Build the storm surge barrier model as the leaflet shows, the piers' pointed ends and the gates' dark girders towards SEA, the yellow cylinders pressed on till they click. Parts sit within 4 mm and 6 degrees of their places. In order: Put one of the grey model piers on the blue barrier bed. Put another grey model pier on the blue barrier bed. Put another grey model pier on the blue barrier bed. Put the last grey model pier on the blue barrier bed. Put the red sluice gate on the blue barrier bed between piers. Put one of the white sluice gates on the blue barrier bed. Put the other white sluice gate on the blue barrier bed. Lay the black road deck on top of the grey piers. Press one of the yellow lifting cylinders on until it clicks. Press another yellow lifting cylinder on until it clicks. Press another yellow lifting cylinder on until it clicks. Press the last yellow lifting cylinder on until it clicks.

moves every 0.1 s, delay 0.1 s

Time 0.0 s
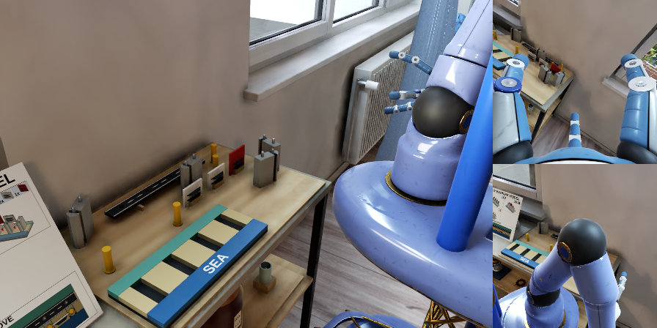C529 R592594509403509523524509597142t500418647i571541647m429541647e631512476

hold
B500502501
B498508504
B496516507
B494525511
B493532514
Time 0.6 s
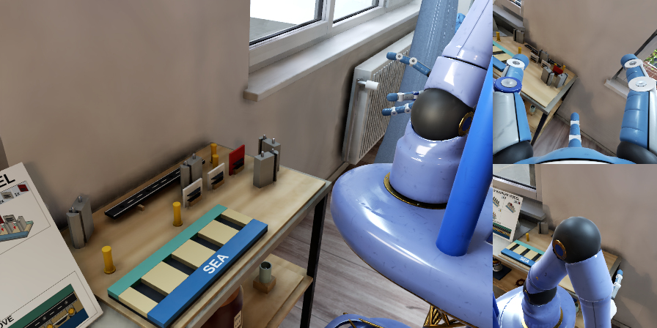C529 R589594505403509522523509597142t500418647i571541647m429541647e629512474

B492538517
B490543520
B489546522
B489548522
B489548522
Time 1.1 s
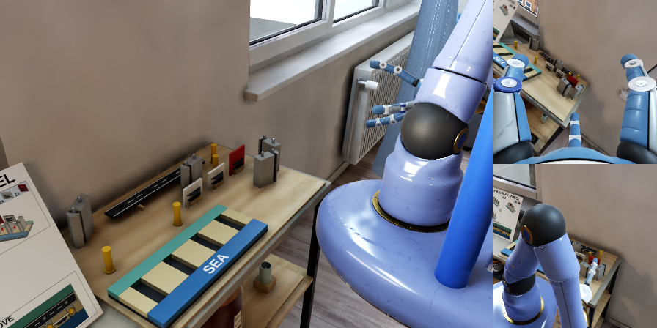C529 R574594484402509515516509598142t500418647i571541647m429541647e617512457

B489548522
B489545521
B490541518
B492535516
B494528513
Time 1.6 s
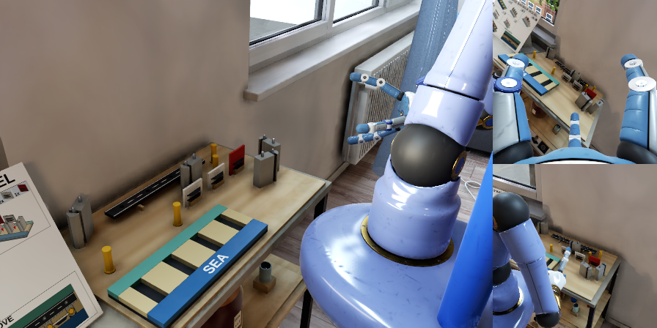C529 R560594461401509508509509599142t500418647i571541647m429541647e604512436

B496520509
B497512505
hold
hold
hold
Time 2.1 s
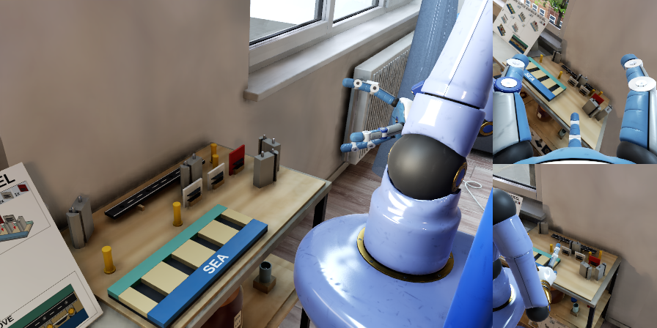C529 R556594453401509506507509599142t500418647i571541647m429541647e600512428

hold
hold
hold
R496501508506499497500t500504500i496498500m504498500
R492502517513498493500t500510500i492495500m508495500
R488503523521497488500t500512500i490494500m510494500
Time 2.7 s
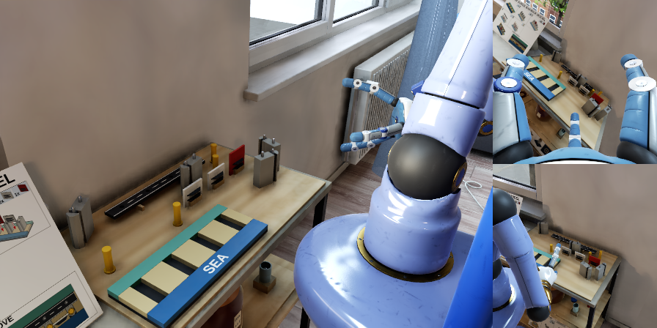C529 R555594454401510506506506600142t500419647i570540647m430540647e599511428

R487503525527495486500t500510500i491495500m509495500
R487503526530493484500t500507500i491495500m509495500
R488504527531492483500t500505500i491495500m509495500
R488504526530490483500t500505500i491495500m509495500
R487504525529488483500t500506500i491495500m509495500
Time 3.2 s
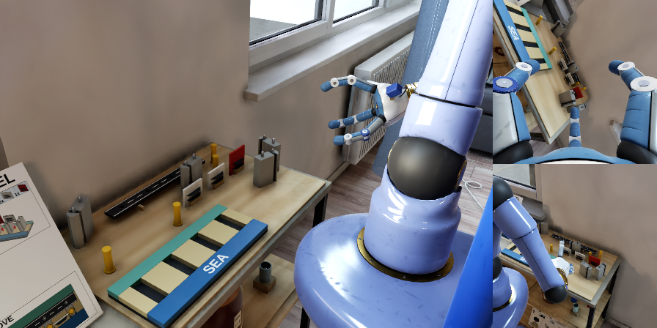C529 R549597467406533505491461592111t500435647i554531647m446531647e589507424

R487505525529486483500t500507500i491495500m509495500
R488506525529485483500t500508500i490494500m510494500
R488506525527483483500t500508500i490494500m510494500
R487507524526482483500t500508500i490494500m510494500
R486507524525480483500t500508500i489494500m510494500
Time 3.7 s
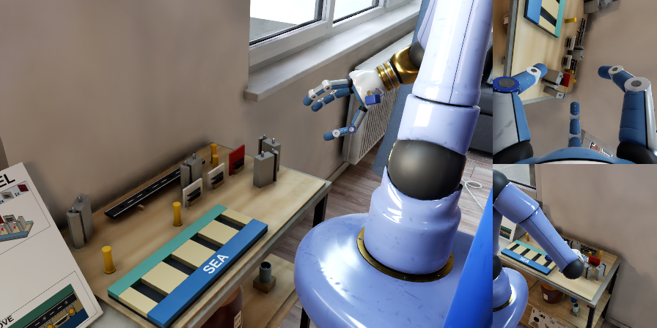C529 R543601480419558504454431555082t500446647i540523647m460523647e583506422

R487508524524479484500t500508500i489494500m511494500
R487509524522478484500t500511499i495497499m506496499
R487511523521477483500t500512499i495497499m505497499
R486512523520476483500t500512500m504498500
R485513523518475484500t500501500i497498499m503498499
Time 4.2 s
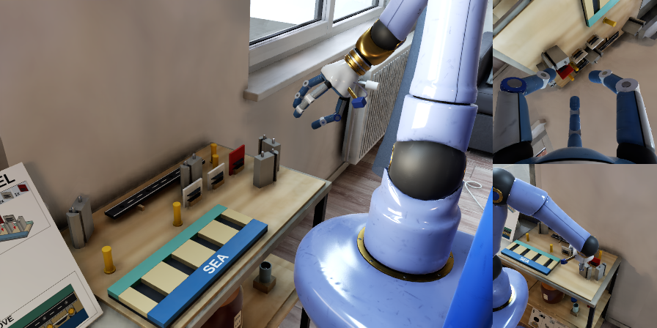C529 R537606493437578503422437501053t500461646i528516646m472516646e579507427

R485515523516474484500t500509497i485491495m515492495
R485518522515474484500t500504500i499499500m501500500
R484523521513474485500
R483527519511476487500t500500501i502501501m498501501
R486527514507484490500i503502501m497501501
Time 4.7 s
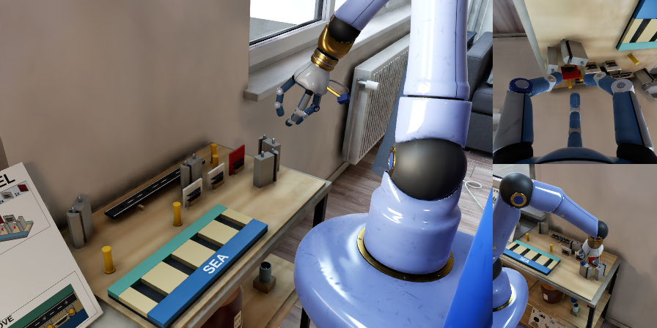C529 R530615504460592502421466449038t500470646i522512645m478513646e574512439

R489524507504491494500t500501500m498501501
R495515502
hold
hold
R500500500
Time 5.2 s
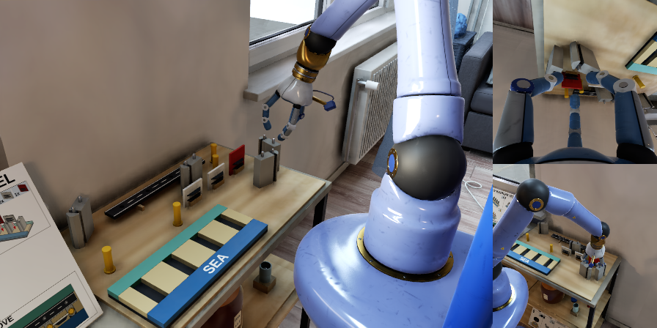C529 R525625508468595502428477434041t500471646i525514646m475514647e570516447

R499502500
R499509499
R498518498
R496525498499501500500
R495529497
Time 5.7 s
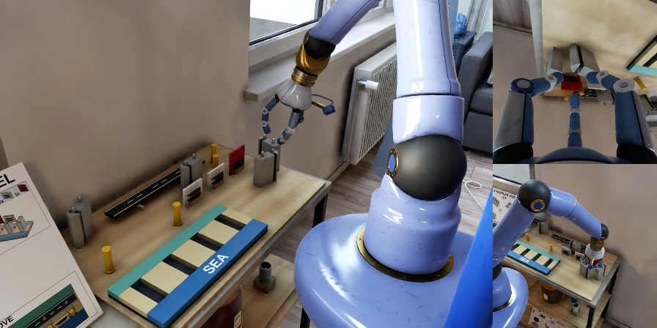C529 R525629508468595502428477434041t500471646i525514646m475514647e570518448

R495528497500501500500
R496525497t500502500i498499500m503498499
R497520497t500504500i496498500m505497499
R497515497t500504500m504497500
R498508498t500504500i496498500m504498500
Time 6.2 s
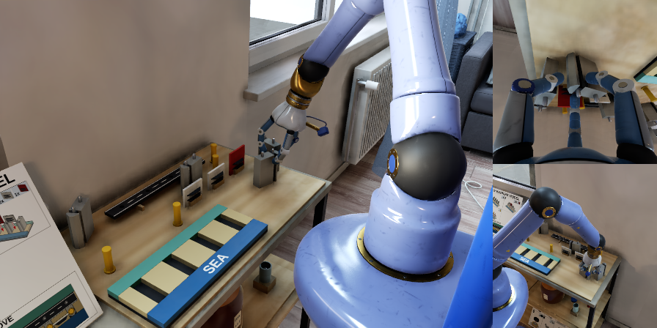C529 R523642506469595501427477435037t500473646i523513646m478513646e569523455

Rt500504500i496498500m504498500
Rt500499500i501500500m504498500
Rt500502499i496498498m504498498
Rt500509496i488493494m511494494
Rt500512495i485492493m514492493
Rt500511496m513493494
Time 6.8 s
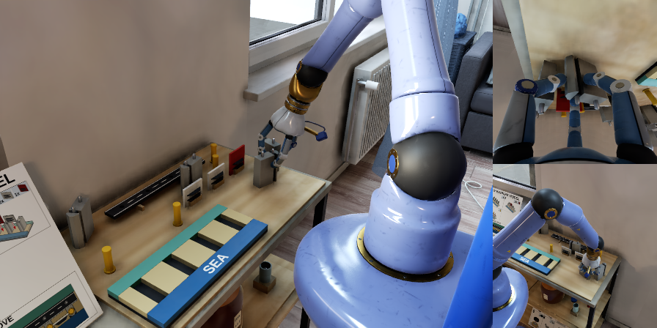C529 R522644506469595502427477435029t500477646i521511646m482510646e568524456

hold
R500498500
R499493499500501500500
R498486495500503500500
R493482482500509500500
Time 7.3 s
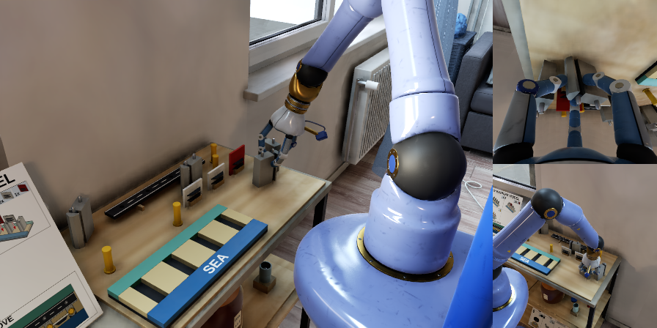C529 R522644506469595502427477436027t500478645i520511646m482510646e568524456

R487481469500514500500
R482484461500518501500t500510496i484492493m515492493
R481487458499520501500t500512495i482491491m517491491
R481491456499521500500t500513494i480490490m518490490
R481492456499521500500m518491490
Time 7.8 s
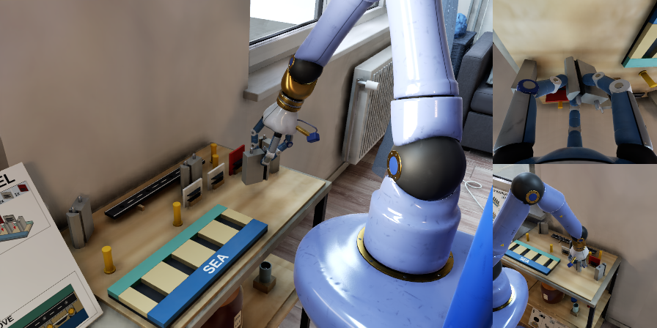C529 R515635491470595510413477457026t500479645i520511646m483510646e563513440

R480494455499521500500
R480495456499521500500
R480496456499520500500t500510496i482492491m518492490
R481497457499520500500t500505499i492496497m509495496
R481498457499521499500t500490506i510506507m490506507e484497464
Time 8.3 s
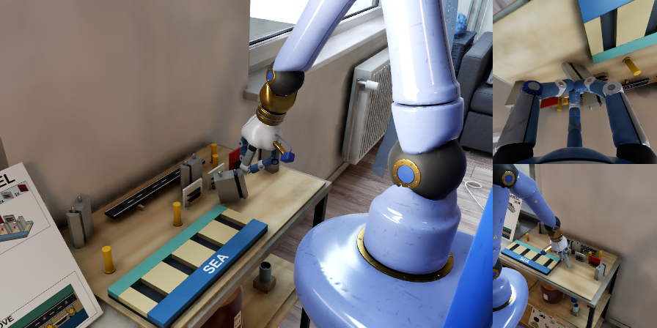C529 R504632466476595521403477495000t500490641i506503639m494502639e551506416

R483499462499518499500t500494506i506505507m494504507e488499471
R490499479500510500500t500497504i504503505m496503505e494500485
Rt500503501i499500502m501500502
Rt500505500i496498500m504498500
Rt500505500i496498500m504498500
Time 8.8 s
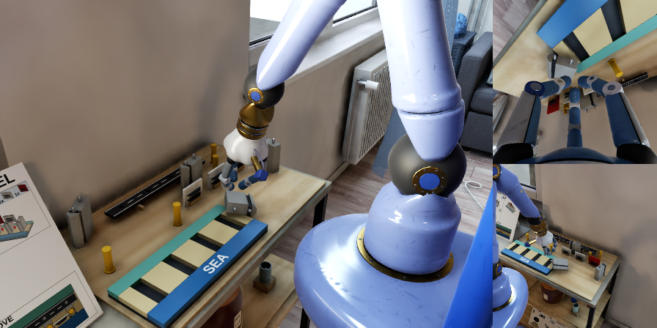C529 R499631455481595525404477515011t500485647i512507647m489506647e548506408

Rt500505500i496498500m505498500
Rt500505500i496498500m504498500
R500500501501498500500t500496500i503502500m496502500
R502500504504492498500t500489500i509505500m490505500
R503501508508485495500t500484500i513508500m486508500
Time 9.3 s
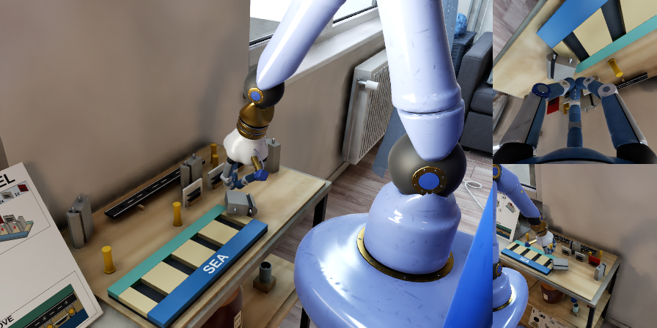C529 R499632455481595526403477512005t500489647i509505647m492505647e548506408

R503502509510480494500t500483500i516509500m484509500
R502502509511478493500t500483500i516509500m484510500
R503501509512478492500t500483500i516509500m484510500
R503501508512477491500t500483500i516509500m484510500
R502502507512477490500t500483500i516509500m484509500
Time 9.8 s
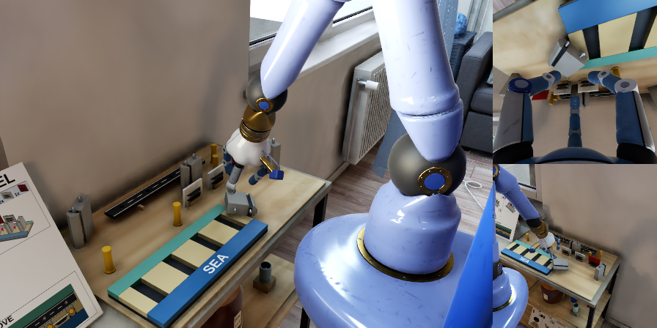C529 R501632459481592534403489477053t500465647i529517647m471517647e545507405

R503503508513478490500t500485500i514508500m486508500
R502503508513478489500
R502502507512478489500
R502503508512479488500
R502503507512479488500
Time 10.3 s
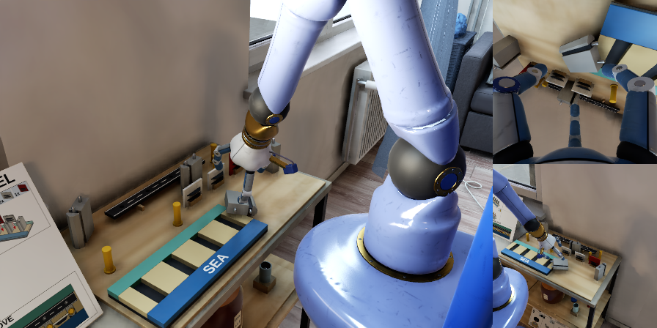C529 R502633464482587546421515440094t500445647i547527647m453528647e534511393

R502503507513479487500
R503503507513480487500
R502504507512480486500
R502505507512480485500
R502507507512481485500
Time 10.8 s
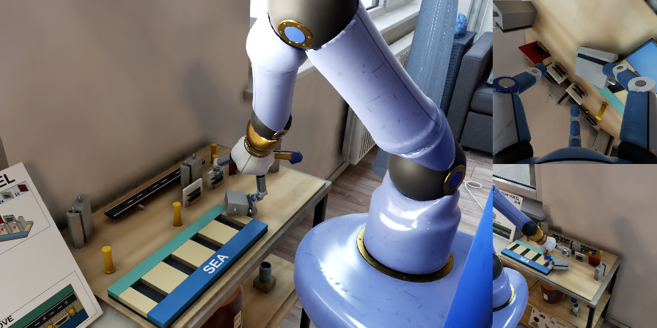C529 R503635468482580557455544422095t500444647i548528647m452528647e518527374

R502508506512482485500
R502511505510485487500
R502512504507489490500
R502508502504494495500
hold
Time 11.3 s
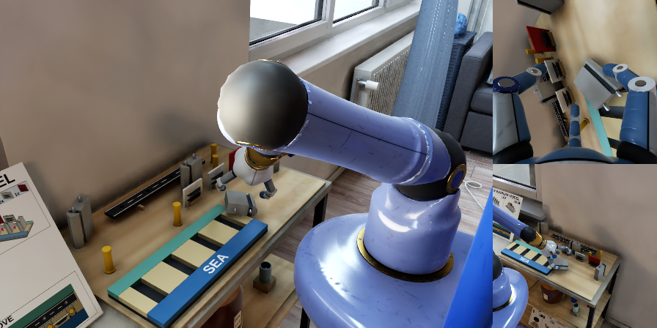C529 R504639471483574565492565424095t500444647i548528647m452528647e506551360

hold
hold
R498507499497500499500
R497513497496500499500
R497516496497500500500
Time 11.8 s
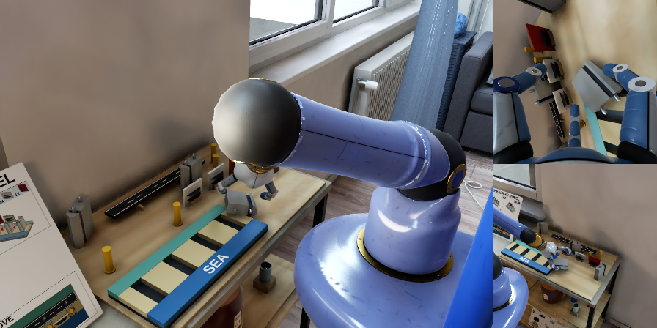C529 R504641471483574565494565424095t500444647i548528647m452528647e505553360

R498515496
R498514497
R498511497
R499506498
R500502499
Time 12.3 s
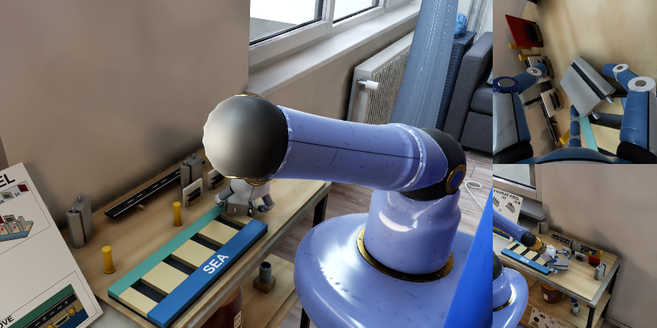C529 R503648469483576563494563423095t500444647i548528647m452528647e503559360

hold
Rt500503500i498499500m502499500
Rt500508500i493496500m506496500
Rt500503500i499499500m501499500
Rt500504499i494496499m506496499
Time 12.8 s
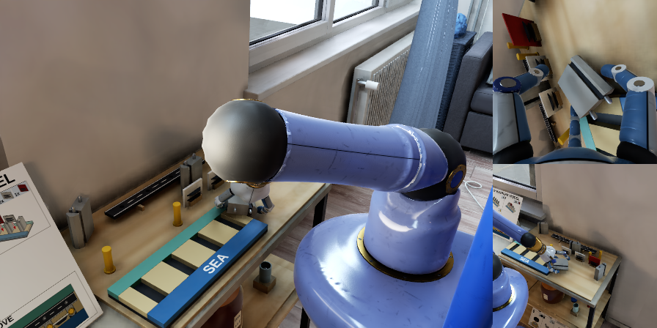C529 R503649469483576563494563423086t500449647i544525647m455526647e503560360

Rt500501500i498499500m502499500
Rt500504500i496498500m504498500
Rt500505500i500501500m504498500
Rt500501500i499500500m501500500
Rt500505499i491495499m509495499
Rt500511498i482490497m517490497
Rt500516496i477487494m522487494
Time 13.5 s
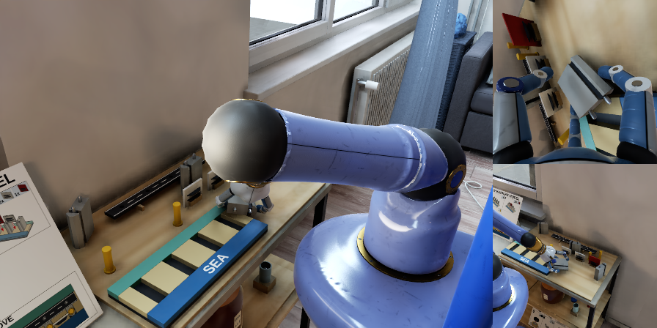C529 R503649469483576563494563423076t500456646i541523646m459523647e503560360

Rt500510498i479490495m520490495
Rt500491502i498503500m502503500
Rt500488503i498504501m501505501
Ri498505501m502505501
Ri495504500m504504500
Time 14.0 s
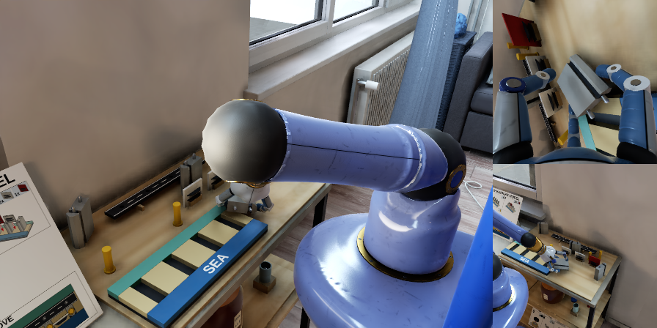C529 R503649469483576563494563423074t500458646i542521647m459521647e503560360

Ri494503500m505503500
Ri494502500m506502499
Ri493500499m506501499
Rm507500499
Ri492499499
R500499500m508499499
R500495500i491499499
R500491500499500500500i491498499m508498499
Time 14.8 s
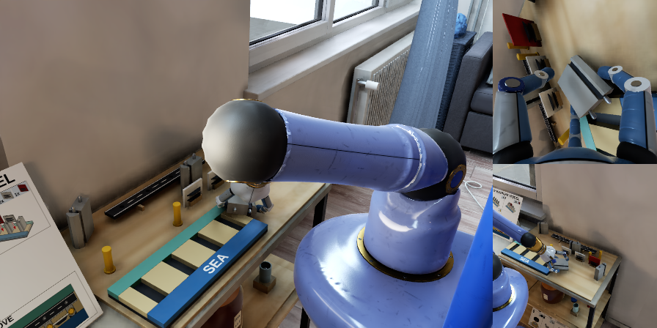C529 R503649469483576563494563423076t500456647i541524647m459524647e503560360

R500487499497501501500i490498499m509497499
R500484499494501503500i490497499
R499483497488503506500i489497499m510497499
R499484496481504508500i489496499m510496499
R498485496477505509500i488496498m511496498
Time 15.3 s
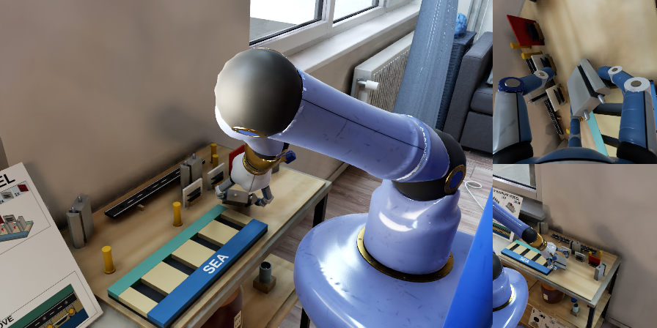C529 R503643468481580556490555417076t500456647i541524647m459524647e507544367

R498487496476505509500m512496498e540441565
R497488496476505508500i488496498e533462553
R498490496476505507500i487496498m513497498e520480540
R499492496475506505500
R499494495474506504500i486497498m513497498
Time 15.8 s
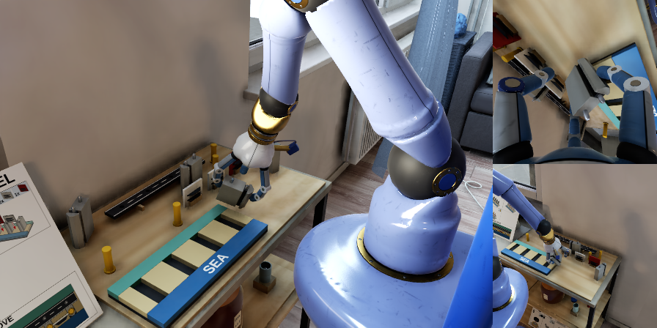C529 R501637464471593522476515404075t500456647i541522647m459522647e523518396

R498496494474506503500m514497498
R498497494473506502500i485498498
R499498494473507501500
R499500494473506500500i484498497m515497498
R498503494473506499500
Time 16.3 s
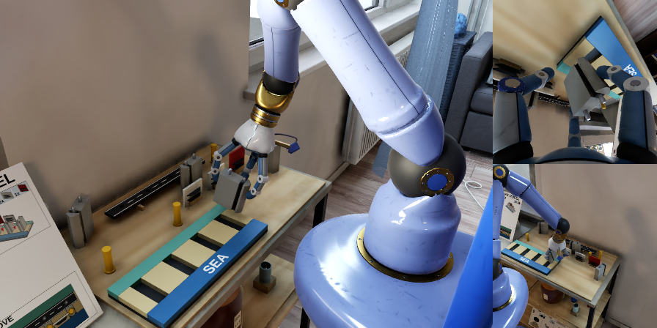C529 R500635460467593483465471411074t500456647i541522647m460522647e520522410

R498506494474505498500i483498497m516498498
R498510495478504498500
R499513496484503498500m517498498
R499510498491501499500i483498497
Ri482498497m518498497
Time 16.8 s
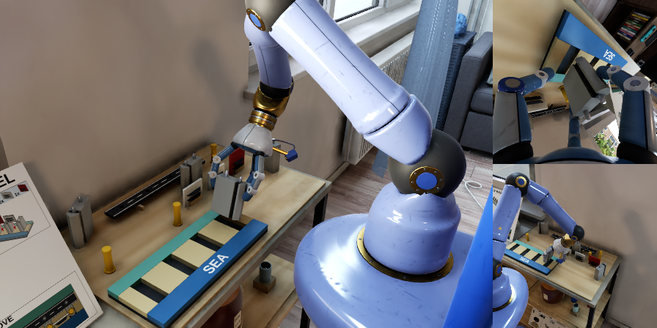C529 R499638456467581451457441432074t500456647i540521647m459521647e513533426

Rm518499497
hold
Ri481499497m519499497
hold
R500499499504501498500i480499497m520499497
R500499498508501495500
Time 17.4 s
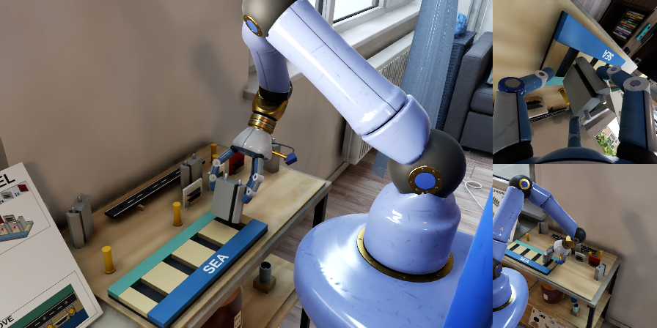C529 R499639456467579449456439434074t500456647i540522647m460522647e512534427

R500499497511501493500m520499496e497491473
R500499498511500493500m521499496
R500499498511500493500i479498496m521498496
R500499497510500494500
Ri478498496m521498496
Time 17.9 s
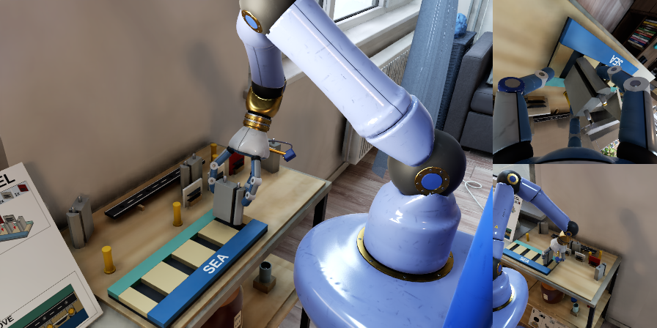C529 R500640456476590464450456425075t500456647i540523647m460523647e511531416

R500499500502500499500
Ri477497496m522498495
R500499500
Rm523497495
Ri476497495
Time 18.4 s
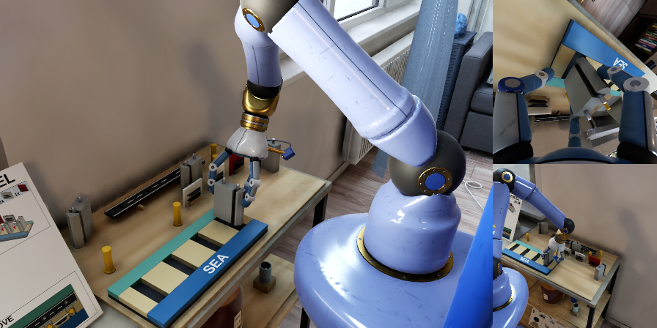C529 R500639455478592469449462423075t500456647i540523647m460523647e512529412

hold
R500500500500500499500i475497495
R501501501501500498500m524497495
R501502501502500497500
R500504501502500498500i474496494
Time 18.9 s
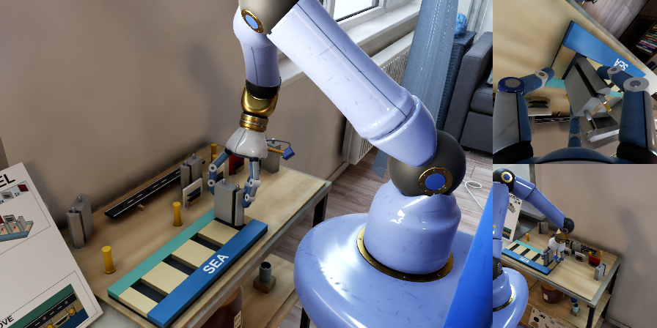C529 R500640456480593469448464423075t500456647i540523647m460523647e511530412

R500506500m524497494
R500507500m525497494
R501507500
R501508500i473496494
R500507500
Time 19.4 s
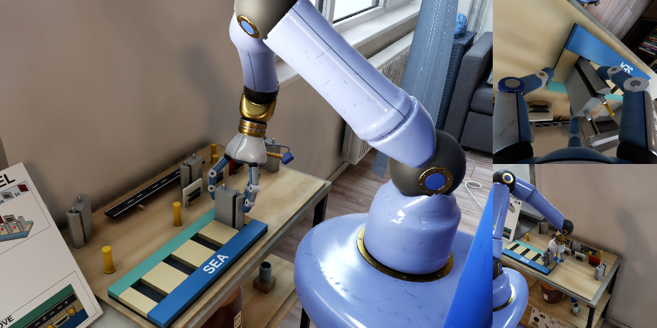C529 R500644456481594471448465422074t500456647i540523647m460523647e510532412

Rm526496494
R500500500i472496493
hold
Rm527496494
Rt500495500i476498494m522499495
Rt500489500i481502496m517502496
Rt500489500i483503497m515503497
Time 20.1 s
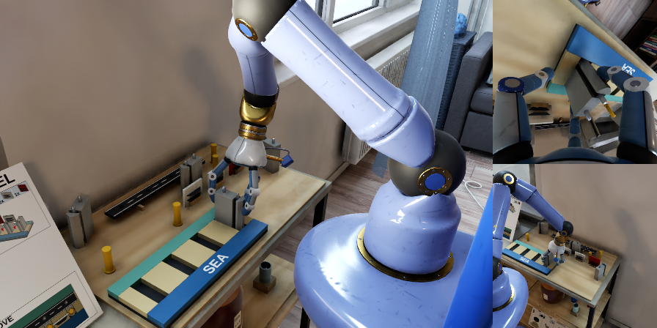C529 R500645456481594471448465422075t500455647i540523647m460523647e509533412

Ri485503498m514503498
Ri487502498m513502498
Ri488501498m512502498
Ri490501499m511501499
Ri491501499m510501499
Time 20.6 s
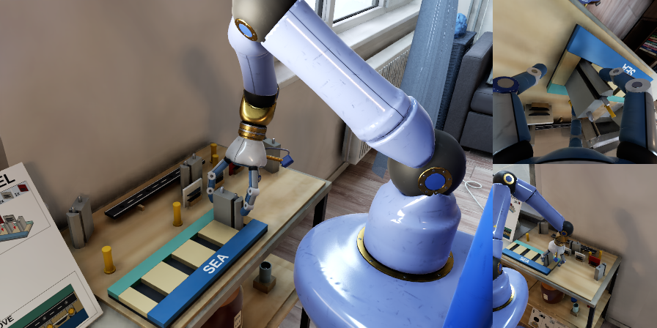C529 R500645456481594471448465422086t500444647i540528646m459528646e509533412

Ri493501499m508501500
Ri494501499m507501500
Ri495501499m506500500
Ri496501500m505500500
Ri497501500m504500500
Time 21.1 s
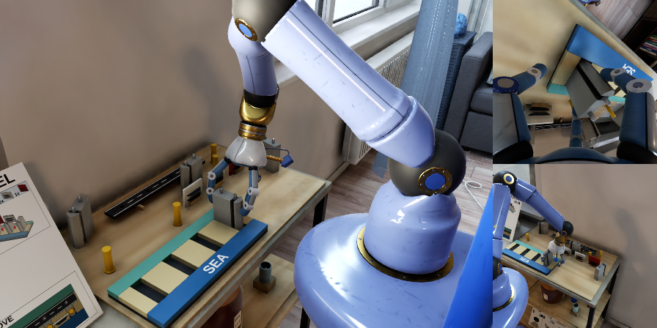C529 R500645456481594471448465422088t500444647i541529646m458529646e509533412

Ri498501500m503500500
Ri499500500m502500500
Ri501500500m501500500
Ri501500500m499500500
Ri502500500m498500500
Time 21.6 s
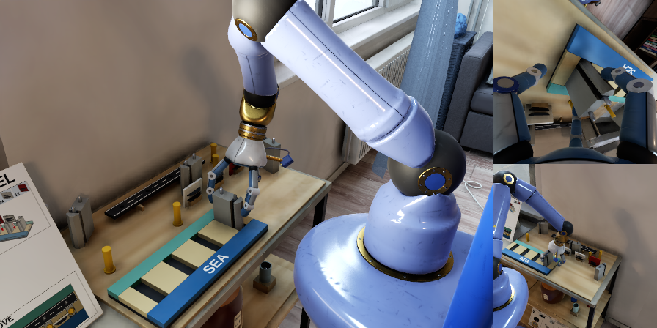C529 R500645456481594471448465422089t500444647i542529647m458529647e509533412

Ri503499500m497500500
Ri504499500m496499500
Ri504499500m496499500
Rm497499500
Rm498500500
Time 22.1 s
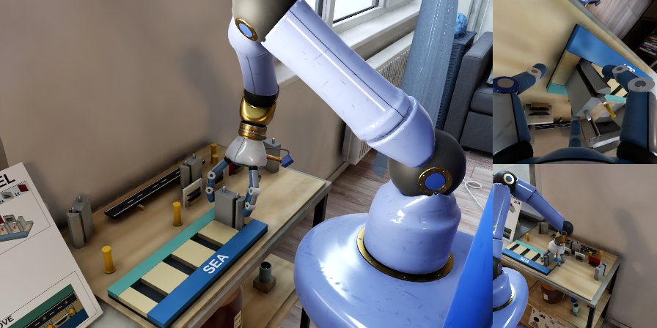C529 R500645456481594471448465422093t500444647i546528647m454528647e509533412

hold
hold
hold
hold
R500498500
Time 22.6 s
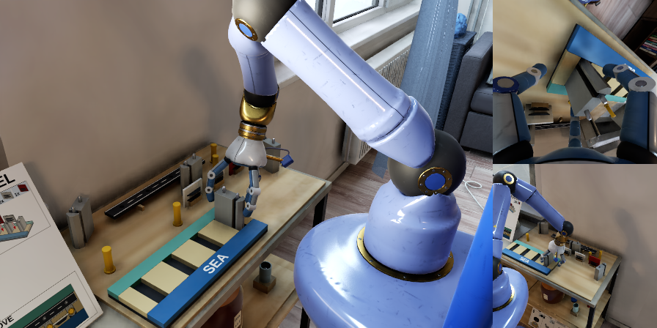C529 R500645456481594471448465422094t500444647i547528647m453528647e509533412

R501488501
R502478503
R503469504
R503464504t500503500i498498500m502499500e514484489
R502458502t500509500i493495500m507496500
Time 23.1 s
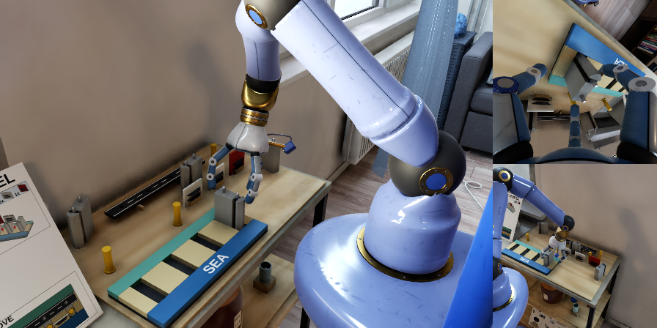C529 R501633457481594471448465422094t500445647i547528647m453528647e514526409

R500456501t500512500i490494500m510494500
R500462500t500511500i490494500m510494500
R500473500t500511500i490494500m510494500
R500486500t500512500i490494500m510494500
R500495500t500512500i489494500m511494500
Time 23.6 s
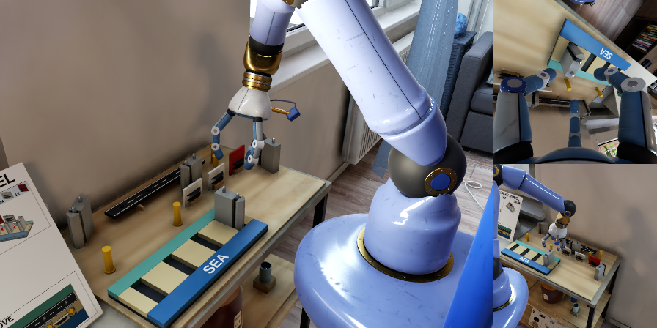C529 R501617457481594471448466422063t500461647i534520647m465520647e522519404

Rt500503499i496498499m504497499
Rt500508498i489494497m511493497
Rt500502500i497499500m503498500
R497501502501501501500t500505499i494497498m506497498
R489503507502505503500t500499501i502501501m498501501
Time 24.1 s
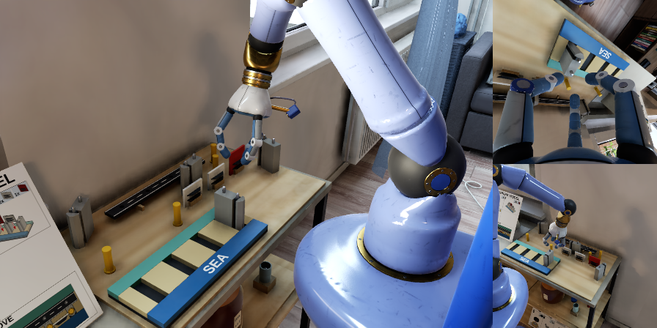C529 R501616457481594471448465422039t500472646i523514646m477513646e522519404

R479506514504511506500i502501501e499501505
R468508522506518509500e502499508
R460507529507525512500e503498510
R454505537506533515500e504498512
R452502545505541518500e506498514
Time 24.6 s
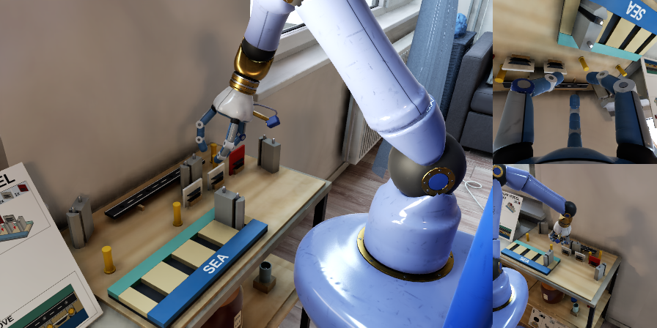C529 R486620468462592487432463437041t500471646i525514646m475514646e522519407

R456498552503549520500e508497515
R466494556500556521500e509496515
R480494555495562521500e510496516
R497497551490567521500e511496516
R510502540486569520500e511497515
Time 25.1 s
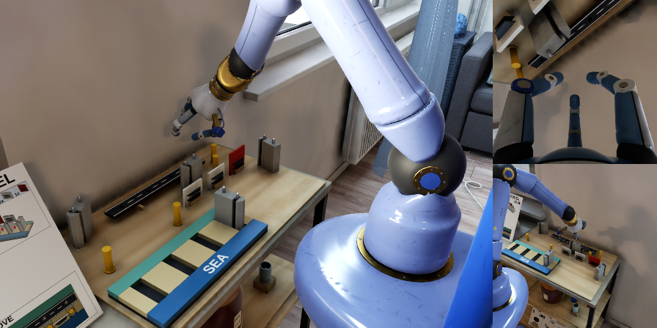C529 R468619497445576535423438514042t500471646i525515646m475514646e524519416

R514505525484566517500
R508504509484558513500
R498499495486549509500
R490496482487542505500
R485495471486536503500
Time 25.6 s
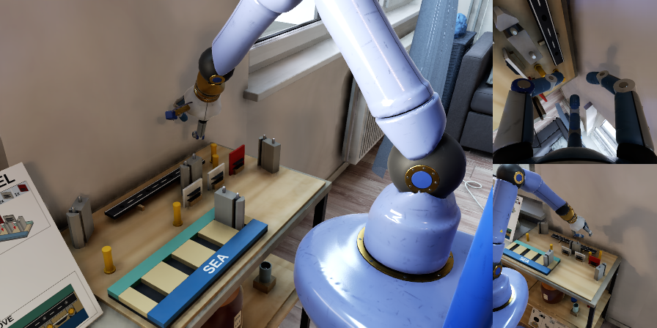C529 R472621505478579558492440579042t500471646i525515646m475514646e529518423

R485494463486531502500e494504500
R488494460486526501500e496503502
R491494459486522500500e497503503
R492494462487518499500e497503503
R494494468489513498500e498502502
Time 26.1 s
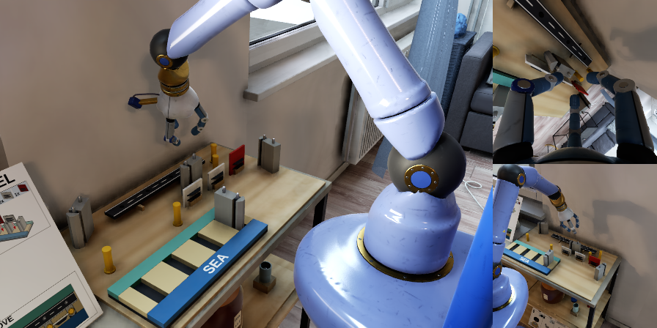C529 R466618486501591542535460585042t500471646i525515646m475514646e526520423

R496494477492509498500e498502502
R498496486495505499500
hold
hold
hold
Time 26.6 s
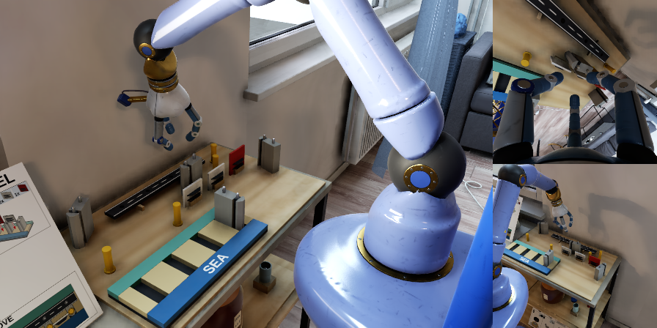C529 R464616477507594533544468584042t500471646i525515646m475514646e525521423

R502510504
R503521507
R503529510
R502531511501500500500
R503532512
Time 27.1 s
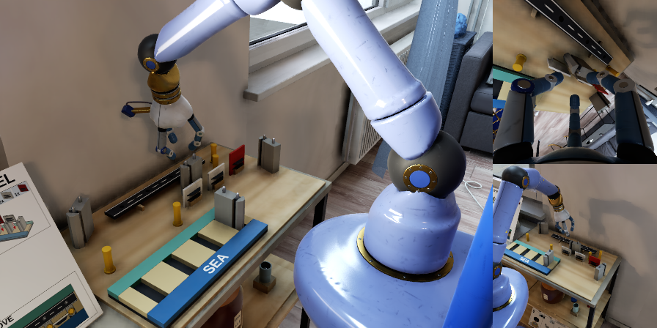C529 R466625480508594532544468584042t500471646i525515646m475514646e523523425

R503532512501500500500
R504530511
R504528509501500500500t500502500i498499500m502499500
R504523508t500505500i496498500m504498500
R503517506i496498500
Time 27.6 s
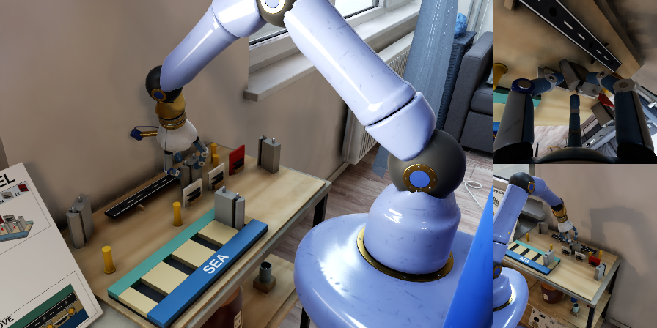C529 R467641485508594534545466583040t500472646i524514646m476514646e517531430

R501508503t500505500i496498500m504498500
Rt500500501i496498500m504498500
R500500500t500499500i496498500m504498500
Rt500501500i500499500m501500500
Rt500508497i493496497m507496497
Rt500514494i485491492m515492492
Rt500517492i479488488m520489488
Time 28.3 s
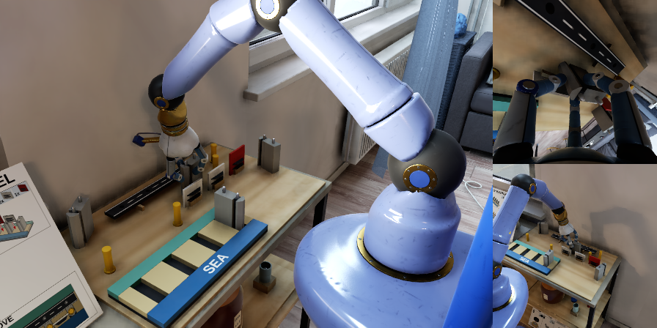C529 R468644486508594534544466583029t500477646i519511646m481511646e515533431

Ri480489489m519489489
R500498500t500515494i481490490
R500491500m519490490
R501481499
R501467496500498500500
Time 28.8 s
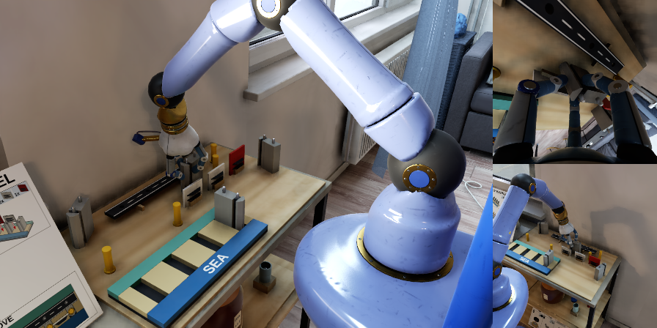C529 R468642487508594534544466583026t500479646i518510646m482510645e516532431

R502455492500496500500e522476493
R503451484500491500500
R505454476500486499500
R505463467500482499500
R507473462499479499500i481491490
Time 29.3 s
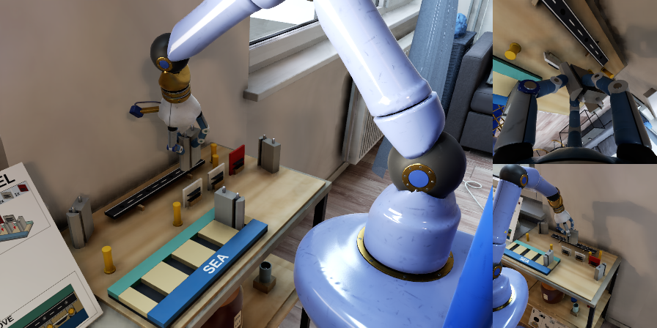C529 R469620479502594535531466589026t500479646i518510646m482510645e527520425

R507483458499476499500
R507491456500475499500
R507498455500474500500
R507503455499474500500i481491490m520491490
R508507456499475499500
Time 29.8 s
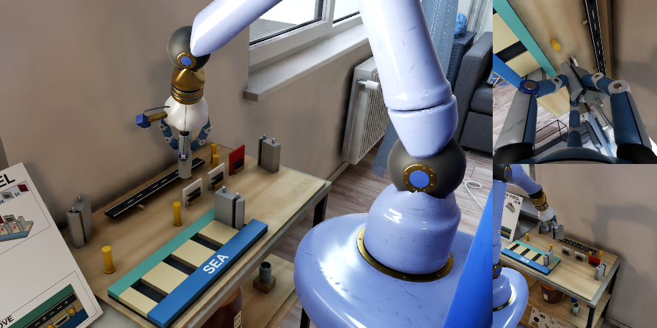C529 R472615456487594533490466594026t500480646i518511646m482510646e542509415

R507510456499475499500
R507512457499475500500
R507515457499475500500
R507517458499475500500
R506520459499476500500
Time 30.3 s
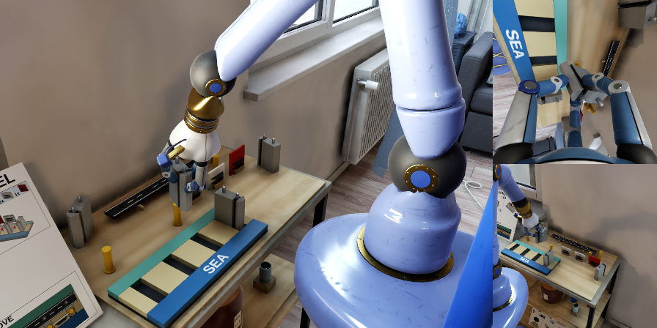C529 R475621434475594523450467580026t500480646i518511646m482511646e549506409

R506521460499476500500
R506523462499478500500t500513494i480492490m521491489
R505521469499482500500
R503518478499488500500
R501510489499494500500
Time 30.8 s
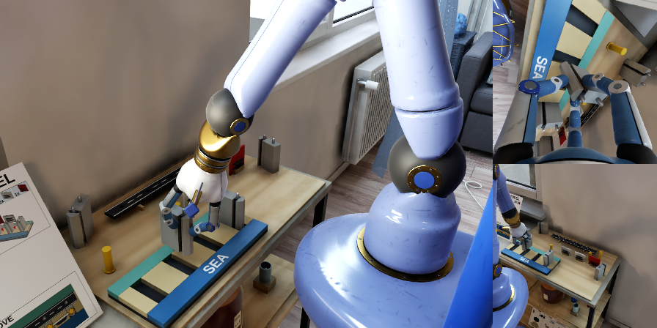C529 R477632415468594512424467556026t500480646i518511646m482511646e546506407

R501504496
hold
hold
R501507500502499500500
R501514499504498500500
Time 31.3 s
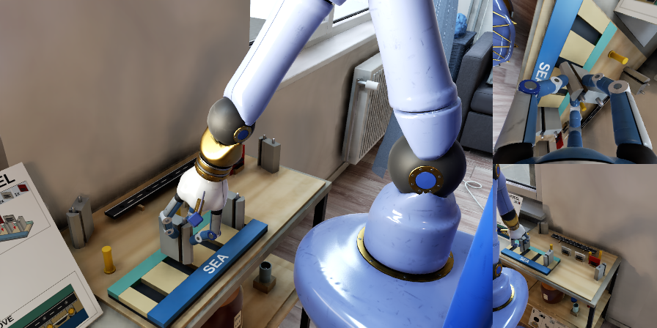C529 R478634413468594510422468554026t500480646i518511646m482511646e544507407

R500515499
R500512499
R501511501m522492489
R500511500t500510496i484494493m517494492
Rt500503499i494498498m506498498
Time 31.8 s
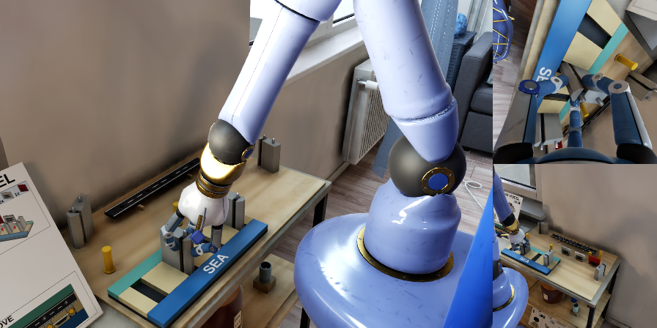C529 R478641413468594512421467552026t500480646i518511646m482511646e537510400

Rt500499500i500500499m499500500
Rt500498500i501500500m499500500
Rt500498500i501501500m499500500
Rt500498500i501501500m499501500
Rt500496500i503502500m497502500
hold
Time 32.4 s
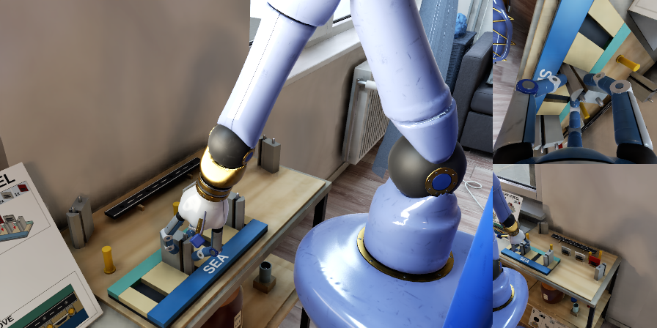C529 R478642413468594513421466552032t500477646i520513646m479512646e535511397

hold
Rt500498500i502501500
Rm499501500
hold
Rt500499500i501500500
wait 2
R504488498t500499500i501500500m499500500
R507475496
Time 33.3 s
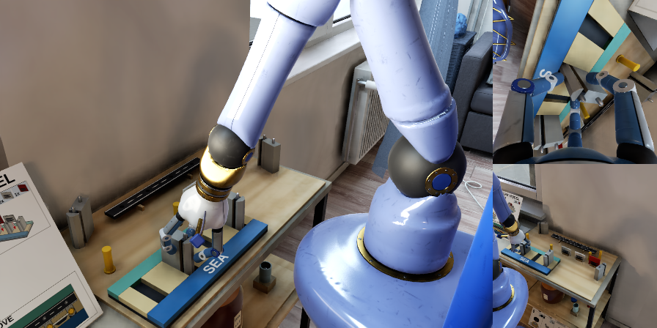C529 R478642413468594513421466552040t500472646i524514646m476514646e535511397

R505466497499503500500
R498466498497508500500
R485468502494516500500
R474471506492522500500
R466475509492524499500
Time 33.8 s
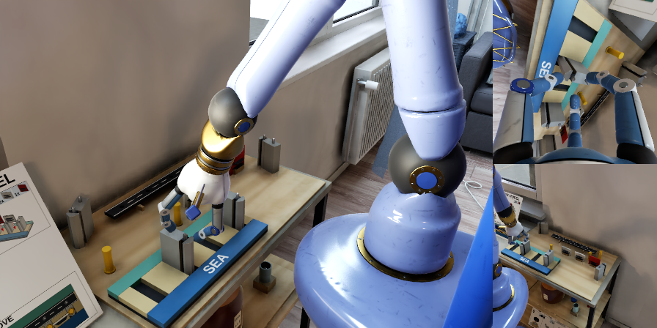C529 R476625412469594513431469565042t500471646i525514646m475514646e549505405

R463479511492525500500
R461482513492525500500e478509512
R460485514493525500500e475511513
R458488515494524501500
R456491514495523501500
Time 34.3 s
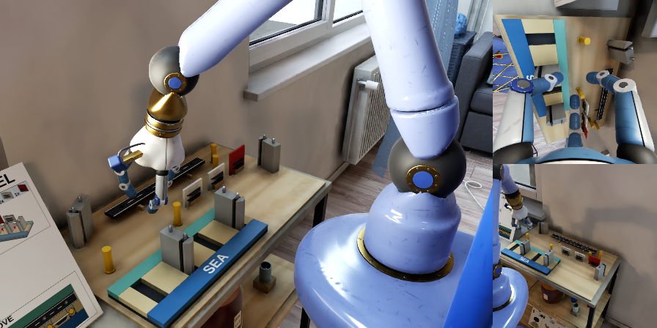C529 R458616418476596512463479591042t500471646i525514646m475514646e540509410

R455494515495522501500
R453498516495520501500
R452504518497516501500
R452512518498511501500
R454523517499506501500
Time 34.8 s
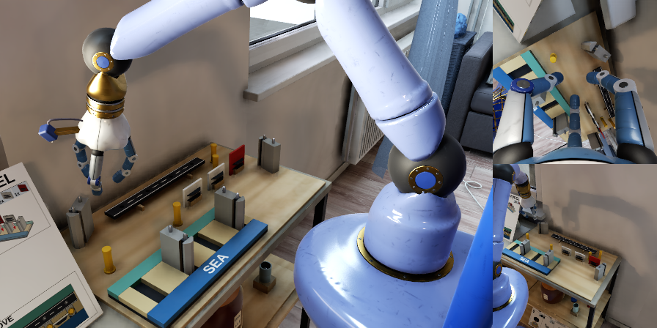C529 R435615427481597512499488599042t500471646i525514646m475514646e522521414

R460531516
R472532512
R485528507
R494516503
R498506501
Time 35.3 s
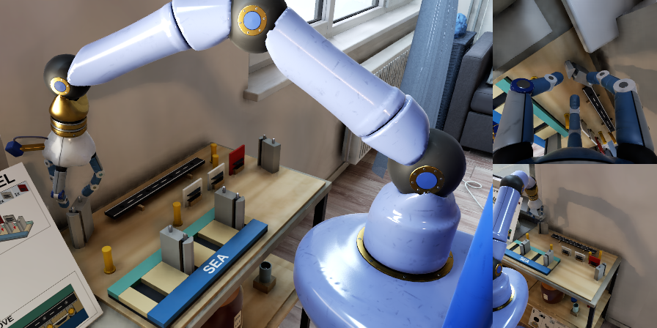C529 R418628434481598512505489599042t500471646i525514646m475514646e505539418

hold
hold
R500510501
R500520501501500500500
R500526502
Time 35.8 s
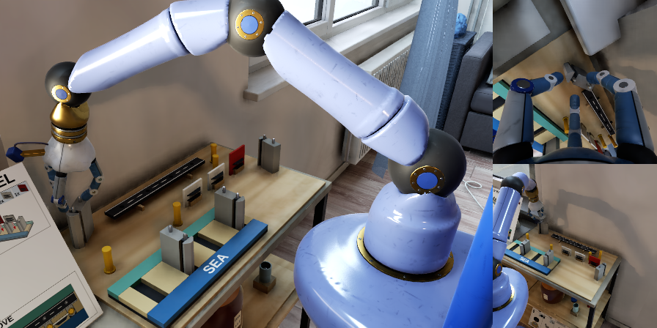C529 R417631434480597512505489599042t500471646i525514646m475514646e505540418

R500526503501500500500t500501500i498499500m502499500
R501523504t500504500i496498500m504498500
R501517502m504498500
R501509501t500504500i496498500m504498500
Rt500504500i496498500m504498500
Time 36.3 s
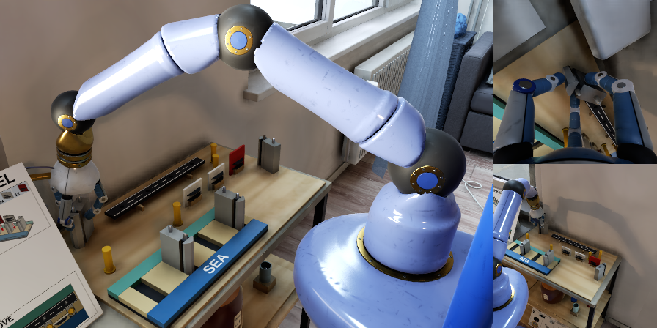C529 R417644435481597513505487599035t500474646i522513646m478513646e501545418

Ri496498500m504498500
Rt500499501i499500500m501500500
Rt500505498i492495496m508496496
Rt500512495i484491492m515491492
Rt500516493i480488489m520489489
Ri481490490
R500498500t500511496i485492493m515492493
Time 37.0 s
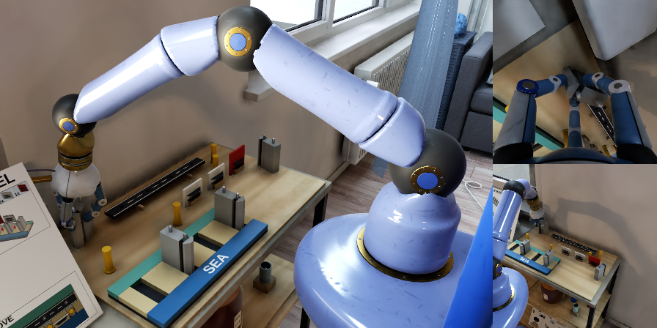C529 R417644435481597513505487599027t500478646i519510646m481510646e501545418

R500492500t500508496i488494494m513493494
R500483500
R502469499500498501500e510485503
R504456497500496500500e515479503
R508450494500493500500t500510496i486493493m516493492
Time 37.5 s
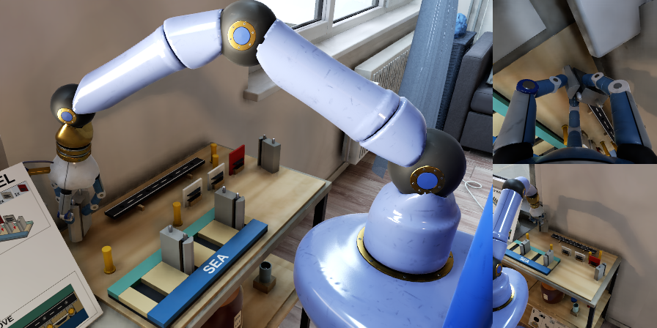C529 R417638435480597513504488599027t500478645i518510646m481510646e503542419

R512449491500490500500t500512495i484492491m518492491
R516452488500487499500t500513494i482491490m520491489
R519456485500484499500
R522462483500481499500
R526466480500479500500
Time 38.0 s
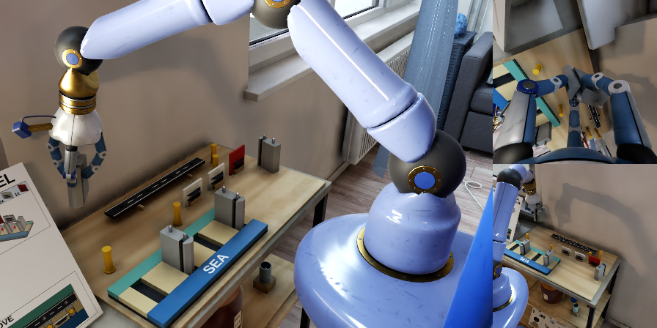C529 R424613430478597509485487598026t500479645i518510645m481510646e515527418

R529472478500477499500
R531478477500476499500
R532485475499475499500
R533491474499476499500
R534498473500476499500
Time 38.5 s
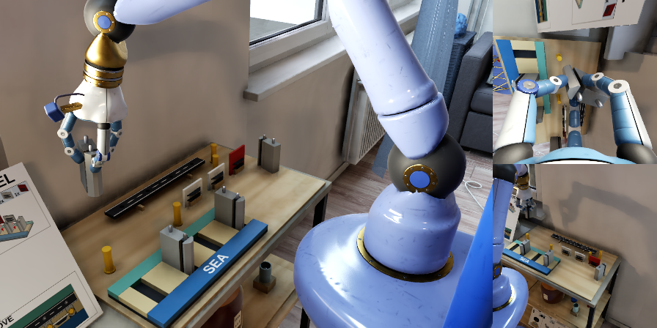C529 R440600417476597498443487581026t500479645i518510645m481510646e534513417

R535506472500478499500
R535515472499481499500e520491498
R534524473499484499500
R530533477499489499500
R526539479t500512495m520492490
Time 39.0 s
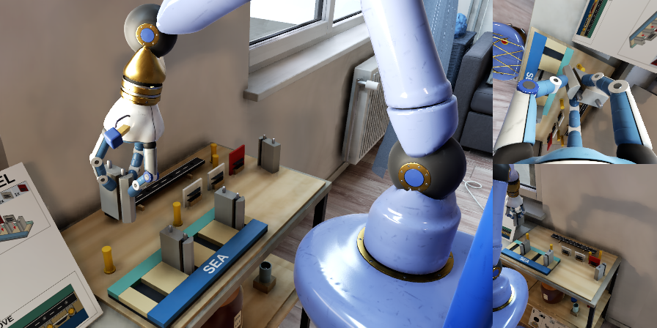C529 R456605404478597491421487559026t500479645i518510645m481510646e543509415

R519540485
R513537490500499500500
R508533494
R505530496
R503527498
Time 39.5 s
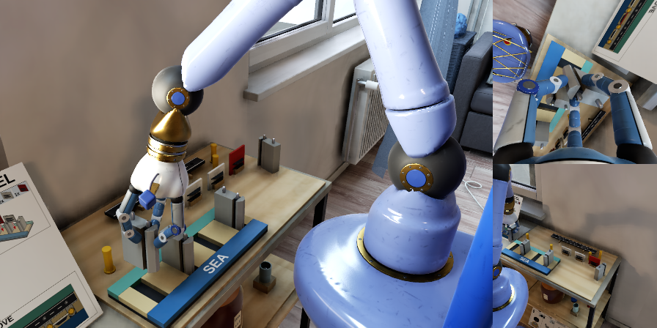C529 R465625396479597489418488555026t500479645i518510645m481510646e539510415

R502523499
R501514500
hold
hold
hold
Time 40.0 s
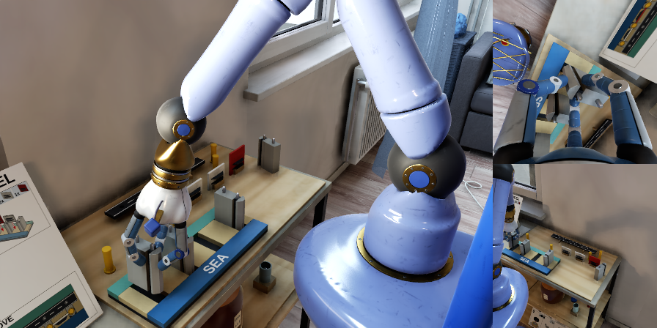C529 R466634396479597489418488555026t500479645i518510645m481510646e533514415

Rm521492489
R500500500
R500504499504501499500
R500508498507501499500
R500509498
R500507499503500500500
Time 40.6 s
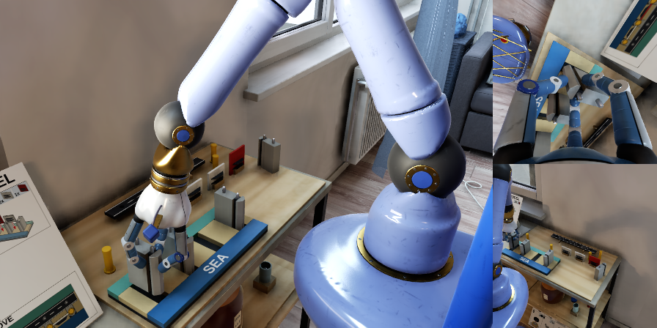C529 R466636396480598494418486555026t500480645i518510646m482510646e531514412

R500507501
R500507500i481492490
R501508500
R500508500t500509496i485494493m516494492
R500505500t500503499i495497498m506498498
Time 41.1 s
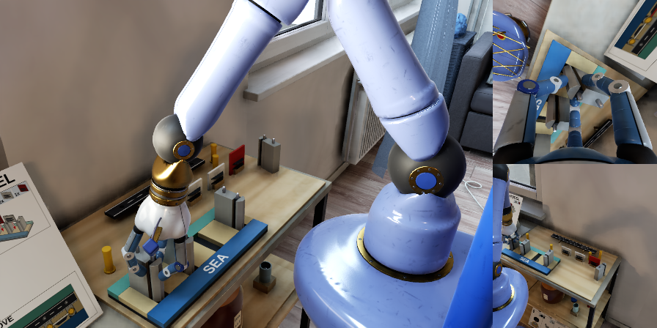C529 R466641395480598497418485555026t500480645i518511646m482510646e527516410

Rt500499500i501500500m499500500
Rt500499500m499501500
Rt500498500i501501500m499501500
Rt500498500i501501500m499501500
Rt500497500i502501500m498502500
Rt500499500
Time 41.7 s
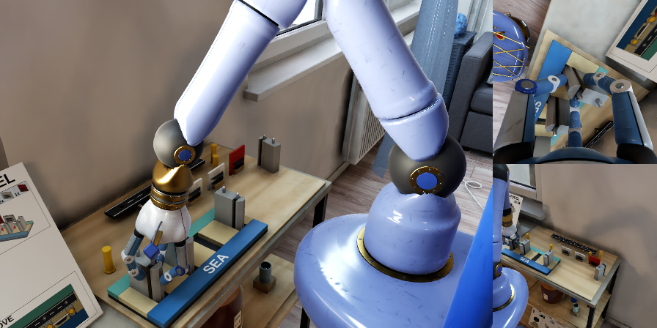C529 R466642396480598497418485555033t500476645i521512646m479512646e527516410

Rt500499500i502501500m498501500
Rt500498501i502502500m498501500
Rt500497501
Ri502501500
Rm499501500
Rt500499500
hold
R500498500t500499500i500501500
R502487499m499500500
R504476499
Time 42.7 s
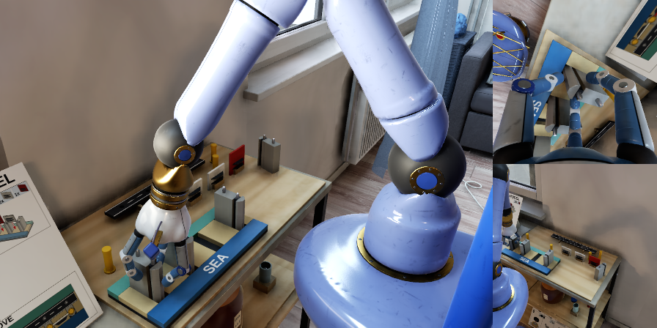C529 R466642395480598497418485555041t500472646i525514646m475514646e527516410

R507471504500501500500
R510473512501501499500
R515478527501502498500
R521484540502503497500
R523489548502503496500
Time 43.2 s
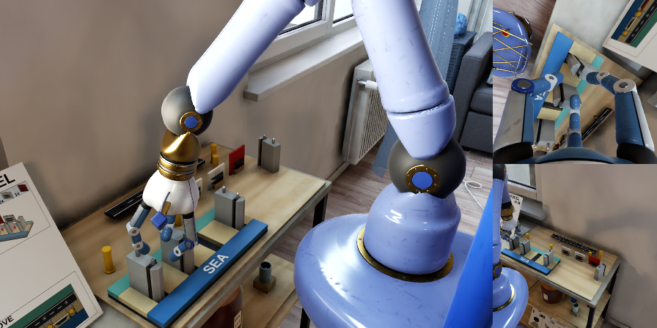C529 R470629401480598498419485556042t500471646i525515646m475514646e540510411

R523492550502503496500
R523495550503504496500
R524497551503504496500
R523497551503504496500
R523498551503503496500
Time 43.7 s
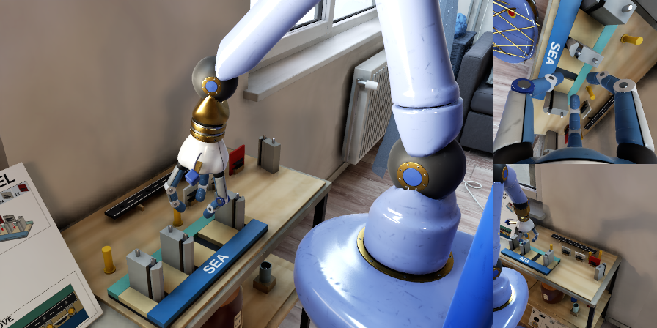C529 R483625426486599503422487561042t500471646i525515646m475514646e550507414

R522498551503503496500
R523499551503504496500
R523500551504504497500e505502515
R523500551504504497500
R522500551503504497500
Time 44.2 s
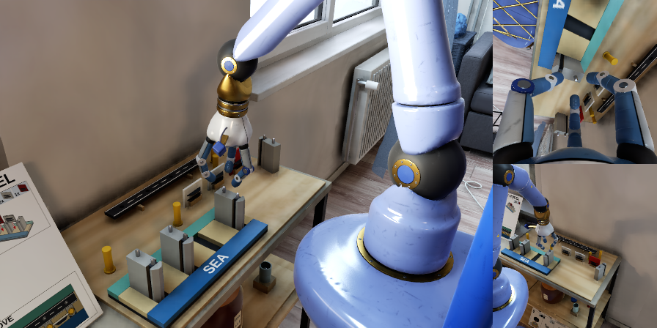C529 R496625455493599508425489565042t500471646i525515646m475514646e554507422

R522501551503503497500
R522502551504503497500
R523502551504504497500
R522502550504504496500
R522502551504503497500
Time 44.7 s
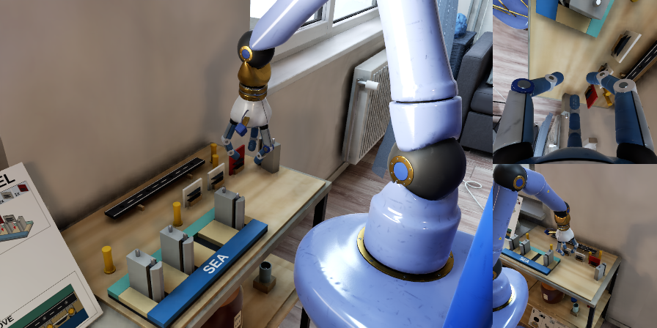C529 R507625479498599512428490569042t500471646i525515646m475514646e554510429

R522503551504503497500
R522504551504504497500
R522505550504504497500
R521506548504503498500
R517507540503502498500
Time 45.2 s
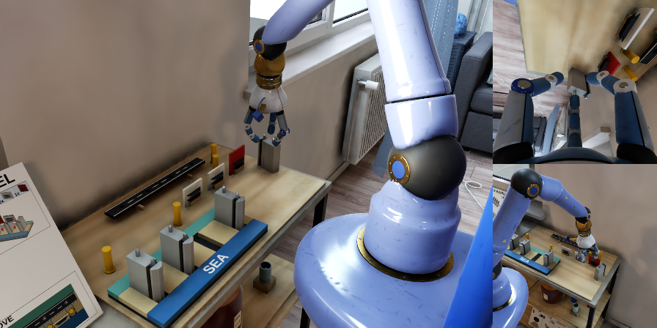C529 R519627505505598517432490573042t500471646i525515646m475514646e554516441

R511507528502502498500
R505505514
R502502505
hold
hold
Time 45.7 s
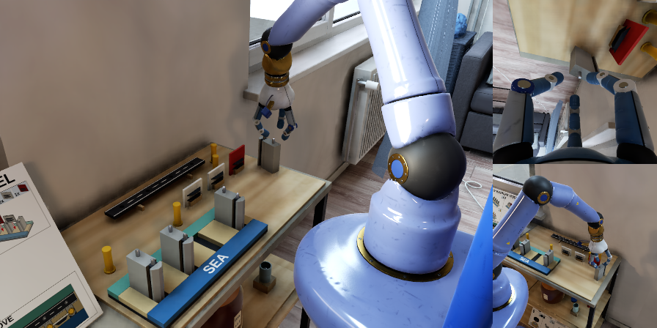C529 R525630518507598520434490574042t500471646i525515646m475514646e553520448

R497510500501500501500
R496520502502501501500
R495526503
R496526502t500502500i499499500m502499500
R498522502t500504500i497498500m504498500e497511511
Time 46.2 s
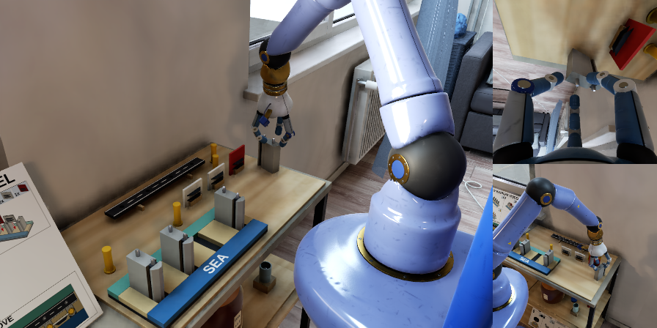C529 R524637519507597521435488575042t500471646i525515646m475514646e551523451

R498516501t500504500
R499508501501500501500t500504500i497498500m504498500
Rt500504500i497498500m504498500
Rt500499500i497498500m504498500
Ri496498500m502499500
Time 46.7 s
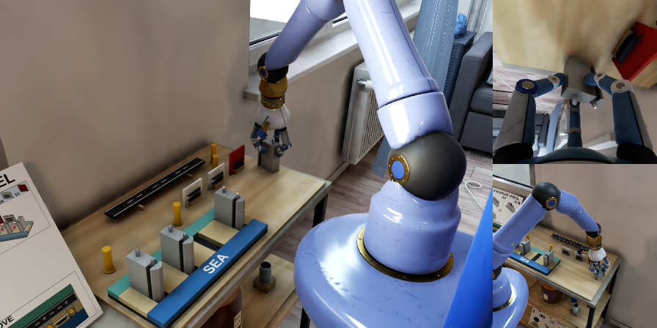C529 R523644519506597522435487575032t500476647i521512646m479512647e550527454

Rt500504499i497498499m504498499
Rt500512496i489494495m512494494
Rt500516494i483490491m518490490
hold
R500499500t500512495i483491491
R499493499500499500500m516491492
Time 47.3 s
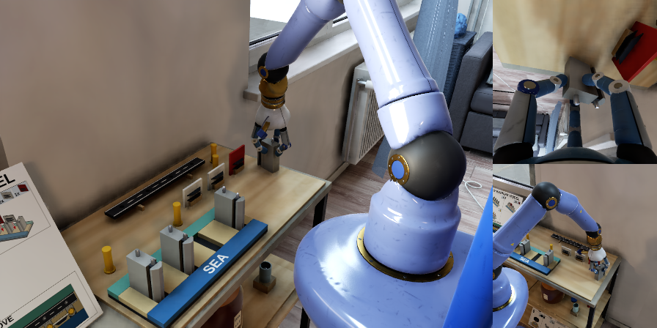C529 R523644519506597522435487575027t500479646i519510646m482510646e550527454

R498486497500496500500
R496479489500487500500
R492476481500479500500
R489476476500473500500t500514494i481492490m519490490
R488478475500470500500i480492490
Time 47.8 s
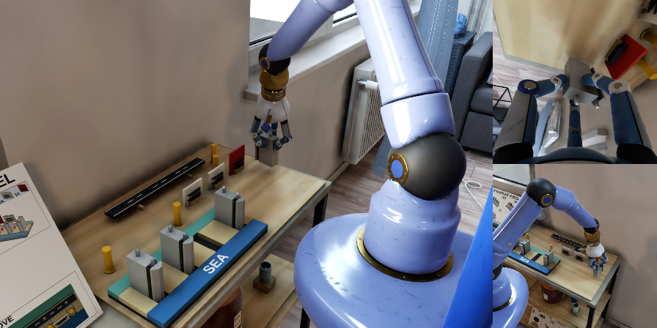C529 R521637515502597523423487563026t500479646i519510646m482510646e553521450

R488479474500469500500
R488481474500468500500
R487483473499468500500
R487484473499468499500
R487484473499468500500
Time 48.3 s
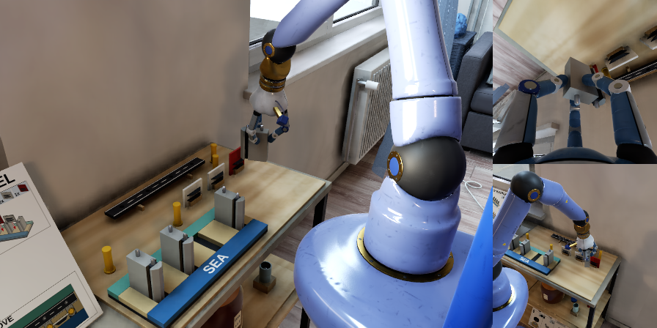C529 R514626502490597521402487513026t500480646i519510646m482511646e562514441

R487485473499467500500
R487486474500467500500
R487487473500467500500
R487488473499467500500e514499499
R487489473499467500500i479492490
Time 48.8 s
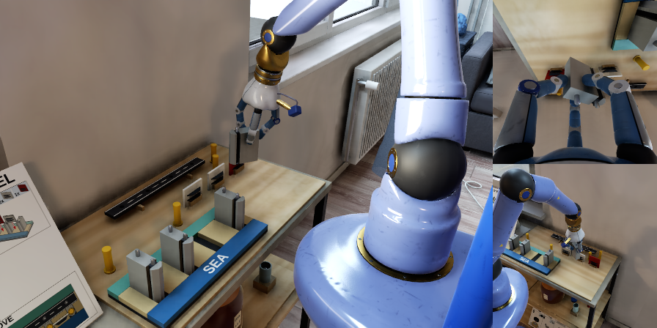C529 R507619488481597513411488456026t500480646i519511646m482511646e568510435

R486490474499467501500
R486490473499467500500
R486491473499467500500
R486492473499467500500i480492489m520491489
R486494473499467500500
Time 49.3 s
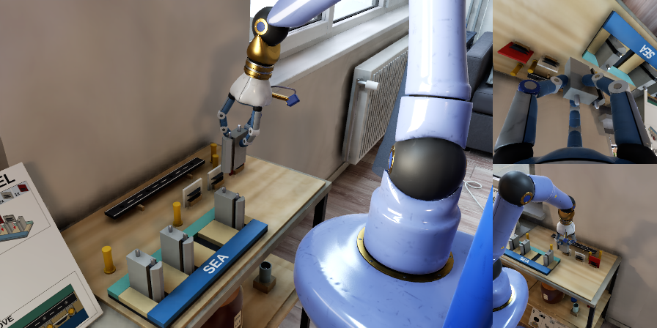C529 R499613473477597499451488414026t500480646i518511646m482510646e573510436

R486495473500467500500
R486497473500467501500
R485498473499467501500
R485500473499467500500
R485502473500467500500
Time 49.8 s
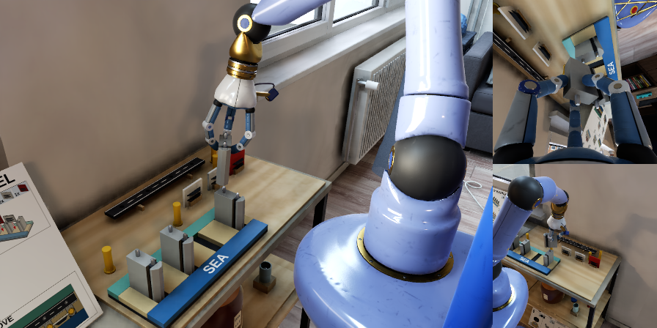C529 R491611457482597485515488402026t500480646i518511646m482511646e572515445

R485505472500467500500i479493489m520491490
R486509473500468500500
R486515474500469500500
R487521475500470501500
R489531478500474501500
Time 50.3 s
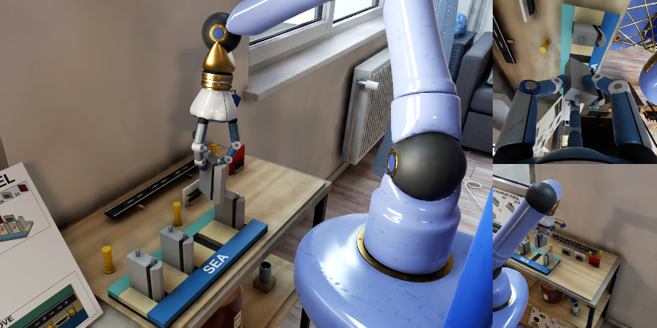C529 R485616444492597479562488423026t500480646i518512646m481511646e564522453

R491537483500480500500t500513494m521492489
R494535490500488500500
R498528496500494500500
R500516499
hold
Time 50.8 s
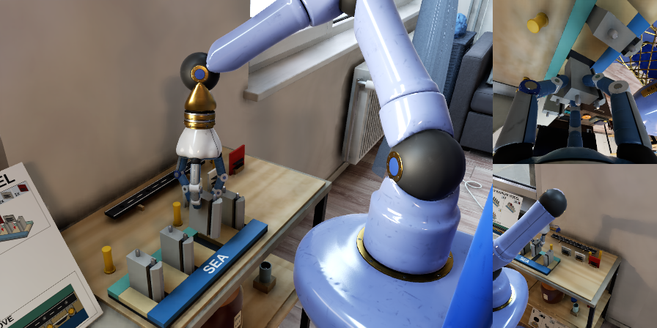C529 R481633437499597477584488447026t500481646i518512646m482511646e552533461

hold
hold
hold
R498504499501500497500
R497510499503500494500t500512494i478493489m522491489
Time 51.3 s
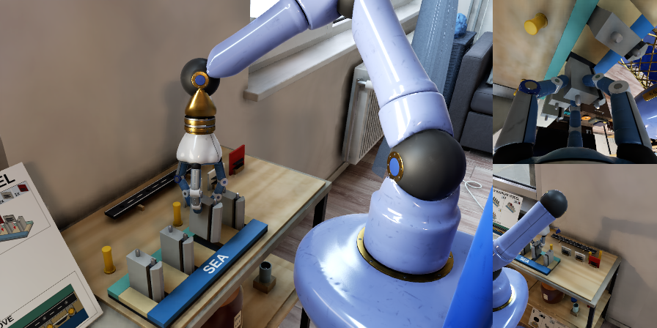C529 R481634437499597477584488446026t500481646i518512646m482512646e552533461

R497513500502500495500
R499512500
R500511500
R500511500t500509496i483494492m517494492
R500506500t500503499i494498498m506498498
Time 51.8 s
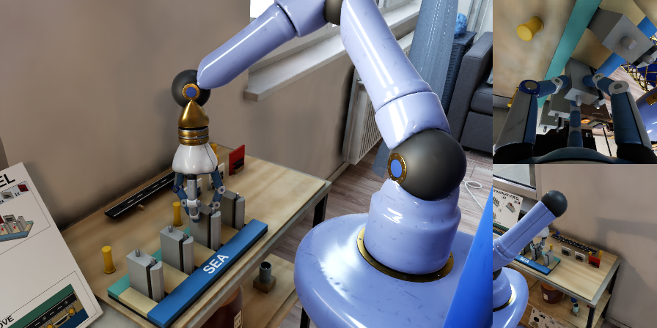C529 R480640437505598479583484446026t500481645i518512646m482512646e545536461

Rt500499500i501500500m499500500
Rt500499500i501500500m499500500
Rt500498500i501501500m499501500
Rt500498500i501501500m499501500
Rt500495500i503502500m497502500
Rt500495500i504502500m497502500
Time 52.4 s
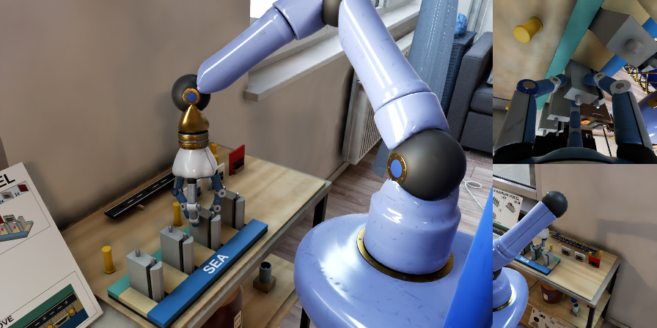C529 R480642437505598479583485446032t500477646i521513647m479513647e545537461

Rt500496501i503501500m497501500
Rt500497501
hold
hold
R499488501
R497476503
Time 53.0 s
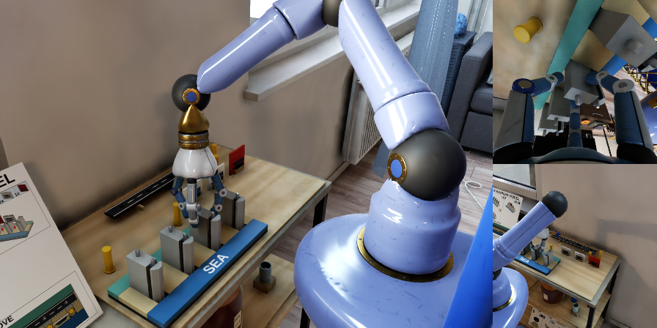C529 R480641437505598479583485446041t500472647i524515647m476514647e545537461

R498471508501500500500
R500473513e511493499
R503479524501500500500
R507487534502500500500
R510492543503500500500
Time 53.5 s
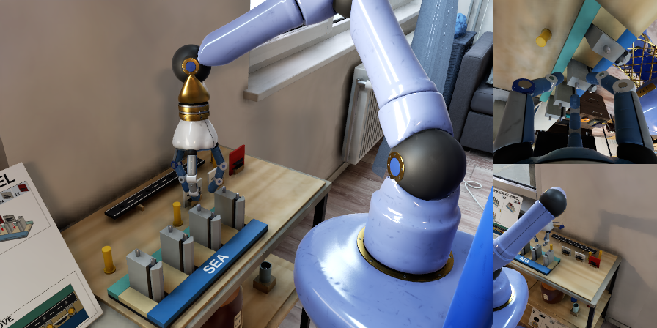C529 R480628444504598481583486446041t500472647i524515647m476514647e550532460

R512494548504500500500t500503500i498498500m503498500
R513497552504501501500t500505500i496497500m504497500
R514499552504501501500t500506500m504497500
R514500552504500500500t500505500i496497500m505497500
R514501552504500500500t500501499i499499499m502499499
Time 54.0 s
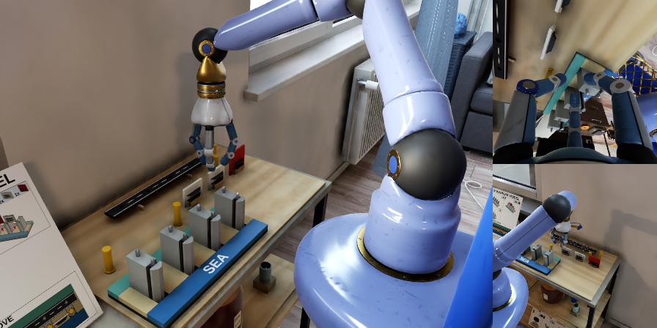C529 R487627470503599487582490444031t500477647i521512647m479512647e558533464

R513503552504500501500t500505498i493496497m507496497
R514504551505500501500t500502500i498499500m502499500
R514505551505500501500t500503499i496498499m505498499
R514506551505501501500t500508496i490494495m511494495e506516512
R514508551504501501500t500499501i501501501m498501501
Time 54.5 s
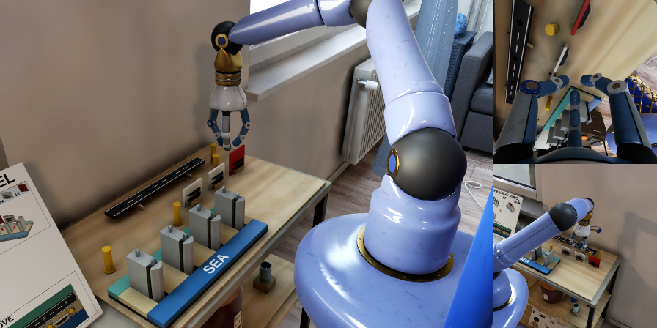C529 R495629500501600494582496444015t500483644i514508644m488507644e563541470

R513509548504500501500
R510510538504500501500e503519511
R507510526e506520511
R504507513502500500500e505513507
Re502505503
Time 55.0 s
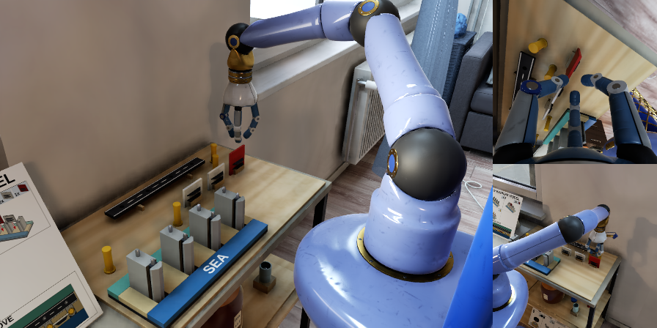C529 R500634517500600498582499443024t500480647i517510646m483510646e565549475

R499500500
hold
R499501500
R499508499501499500500
R498517498
R498522498500499500500
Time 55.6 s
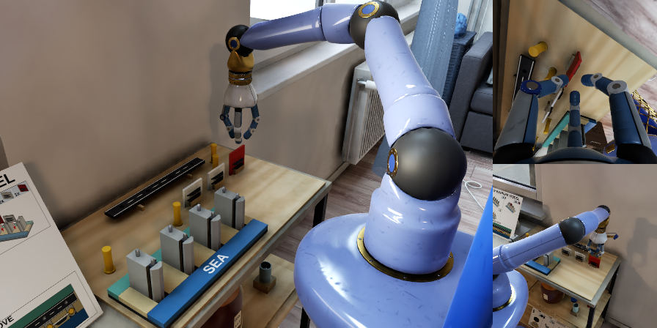C529 R499635517500600499583499444024t500480647i517510646m483510647e565551476

R499522499500499500500t500503500i498499500m502499500
R499518499t500505500i496498500m504498500
R500514499t500505500
R500508500t500505500i496498500m504497500
Rt500505500i496498500m504497500
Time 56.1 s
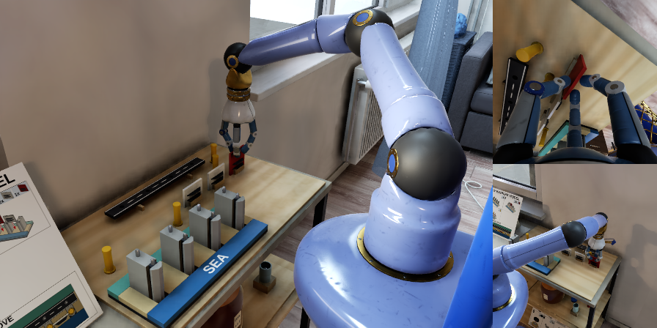C529 R499646517501600499583499445016t500485647i514508646m486508647e564556477

Rt500505500i496497500m504497500
Rt500500499i496497500m505497500
Rt500500499i500499500m506497499
Rm506496499
Rm506496499
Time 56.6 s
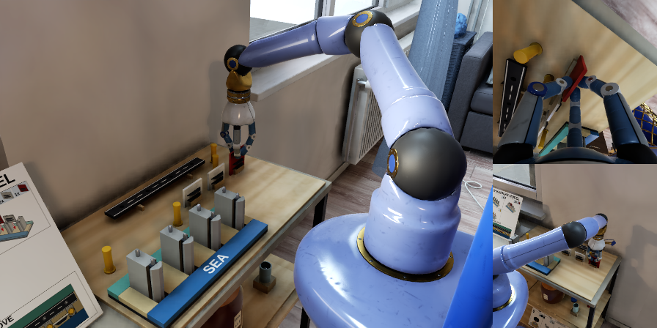C529 R499646517500600500583499445009t500486647i511506647m490506648e564556478

Rt500505498i494497497m505496497
R500499500t500510495i487492493m511492492
R500494500t500516491i481489488m517489486
R500488500t500516491
R500482500i485491490m516489487
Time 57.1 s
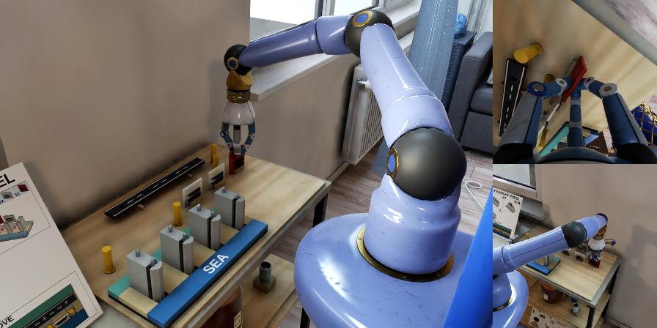C529 R499645517500600500583499445002t500487646i507504645m495504646e564555477

R500478498t500515492i484490489m515489488
R499469490
R498460482
R495459471e508473486
R494464462
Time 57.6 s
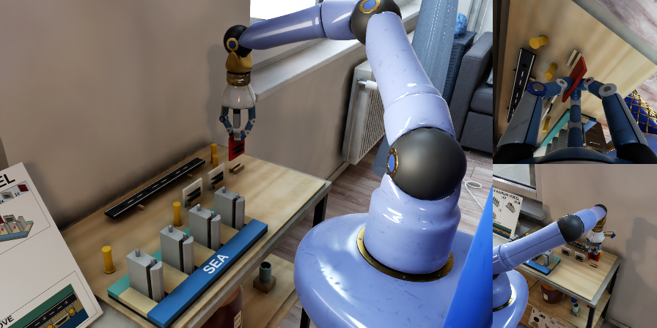C529 R498631513500600500583500445002t500488646i506504645m495504646e566547473

R493471455
R492477451500500500500
R491482448
R492485447499500501500
R492488447
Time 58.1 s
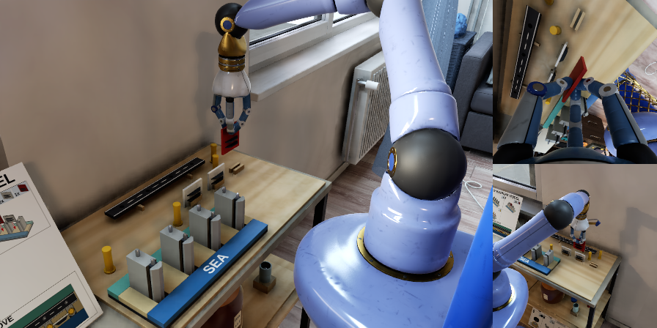C529 R494616487500600501583501445002t500488646i506504645m495504646e568529462

R492491446e498484484
R491494446
R491495445
R491497445
R491498445500500501500
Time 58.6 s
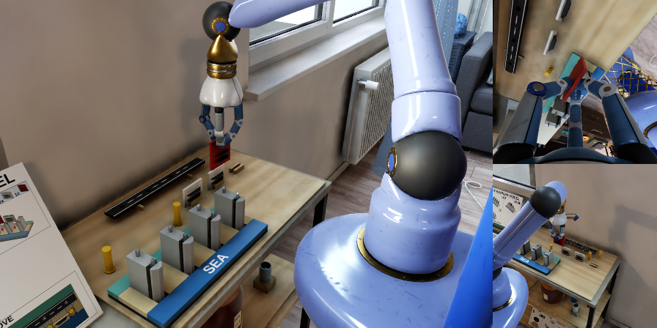C529 R490612463499600501583501444002t500488646i506504645m495504646e567522454

R491500446
R491501445
R491503446
R492505449
R494507459499499501500m515489489
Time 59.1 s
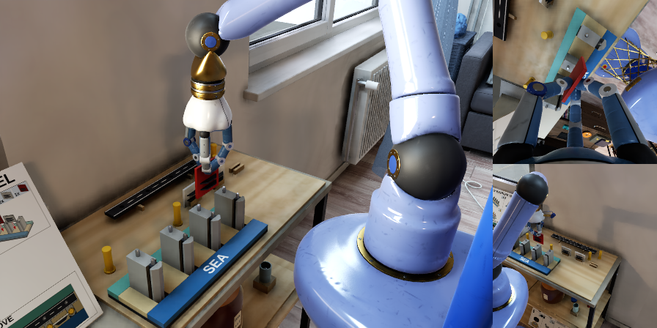C529 R485612434499600501583502444002t500488646i506504645m495504646e559516444

R496508472
R498505486
R499502495
hold
hold
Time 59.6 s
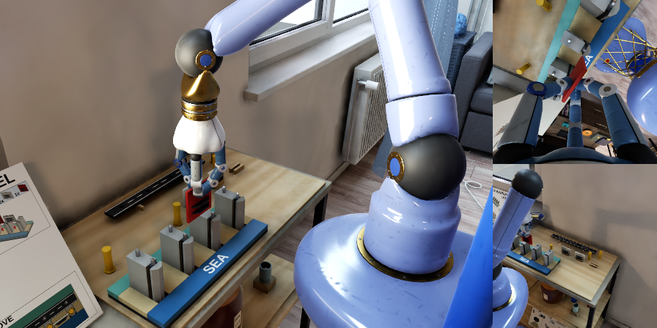C529 R483615421498600501583502445002t500488646i506504645m495504646e554515441

R500510500501500500500
R499519499502500500500
R499521499
R500518500m516489487
R501521500
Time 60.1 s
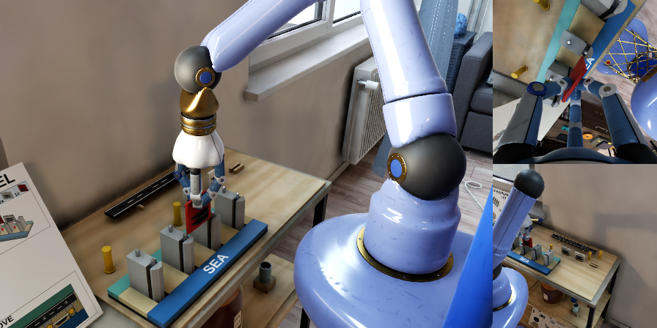C529 R483622421498600502584503445002t500488646i506504645m495504646e550517442

R500526500
R500529500
R500529500
R500526500
R500521499t500512494i488493492m512492491
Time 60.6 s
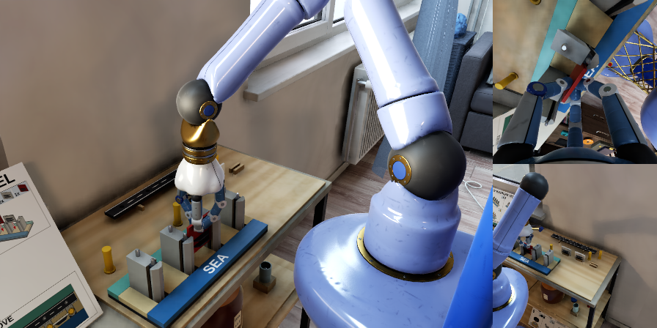C529 R483637421498600502584503445002t500488646i506504645m495504645e543522445

R500512500t500504499i496497498m504497498
R501503500t500499500i501500500m499500500
Rt500499500i501500500m499500500
R501499499t500499499i502501499m499501499
Rt500498499i502501499m498501499
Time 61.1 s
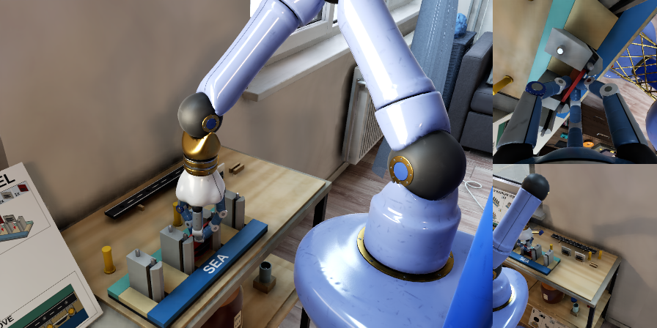C529 R483641421498600502584503445006t500485647i507505645m493505646e539524445

Rt500495499i506503500m494503500
Rt500494500i507503502m491504501
Rt500497500m493503501
R500498500i505502502m495502501
R501486500
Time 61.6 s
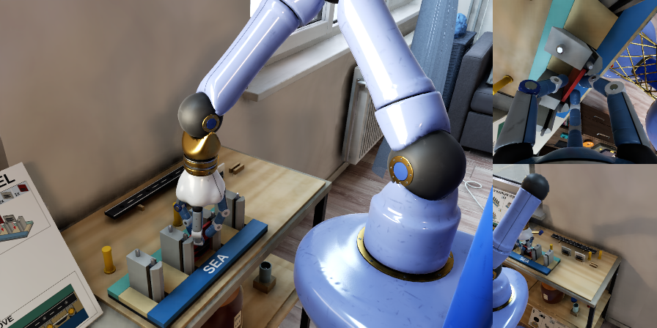C529 R483641421498600502584503445021t500480646i514509646m485509646e540524445

R501474500i502501500e516490497
R501471503e519489497
R501475508e518492499
R501482524500500500500m499500500e519496505
R502489540e520501512
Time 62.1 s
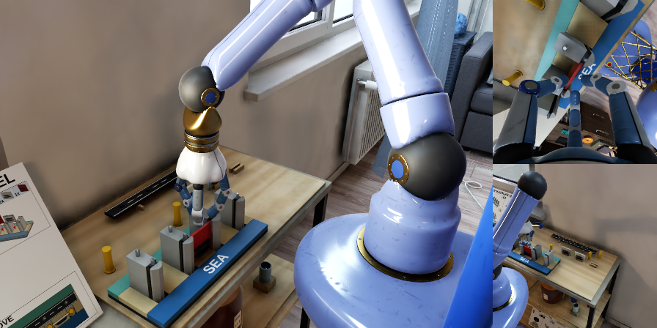C529 R484629423497600503584504445023t500480646i517510646m483510647e547519444

R502495552500500501500e520506517
R502499557e519509520
R503501559501500501500e516511520
R503502558e514513520
R503504558e512515520
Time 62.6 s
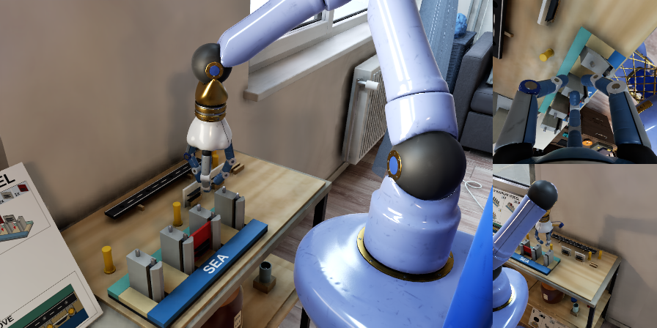C529 R485627451496600502584505445024t500480646i517510646m483510647e557523452

R503506558501500501500e510517520
R503507558e509518519
R503508558502500501500e507520519
R502511557
R502515553501500501500
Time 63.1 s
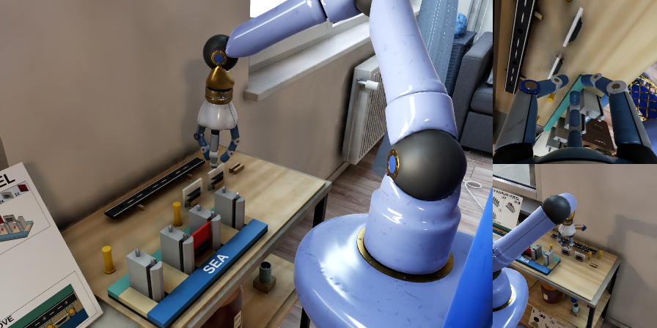C529 R487631481495600503584506445024t500480646i517510646m483510647e562532463

R501517541
R500517527501500501500
R499511513
R499504504
hold
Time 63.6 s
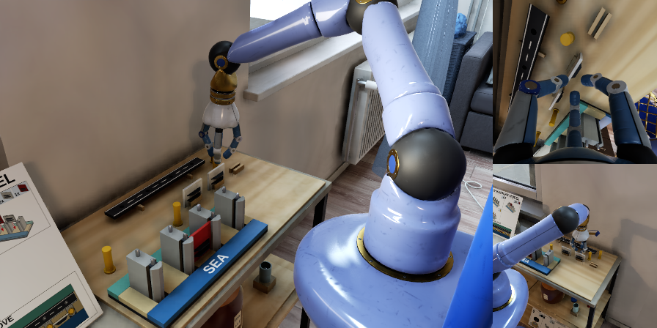C529 R487638497494600503584507446024t500480646i517510646m483510647e562542470

hold
hold
R499508500
R498517500500501501500
R498522501
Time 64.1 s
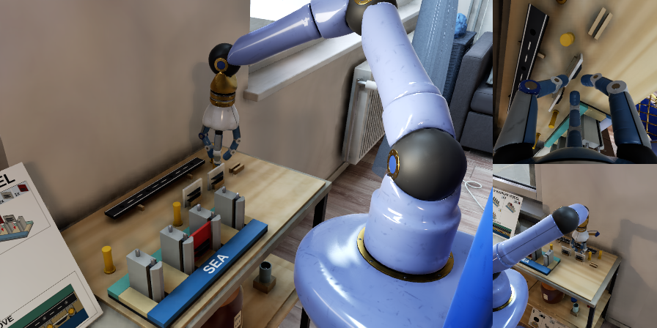C529 R487640496494600504583507445024t500480646i517510646m483510647e561543471

R499521501t500502500i498499500m503499500
R499518500t500504500i496498500m505498500
R498513500
R499507500t500504501i496498500m505497500
Rt500504501i496497500m504497500
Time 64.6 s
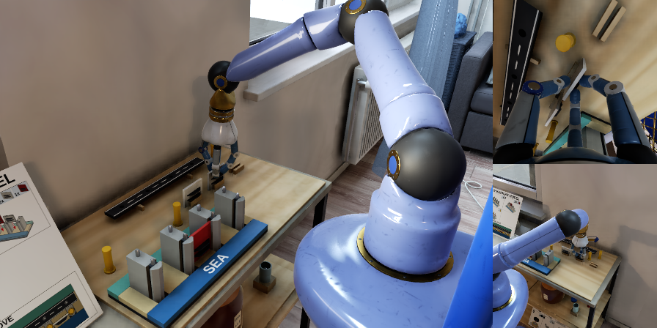C529 R486650497493600504583508445016t500484646i514508646m487508647e559548473

Rt500504500i496497500m504497500
Rt500506500i496497500m505497500
Rt500501500i499500500m505497500
Rt500500499m505496499
Rt500504498i497498498m503498498
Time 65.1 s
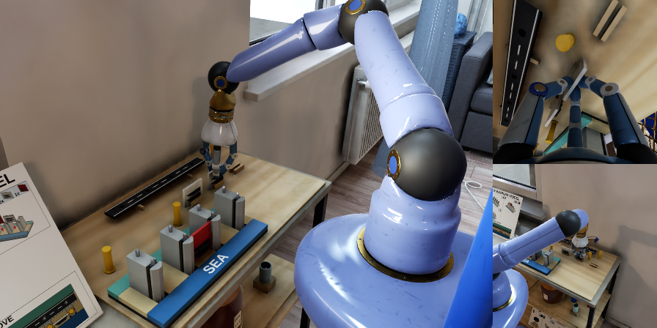C529 R486649496493600504583508445008t500487648i510507647m491506648e559548473

Rt500510496i491494495m509494494
Rt500516493i484490490m515490489
R500495500t500518491i482488488m518487487
R500489500i484489489
R500483499
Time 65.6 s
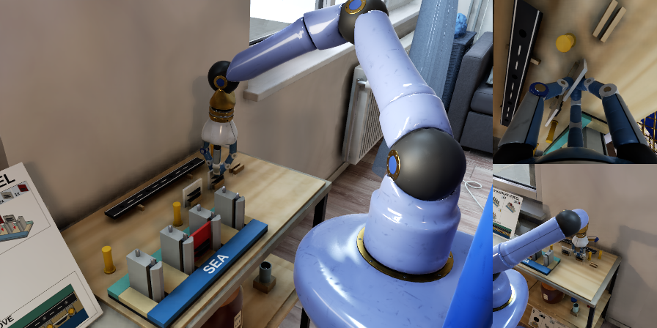C529 R486648497493600504583508445002t500489647i506505645m495506646e559547473

R501480498i485489489m516487488
R502472490
R503464480e511478488
R505462471e512473484
R506466463
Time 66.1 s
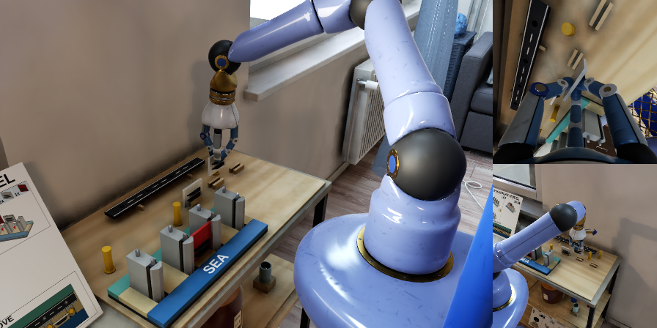C529 R487634491492600504583509445002t500489647i506506645m495506646e562540469

R506471457
R507475454499501499500
R508478452
R508481451
R508485450i486488490m515486488
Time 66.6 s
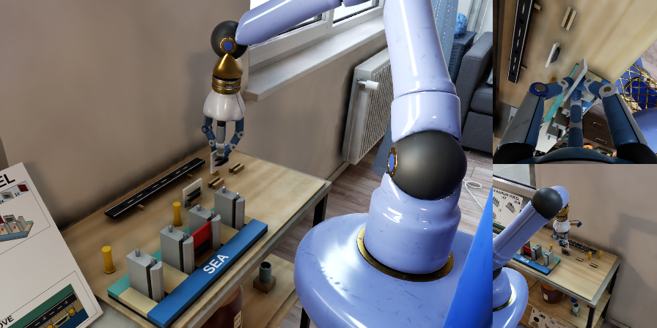C529 R490620469493600505582508444002t500489647i506506645m495506646e567524456

R508488449499500499500
R508493449
R508499451
R506506463498500499500
R504511476
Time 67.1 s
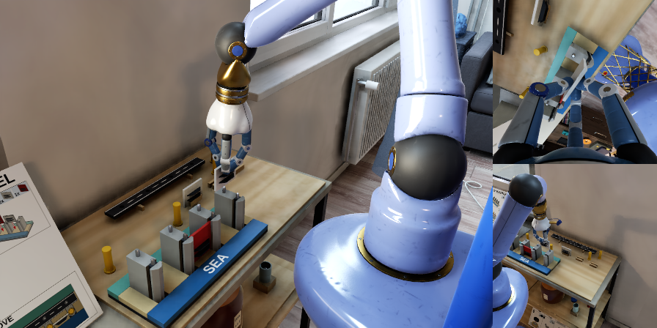C529 R494617443494600505582508444002t500489647i506505645m494505646e569513442

R501509489
Rt500518490m514486488
hold
hold
R499510500t500517491i484489489m517488488
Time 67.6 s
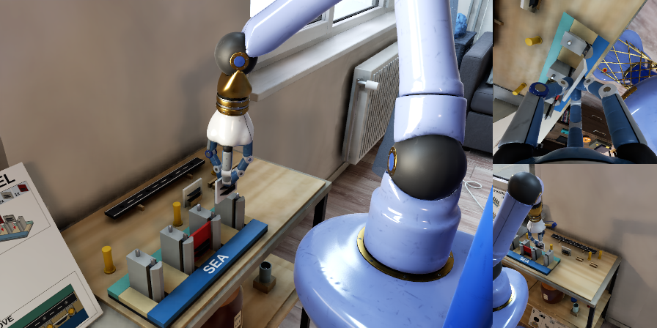C529 R495620439494600503582506444002t500489647i506505645m494505646e567513441

R499519499501500500500
R499520499
R500517499
R500520500
R500526500
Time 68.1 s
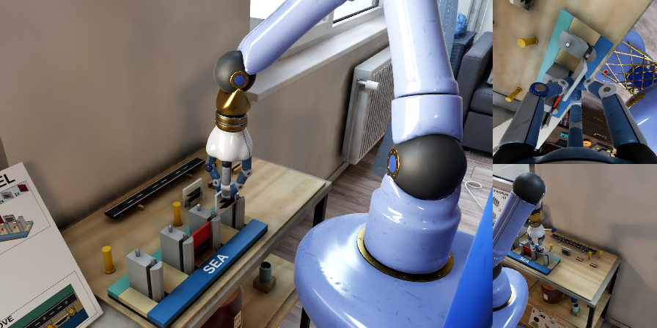C529 R495628439494600504583507444002t500489647i506505646m495506646e562515443

R500529500
R500529500
R500525500
R500520500501500501500t500513494i488491492m513490491
R501511500t500504498i496497497m505497497
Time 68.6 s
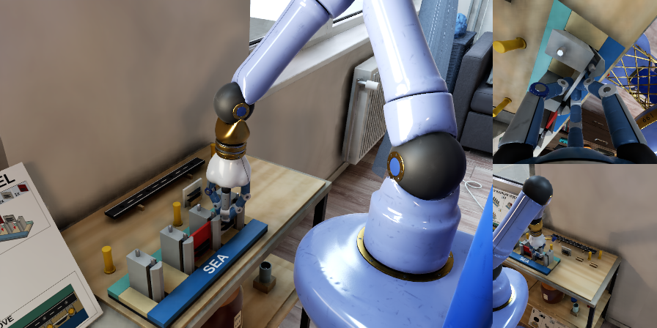C529 R495643439495600503583506444002t500489647i506505646m495506646e553520448

Rt500499500i501500500m499500500
R501500500i501501500m499501500
Rt500499500i501501500m498501500
R500499500t500498499i502501500m498501500
R500499500t500495499i505502500m493503500
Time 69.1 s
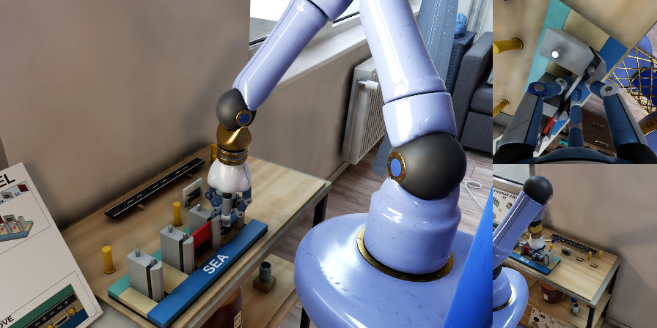C529 R495644438494600504582507444007t500486648i508507646m493507646e551521449

Rt500493499i507503500m490504500
Rt500496500i507502501m492502501
hold
R500498500i503501500m498500500
R500487499i502501500
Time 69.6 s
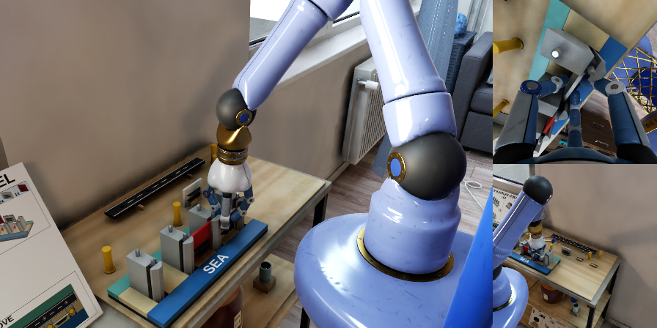C529 R495644438494600504582507444022t500480647i516509647m484510647e552521448

R501474499
R501466500e523488491
R499465502
R494472512
R487481523
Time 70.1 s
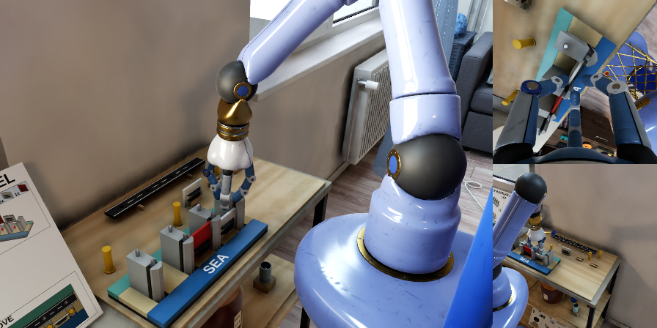C529 R495630439493600505582508444023t500480647i517510646m483510646e560516444

R480490537
R475495546499499500500
R473501550
R473506550
R473514547
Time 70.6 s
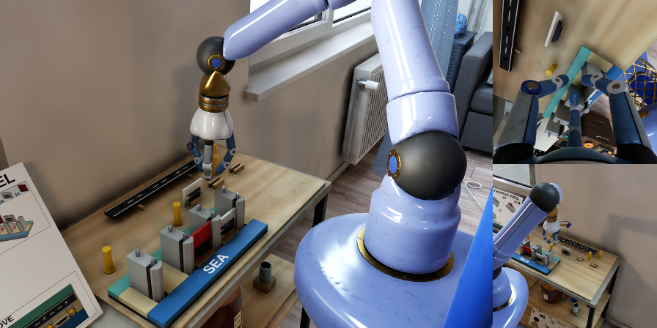C529 R483627460494600503583507445023t500480647i517510646m483510646e559523454

R475521543501499501500
R482525531
R490524518
R496515507
hold
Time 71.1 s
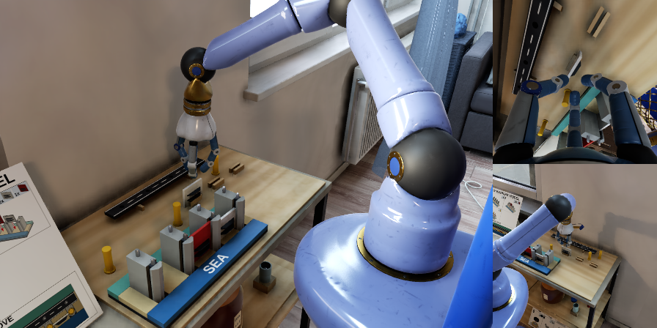C529 R474638476494600503584507446023t500480647i517510646m483510646e550537465

hold
hold
R499508500
R499517501501501500500
R498522501
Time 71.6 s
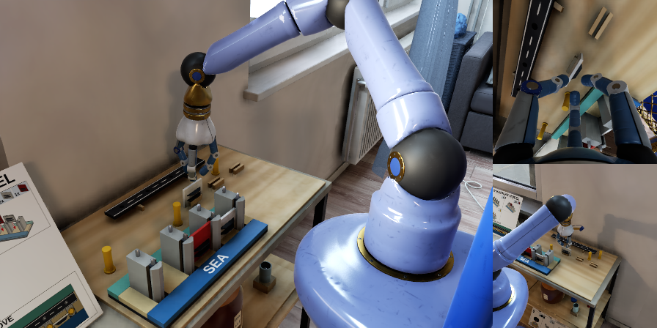C529 R474640477493600504583507445023t500480647i517510646m483510646e550539465

R499521500t500504500i498498500m502499500
R499518501t500506500i496497500m504498500
R499514501t500506500
R499508500t500506500i496498500m504498500
Rt500506500i496498500m504498500
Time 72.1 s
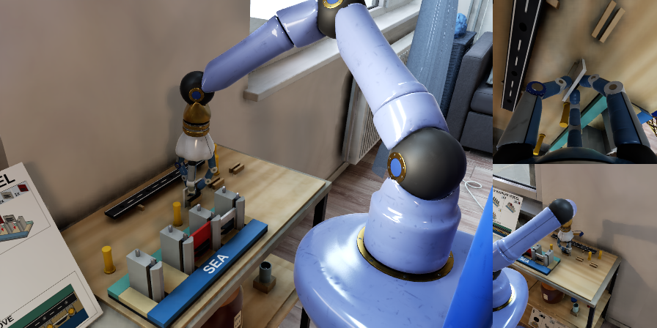C529 R473650477494600504583508445014t500486647i514508646m486508646e546543467

Ri501500500m504497500
Rt500500499i501500500m504497500
Rm505496500
hold
Rm505496499
Rm506496499
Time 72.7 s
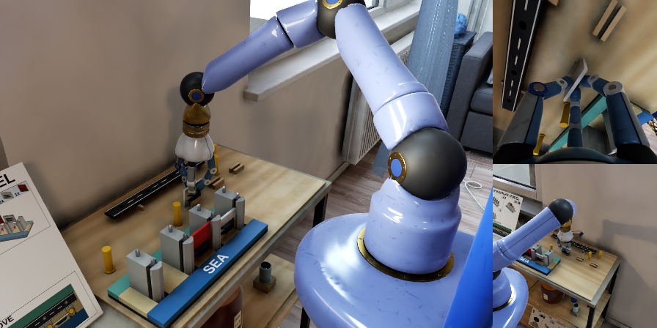C529 R473649477493600504583508445011t500487647i514508647m491507648e546543467

R500500501t500505498i495497498m506496497
R500496502t500511495i488493493m512492492e504500501
R500490501t500516492i482490489m518488487
R500483499t500516491m516487487
R501478496t500516491i488491492
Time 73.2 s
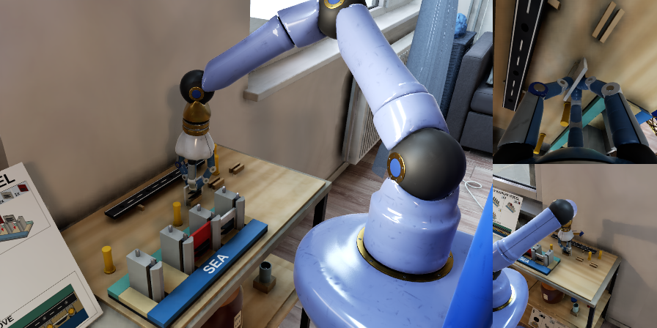C529 R473648477493600504583508445003t500489647i508506644m496506646e547543467

R500471487i486491491
R500465477
R500465465m514487489
R499469458
R499473453
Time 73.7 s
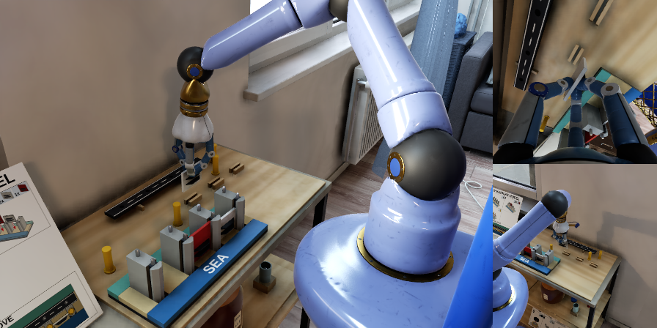C529 R473633468493600505583509445002t500489646i507505644m496506646e550533460

R499477451
R499480450e498485482
R499483448e496487482
R499485448498500499500e494487481
R499487447e492488480
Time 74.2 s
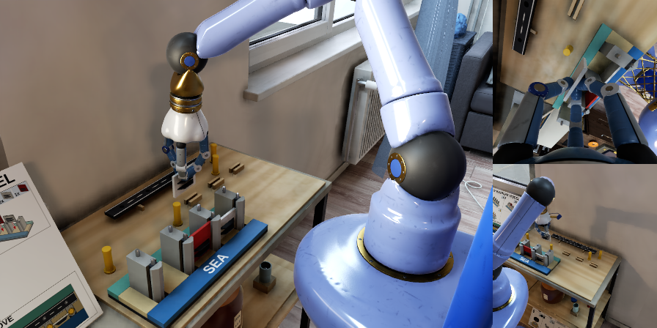C529 R472621443493600505583508445002t500489646i507505644m496506646e549522449

R499490447
R498492446499499500500
R498496446
R499500449
R499507461m513486489
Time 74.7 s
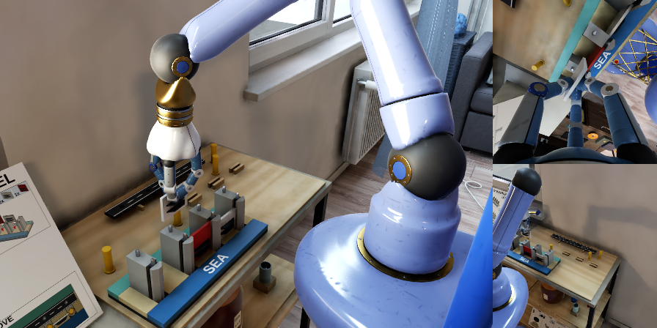C529 R471616415494600504583507445002t500489646i507505644m496506646e544517438

R500511476
R500509489
hold
hold
hold
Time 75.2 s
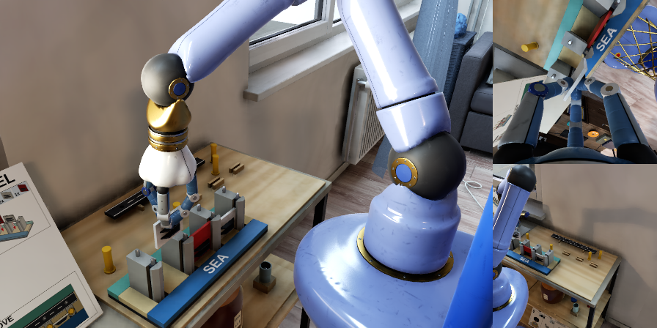C529 R471620403494600503583507445002t500489646i507505644m496505646e538518434

hold
R499509500499501500500
R498518500498502499500
R499520499
R500517499
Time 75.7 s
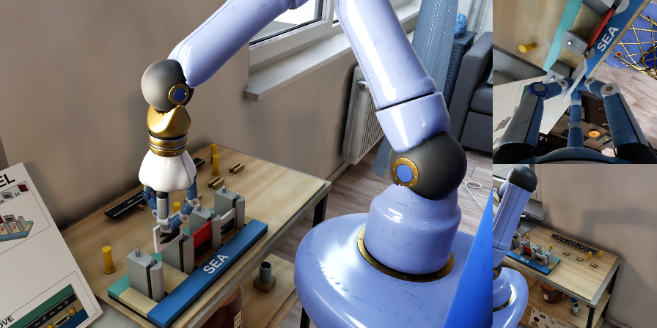C529 R471623403495600502583506444002t500489646i507505644m496505646e536519435

R501520499
R500526501t500516491m512486490
R500529500
R500529500500500501500
R501526500
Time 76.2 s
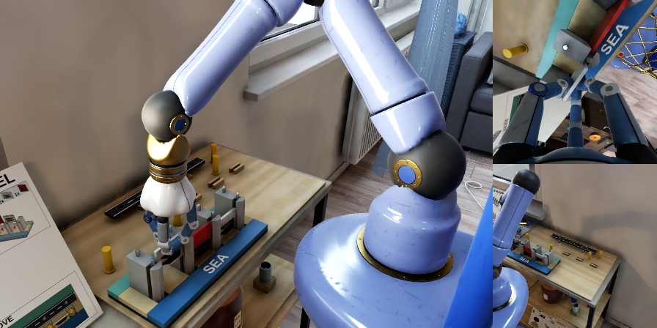C529 R471637403495600501583505444002t500489646i507505644m495505646e528525437

R501521500t500513493i490493493m510490492
R501511499t500504498i497498498m503496498
Rt500499500i501500500m499500500
Rt500499500i501501500m499500500
R501499500t500499500i501501500m498501500
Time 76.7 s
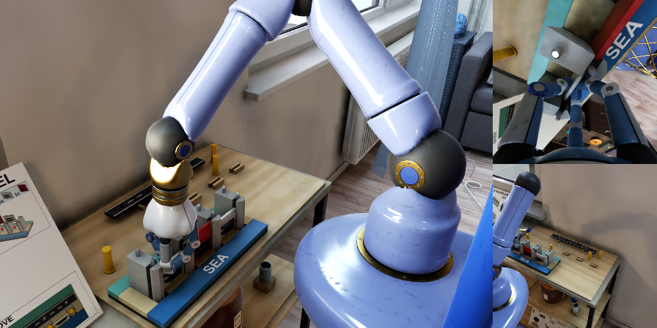C529 R471644403495600501583505444004t500487647i508506644m495506646e525527436

Rt500498500i502501500
Rt500495499i505503500m493503499
Rt500494499i506503501m491504500
Rt500497500i505502502m492503501
R500497500m495501501
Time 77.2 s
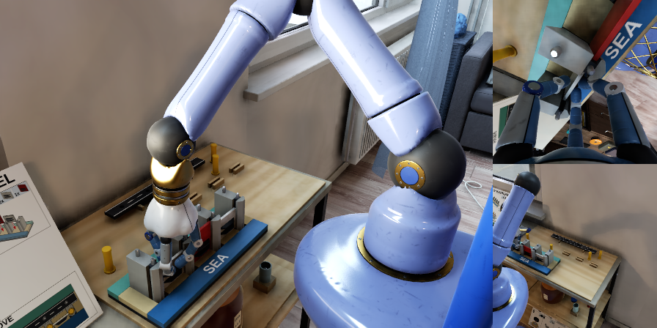C529 R472644403495600501582505444016t500482646i512509645m489509646e525527436

R500486500i502500501
R500473500
R500465500
R500465502500501499500
R497475511501506498500i501500500
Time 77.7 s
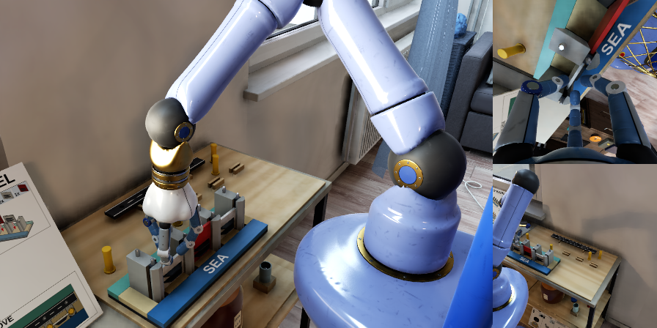C529 R471635403494600502582506444021t500481647i516509646m484510647e530523436

R493486523502513498500t500498500i503501500m498501500e504500504
R488494534504519497500t500492500i507504500m493504500
R486498541505523497500t500487500i512507500m488506500
R485501544505525497500t500487500i512507500m488507500
R485503544506525498500
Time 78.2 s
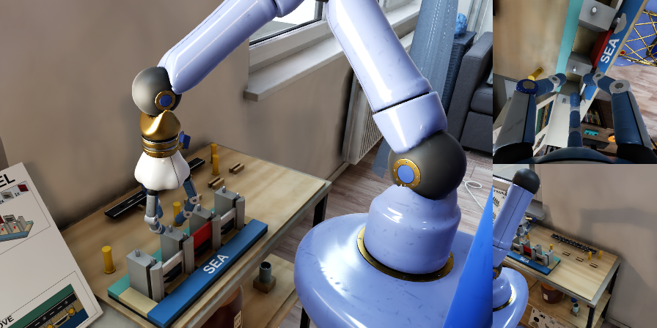C529 R467627416499600507566506425036t500473647i522513646m478513647e533522437

R485503544507525499500
R486504544507524499500
R486505545508524499500
R485506545508524500500
R485507544509524501500
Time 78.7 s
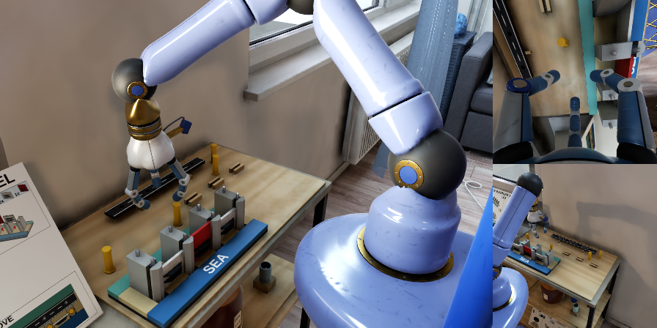C529 R460629439508598516528513405054t500465647i530517646m470518647e526528439

R486507544509524501500
R487508545509524501500
R487510545509523502500
R487511545510522503500
R487513544510522503500
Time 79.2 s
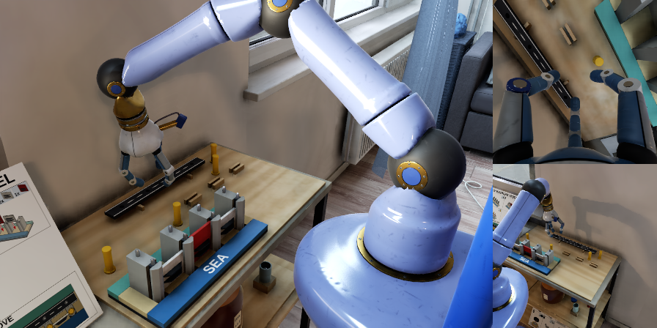C529 R453633463517595525486527405054t500465647i530518646m470518647e517539441

R488516544510521503500
R490518543510519503500
R494519534508514502500
R498518524506509502500
R500512512
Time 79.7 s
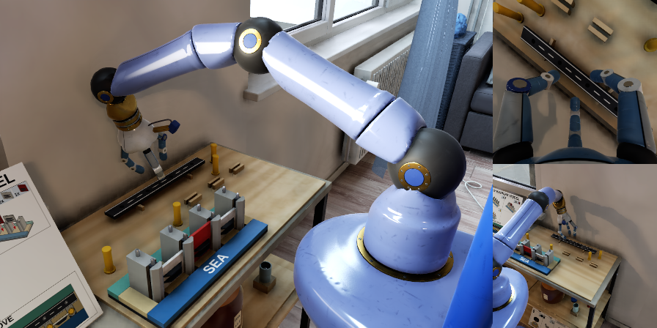C529 R449642485524592532454540421054t500465647i530518646m470518647e507555443

R500505504502501501500
hold
hold
R502507504
R504516507
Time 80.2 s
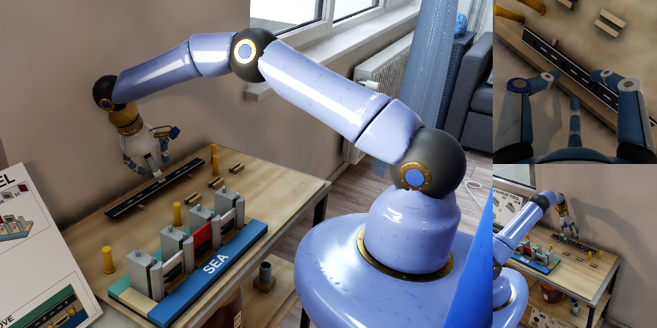C529 R449645488524591535450542424054t500465647i530518646m470518647e506558443

R505521508500500501500
R504520508t500504500i498499500m502498500e502510509
R504516507t500509500i493496500m507495500
R503513505t500513500i490494500m510494500
R502507503t500512500i490494500m511494500
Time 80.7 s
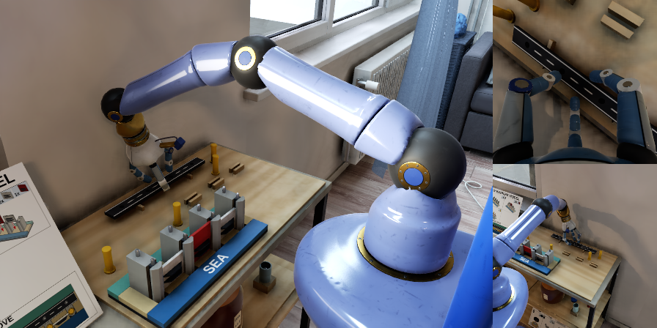C529 R451654492523591534450541424048t500469647i528516646m472516647e507563447

Rt500506500i499500500m505497500
Rt500501499i497500499m503499499
R500501500t500502498i493497497m507497496
Rt500506496i488495495m511495494
Rm511495495
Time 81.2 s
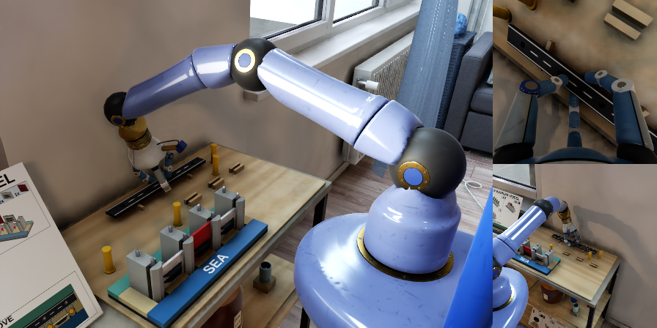C529 R451656493523591535450541424032t500480646i524512647m478511647e507564447

hold
Rt500501500
R500498499
R500492499
R501484498
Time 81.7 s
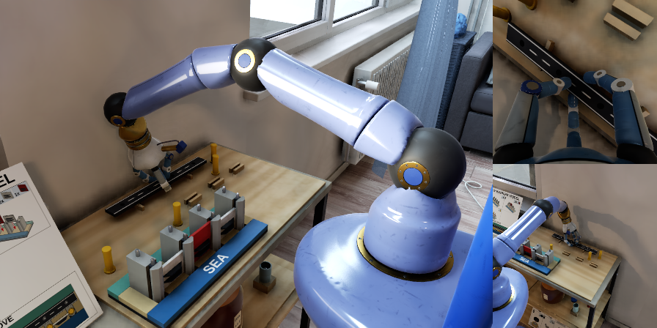C529 R451655492523591535450542424027t500485643i523510646m478509646e507564447

R504472490
R508463480
R513461468
R517465458500500499500
R519471452
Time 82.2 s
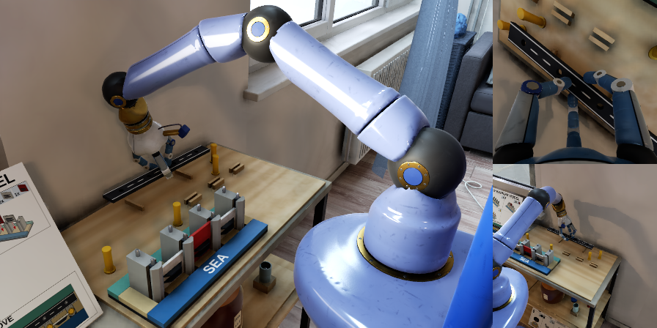C529 R455640483522591535450542424026t500485643i523510646m478508646e511549444

R519476449
R520480448500501498500
R521483447
R521486446e513477480
R521488446e512480481
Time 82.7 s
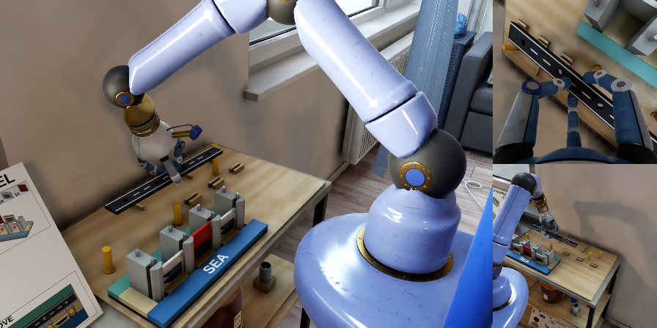C529 R465629456524590536450543425026t500485643i523510646m478508646e519530432

R521491446500501499500e509483480
R520494447
R517499456
R512503469
R506503483499500498500
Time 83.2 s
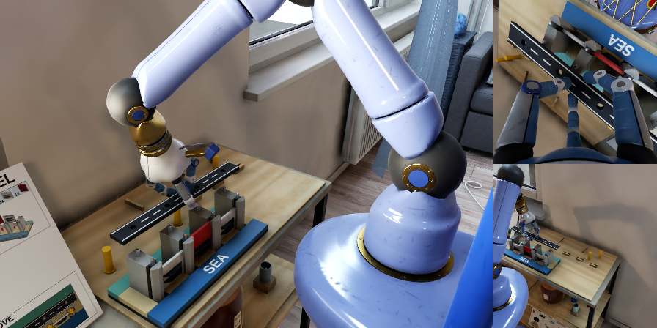C529 R475626431524590537450544425026t500485643i523510646m478508646e524521422

hold
R500500499
hold
R500501500
R500507500500499499500
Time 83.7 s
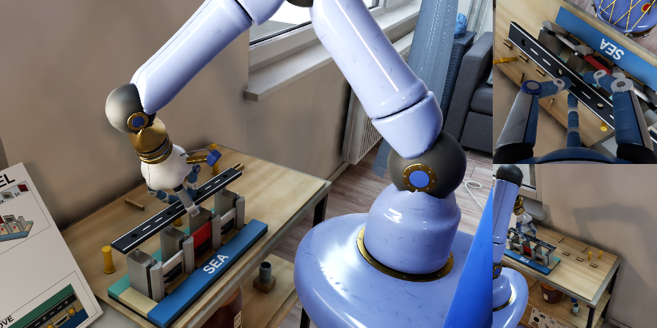C529 R476627428526590536451544425026t500485643i523510646m478508646e523521421

R499513500500498498500
R499515500
R499513500500499500500
R500512499
R500512500
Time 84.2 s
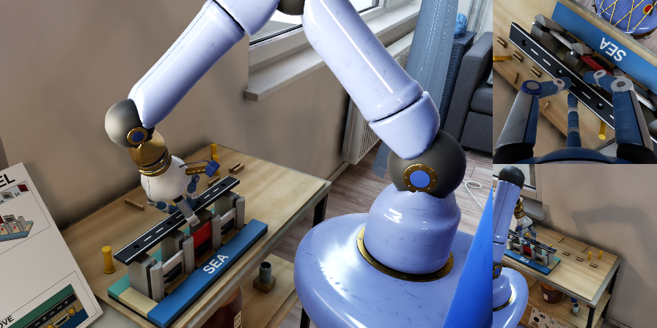C529 R475633428526589537453545424026t500485643i523510646m478508646e520524422

R501508501501500499500t500496501i493499498m506500498
R501502501503500498500t500488503i500503500m499504500
R500500500504500498500t500483503i505506501m494507501
R500500500504500498500t500486502i505507501m493508501
R500500499504500498500i505506501m495507501
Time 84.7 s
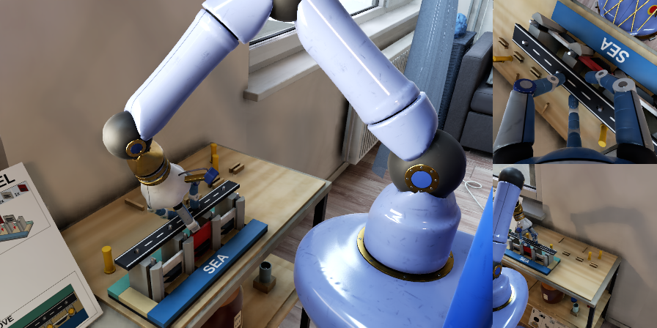C529 R476636429529587541455550426045t500470646i527515646m473514646e516527420

R500500499504500497500i502502500m498503500
R500500499503500498500i502501500
R500500500
hold
Ri503502501
R500498500
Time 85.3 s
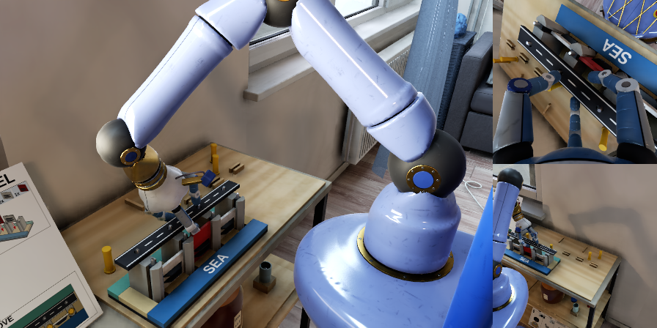C529 R476636429531584544456554428049t500467647i527516646m472517646e514528419

R501488500
R501478501
R502476506i500499500
R503481515i499499500
R507489530500501501500
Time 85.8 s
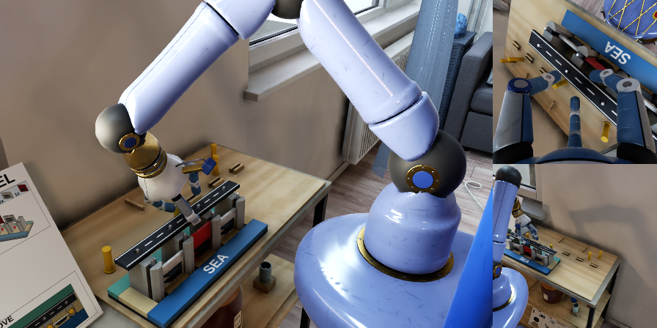C529 R476629429531584544456554428051t500467647i530517647m472517646e518525419

R511494543501503504500t500503500i497499500m502499501
R512498549501508509500t500509500i493496500m506496500
R512500548502511514500t500504500i498499500m502498500
R511501546502514517500t500505499i493496498m506496498
R511501544501517520500t500502500i497499500m502499500
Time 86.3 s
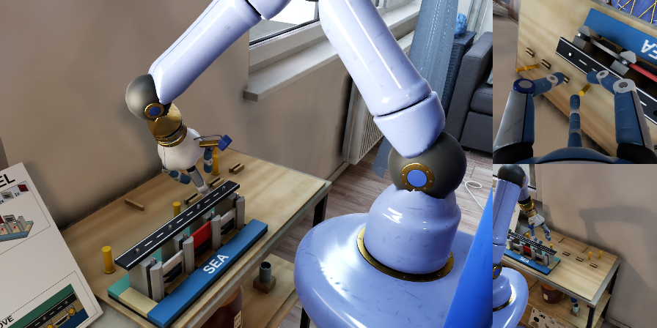C529 R481626450525587543443549434040t500473647i525514647m475514647e528519424

R510502542500518521500t500505500i496498500m504498500
R510503541500519521500i497498501e523493511
R510504539498520521500i497498500m503498500
R509505539497520522500t500503499i496497498m504498499
R509505538496520522500t500501500i499499500m501499500
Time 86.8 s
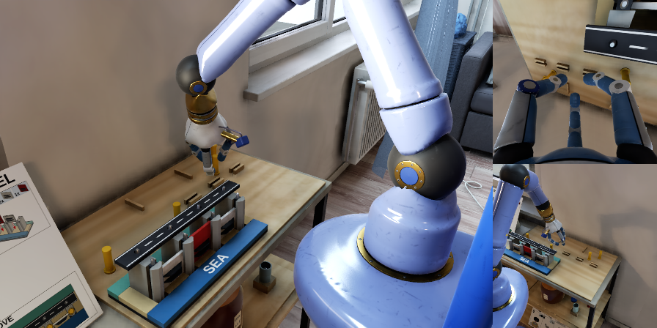C529 R486628471506593537411522459030t500478647i520512647m479512646e540515429

R509505537494521522500t500499500
R509506537493521521500i501501501m500500501
R508507537492521521500t500499500
R507509536490521520500
R506509536489521520500
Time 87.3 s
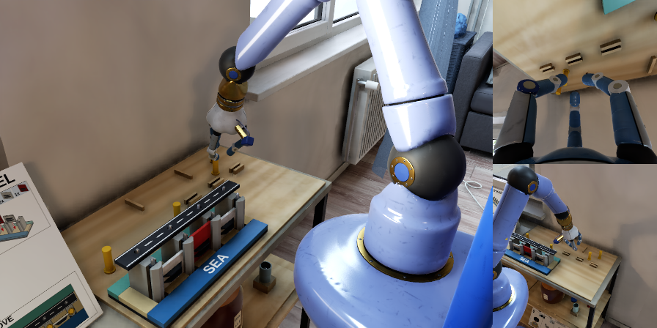C529 R489631491483594530401483496028t500478646i519511647m481511647e548515438

R505511536488521520500
R504514534488520519500
R501515526490515514500
R498515518492510509500
R497510509496505505500
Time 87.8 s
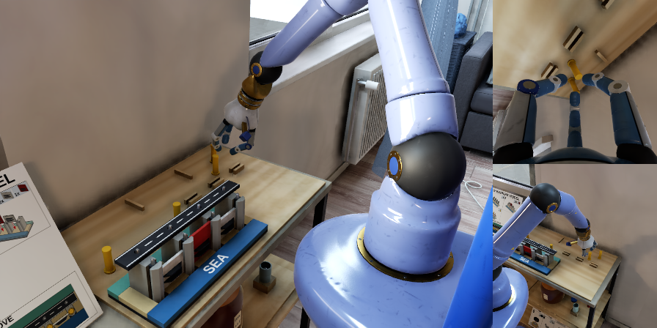C529 R491637508463590522417457536028t500478646i519511647m481511647e560525456

R499504503
hold
hold
R496509501
R491517503499499501500
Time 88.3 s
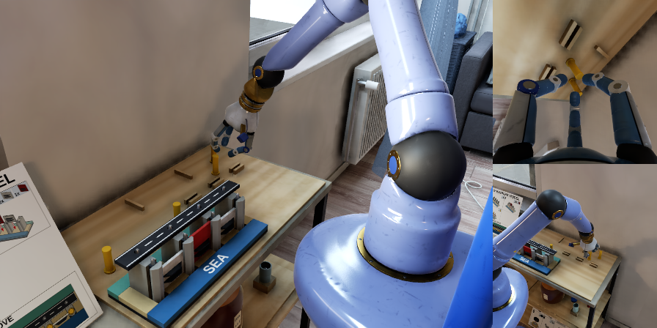C529 R491640510460589520421455541028t500478646i519511647m481511647e562528459

R488523505
R489523505t500502500i497498500m503498500
R490519504t500508500i495497500m505497500
R493514503t500509500
R496507501t500505500i495497500m505497500
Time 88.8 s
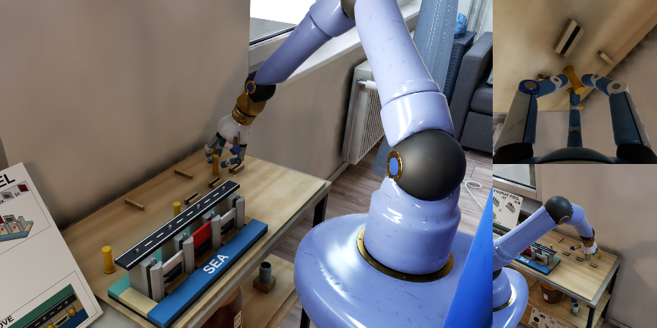C529 R486650512459589519420455540023t500481646i517510647m483510647e557536465

Rt500501500i498499499m502499499
R500500500t500509496i487492493m513492493
Rt500518490i477487484m523487484
Rt500522486i471484478m529484478
Ri472485479
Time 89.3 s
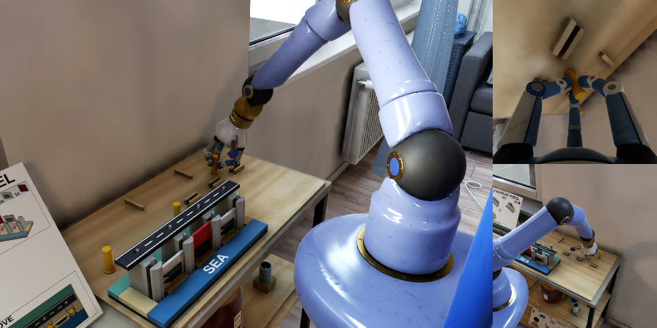C529 R485652512459589519421455540011t500488646i513506646m488506646e555537466

hold
hold
R500492499i471485478m529485478
R501482497
R501470486
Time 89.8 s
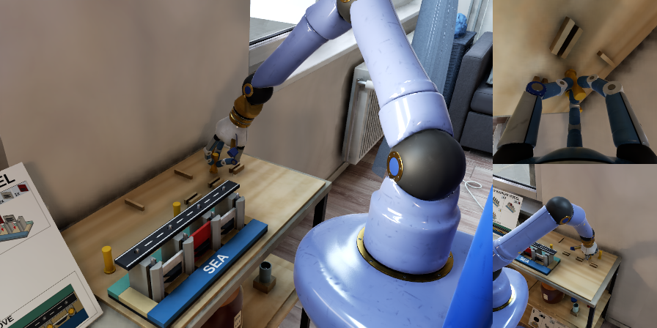C529 R484650512459589519421455540010t500489645i512506645m488506645e556537465

R502464473500499499500
R502464461499498497500
R502469453499498497500
R502474448499498497500
R503478446498498497500
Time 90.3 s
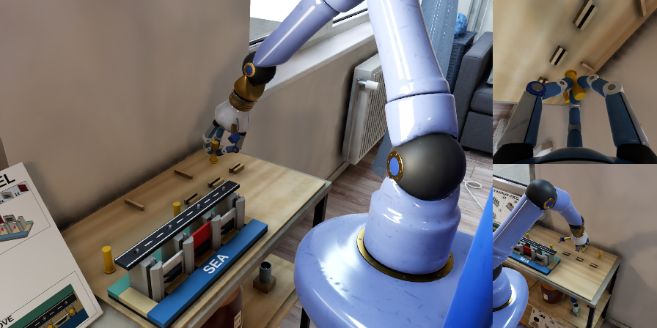C529 R485633495461590519419457539010t500489645i512506645m488506645e558522451

R503482445498498496500
R503485443498497496500
R503486442498497496500i471486479
R503488443498498497500
R502490442498498497500
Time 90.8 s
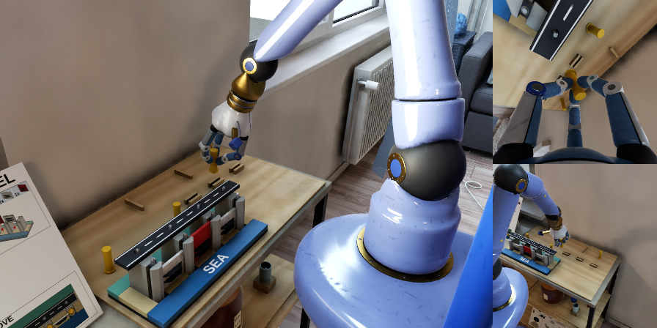C529 R487624466466593516415462536010t500489645i512506645m488506645e559509430

R503492442498497497500
R503494442498497496500
R503496444498498496500
R502500453498498497500
R502504467
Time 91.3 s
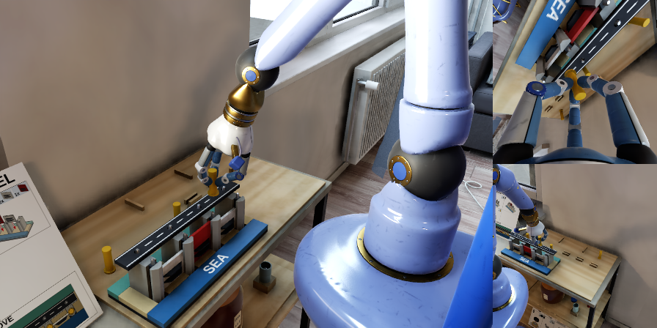C529 R489621438470595513412468534010t500489645i512506645m488506645e561504410

R500504483
R500502493
Ri470487479
R500500500
R499501501
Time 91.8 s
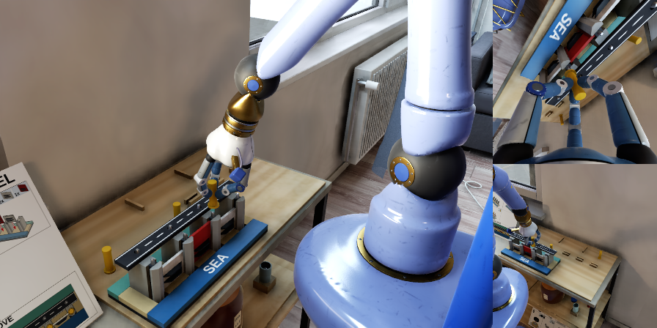C529 R489622431471595512411469533010t500489645i512506645m488506645e561503407

R499506501498499501500
R500511501497500502500
R500514501498500502500
R500514500
R500513499
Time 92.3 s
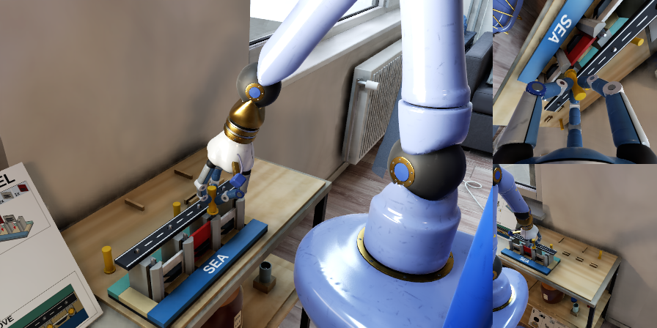C529 R489627431469595509412468534010t500489645i512506645m488506645e559504411

R500512500
R500511500t500519488i471486478m530485477
R500513500t500519488i472484478m528484478
hold
hold
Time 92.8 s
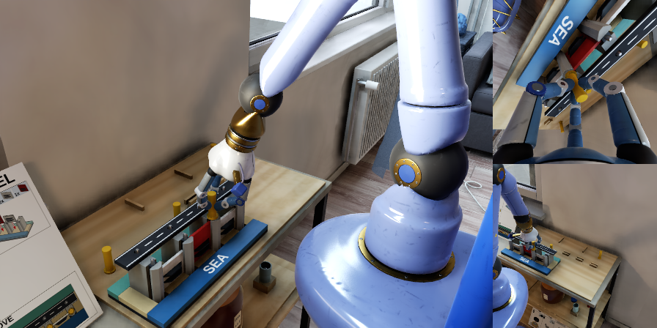C529 R489630431468594509412467534009t500491643i512508644m488508644e556505414

R499505502
R499499502
R498496501
R499494501e505499503
Re504499503
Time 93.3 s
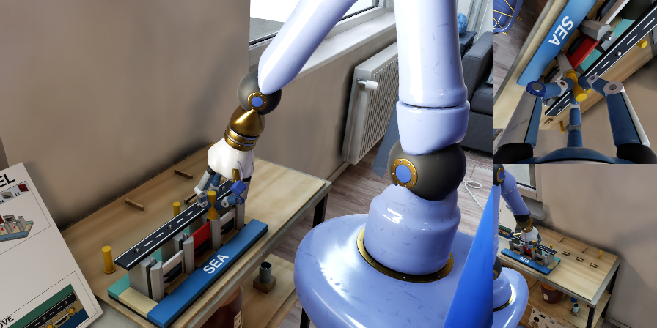C529 R489629431469595509412468534009t500490644i512507645m488507645e557505413

hold
hold
R500501500
R500503500t500515492i478488486m522488486
Rt500505497i492496496m508495496
Rt500499500i501500500m499500500
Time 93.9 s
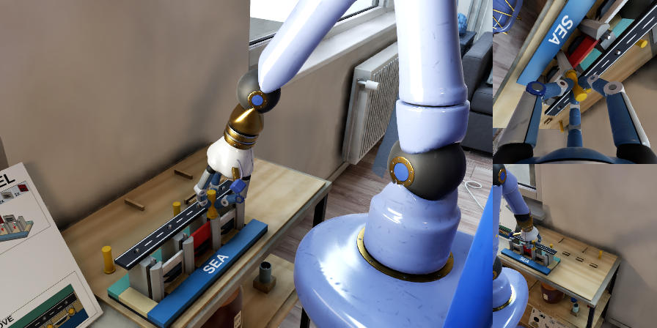C529 R489629431469595509412468534009t500490644i512507645m488507645e557505415

Rt500499500m499500500
Rt500499500i501501500m499501500
Rt500498500i501501500m499501500
Rt500498500i502501500m498501500
Rt500498499
Ri500501499
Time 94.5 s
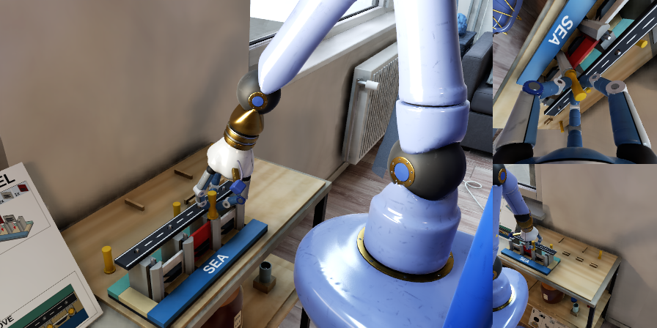C529 R489629431469595509412468534018t500485644i516509645m484509646e557505414

hold
hold
Rm500500499
hold
hold
Rt500501500
hold
hold
Rt500501500
hold
hold
Rt500501500
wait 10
Rt500501499
hold
Rt500502499
Rt500499500i502501501m499501501
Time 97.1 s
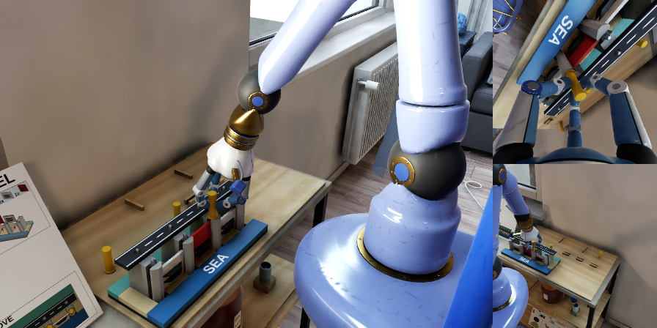C529 R489629431469595509412468534017t500486643i515509644m484509645e557505415

Rt500491501i507503501m494504501
Rt500487502i507504501m494504501
Rt500489502i506503501m495503501
Rt500495502i503502501m497502501
hold
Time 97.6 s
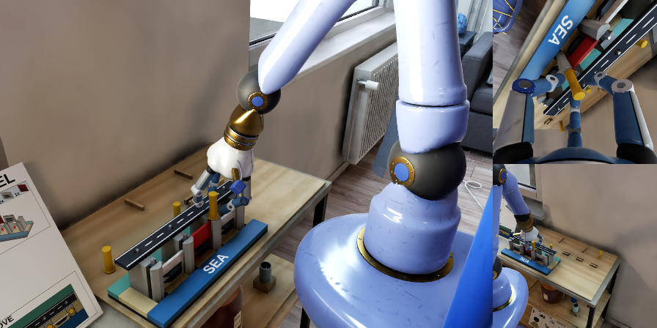C529 R489629431469595509412468534035t500473646i522513646m478512646e557505415

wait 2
R500486500
R500473501
R501469502
R500474505500501500500
R500483520500504500500
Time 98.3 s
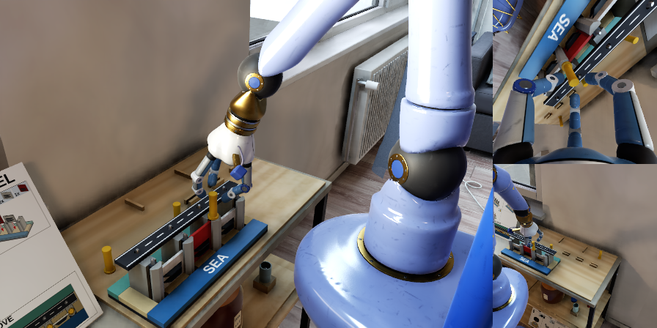C529 R489620432469595509412467534037t500473647i523513646m477513646e563503407

R501492536501507500500t500503500i498499500m502499500
R500499548501510500500t500505500i497498500m504498500
R500503553502511501500t500502500i499499500m501499500
R500505555503512502500t500506498i492495497m508495497
R500506556503512502500t500501500i499499500m501499500
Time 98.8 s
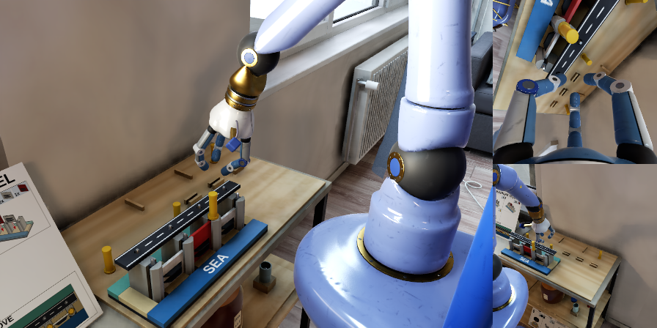C529 R489616450470594514417467545031t500477647i521512646m480512647e563504413

R500508555503511501500t500506498i494497497m507496497
R500509556503511501500t500512495i487492493m514492493
R499510555503511502500t500498501i502501502m498501501
R499511555503511503500t500494503
R499513554503511503500
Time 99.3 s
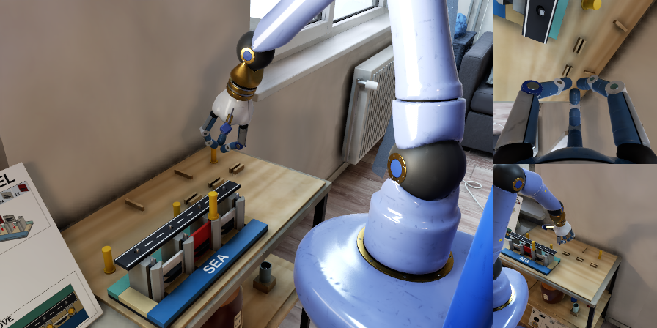C529 R489621482471593524429463560015t500483645i513507644m488507644e557510433

R498514555503511502500
R497516554503510502500
R497518553504510503500
R496521551504509503500
R494524548503508503500
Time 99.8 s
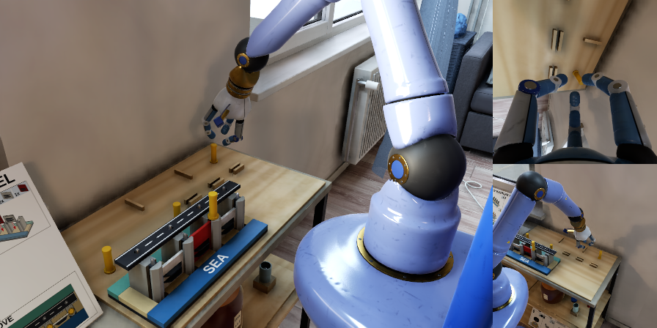C529 R488629507473591531441458569027t500478647i519511647m481510646e551519445

R493524537502506502500
R494522524502504501500
R496513511
hold
hold
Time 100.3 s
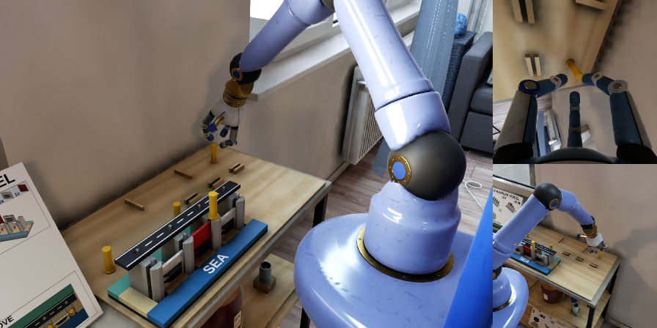C529 R486640524474589536449455573027t500478647i519511647m481511646e544530455

hold
R497509505500500501500
R494518509
R493525511
R492524510t500503500i497499500m502499501
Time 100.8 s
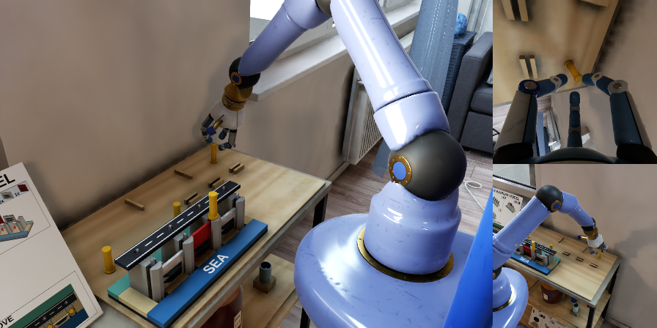C529 R485643525473589536449455573027t500478647i519511647m481511646e543533457

R494520509t500506500i495498500m504498501
R495515507i495497500m504498500
R498508503t500506500i495497500m505497500
Rt500503499i497498498m504498498
Rt500511494i485492491m515491491
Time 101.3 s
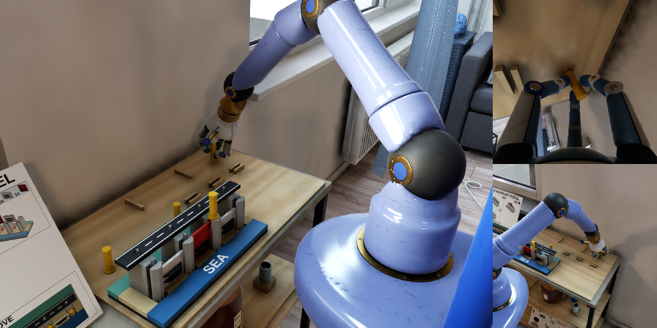C529 R482652530473589536449455573017t500484647i514508647m485508647e539541462

Rt500519488i475486482m525486482
Rt500522486i472484479m528485479
Ri472485479m528485479
hold
hold
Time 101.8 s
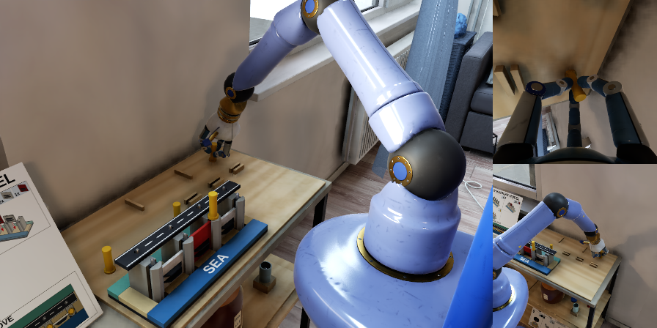C529 R482652529473589537449454573010t500488645i512506645m488506645e539541462

R500493500
R500484498
R502473489499499499500e512481492
R505466479499497499500
R508466469499496499500
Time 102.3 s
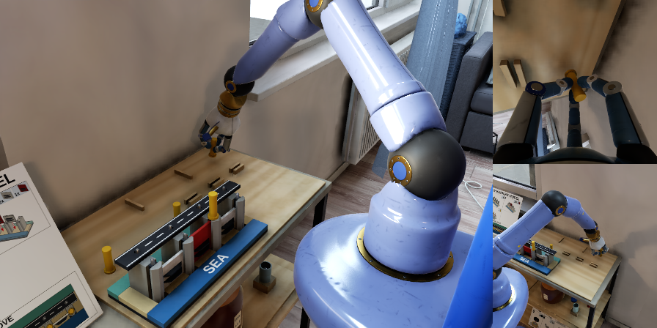C529 R482646528473589536449455573010t500488645i512506645m488506645e541537460

R510470461499495498500
R511475456498494497500i472485479m528486480
R511478453498494497500
R512481452498494497500
R511483450497493497500
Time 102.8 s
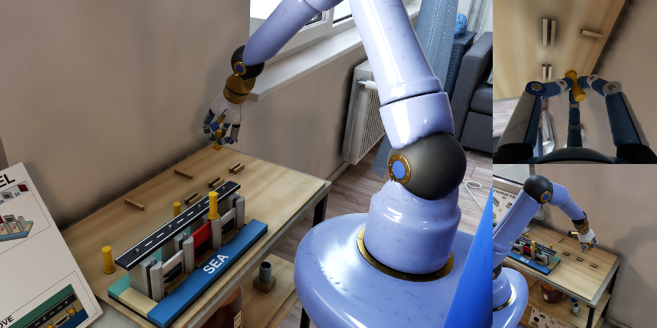C529 R488630505472591532440458568010t500488645i512506645m488506645e551517443

R512486450497493497500
R512488450497494497500
R512490450497494497500
R512491450497493497500t500520488m529487480
R512492449497493497500
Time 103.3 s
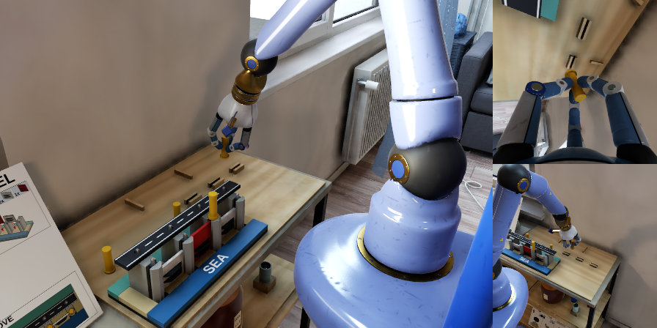C529 R493624482473593527432462563010t500488645i512506645m488506645e557509430

R512493448497493497500i471486478m529487479
R512495449497493498500
R512498452497493498500
R509502461497495498500
R506505472497497498500
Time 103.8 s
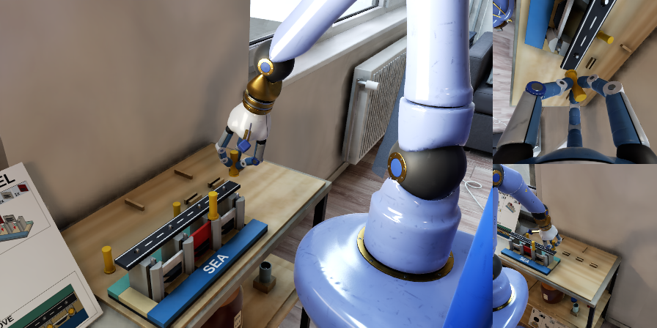C529 R499621456474594520424467555010t500488645i512506645m488506645e563503412

R503504486498498499500
R501501495
hold
hold
R500507500501500501500
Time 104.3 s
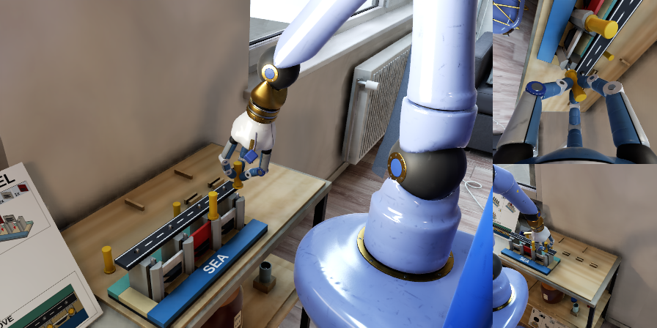C529 R501622449474595518422469554010t500488645i512506645m488506645e564503408

R500514500
R500516500501500501500
R500515500
R500513500
R500512500
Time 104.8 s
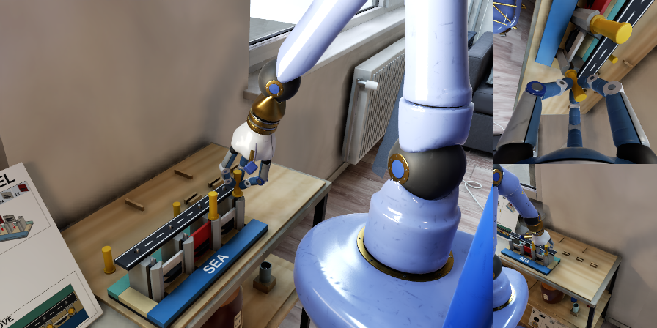C529 R501628449473595519422467553010t500489645i512506645m488506645e561504413

R500511500
R500513500500500500500t500520488i472484479m528484479
R499512501
R499510502
R499504503
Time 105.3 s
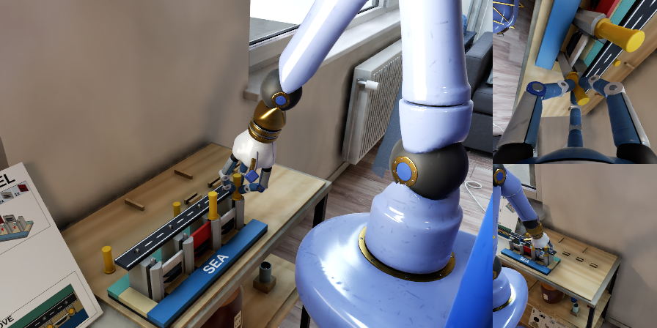C529 R501631448472594520422466553009t500492642i512508644m488509645e559504415

R499498503
R498495502
R499494501
R500495501
R500496500
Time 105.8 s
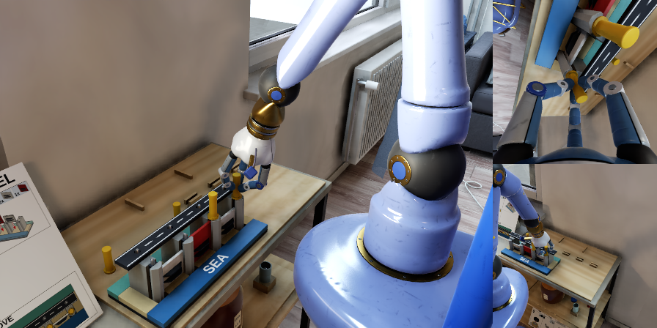C529 R501629448473594519422467553009t500490644i512507645m488507645e560504414

hold
hold
hold
R500502500
R500504500t500515491i478488485m522488485
Rt500505497i492496496m508496496
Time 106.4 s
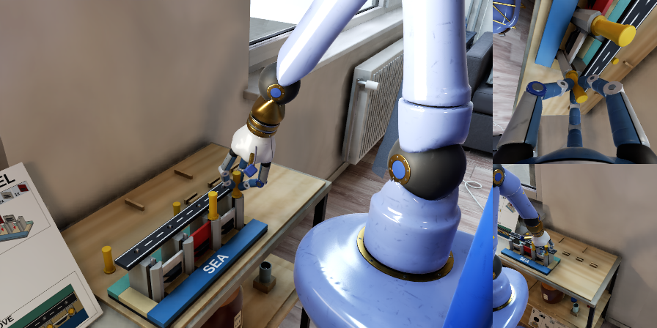C529 R501629449473594519422467553009t500490644i512507645m488507645e561504414

Rt500499500i501500500m499500500
Rt500499500i501500500m499500500
Rt500499500i501501500m499501500
Rt500498500i501501500m499501500
Rt500494501i505503500m496503500
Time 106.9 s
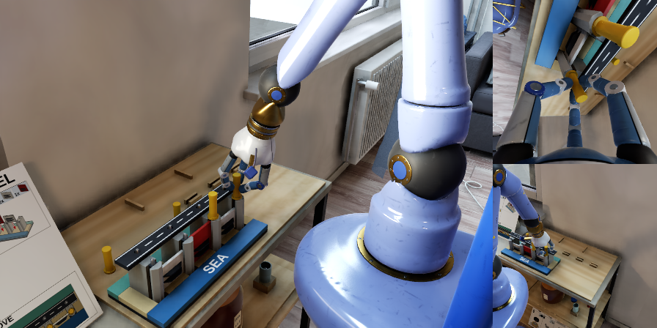C529 R501629448473594519422467553014t500488644i515508646m485508646e560504414

Rt500487501i507505500m493505500
Rt500486501
Rt500494501i503502500m497502500
Rt500495501i505502500m495502500
Ri504502501
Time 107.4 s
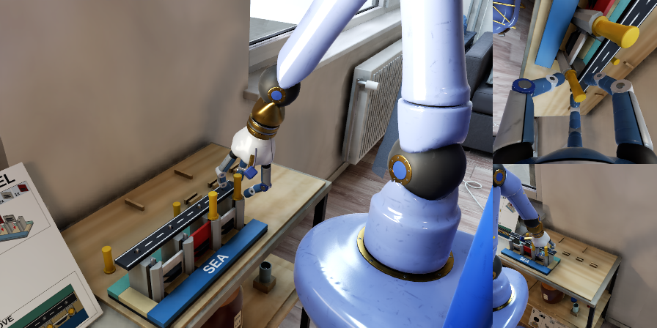C529 R501629448473594519422467553034t500474646i521512646m479512646e560504414

hold
hold
hold
R501486501
R500472500m500501500
R499466499500501500500
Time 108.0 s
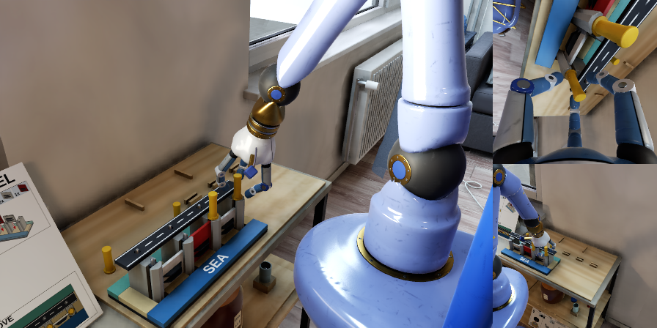C529 R501628449473594519422467553041t500471646i525514647m475514646e562504413

R494470498499503500500
R482481498498511499500
R471493497497519499500t500501500i497499499m501499500
R462505499498524499500t500504500i495497499m503498500
R459512499499526500500i495497500
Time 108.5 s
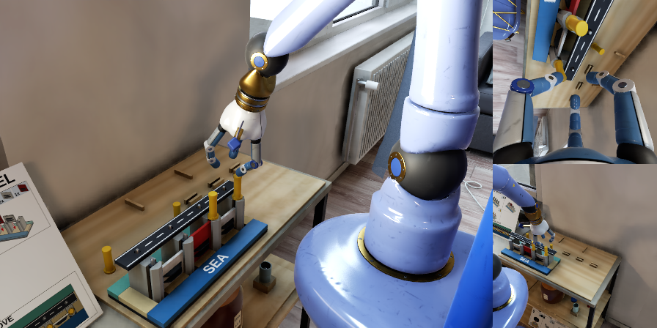C529 R494615448477595521430469565041t500471646i524514647m475515646e564502407

R458520499500527500500t500504500m503498500e458519543
R460525500500526500500t500504500m503498500
R463531502500524501500t500505499i494496498m506496498
R467534504501521501500t500501500i499500500m500499500
R476533505501515501500t500503499i495497498m504498499
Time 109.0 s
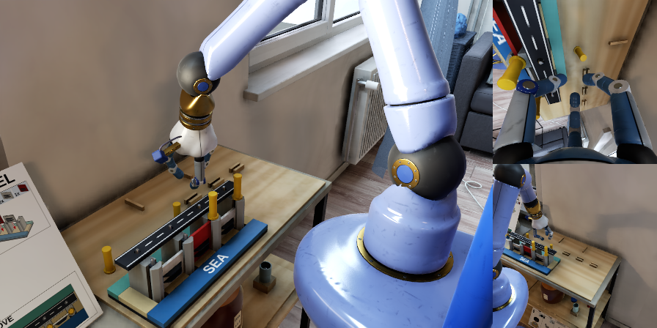C529 R474626448490596527466471589028t500478646i519511646m480511646e542513427

R486529506501508501500t500510496i487493494m512493495
R495518504501503502500t500500501i499500500m501500500
Rt500496502i506503502m496502502
hold
R500499500500500500500i505503502
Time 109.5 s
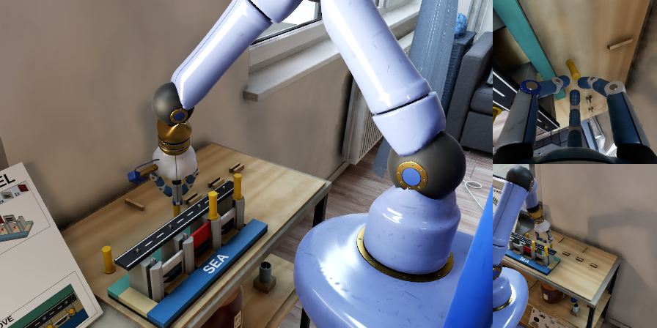C529 R467638450493595530479469593023t500479646i516509645m483510645e530521431

hold
R500500500
R501501500
R501509503
R500518505
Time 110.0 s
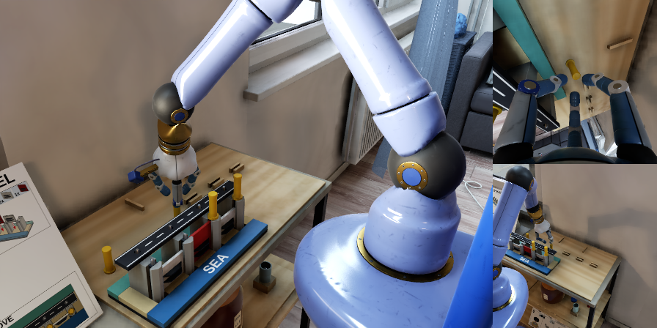C529 R467638451493595530480470593027t500478647i519511647m481511646e530521431

R499524507
R499525507t500502500i498499500m501500500e487515509
R499522507t500505500i496497500m504498500
R499517506t500505500i495497500
R499509503t500505500i495497500m504498500
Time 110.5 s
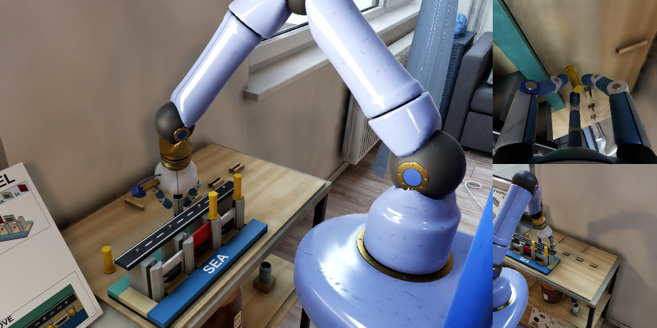C529 R467650454494595530479470593024t500480647i517510647m482510646e524527435

Rt500505500i495497500m504498500
Rm504498500
Rt500503498i495497497m503498498
Rt500510494i486492491m513493492
Rt500517491i479488485m520489487
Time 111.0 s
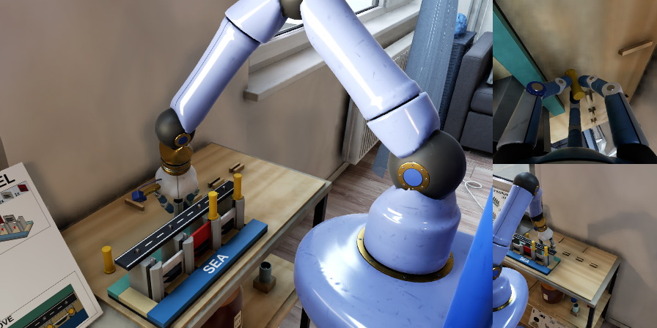C529 R467652455493595530479470593014t500485647i512507647m487508647e523529435

Rt500517490i478487485m521488486
Rt500516491i479488486m520489487
R500499500i480488487m519489488
R500493500i480488486
R500484499
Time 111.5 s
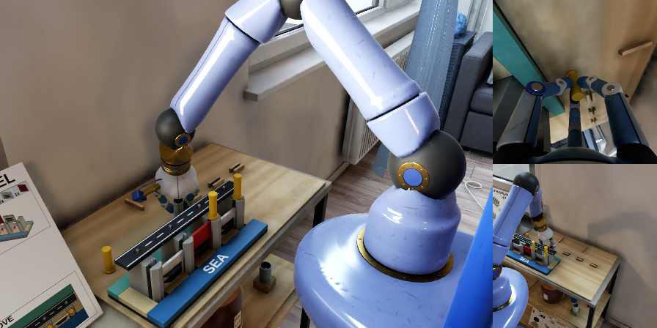C529 R467652455493595530479470593010t500487645i511506646m488507645e523529435

R502471495500499499500
R504459490500497499500
R506454481499495499500t500517491i478487485m521488486
R507455473498494499500t500519489i476486482m523487483e528476486
R508460466497493498500t500521487i473484479m526485481e526479485
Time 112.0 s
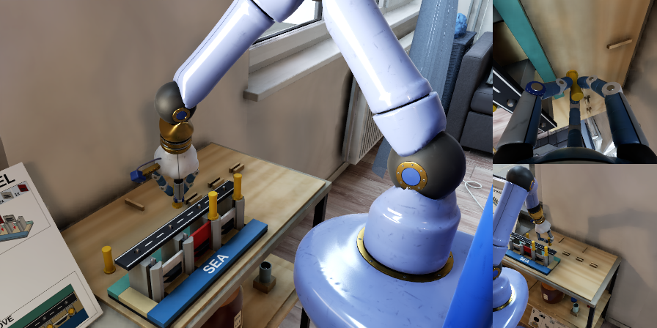C529 R468636450492595529476470592010t500487646i511506646m488507645e532519430

R510466461497491497500t500522486i472484477m527485479e524481482
R512472456497490497500i472484478m527485480e522484480
R513478453496489498500
R513487451496488498500
R512495452496489498500
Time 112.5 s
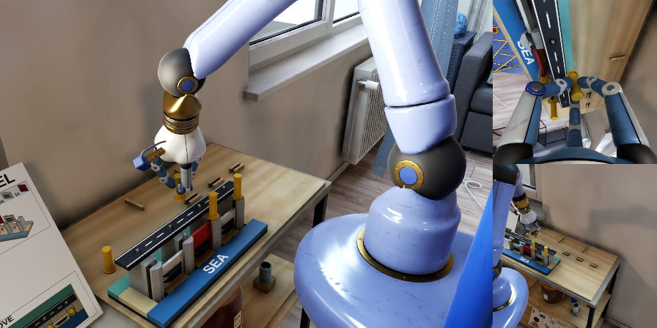C529 R473619430490597523460475588010t500488645i511506645m488507645e544510420

R509506462496492498500
R506513476497495499500
R502512489498497499500t500520488i474485480m525486482
Rt500515492i480488487m519489488
hold
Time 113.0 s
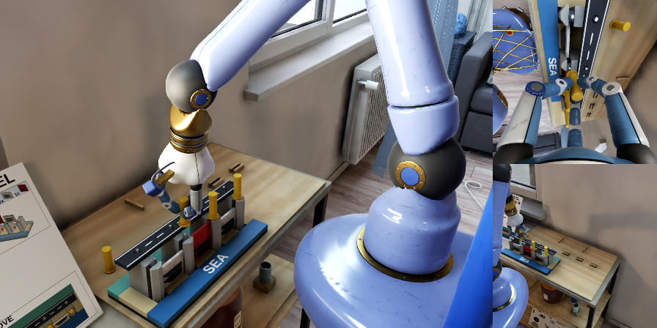C529 R477622413490598518448480583010t500488645i511506646m488507645e545509417

hold
R500506500498500500500
R500513500497500500500
R500517500
R500515500
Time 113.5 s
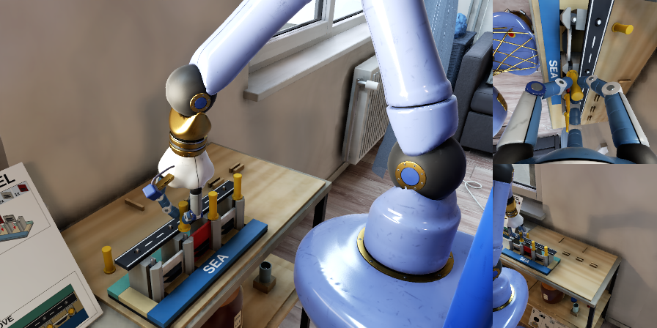C529 R477624413490598515449482584010t500487646i511506646m488507645e543510418

R501513500
R500512500
R500511500
R500513501t500517490i477486483m522487485
R500513501t500519488i474485480m524485482
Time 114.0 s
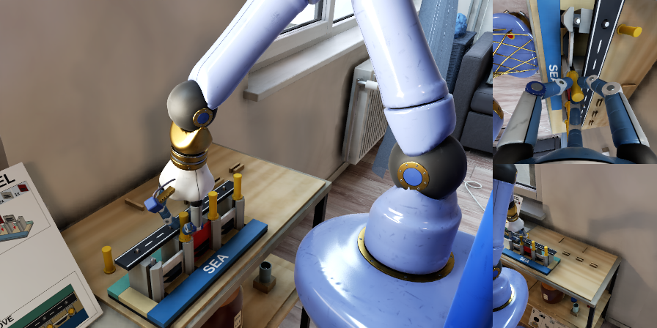C529 R477629413489598515448482584010t500488645i511507645m488507645e540511419

R500511501t500521487i472483478m527484480
R500506501
R500500501
R500497501e502500504
R500495501
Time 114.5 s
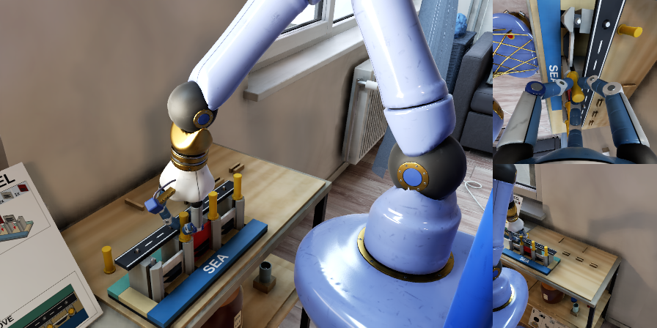C529 R477629413490598515449482584009t500488644i511507645m488507644e540511420

R500495501t500519489i474485481m524486483
R500496500t500516491i478488485m520488487
Rt500518489i475486482m523486484
Rt500521487i473484479m526485481
Rt500522487i472484478m527484480
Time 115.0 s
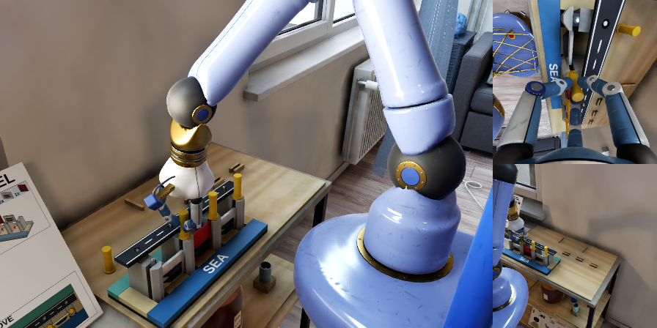C529 R477628413490598515448482584010t500488645i511507645m488507645e541511420

R500502500
R500504500t500517491i478487485m521488486
Rt500506497i492495496m508496496
Rt500499500i501500500m499500500
Rt500499500i501501500m499501500
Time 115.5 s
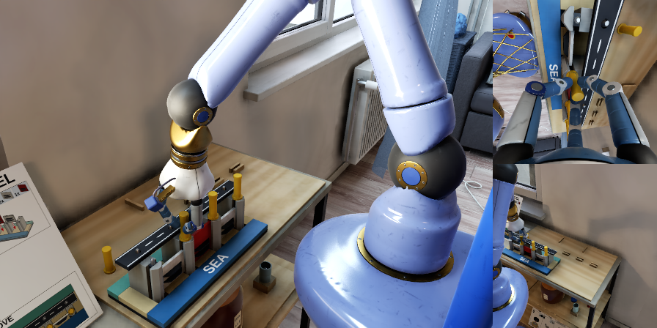C529 R477629413490598515448482584012t500486645i512507646m487508645e540511420

Rt500499500i501501500m499501500
Rt500498500i501501500m499501500
Rt500494500i506503500m495503500
Rt500489500i508505500m491505500
Rt500490500i508504500m493504501
Rt500495501i505503501
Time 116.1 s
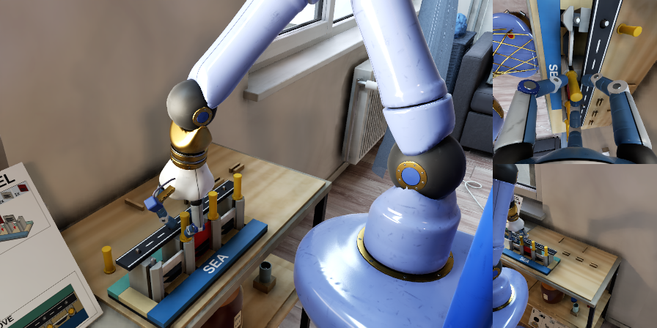C529 R477629413490598515448482584029t500477646i519511646m480512645e540511420

hold
hold
R500488500
R500475500
R500468500500499500500
R499470500500497499500
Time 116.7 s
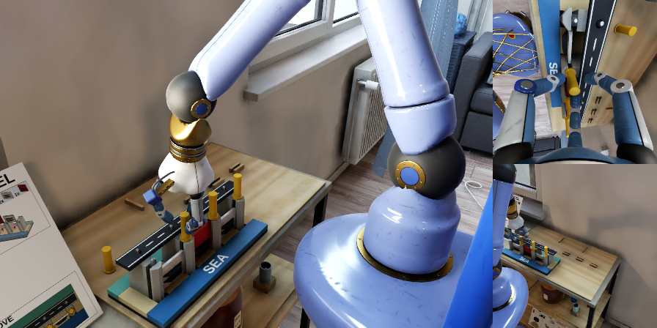C529 R476624413490598515448482584035t500474647i522513647m478513646e543509419

R492479502499489500500
R485488504498479500500t500503500i497498500m501499501
R478498506498472501500t500503499i496498498m503498499e493508522
R475504506499468502500t500511496i486492494m513492494e489512528
R474509505500467503500t500501500i499500500m501499500e487515530
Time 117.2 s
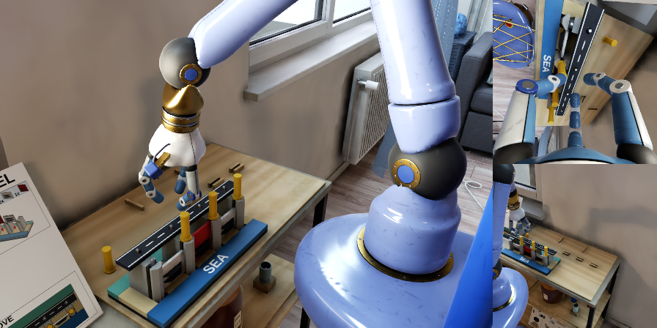C529 R471615414486599510428483567031t500476646i520512646m479512646e547509421

R475512505500467504500t500507498i492495497m508495497
R474515505500468505500t500496502i505503503m496503503
R474517505501469506500
R474519504502470506500
R475522504502471506500
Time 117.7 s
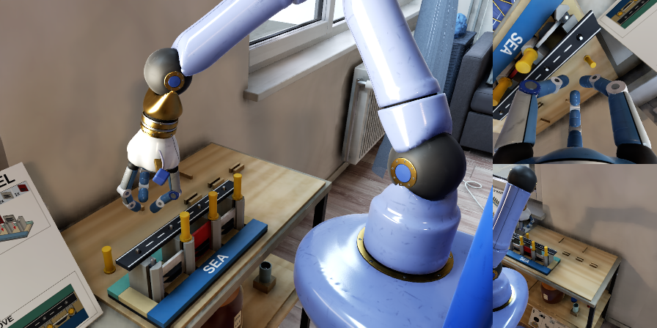C529 R457621417476597498404477517023t500479646i516509646m483510646e539518436

R475526503502473507500
R476529503502477507500m499500500
R481527501502484505500i501500500e481526515
R487523499501491503500
R493513499
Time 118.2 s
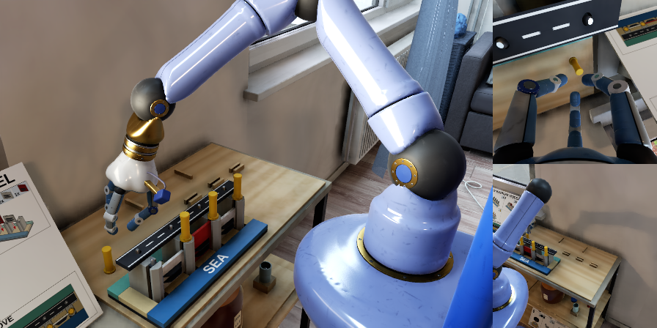C529 R445635418470595490409468474028t500478646i518511647m481511646e529533448

hold
hold
hold
R498509498
R495519496500499501500
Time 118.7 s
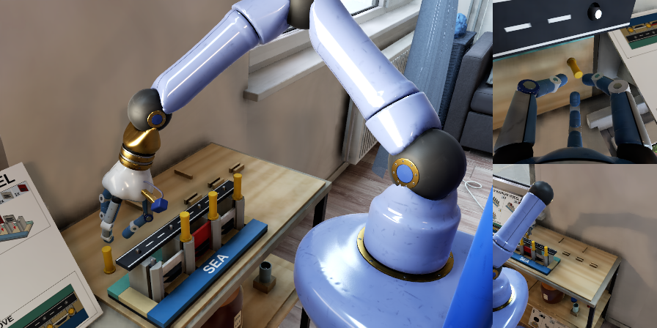C529 R443638418468594489410467471028t500478646i519511647m481511646e527535449

R492525495
R491525496t500503500i498499500m502499500
R493521497t500508500i496498500m504498500
R495515498t500505500i496498500
R497508499t500505500i496498500m504497500
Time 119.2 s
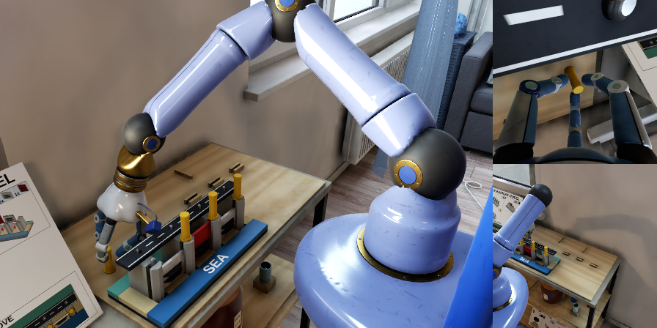C529 R439650415468594488411466471021t500483647i517509647m483510646e519542447

R499502500t500504500i496498500m504497500
Ri496498500m504497500
Rt500504498i494497497m506497497
R500500500t500513493i483490489m517491489
Rt500519488i476486482m524487482
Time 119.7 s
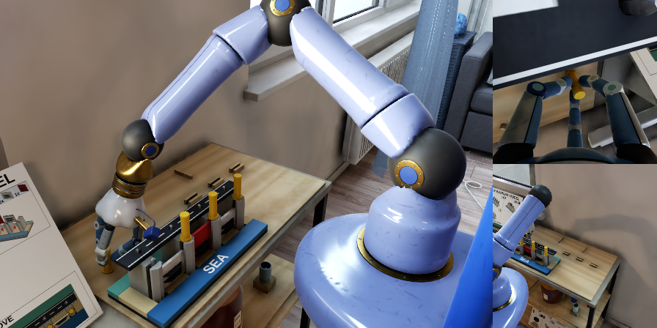C529 R438651415468594489411466471013t500487647i513508647m487507647e518542447

Rt500517490i478488485m522488485
Rt500518489i476487483m523487484
R500498500t500521487i473485480m526485480
R500492500i473485479
R501482499
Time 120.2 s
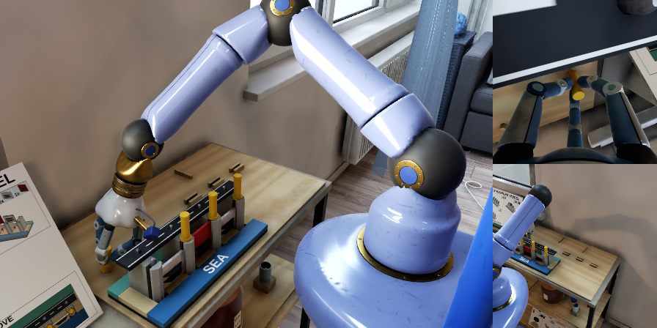C529 R438651415468594489411466471010t500488645i512506645m488506645e518542447

R505468497501500499500e514485501
R510456493501499499500
R516452488501497498500m527485480
R523453483501496497500
R530459478501495496500
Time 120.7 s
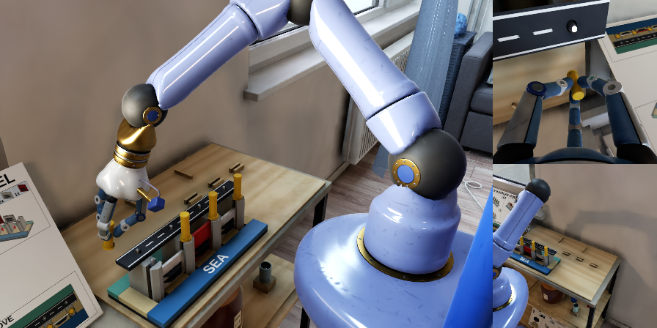C529 R443632412469595489411468468010t500488645i512506645m488506645e526533446

R535465474502494495500e524477490
R539475471502493494500
R539486471501493494500
R530500478501495495500
R519510486500497497500
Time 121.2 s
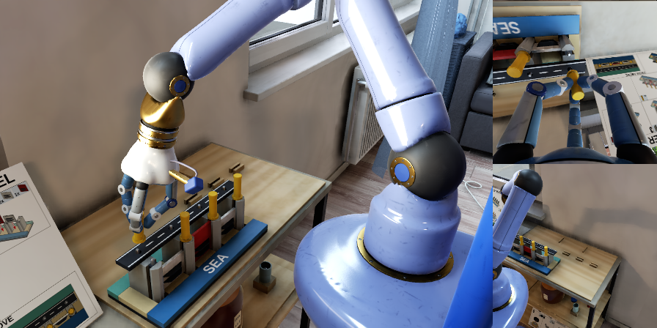C529 R462619398478597490413475458009t500488645i512506645m488506645e539521440

R509510493500498498500
hold
Ri473486480m526485480
hold
R500501500
R499506500499500497500
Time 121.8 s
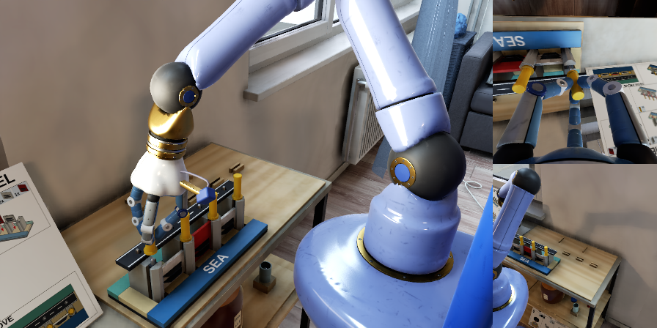C529 R465621396480597490413478456009t500488645i512506645m488506645e539520438

R499511500499500494500
R498514500
R499514500
R501513500
R501513500
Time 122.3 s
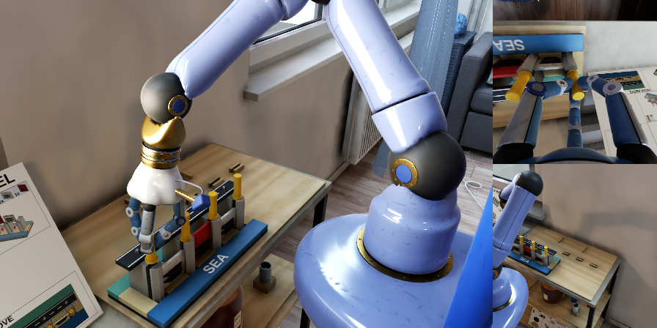C529 R465627396485598489412482456009t500489645i512506645m488506645e533523439

R500511500
R499513500
R499513500t500520487i473484479m527485480
R499511500
R499506500e496505503
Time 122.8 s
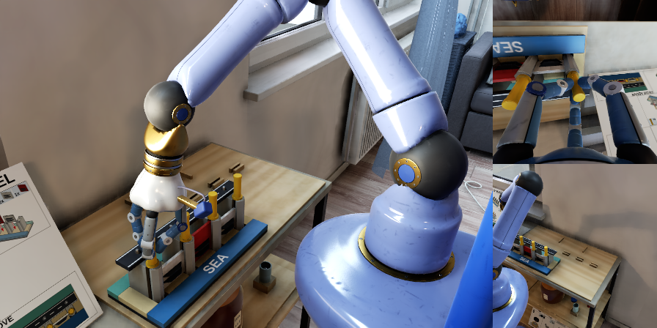C529 R465629396485598489412481456009t500490644i512507644m489507644e532524439

R499501500
R499498500500500499500
R499495500
R499495500
hold
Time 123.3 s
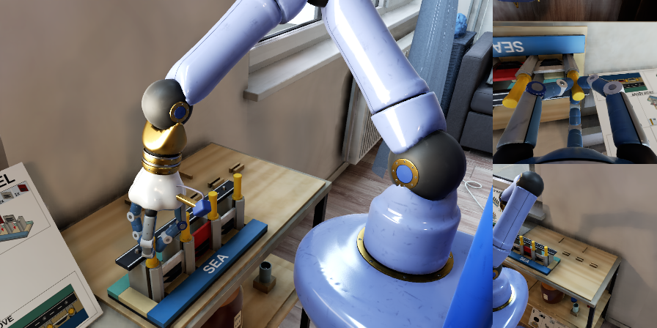C529 R465628396486598489412482456009t500489644i512506645m488507645e533524440

hold
hold
R500501500
R500504500t500516491i478488486m521488486
Rt500506497i492496496m508496496
Rt500499500i501500500m499500500
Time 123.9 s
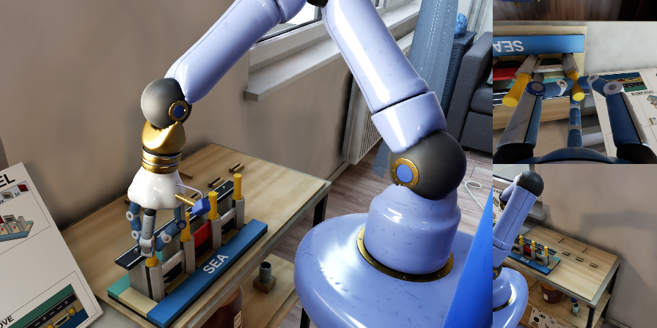C529 R465629396486598489412482456010t500489644i512506645m488507645e532524440

Rt500499500m499501500
Rt500499500i501501500m498501500
Rt500498500i501501500m498501500
Rt500493500i504503500m495503500
Rt500488501i508506501m493504501
Rt500489501i507505501m494504501
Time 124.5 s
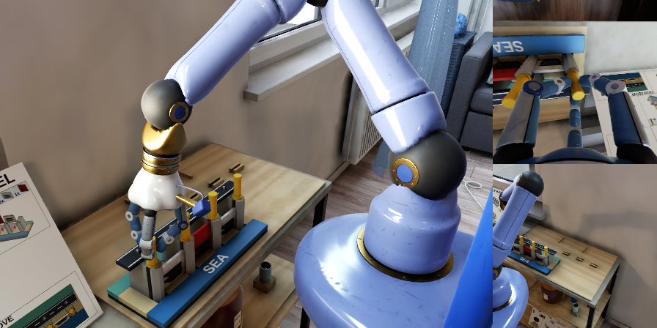C529 R465629396486598489412482456018t500484645i516508645m485509645e532524440

Rt500494501i504503501m496503501
Rt500499501m497502501
hold
hold
hold
R501489500
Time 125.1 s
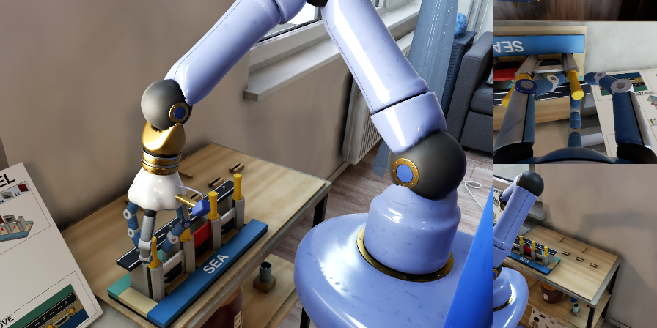C529 R465629396486598489412482456035t500474647i522513646m478513646e532524440

R501477500
R501466500
R502461499500500501500
R509457500502501505500e533480492
R518458500503502509500t500497500i503501500m498501500
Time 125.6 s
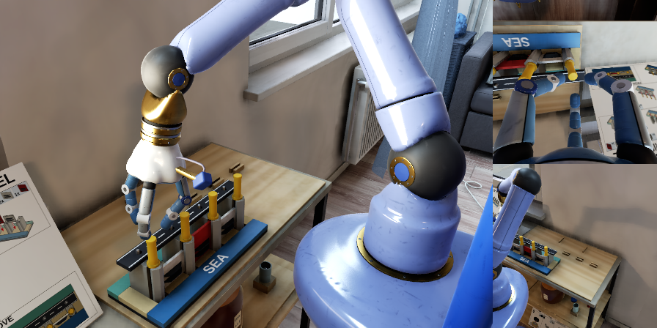C529 R465614396484598489412481456035t500474647i522513646m478513646e539519438

R527466500504502513500t500492500i507504500m493504500
R532476500505502515500t500488500i510506500m490506500e562478481
R529485501505502512500t500491500e549491496
R521490502503501509500
R510495501m498501500
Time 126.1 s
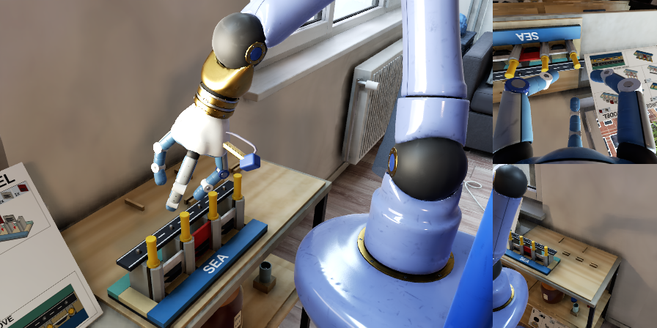C529 R478599396462592498417465457058t500463647i531518647m468519647e566508431

R504498500
R501500500500500500500
R500500500
hold
hold
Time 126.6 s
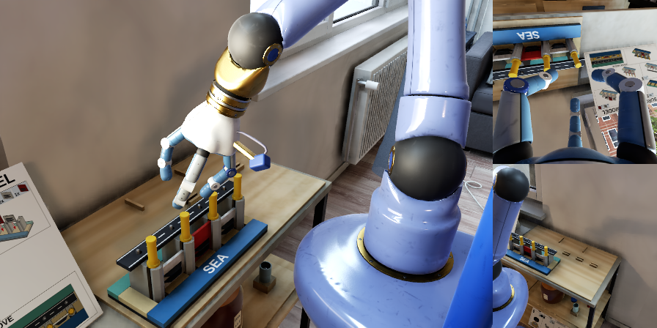C529 R480599396459591498418463457060t500462647i533519647m467519647e571509433

hold
hold
hold
hold
hold
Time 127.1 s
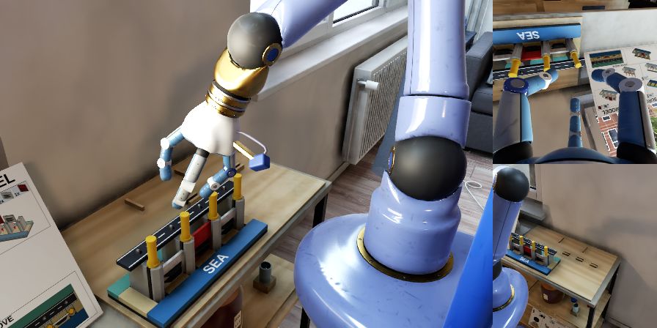C529 R480599396459591498418463457060t500462647i533519647m467519647e571509432

hold
hold
hold
hold
hold
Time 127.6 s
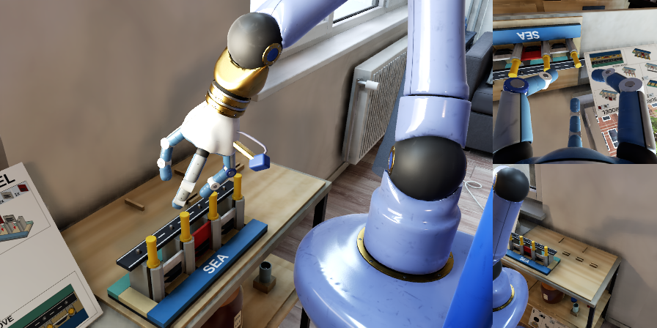C529 R480599396459591498418463457060t500462647i533519647m467519647e571509432

done
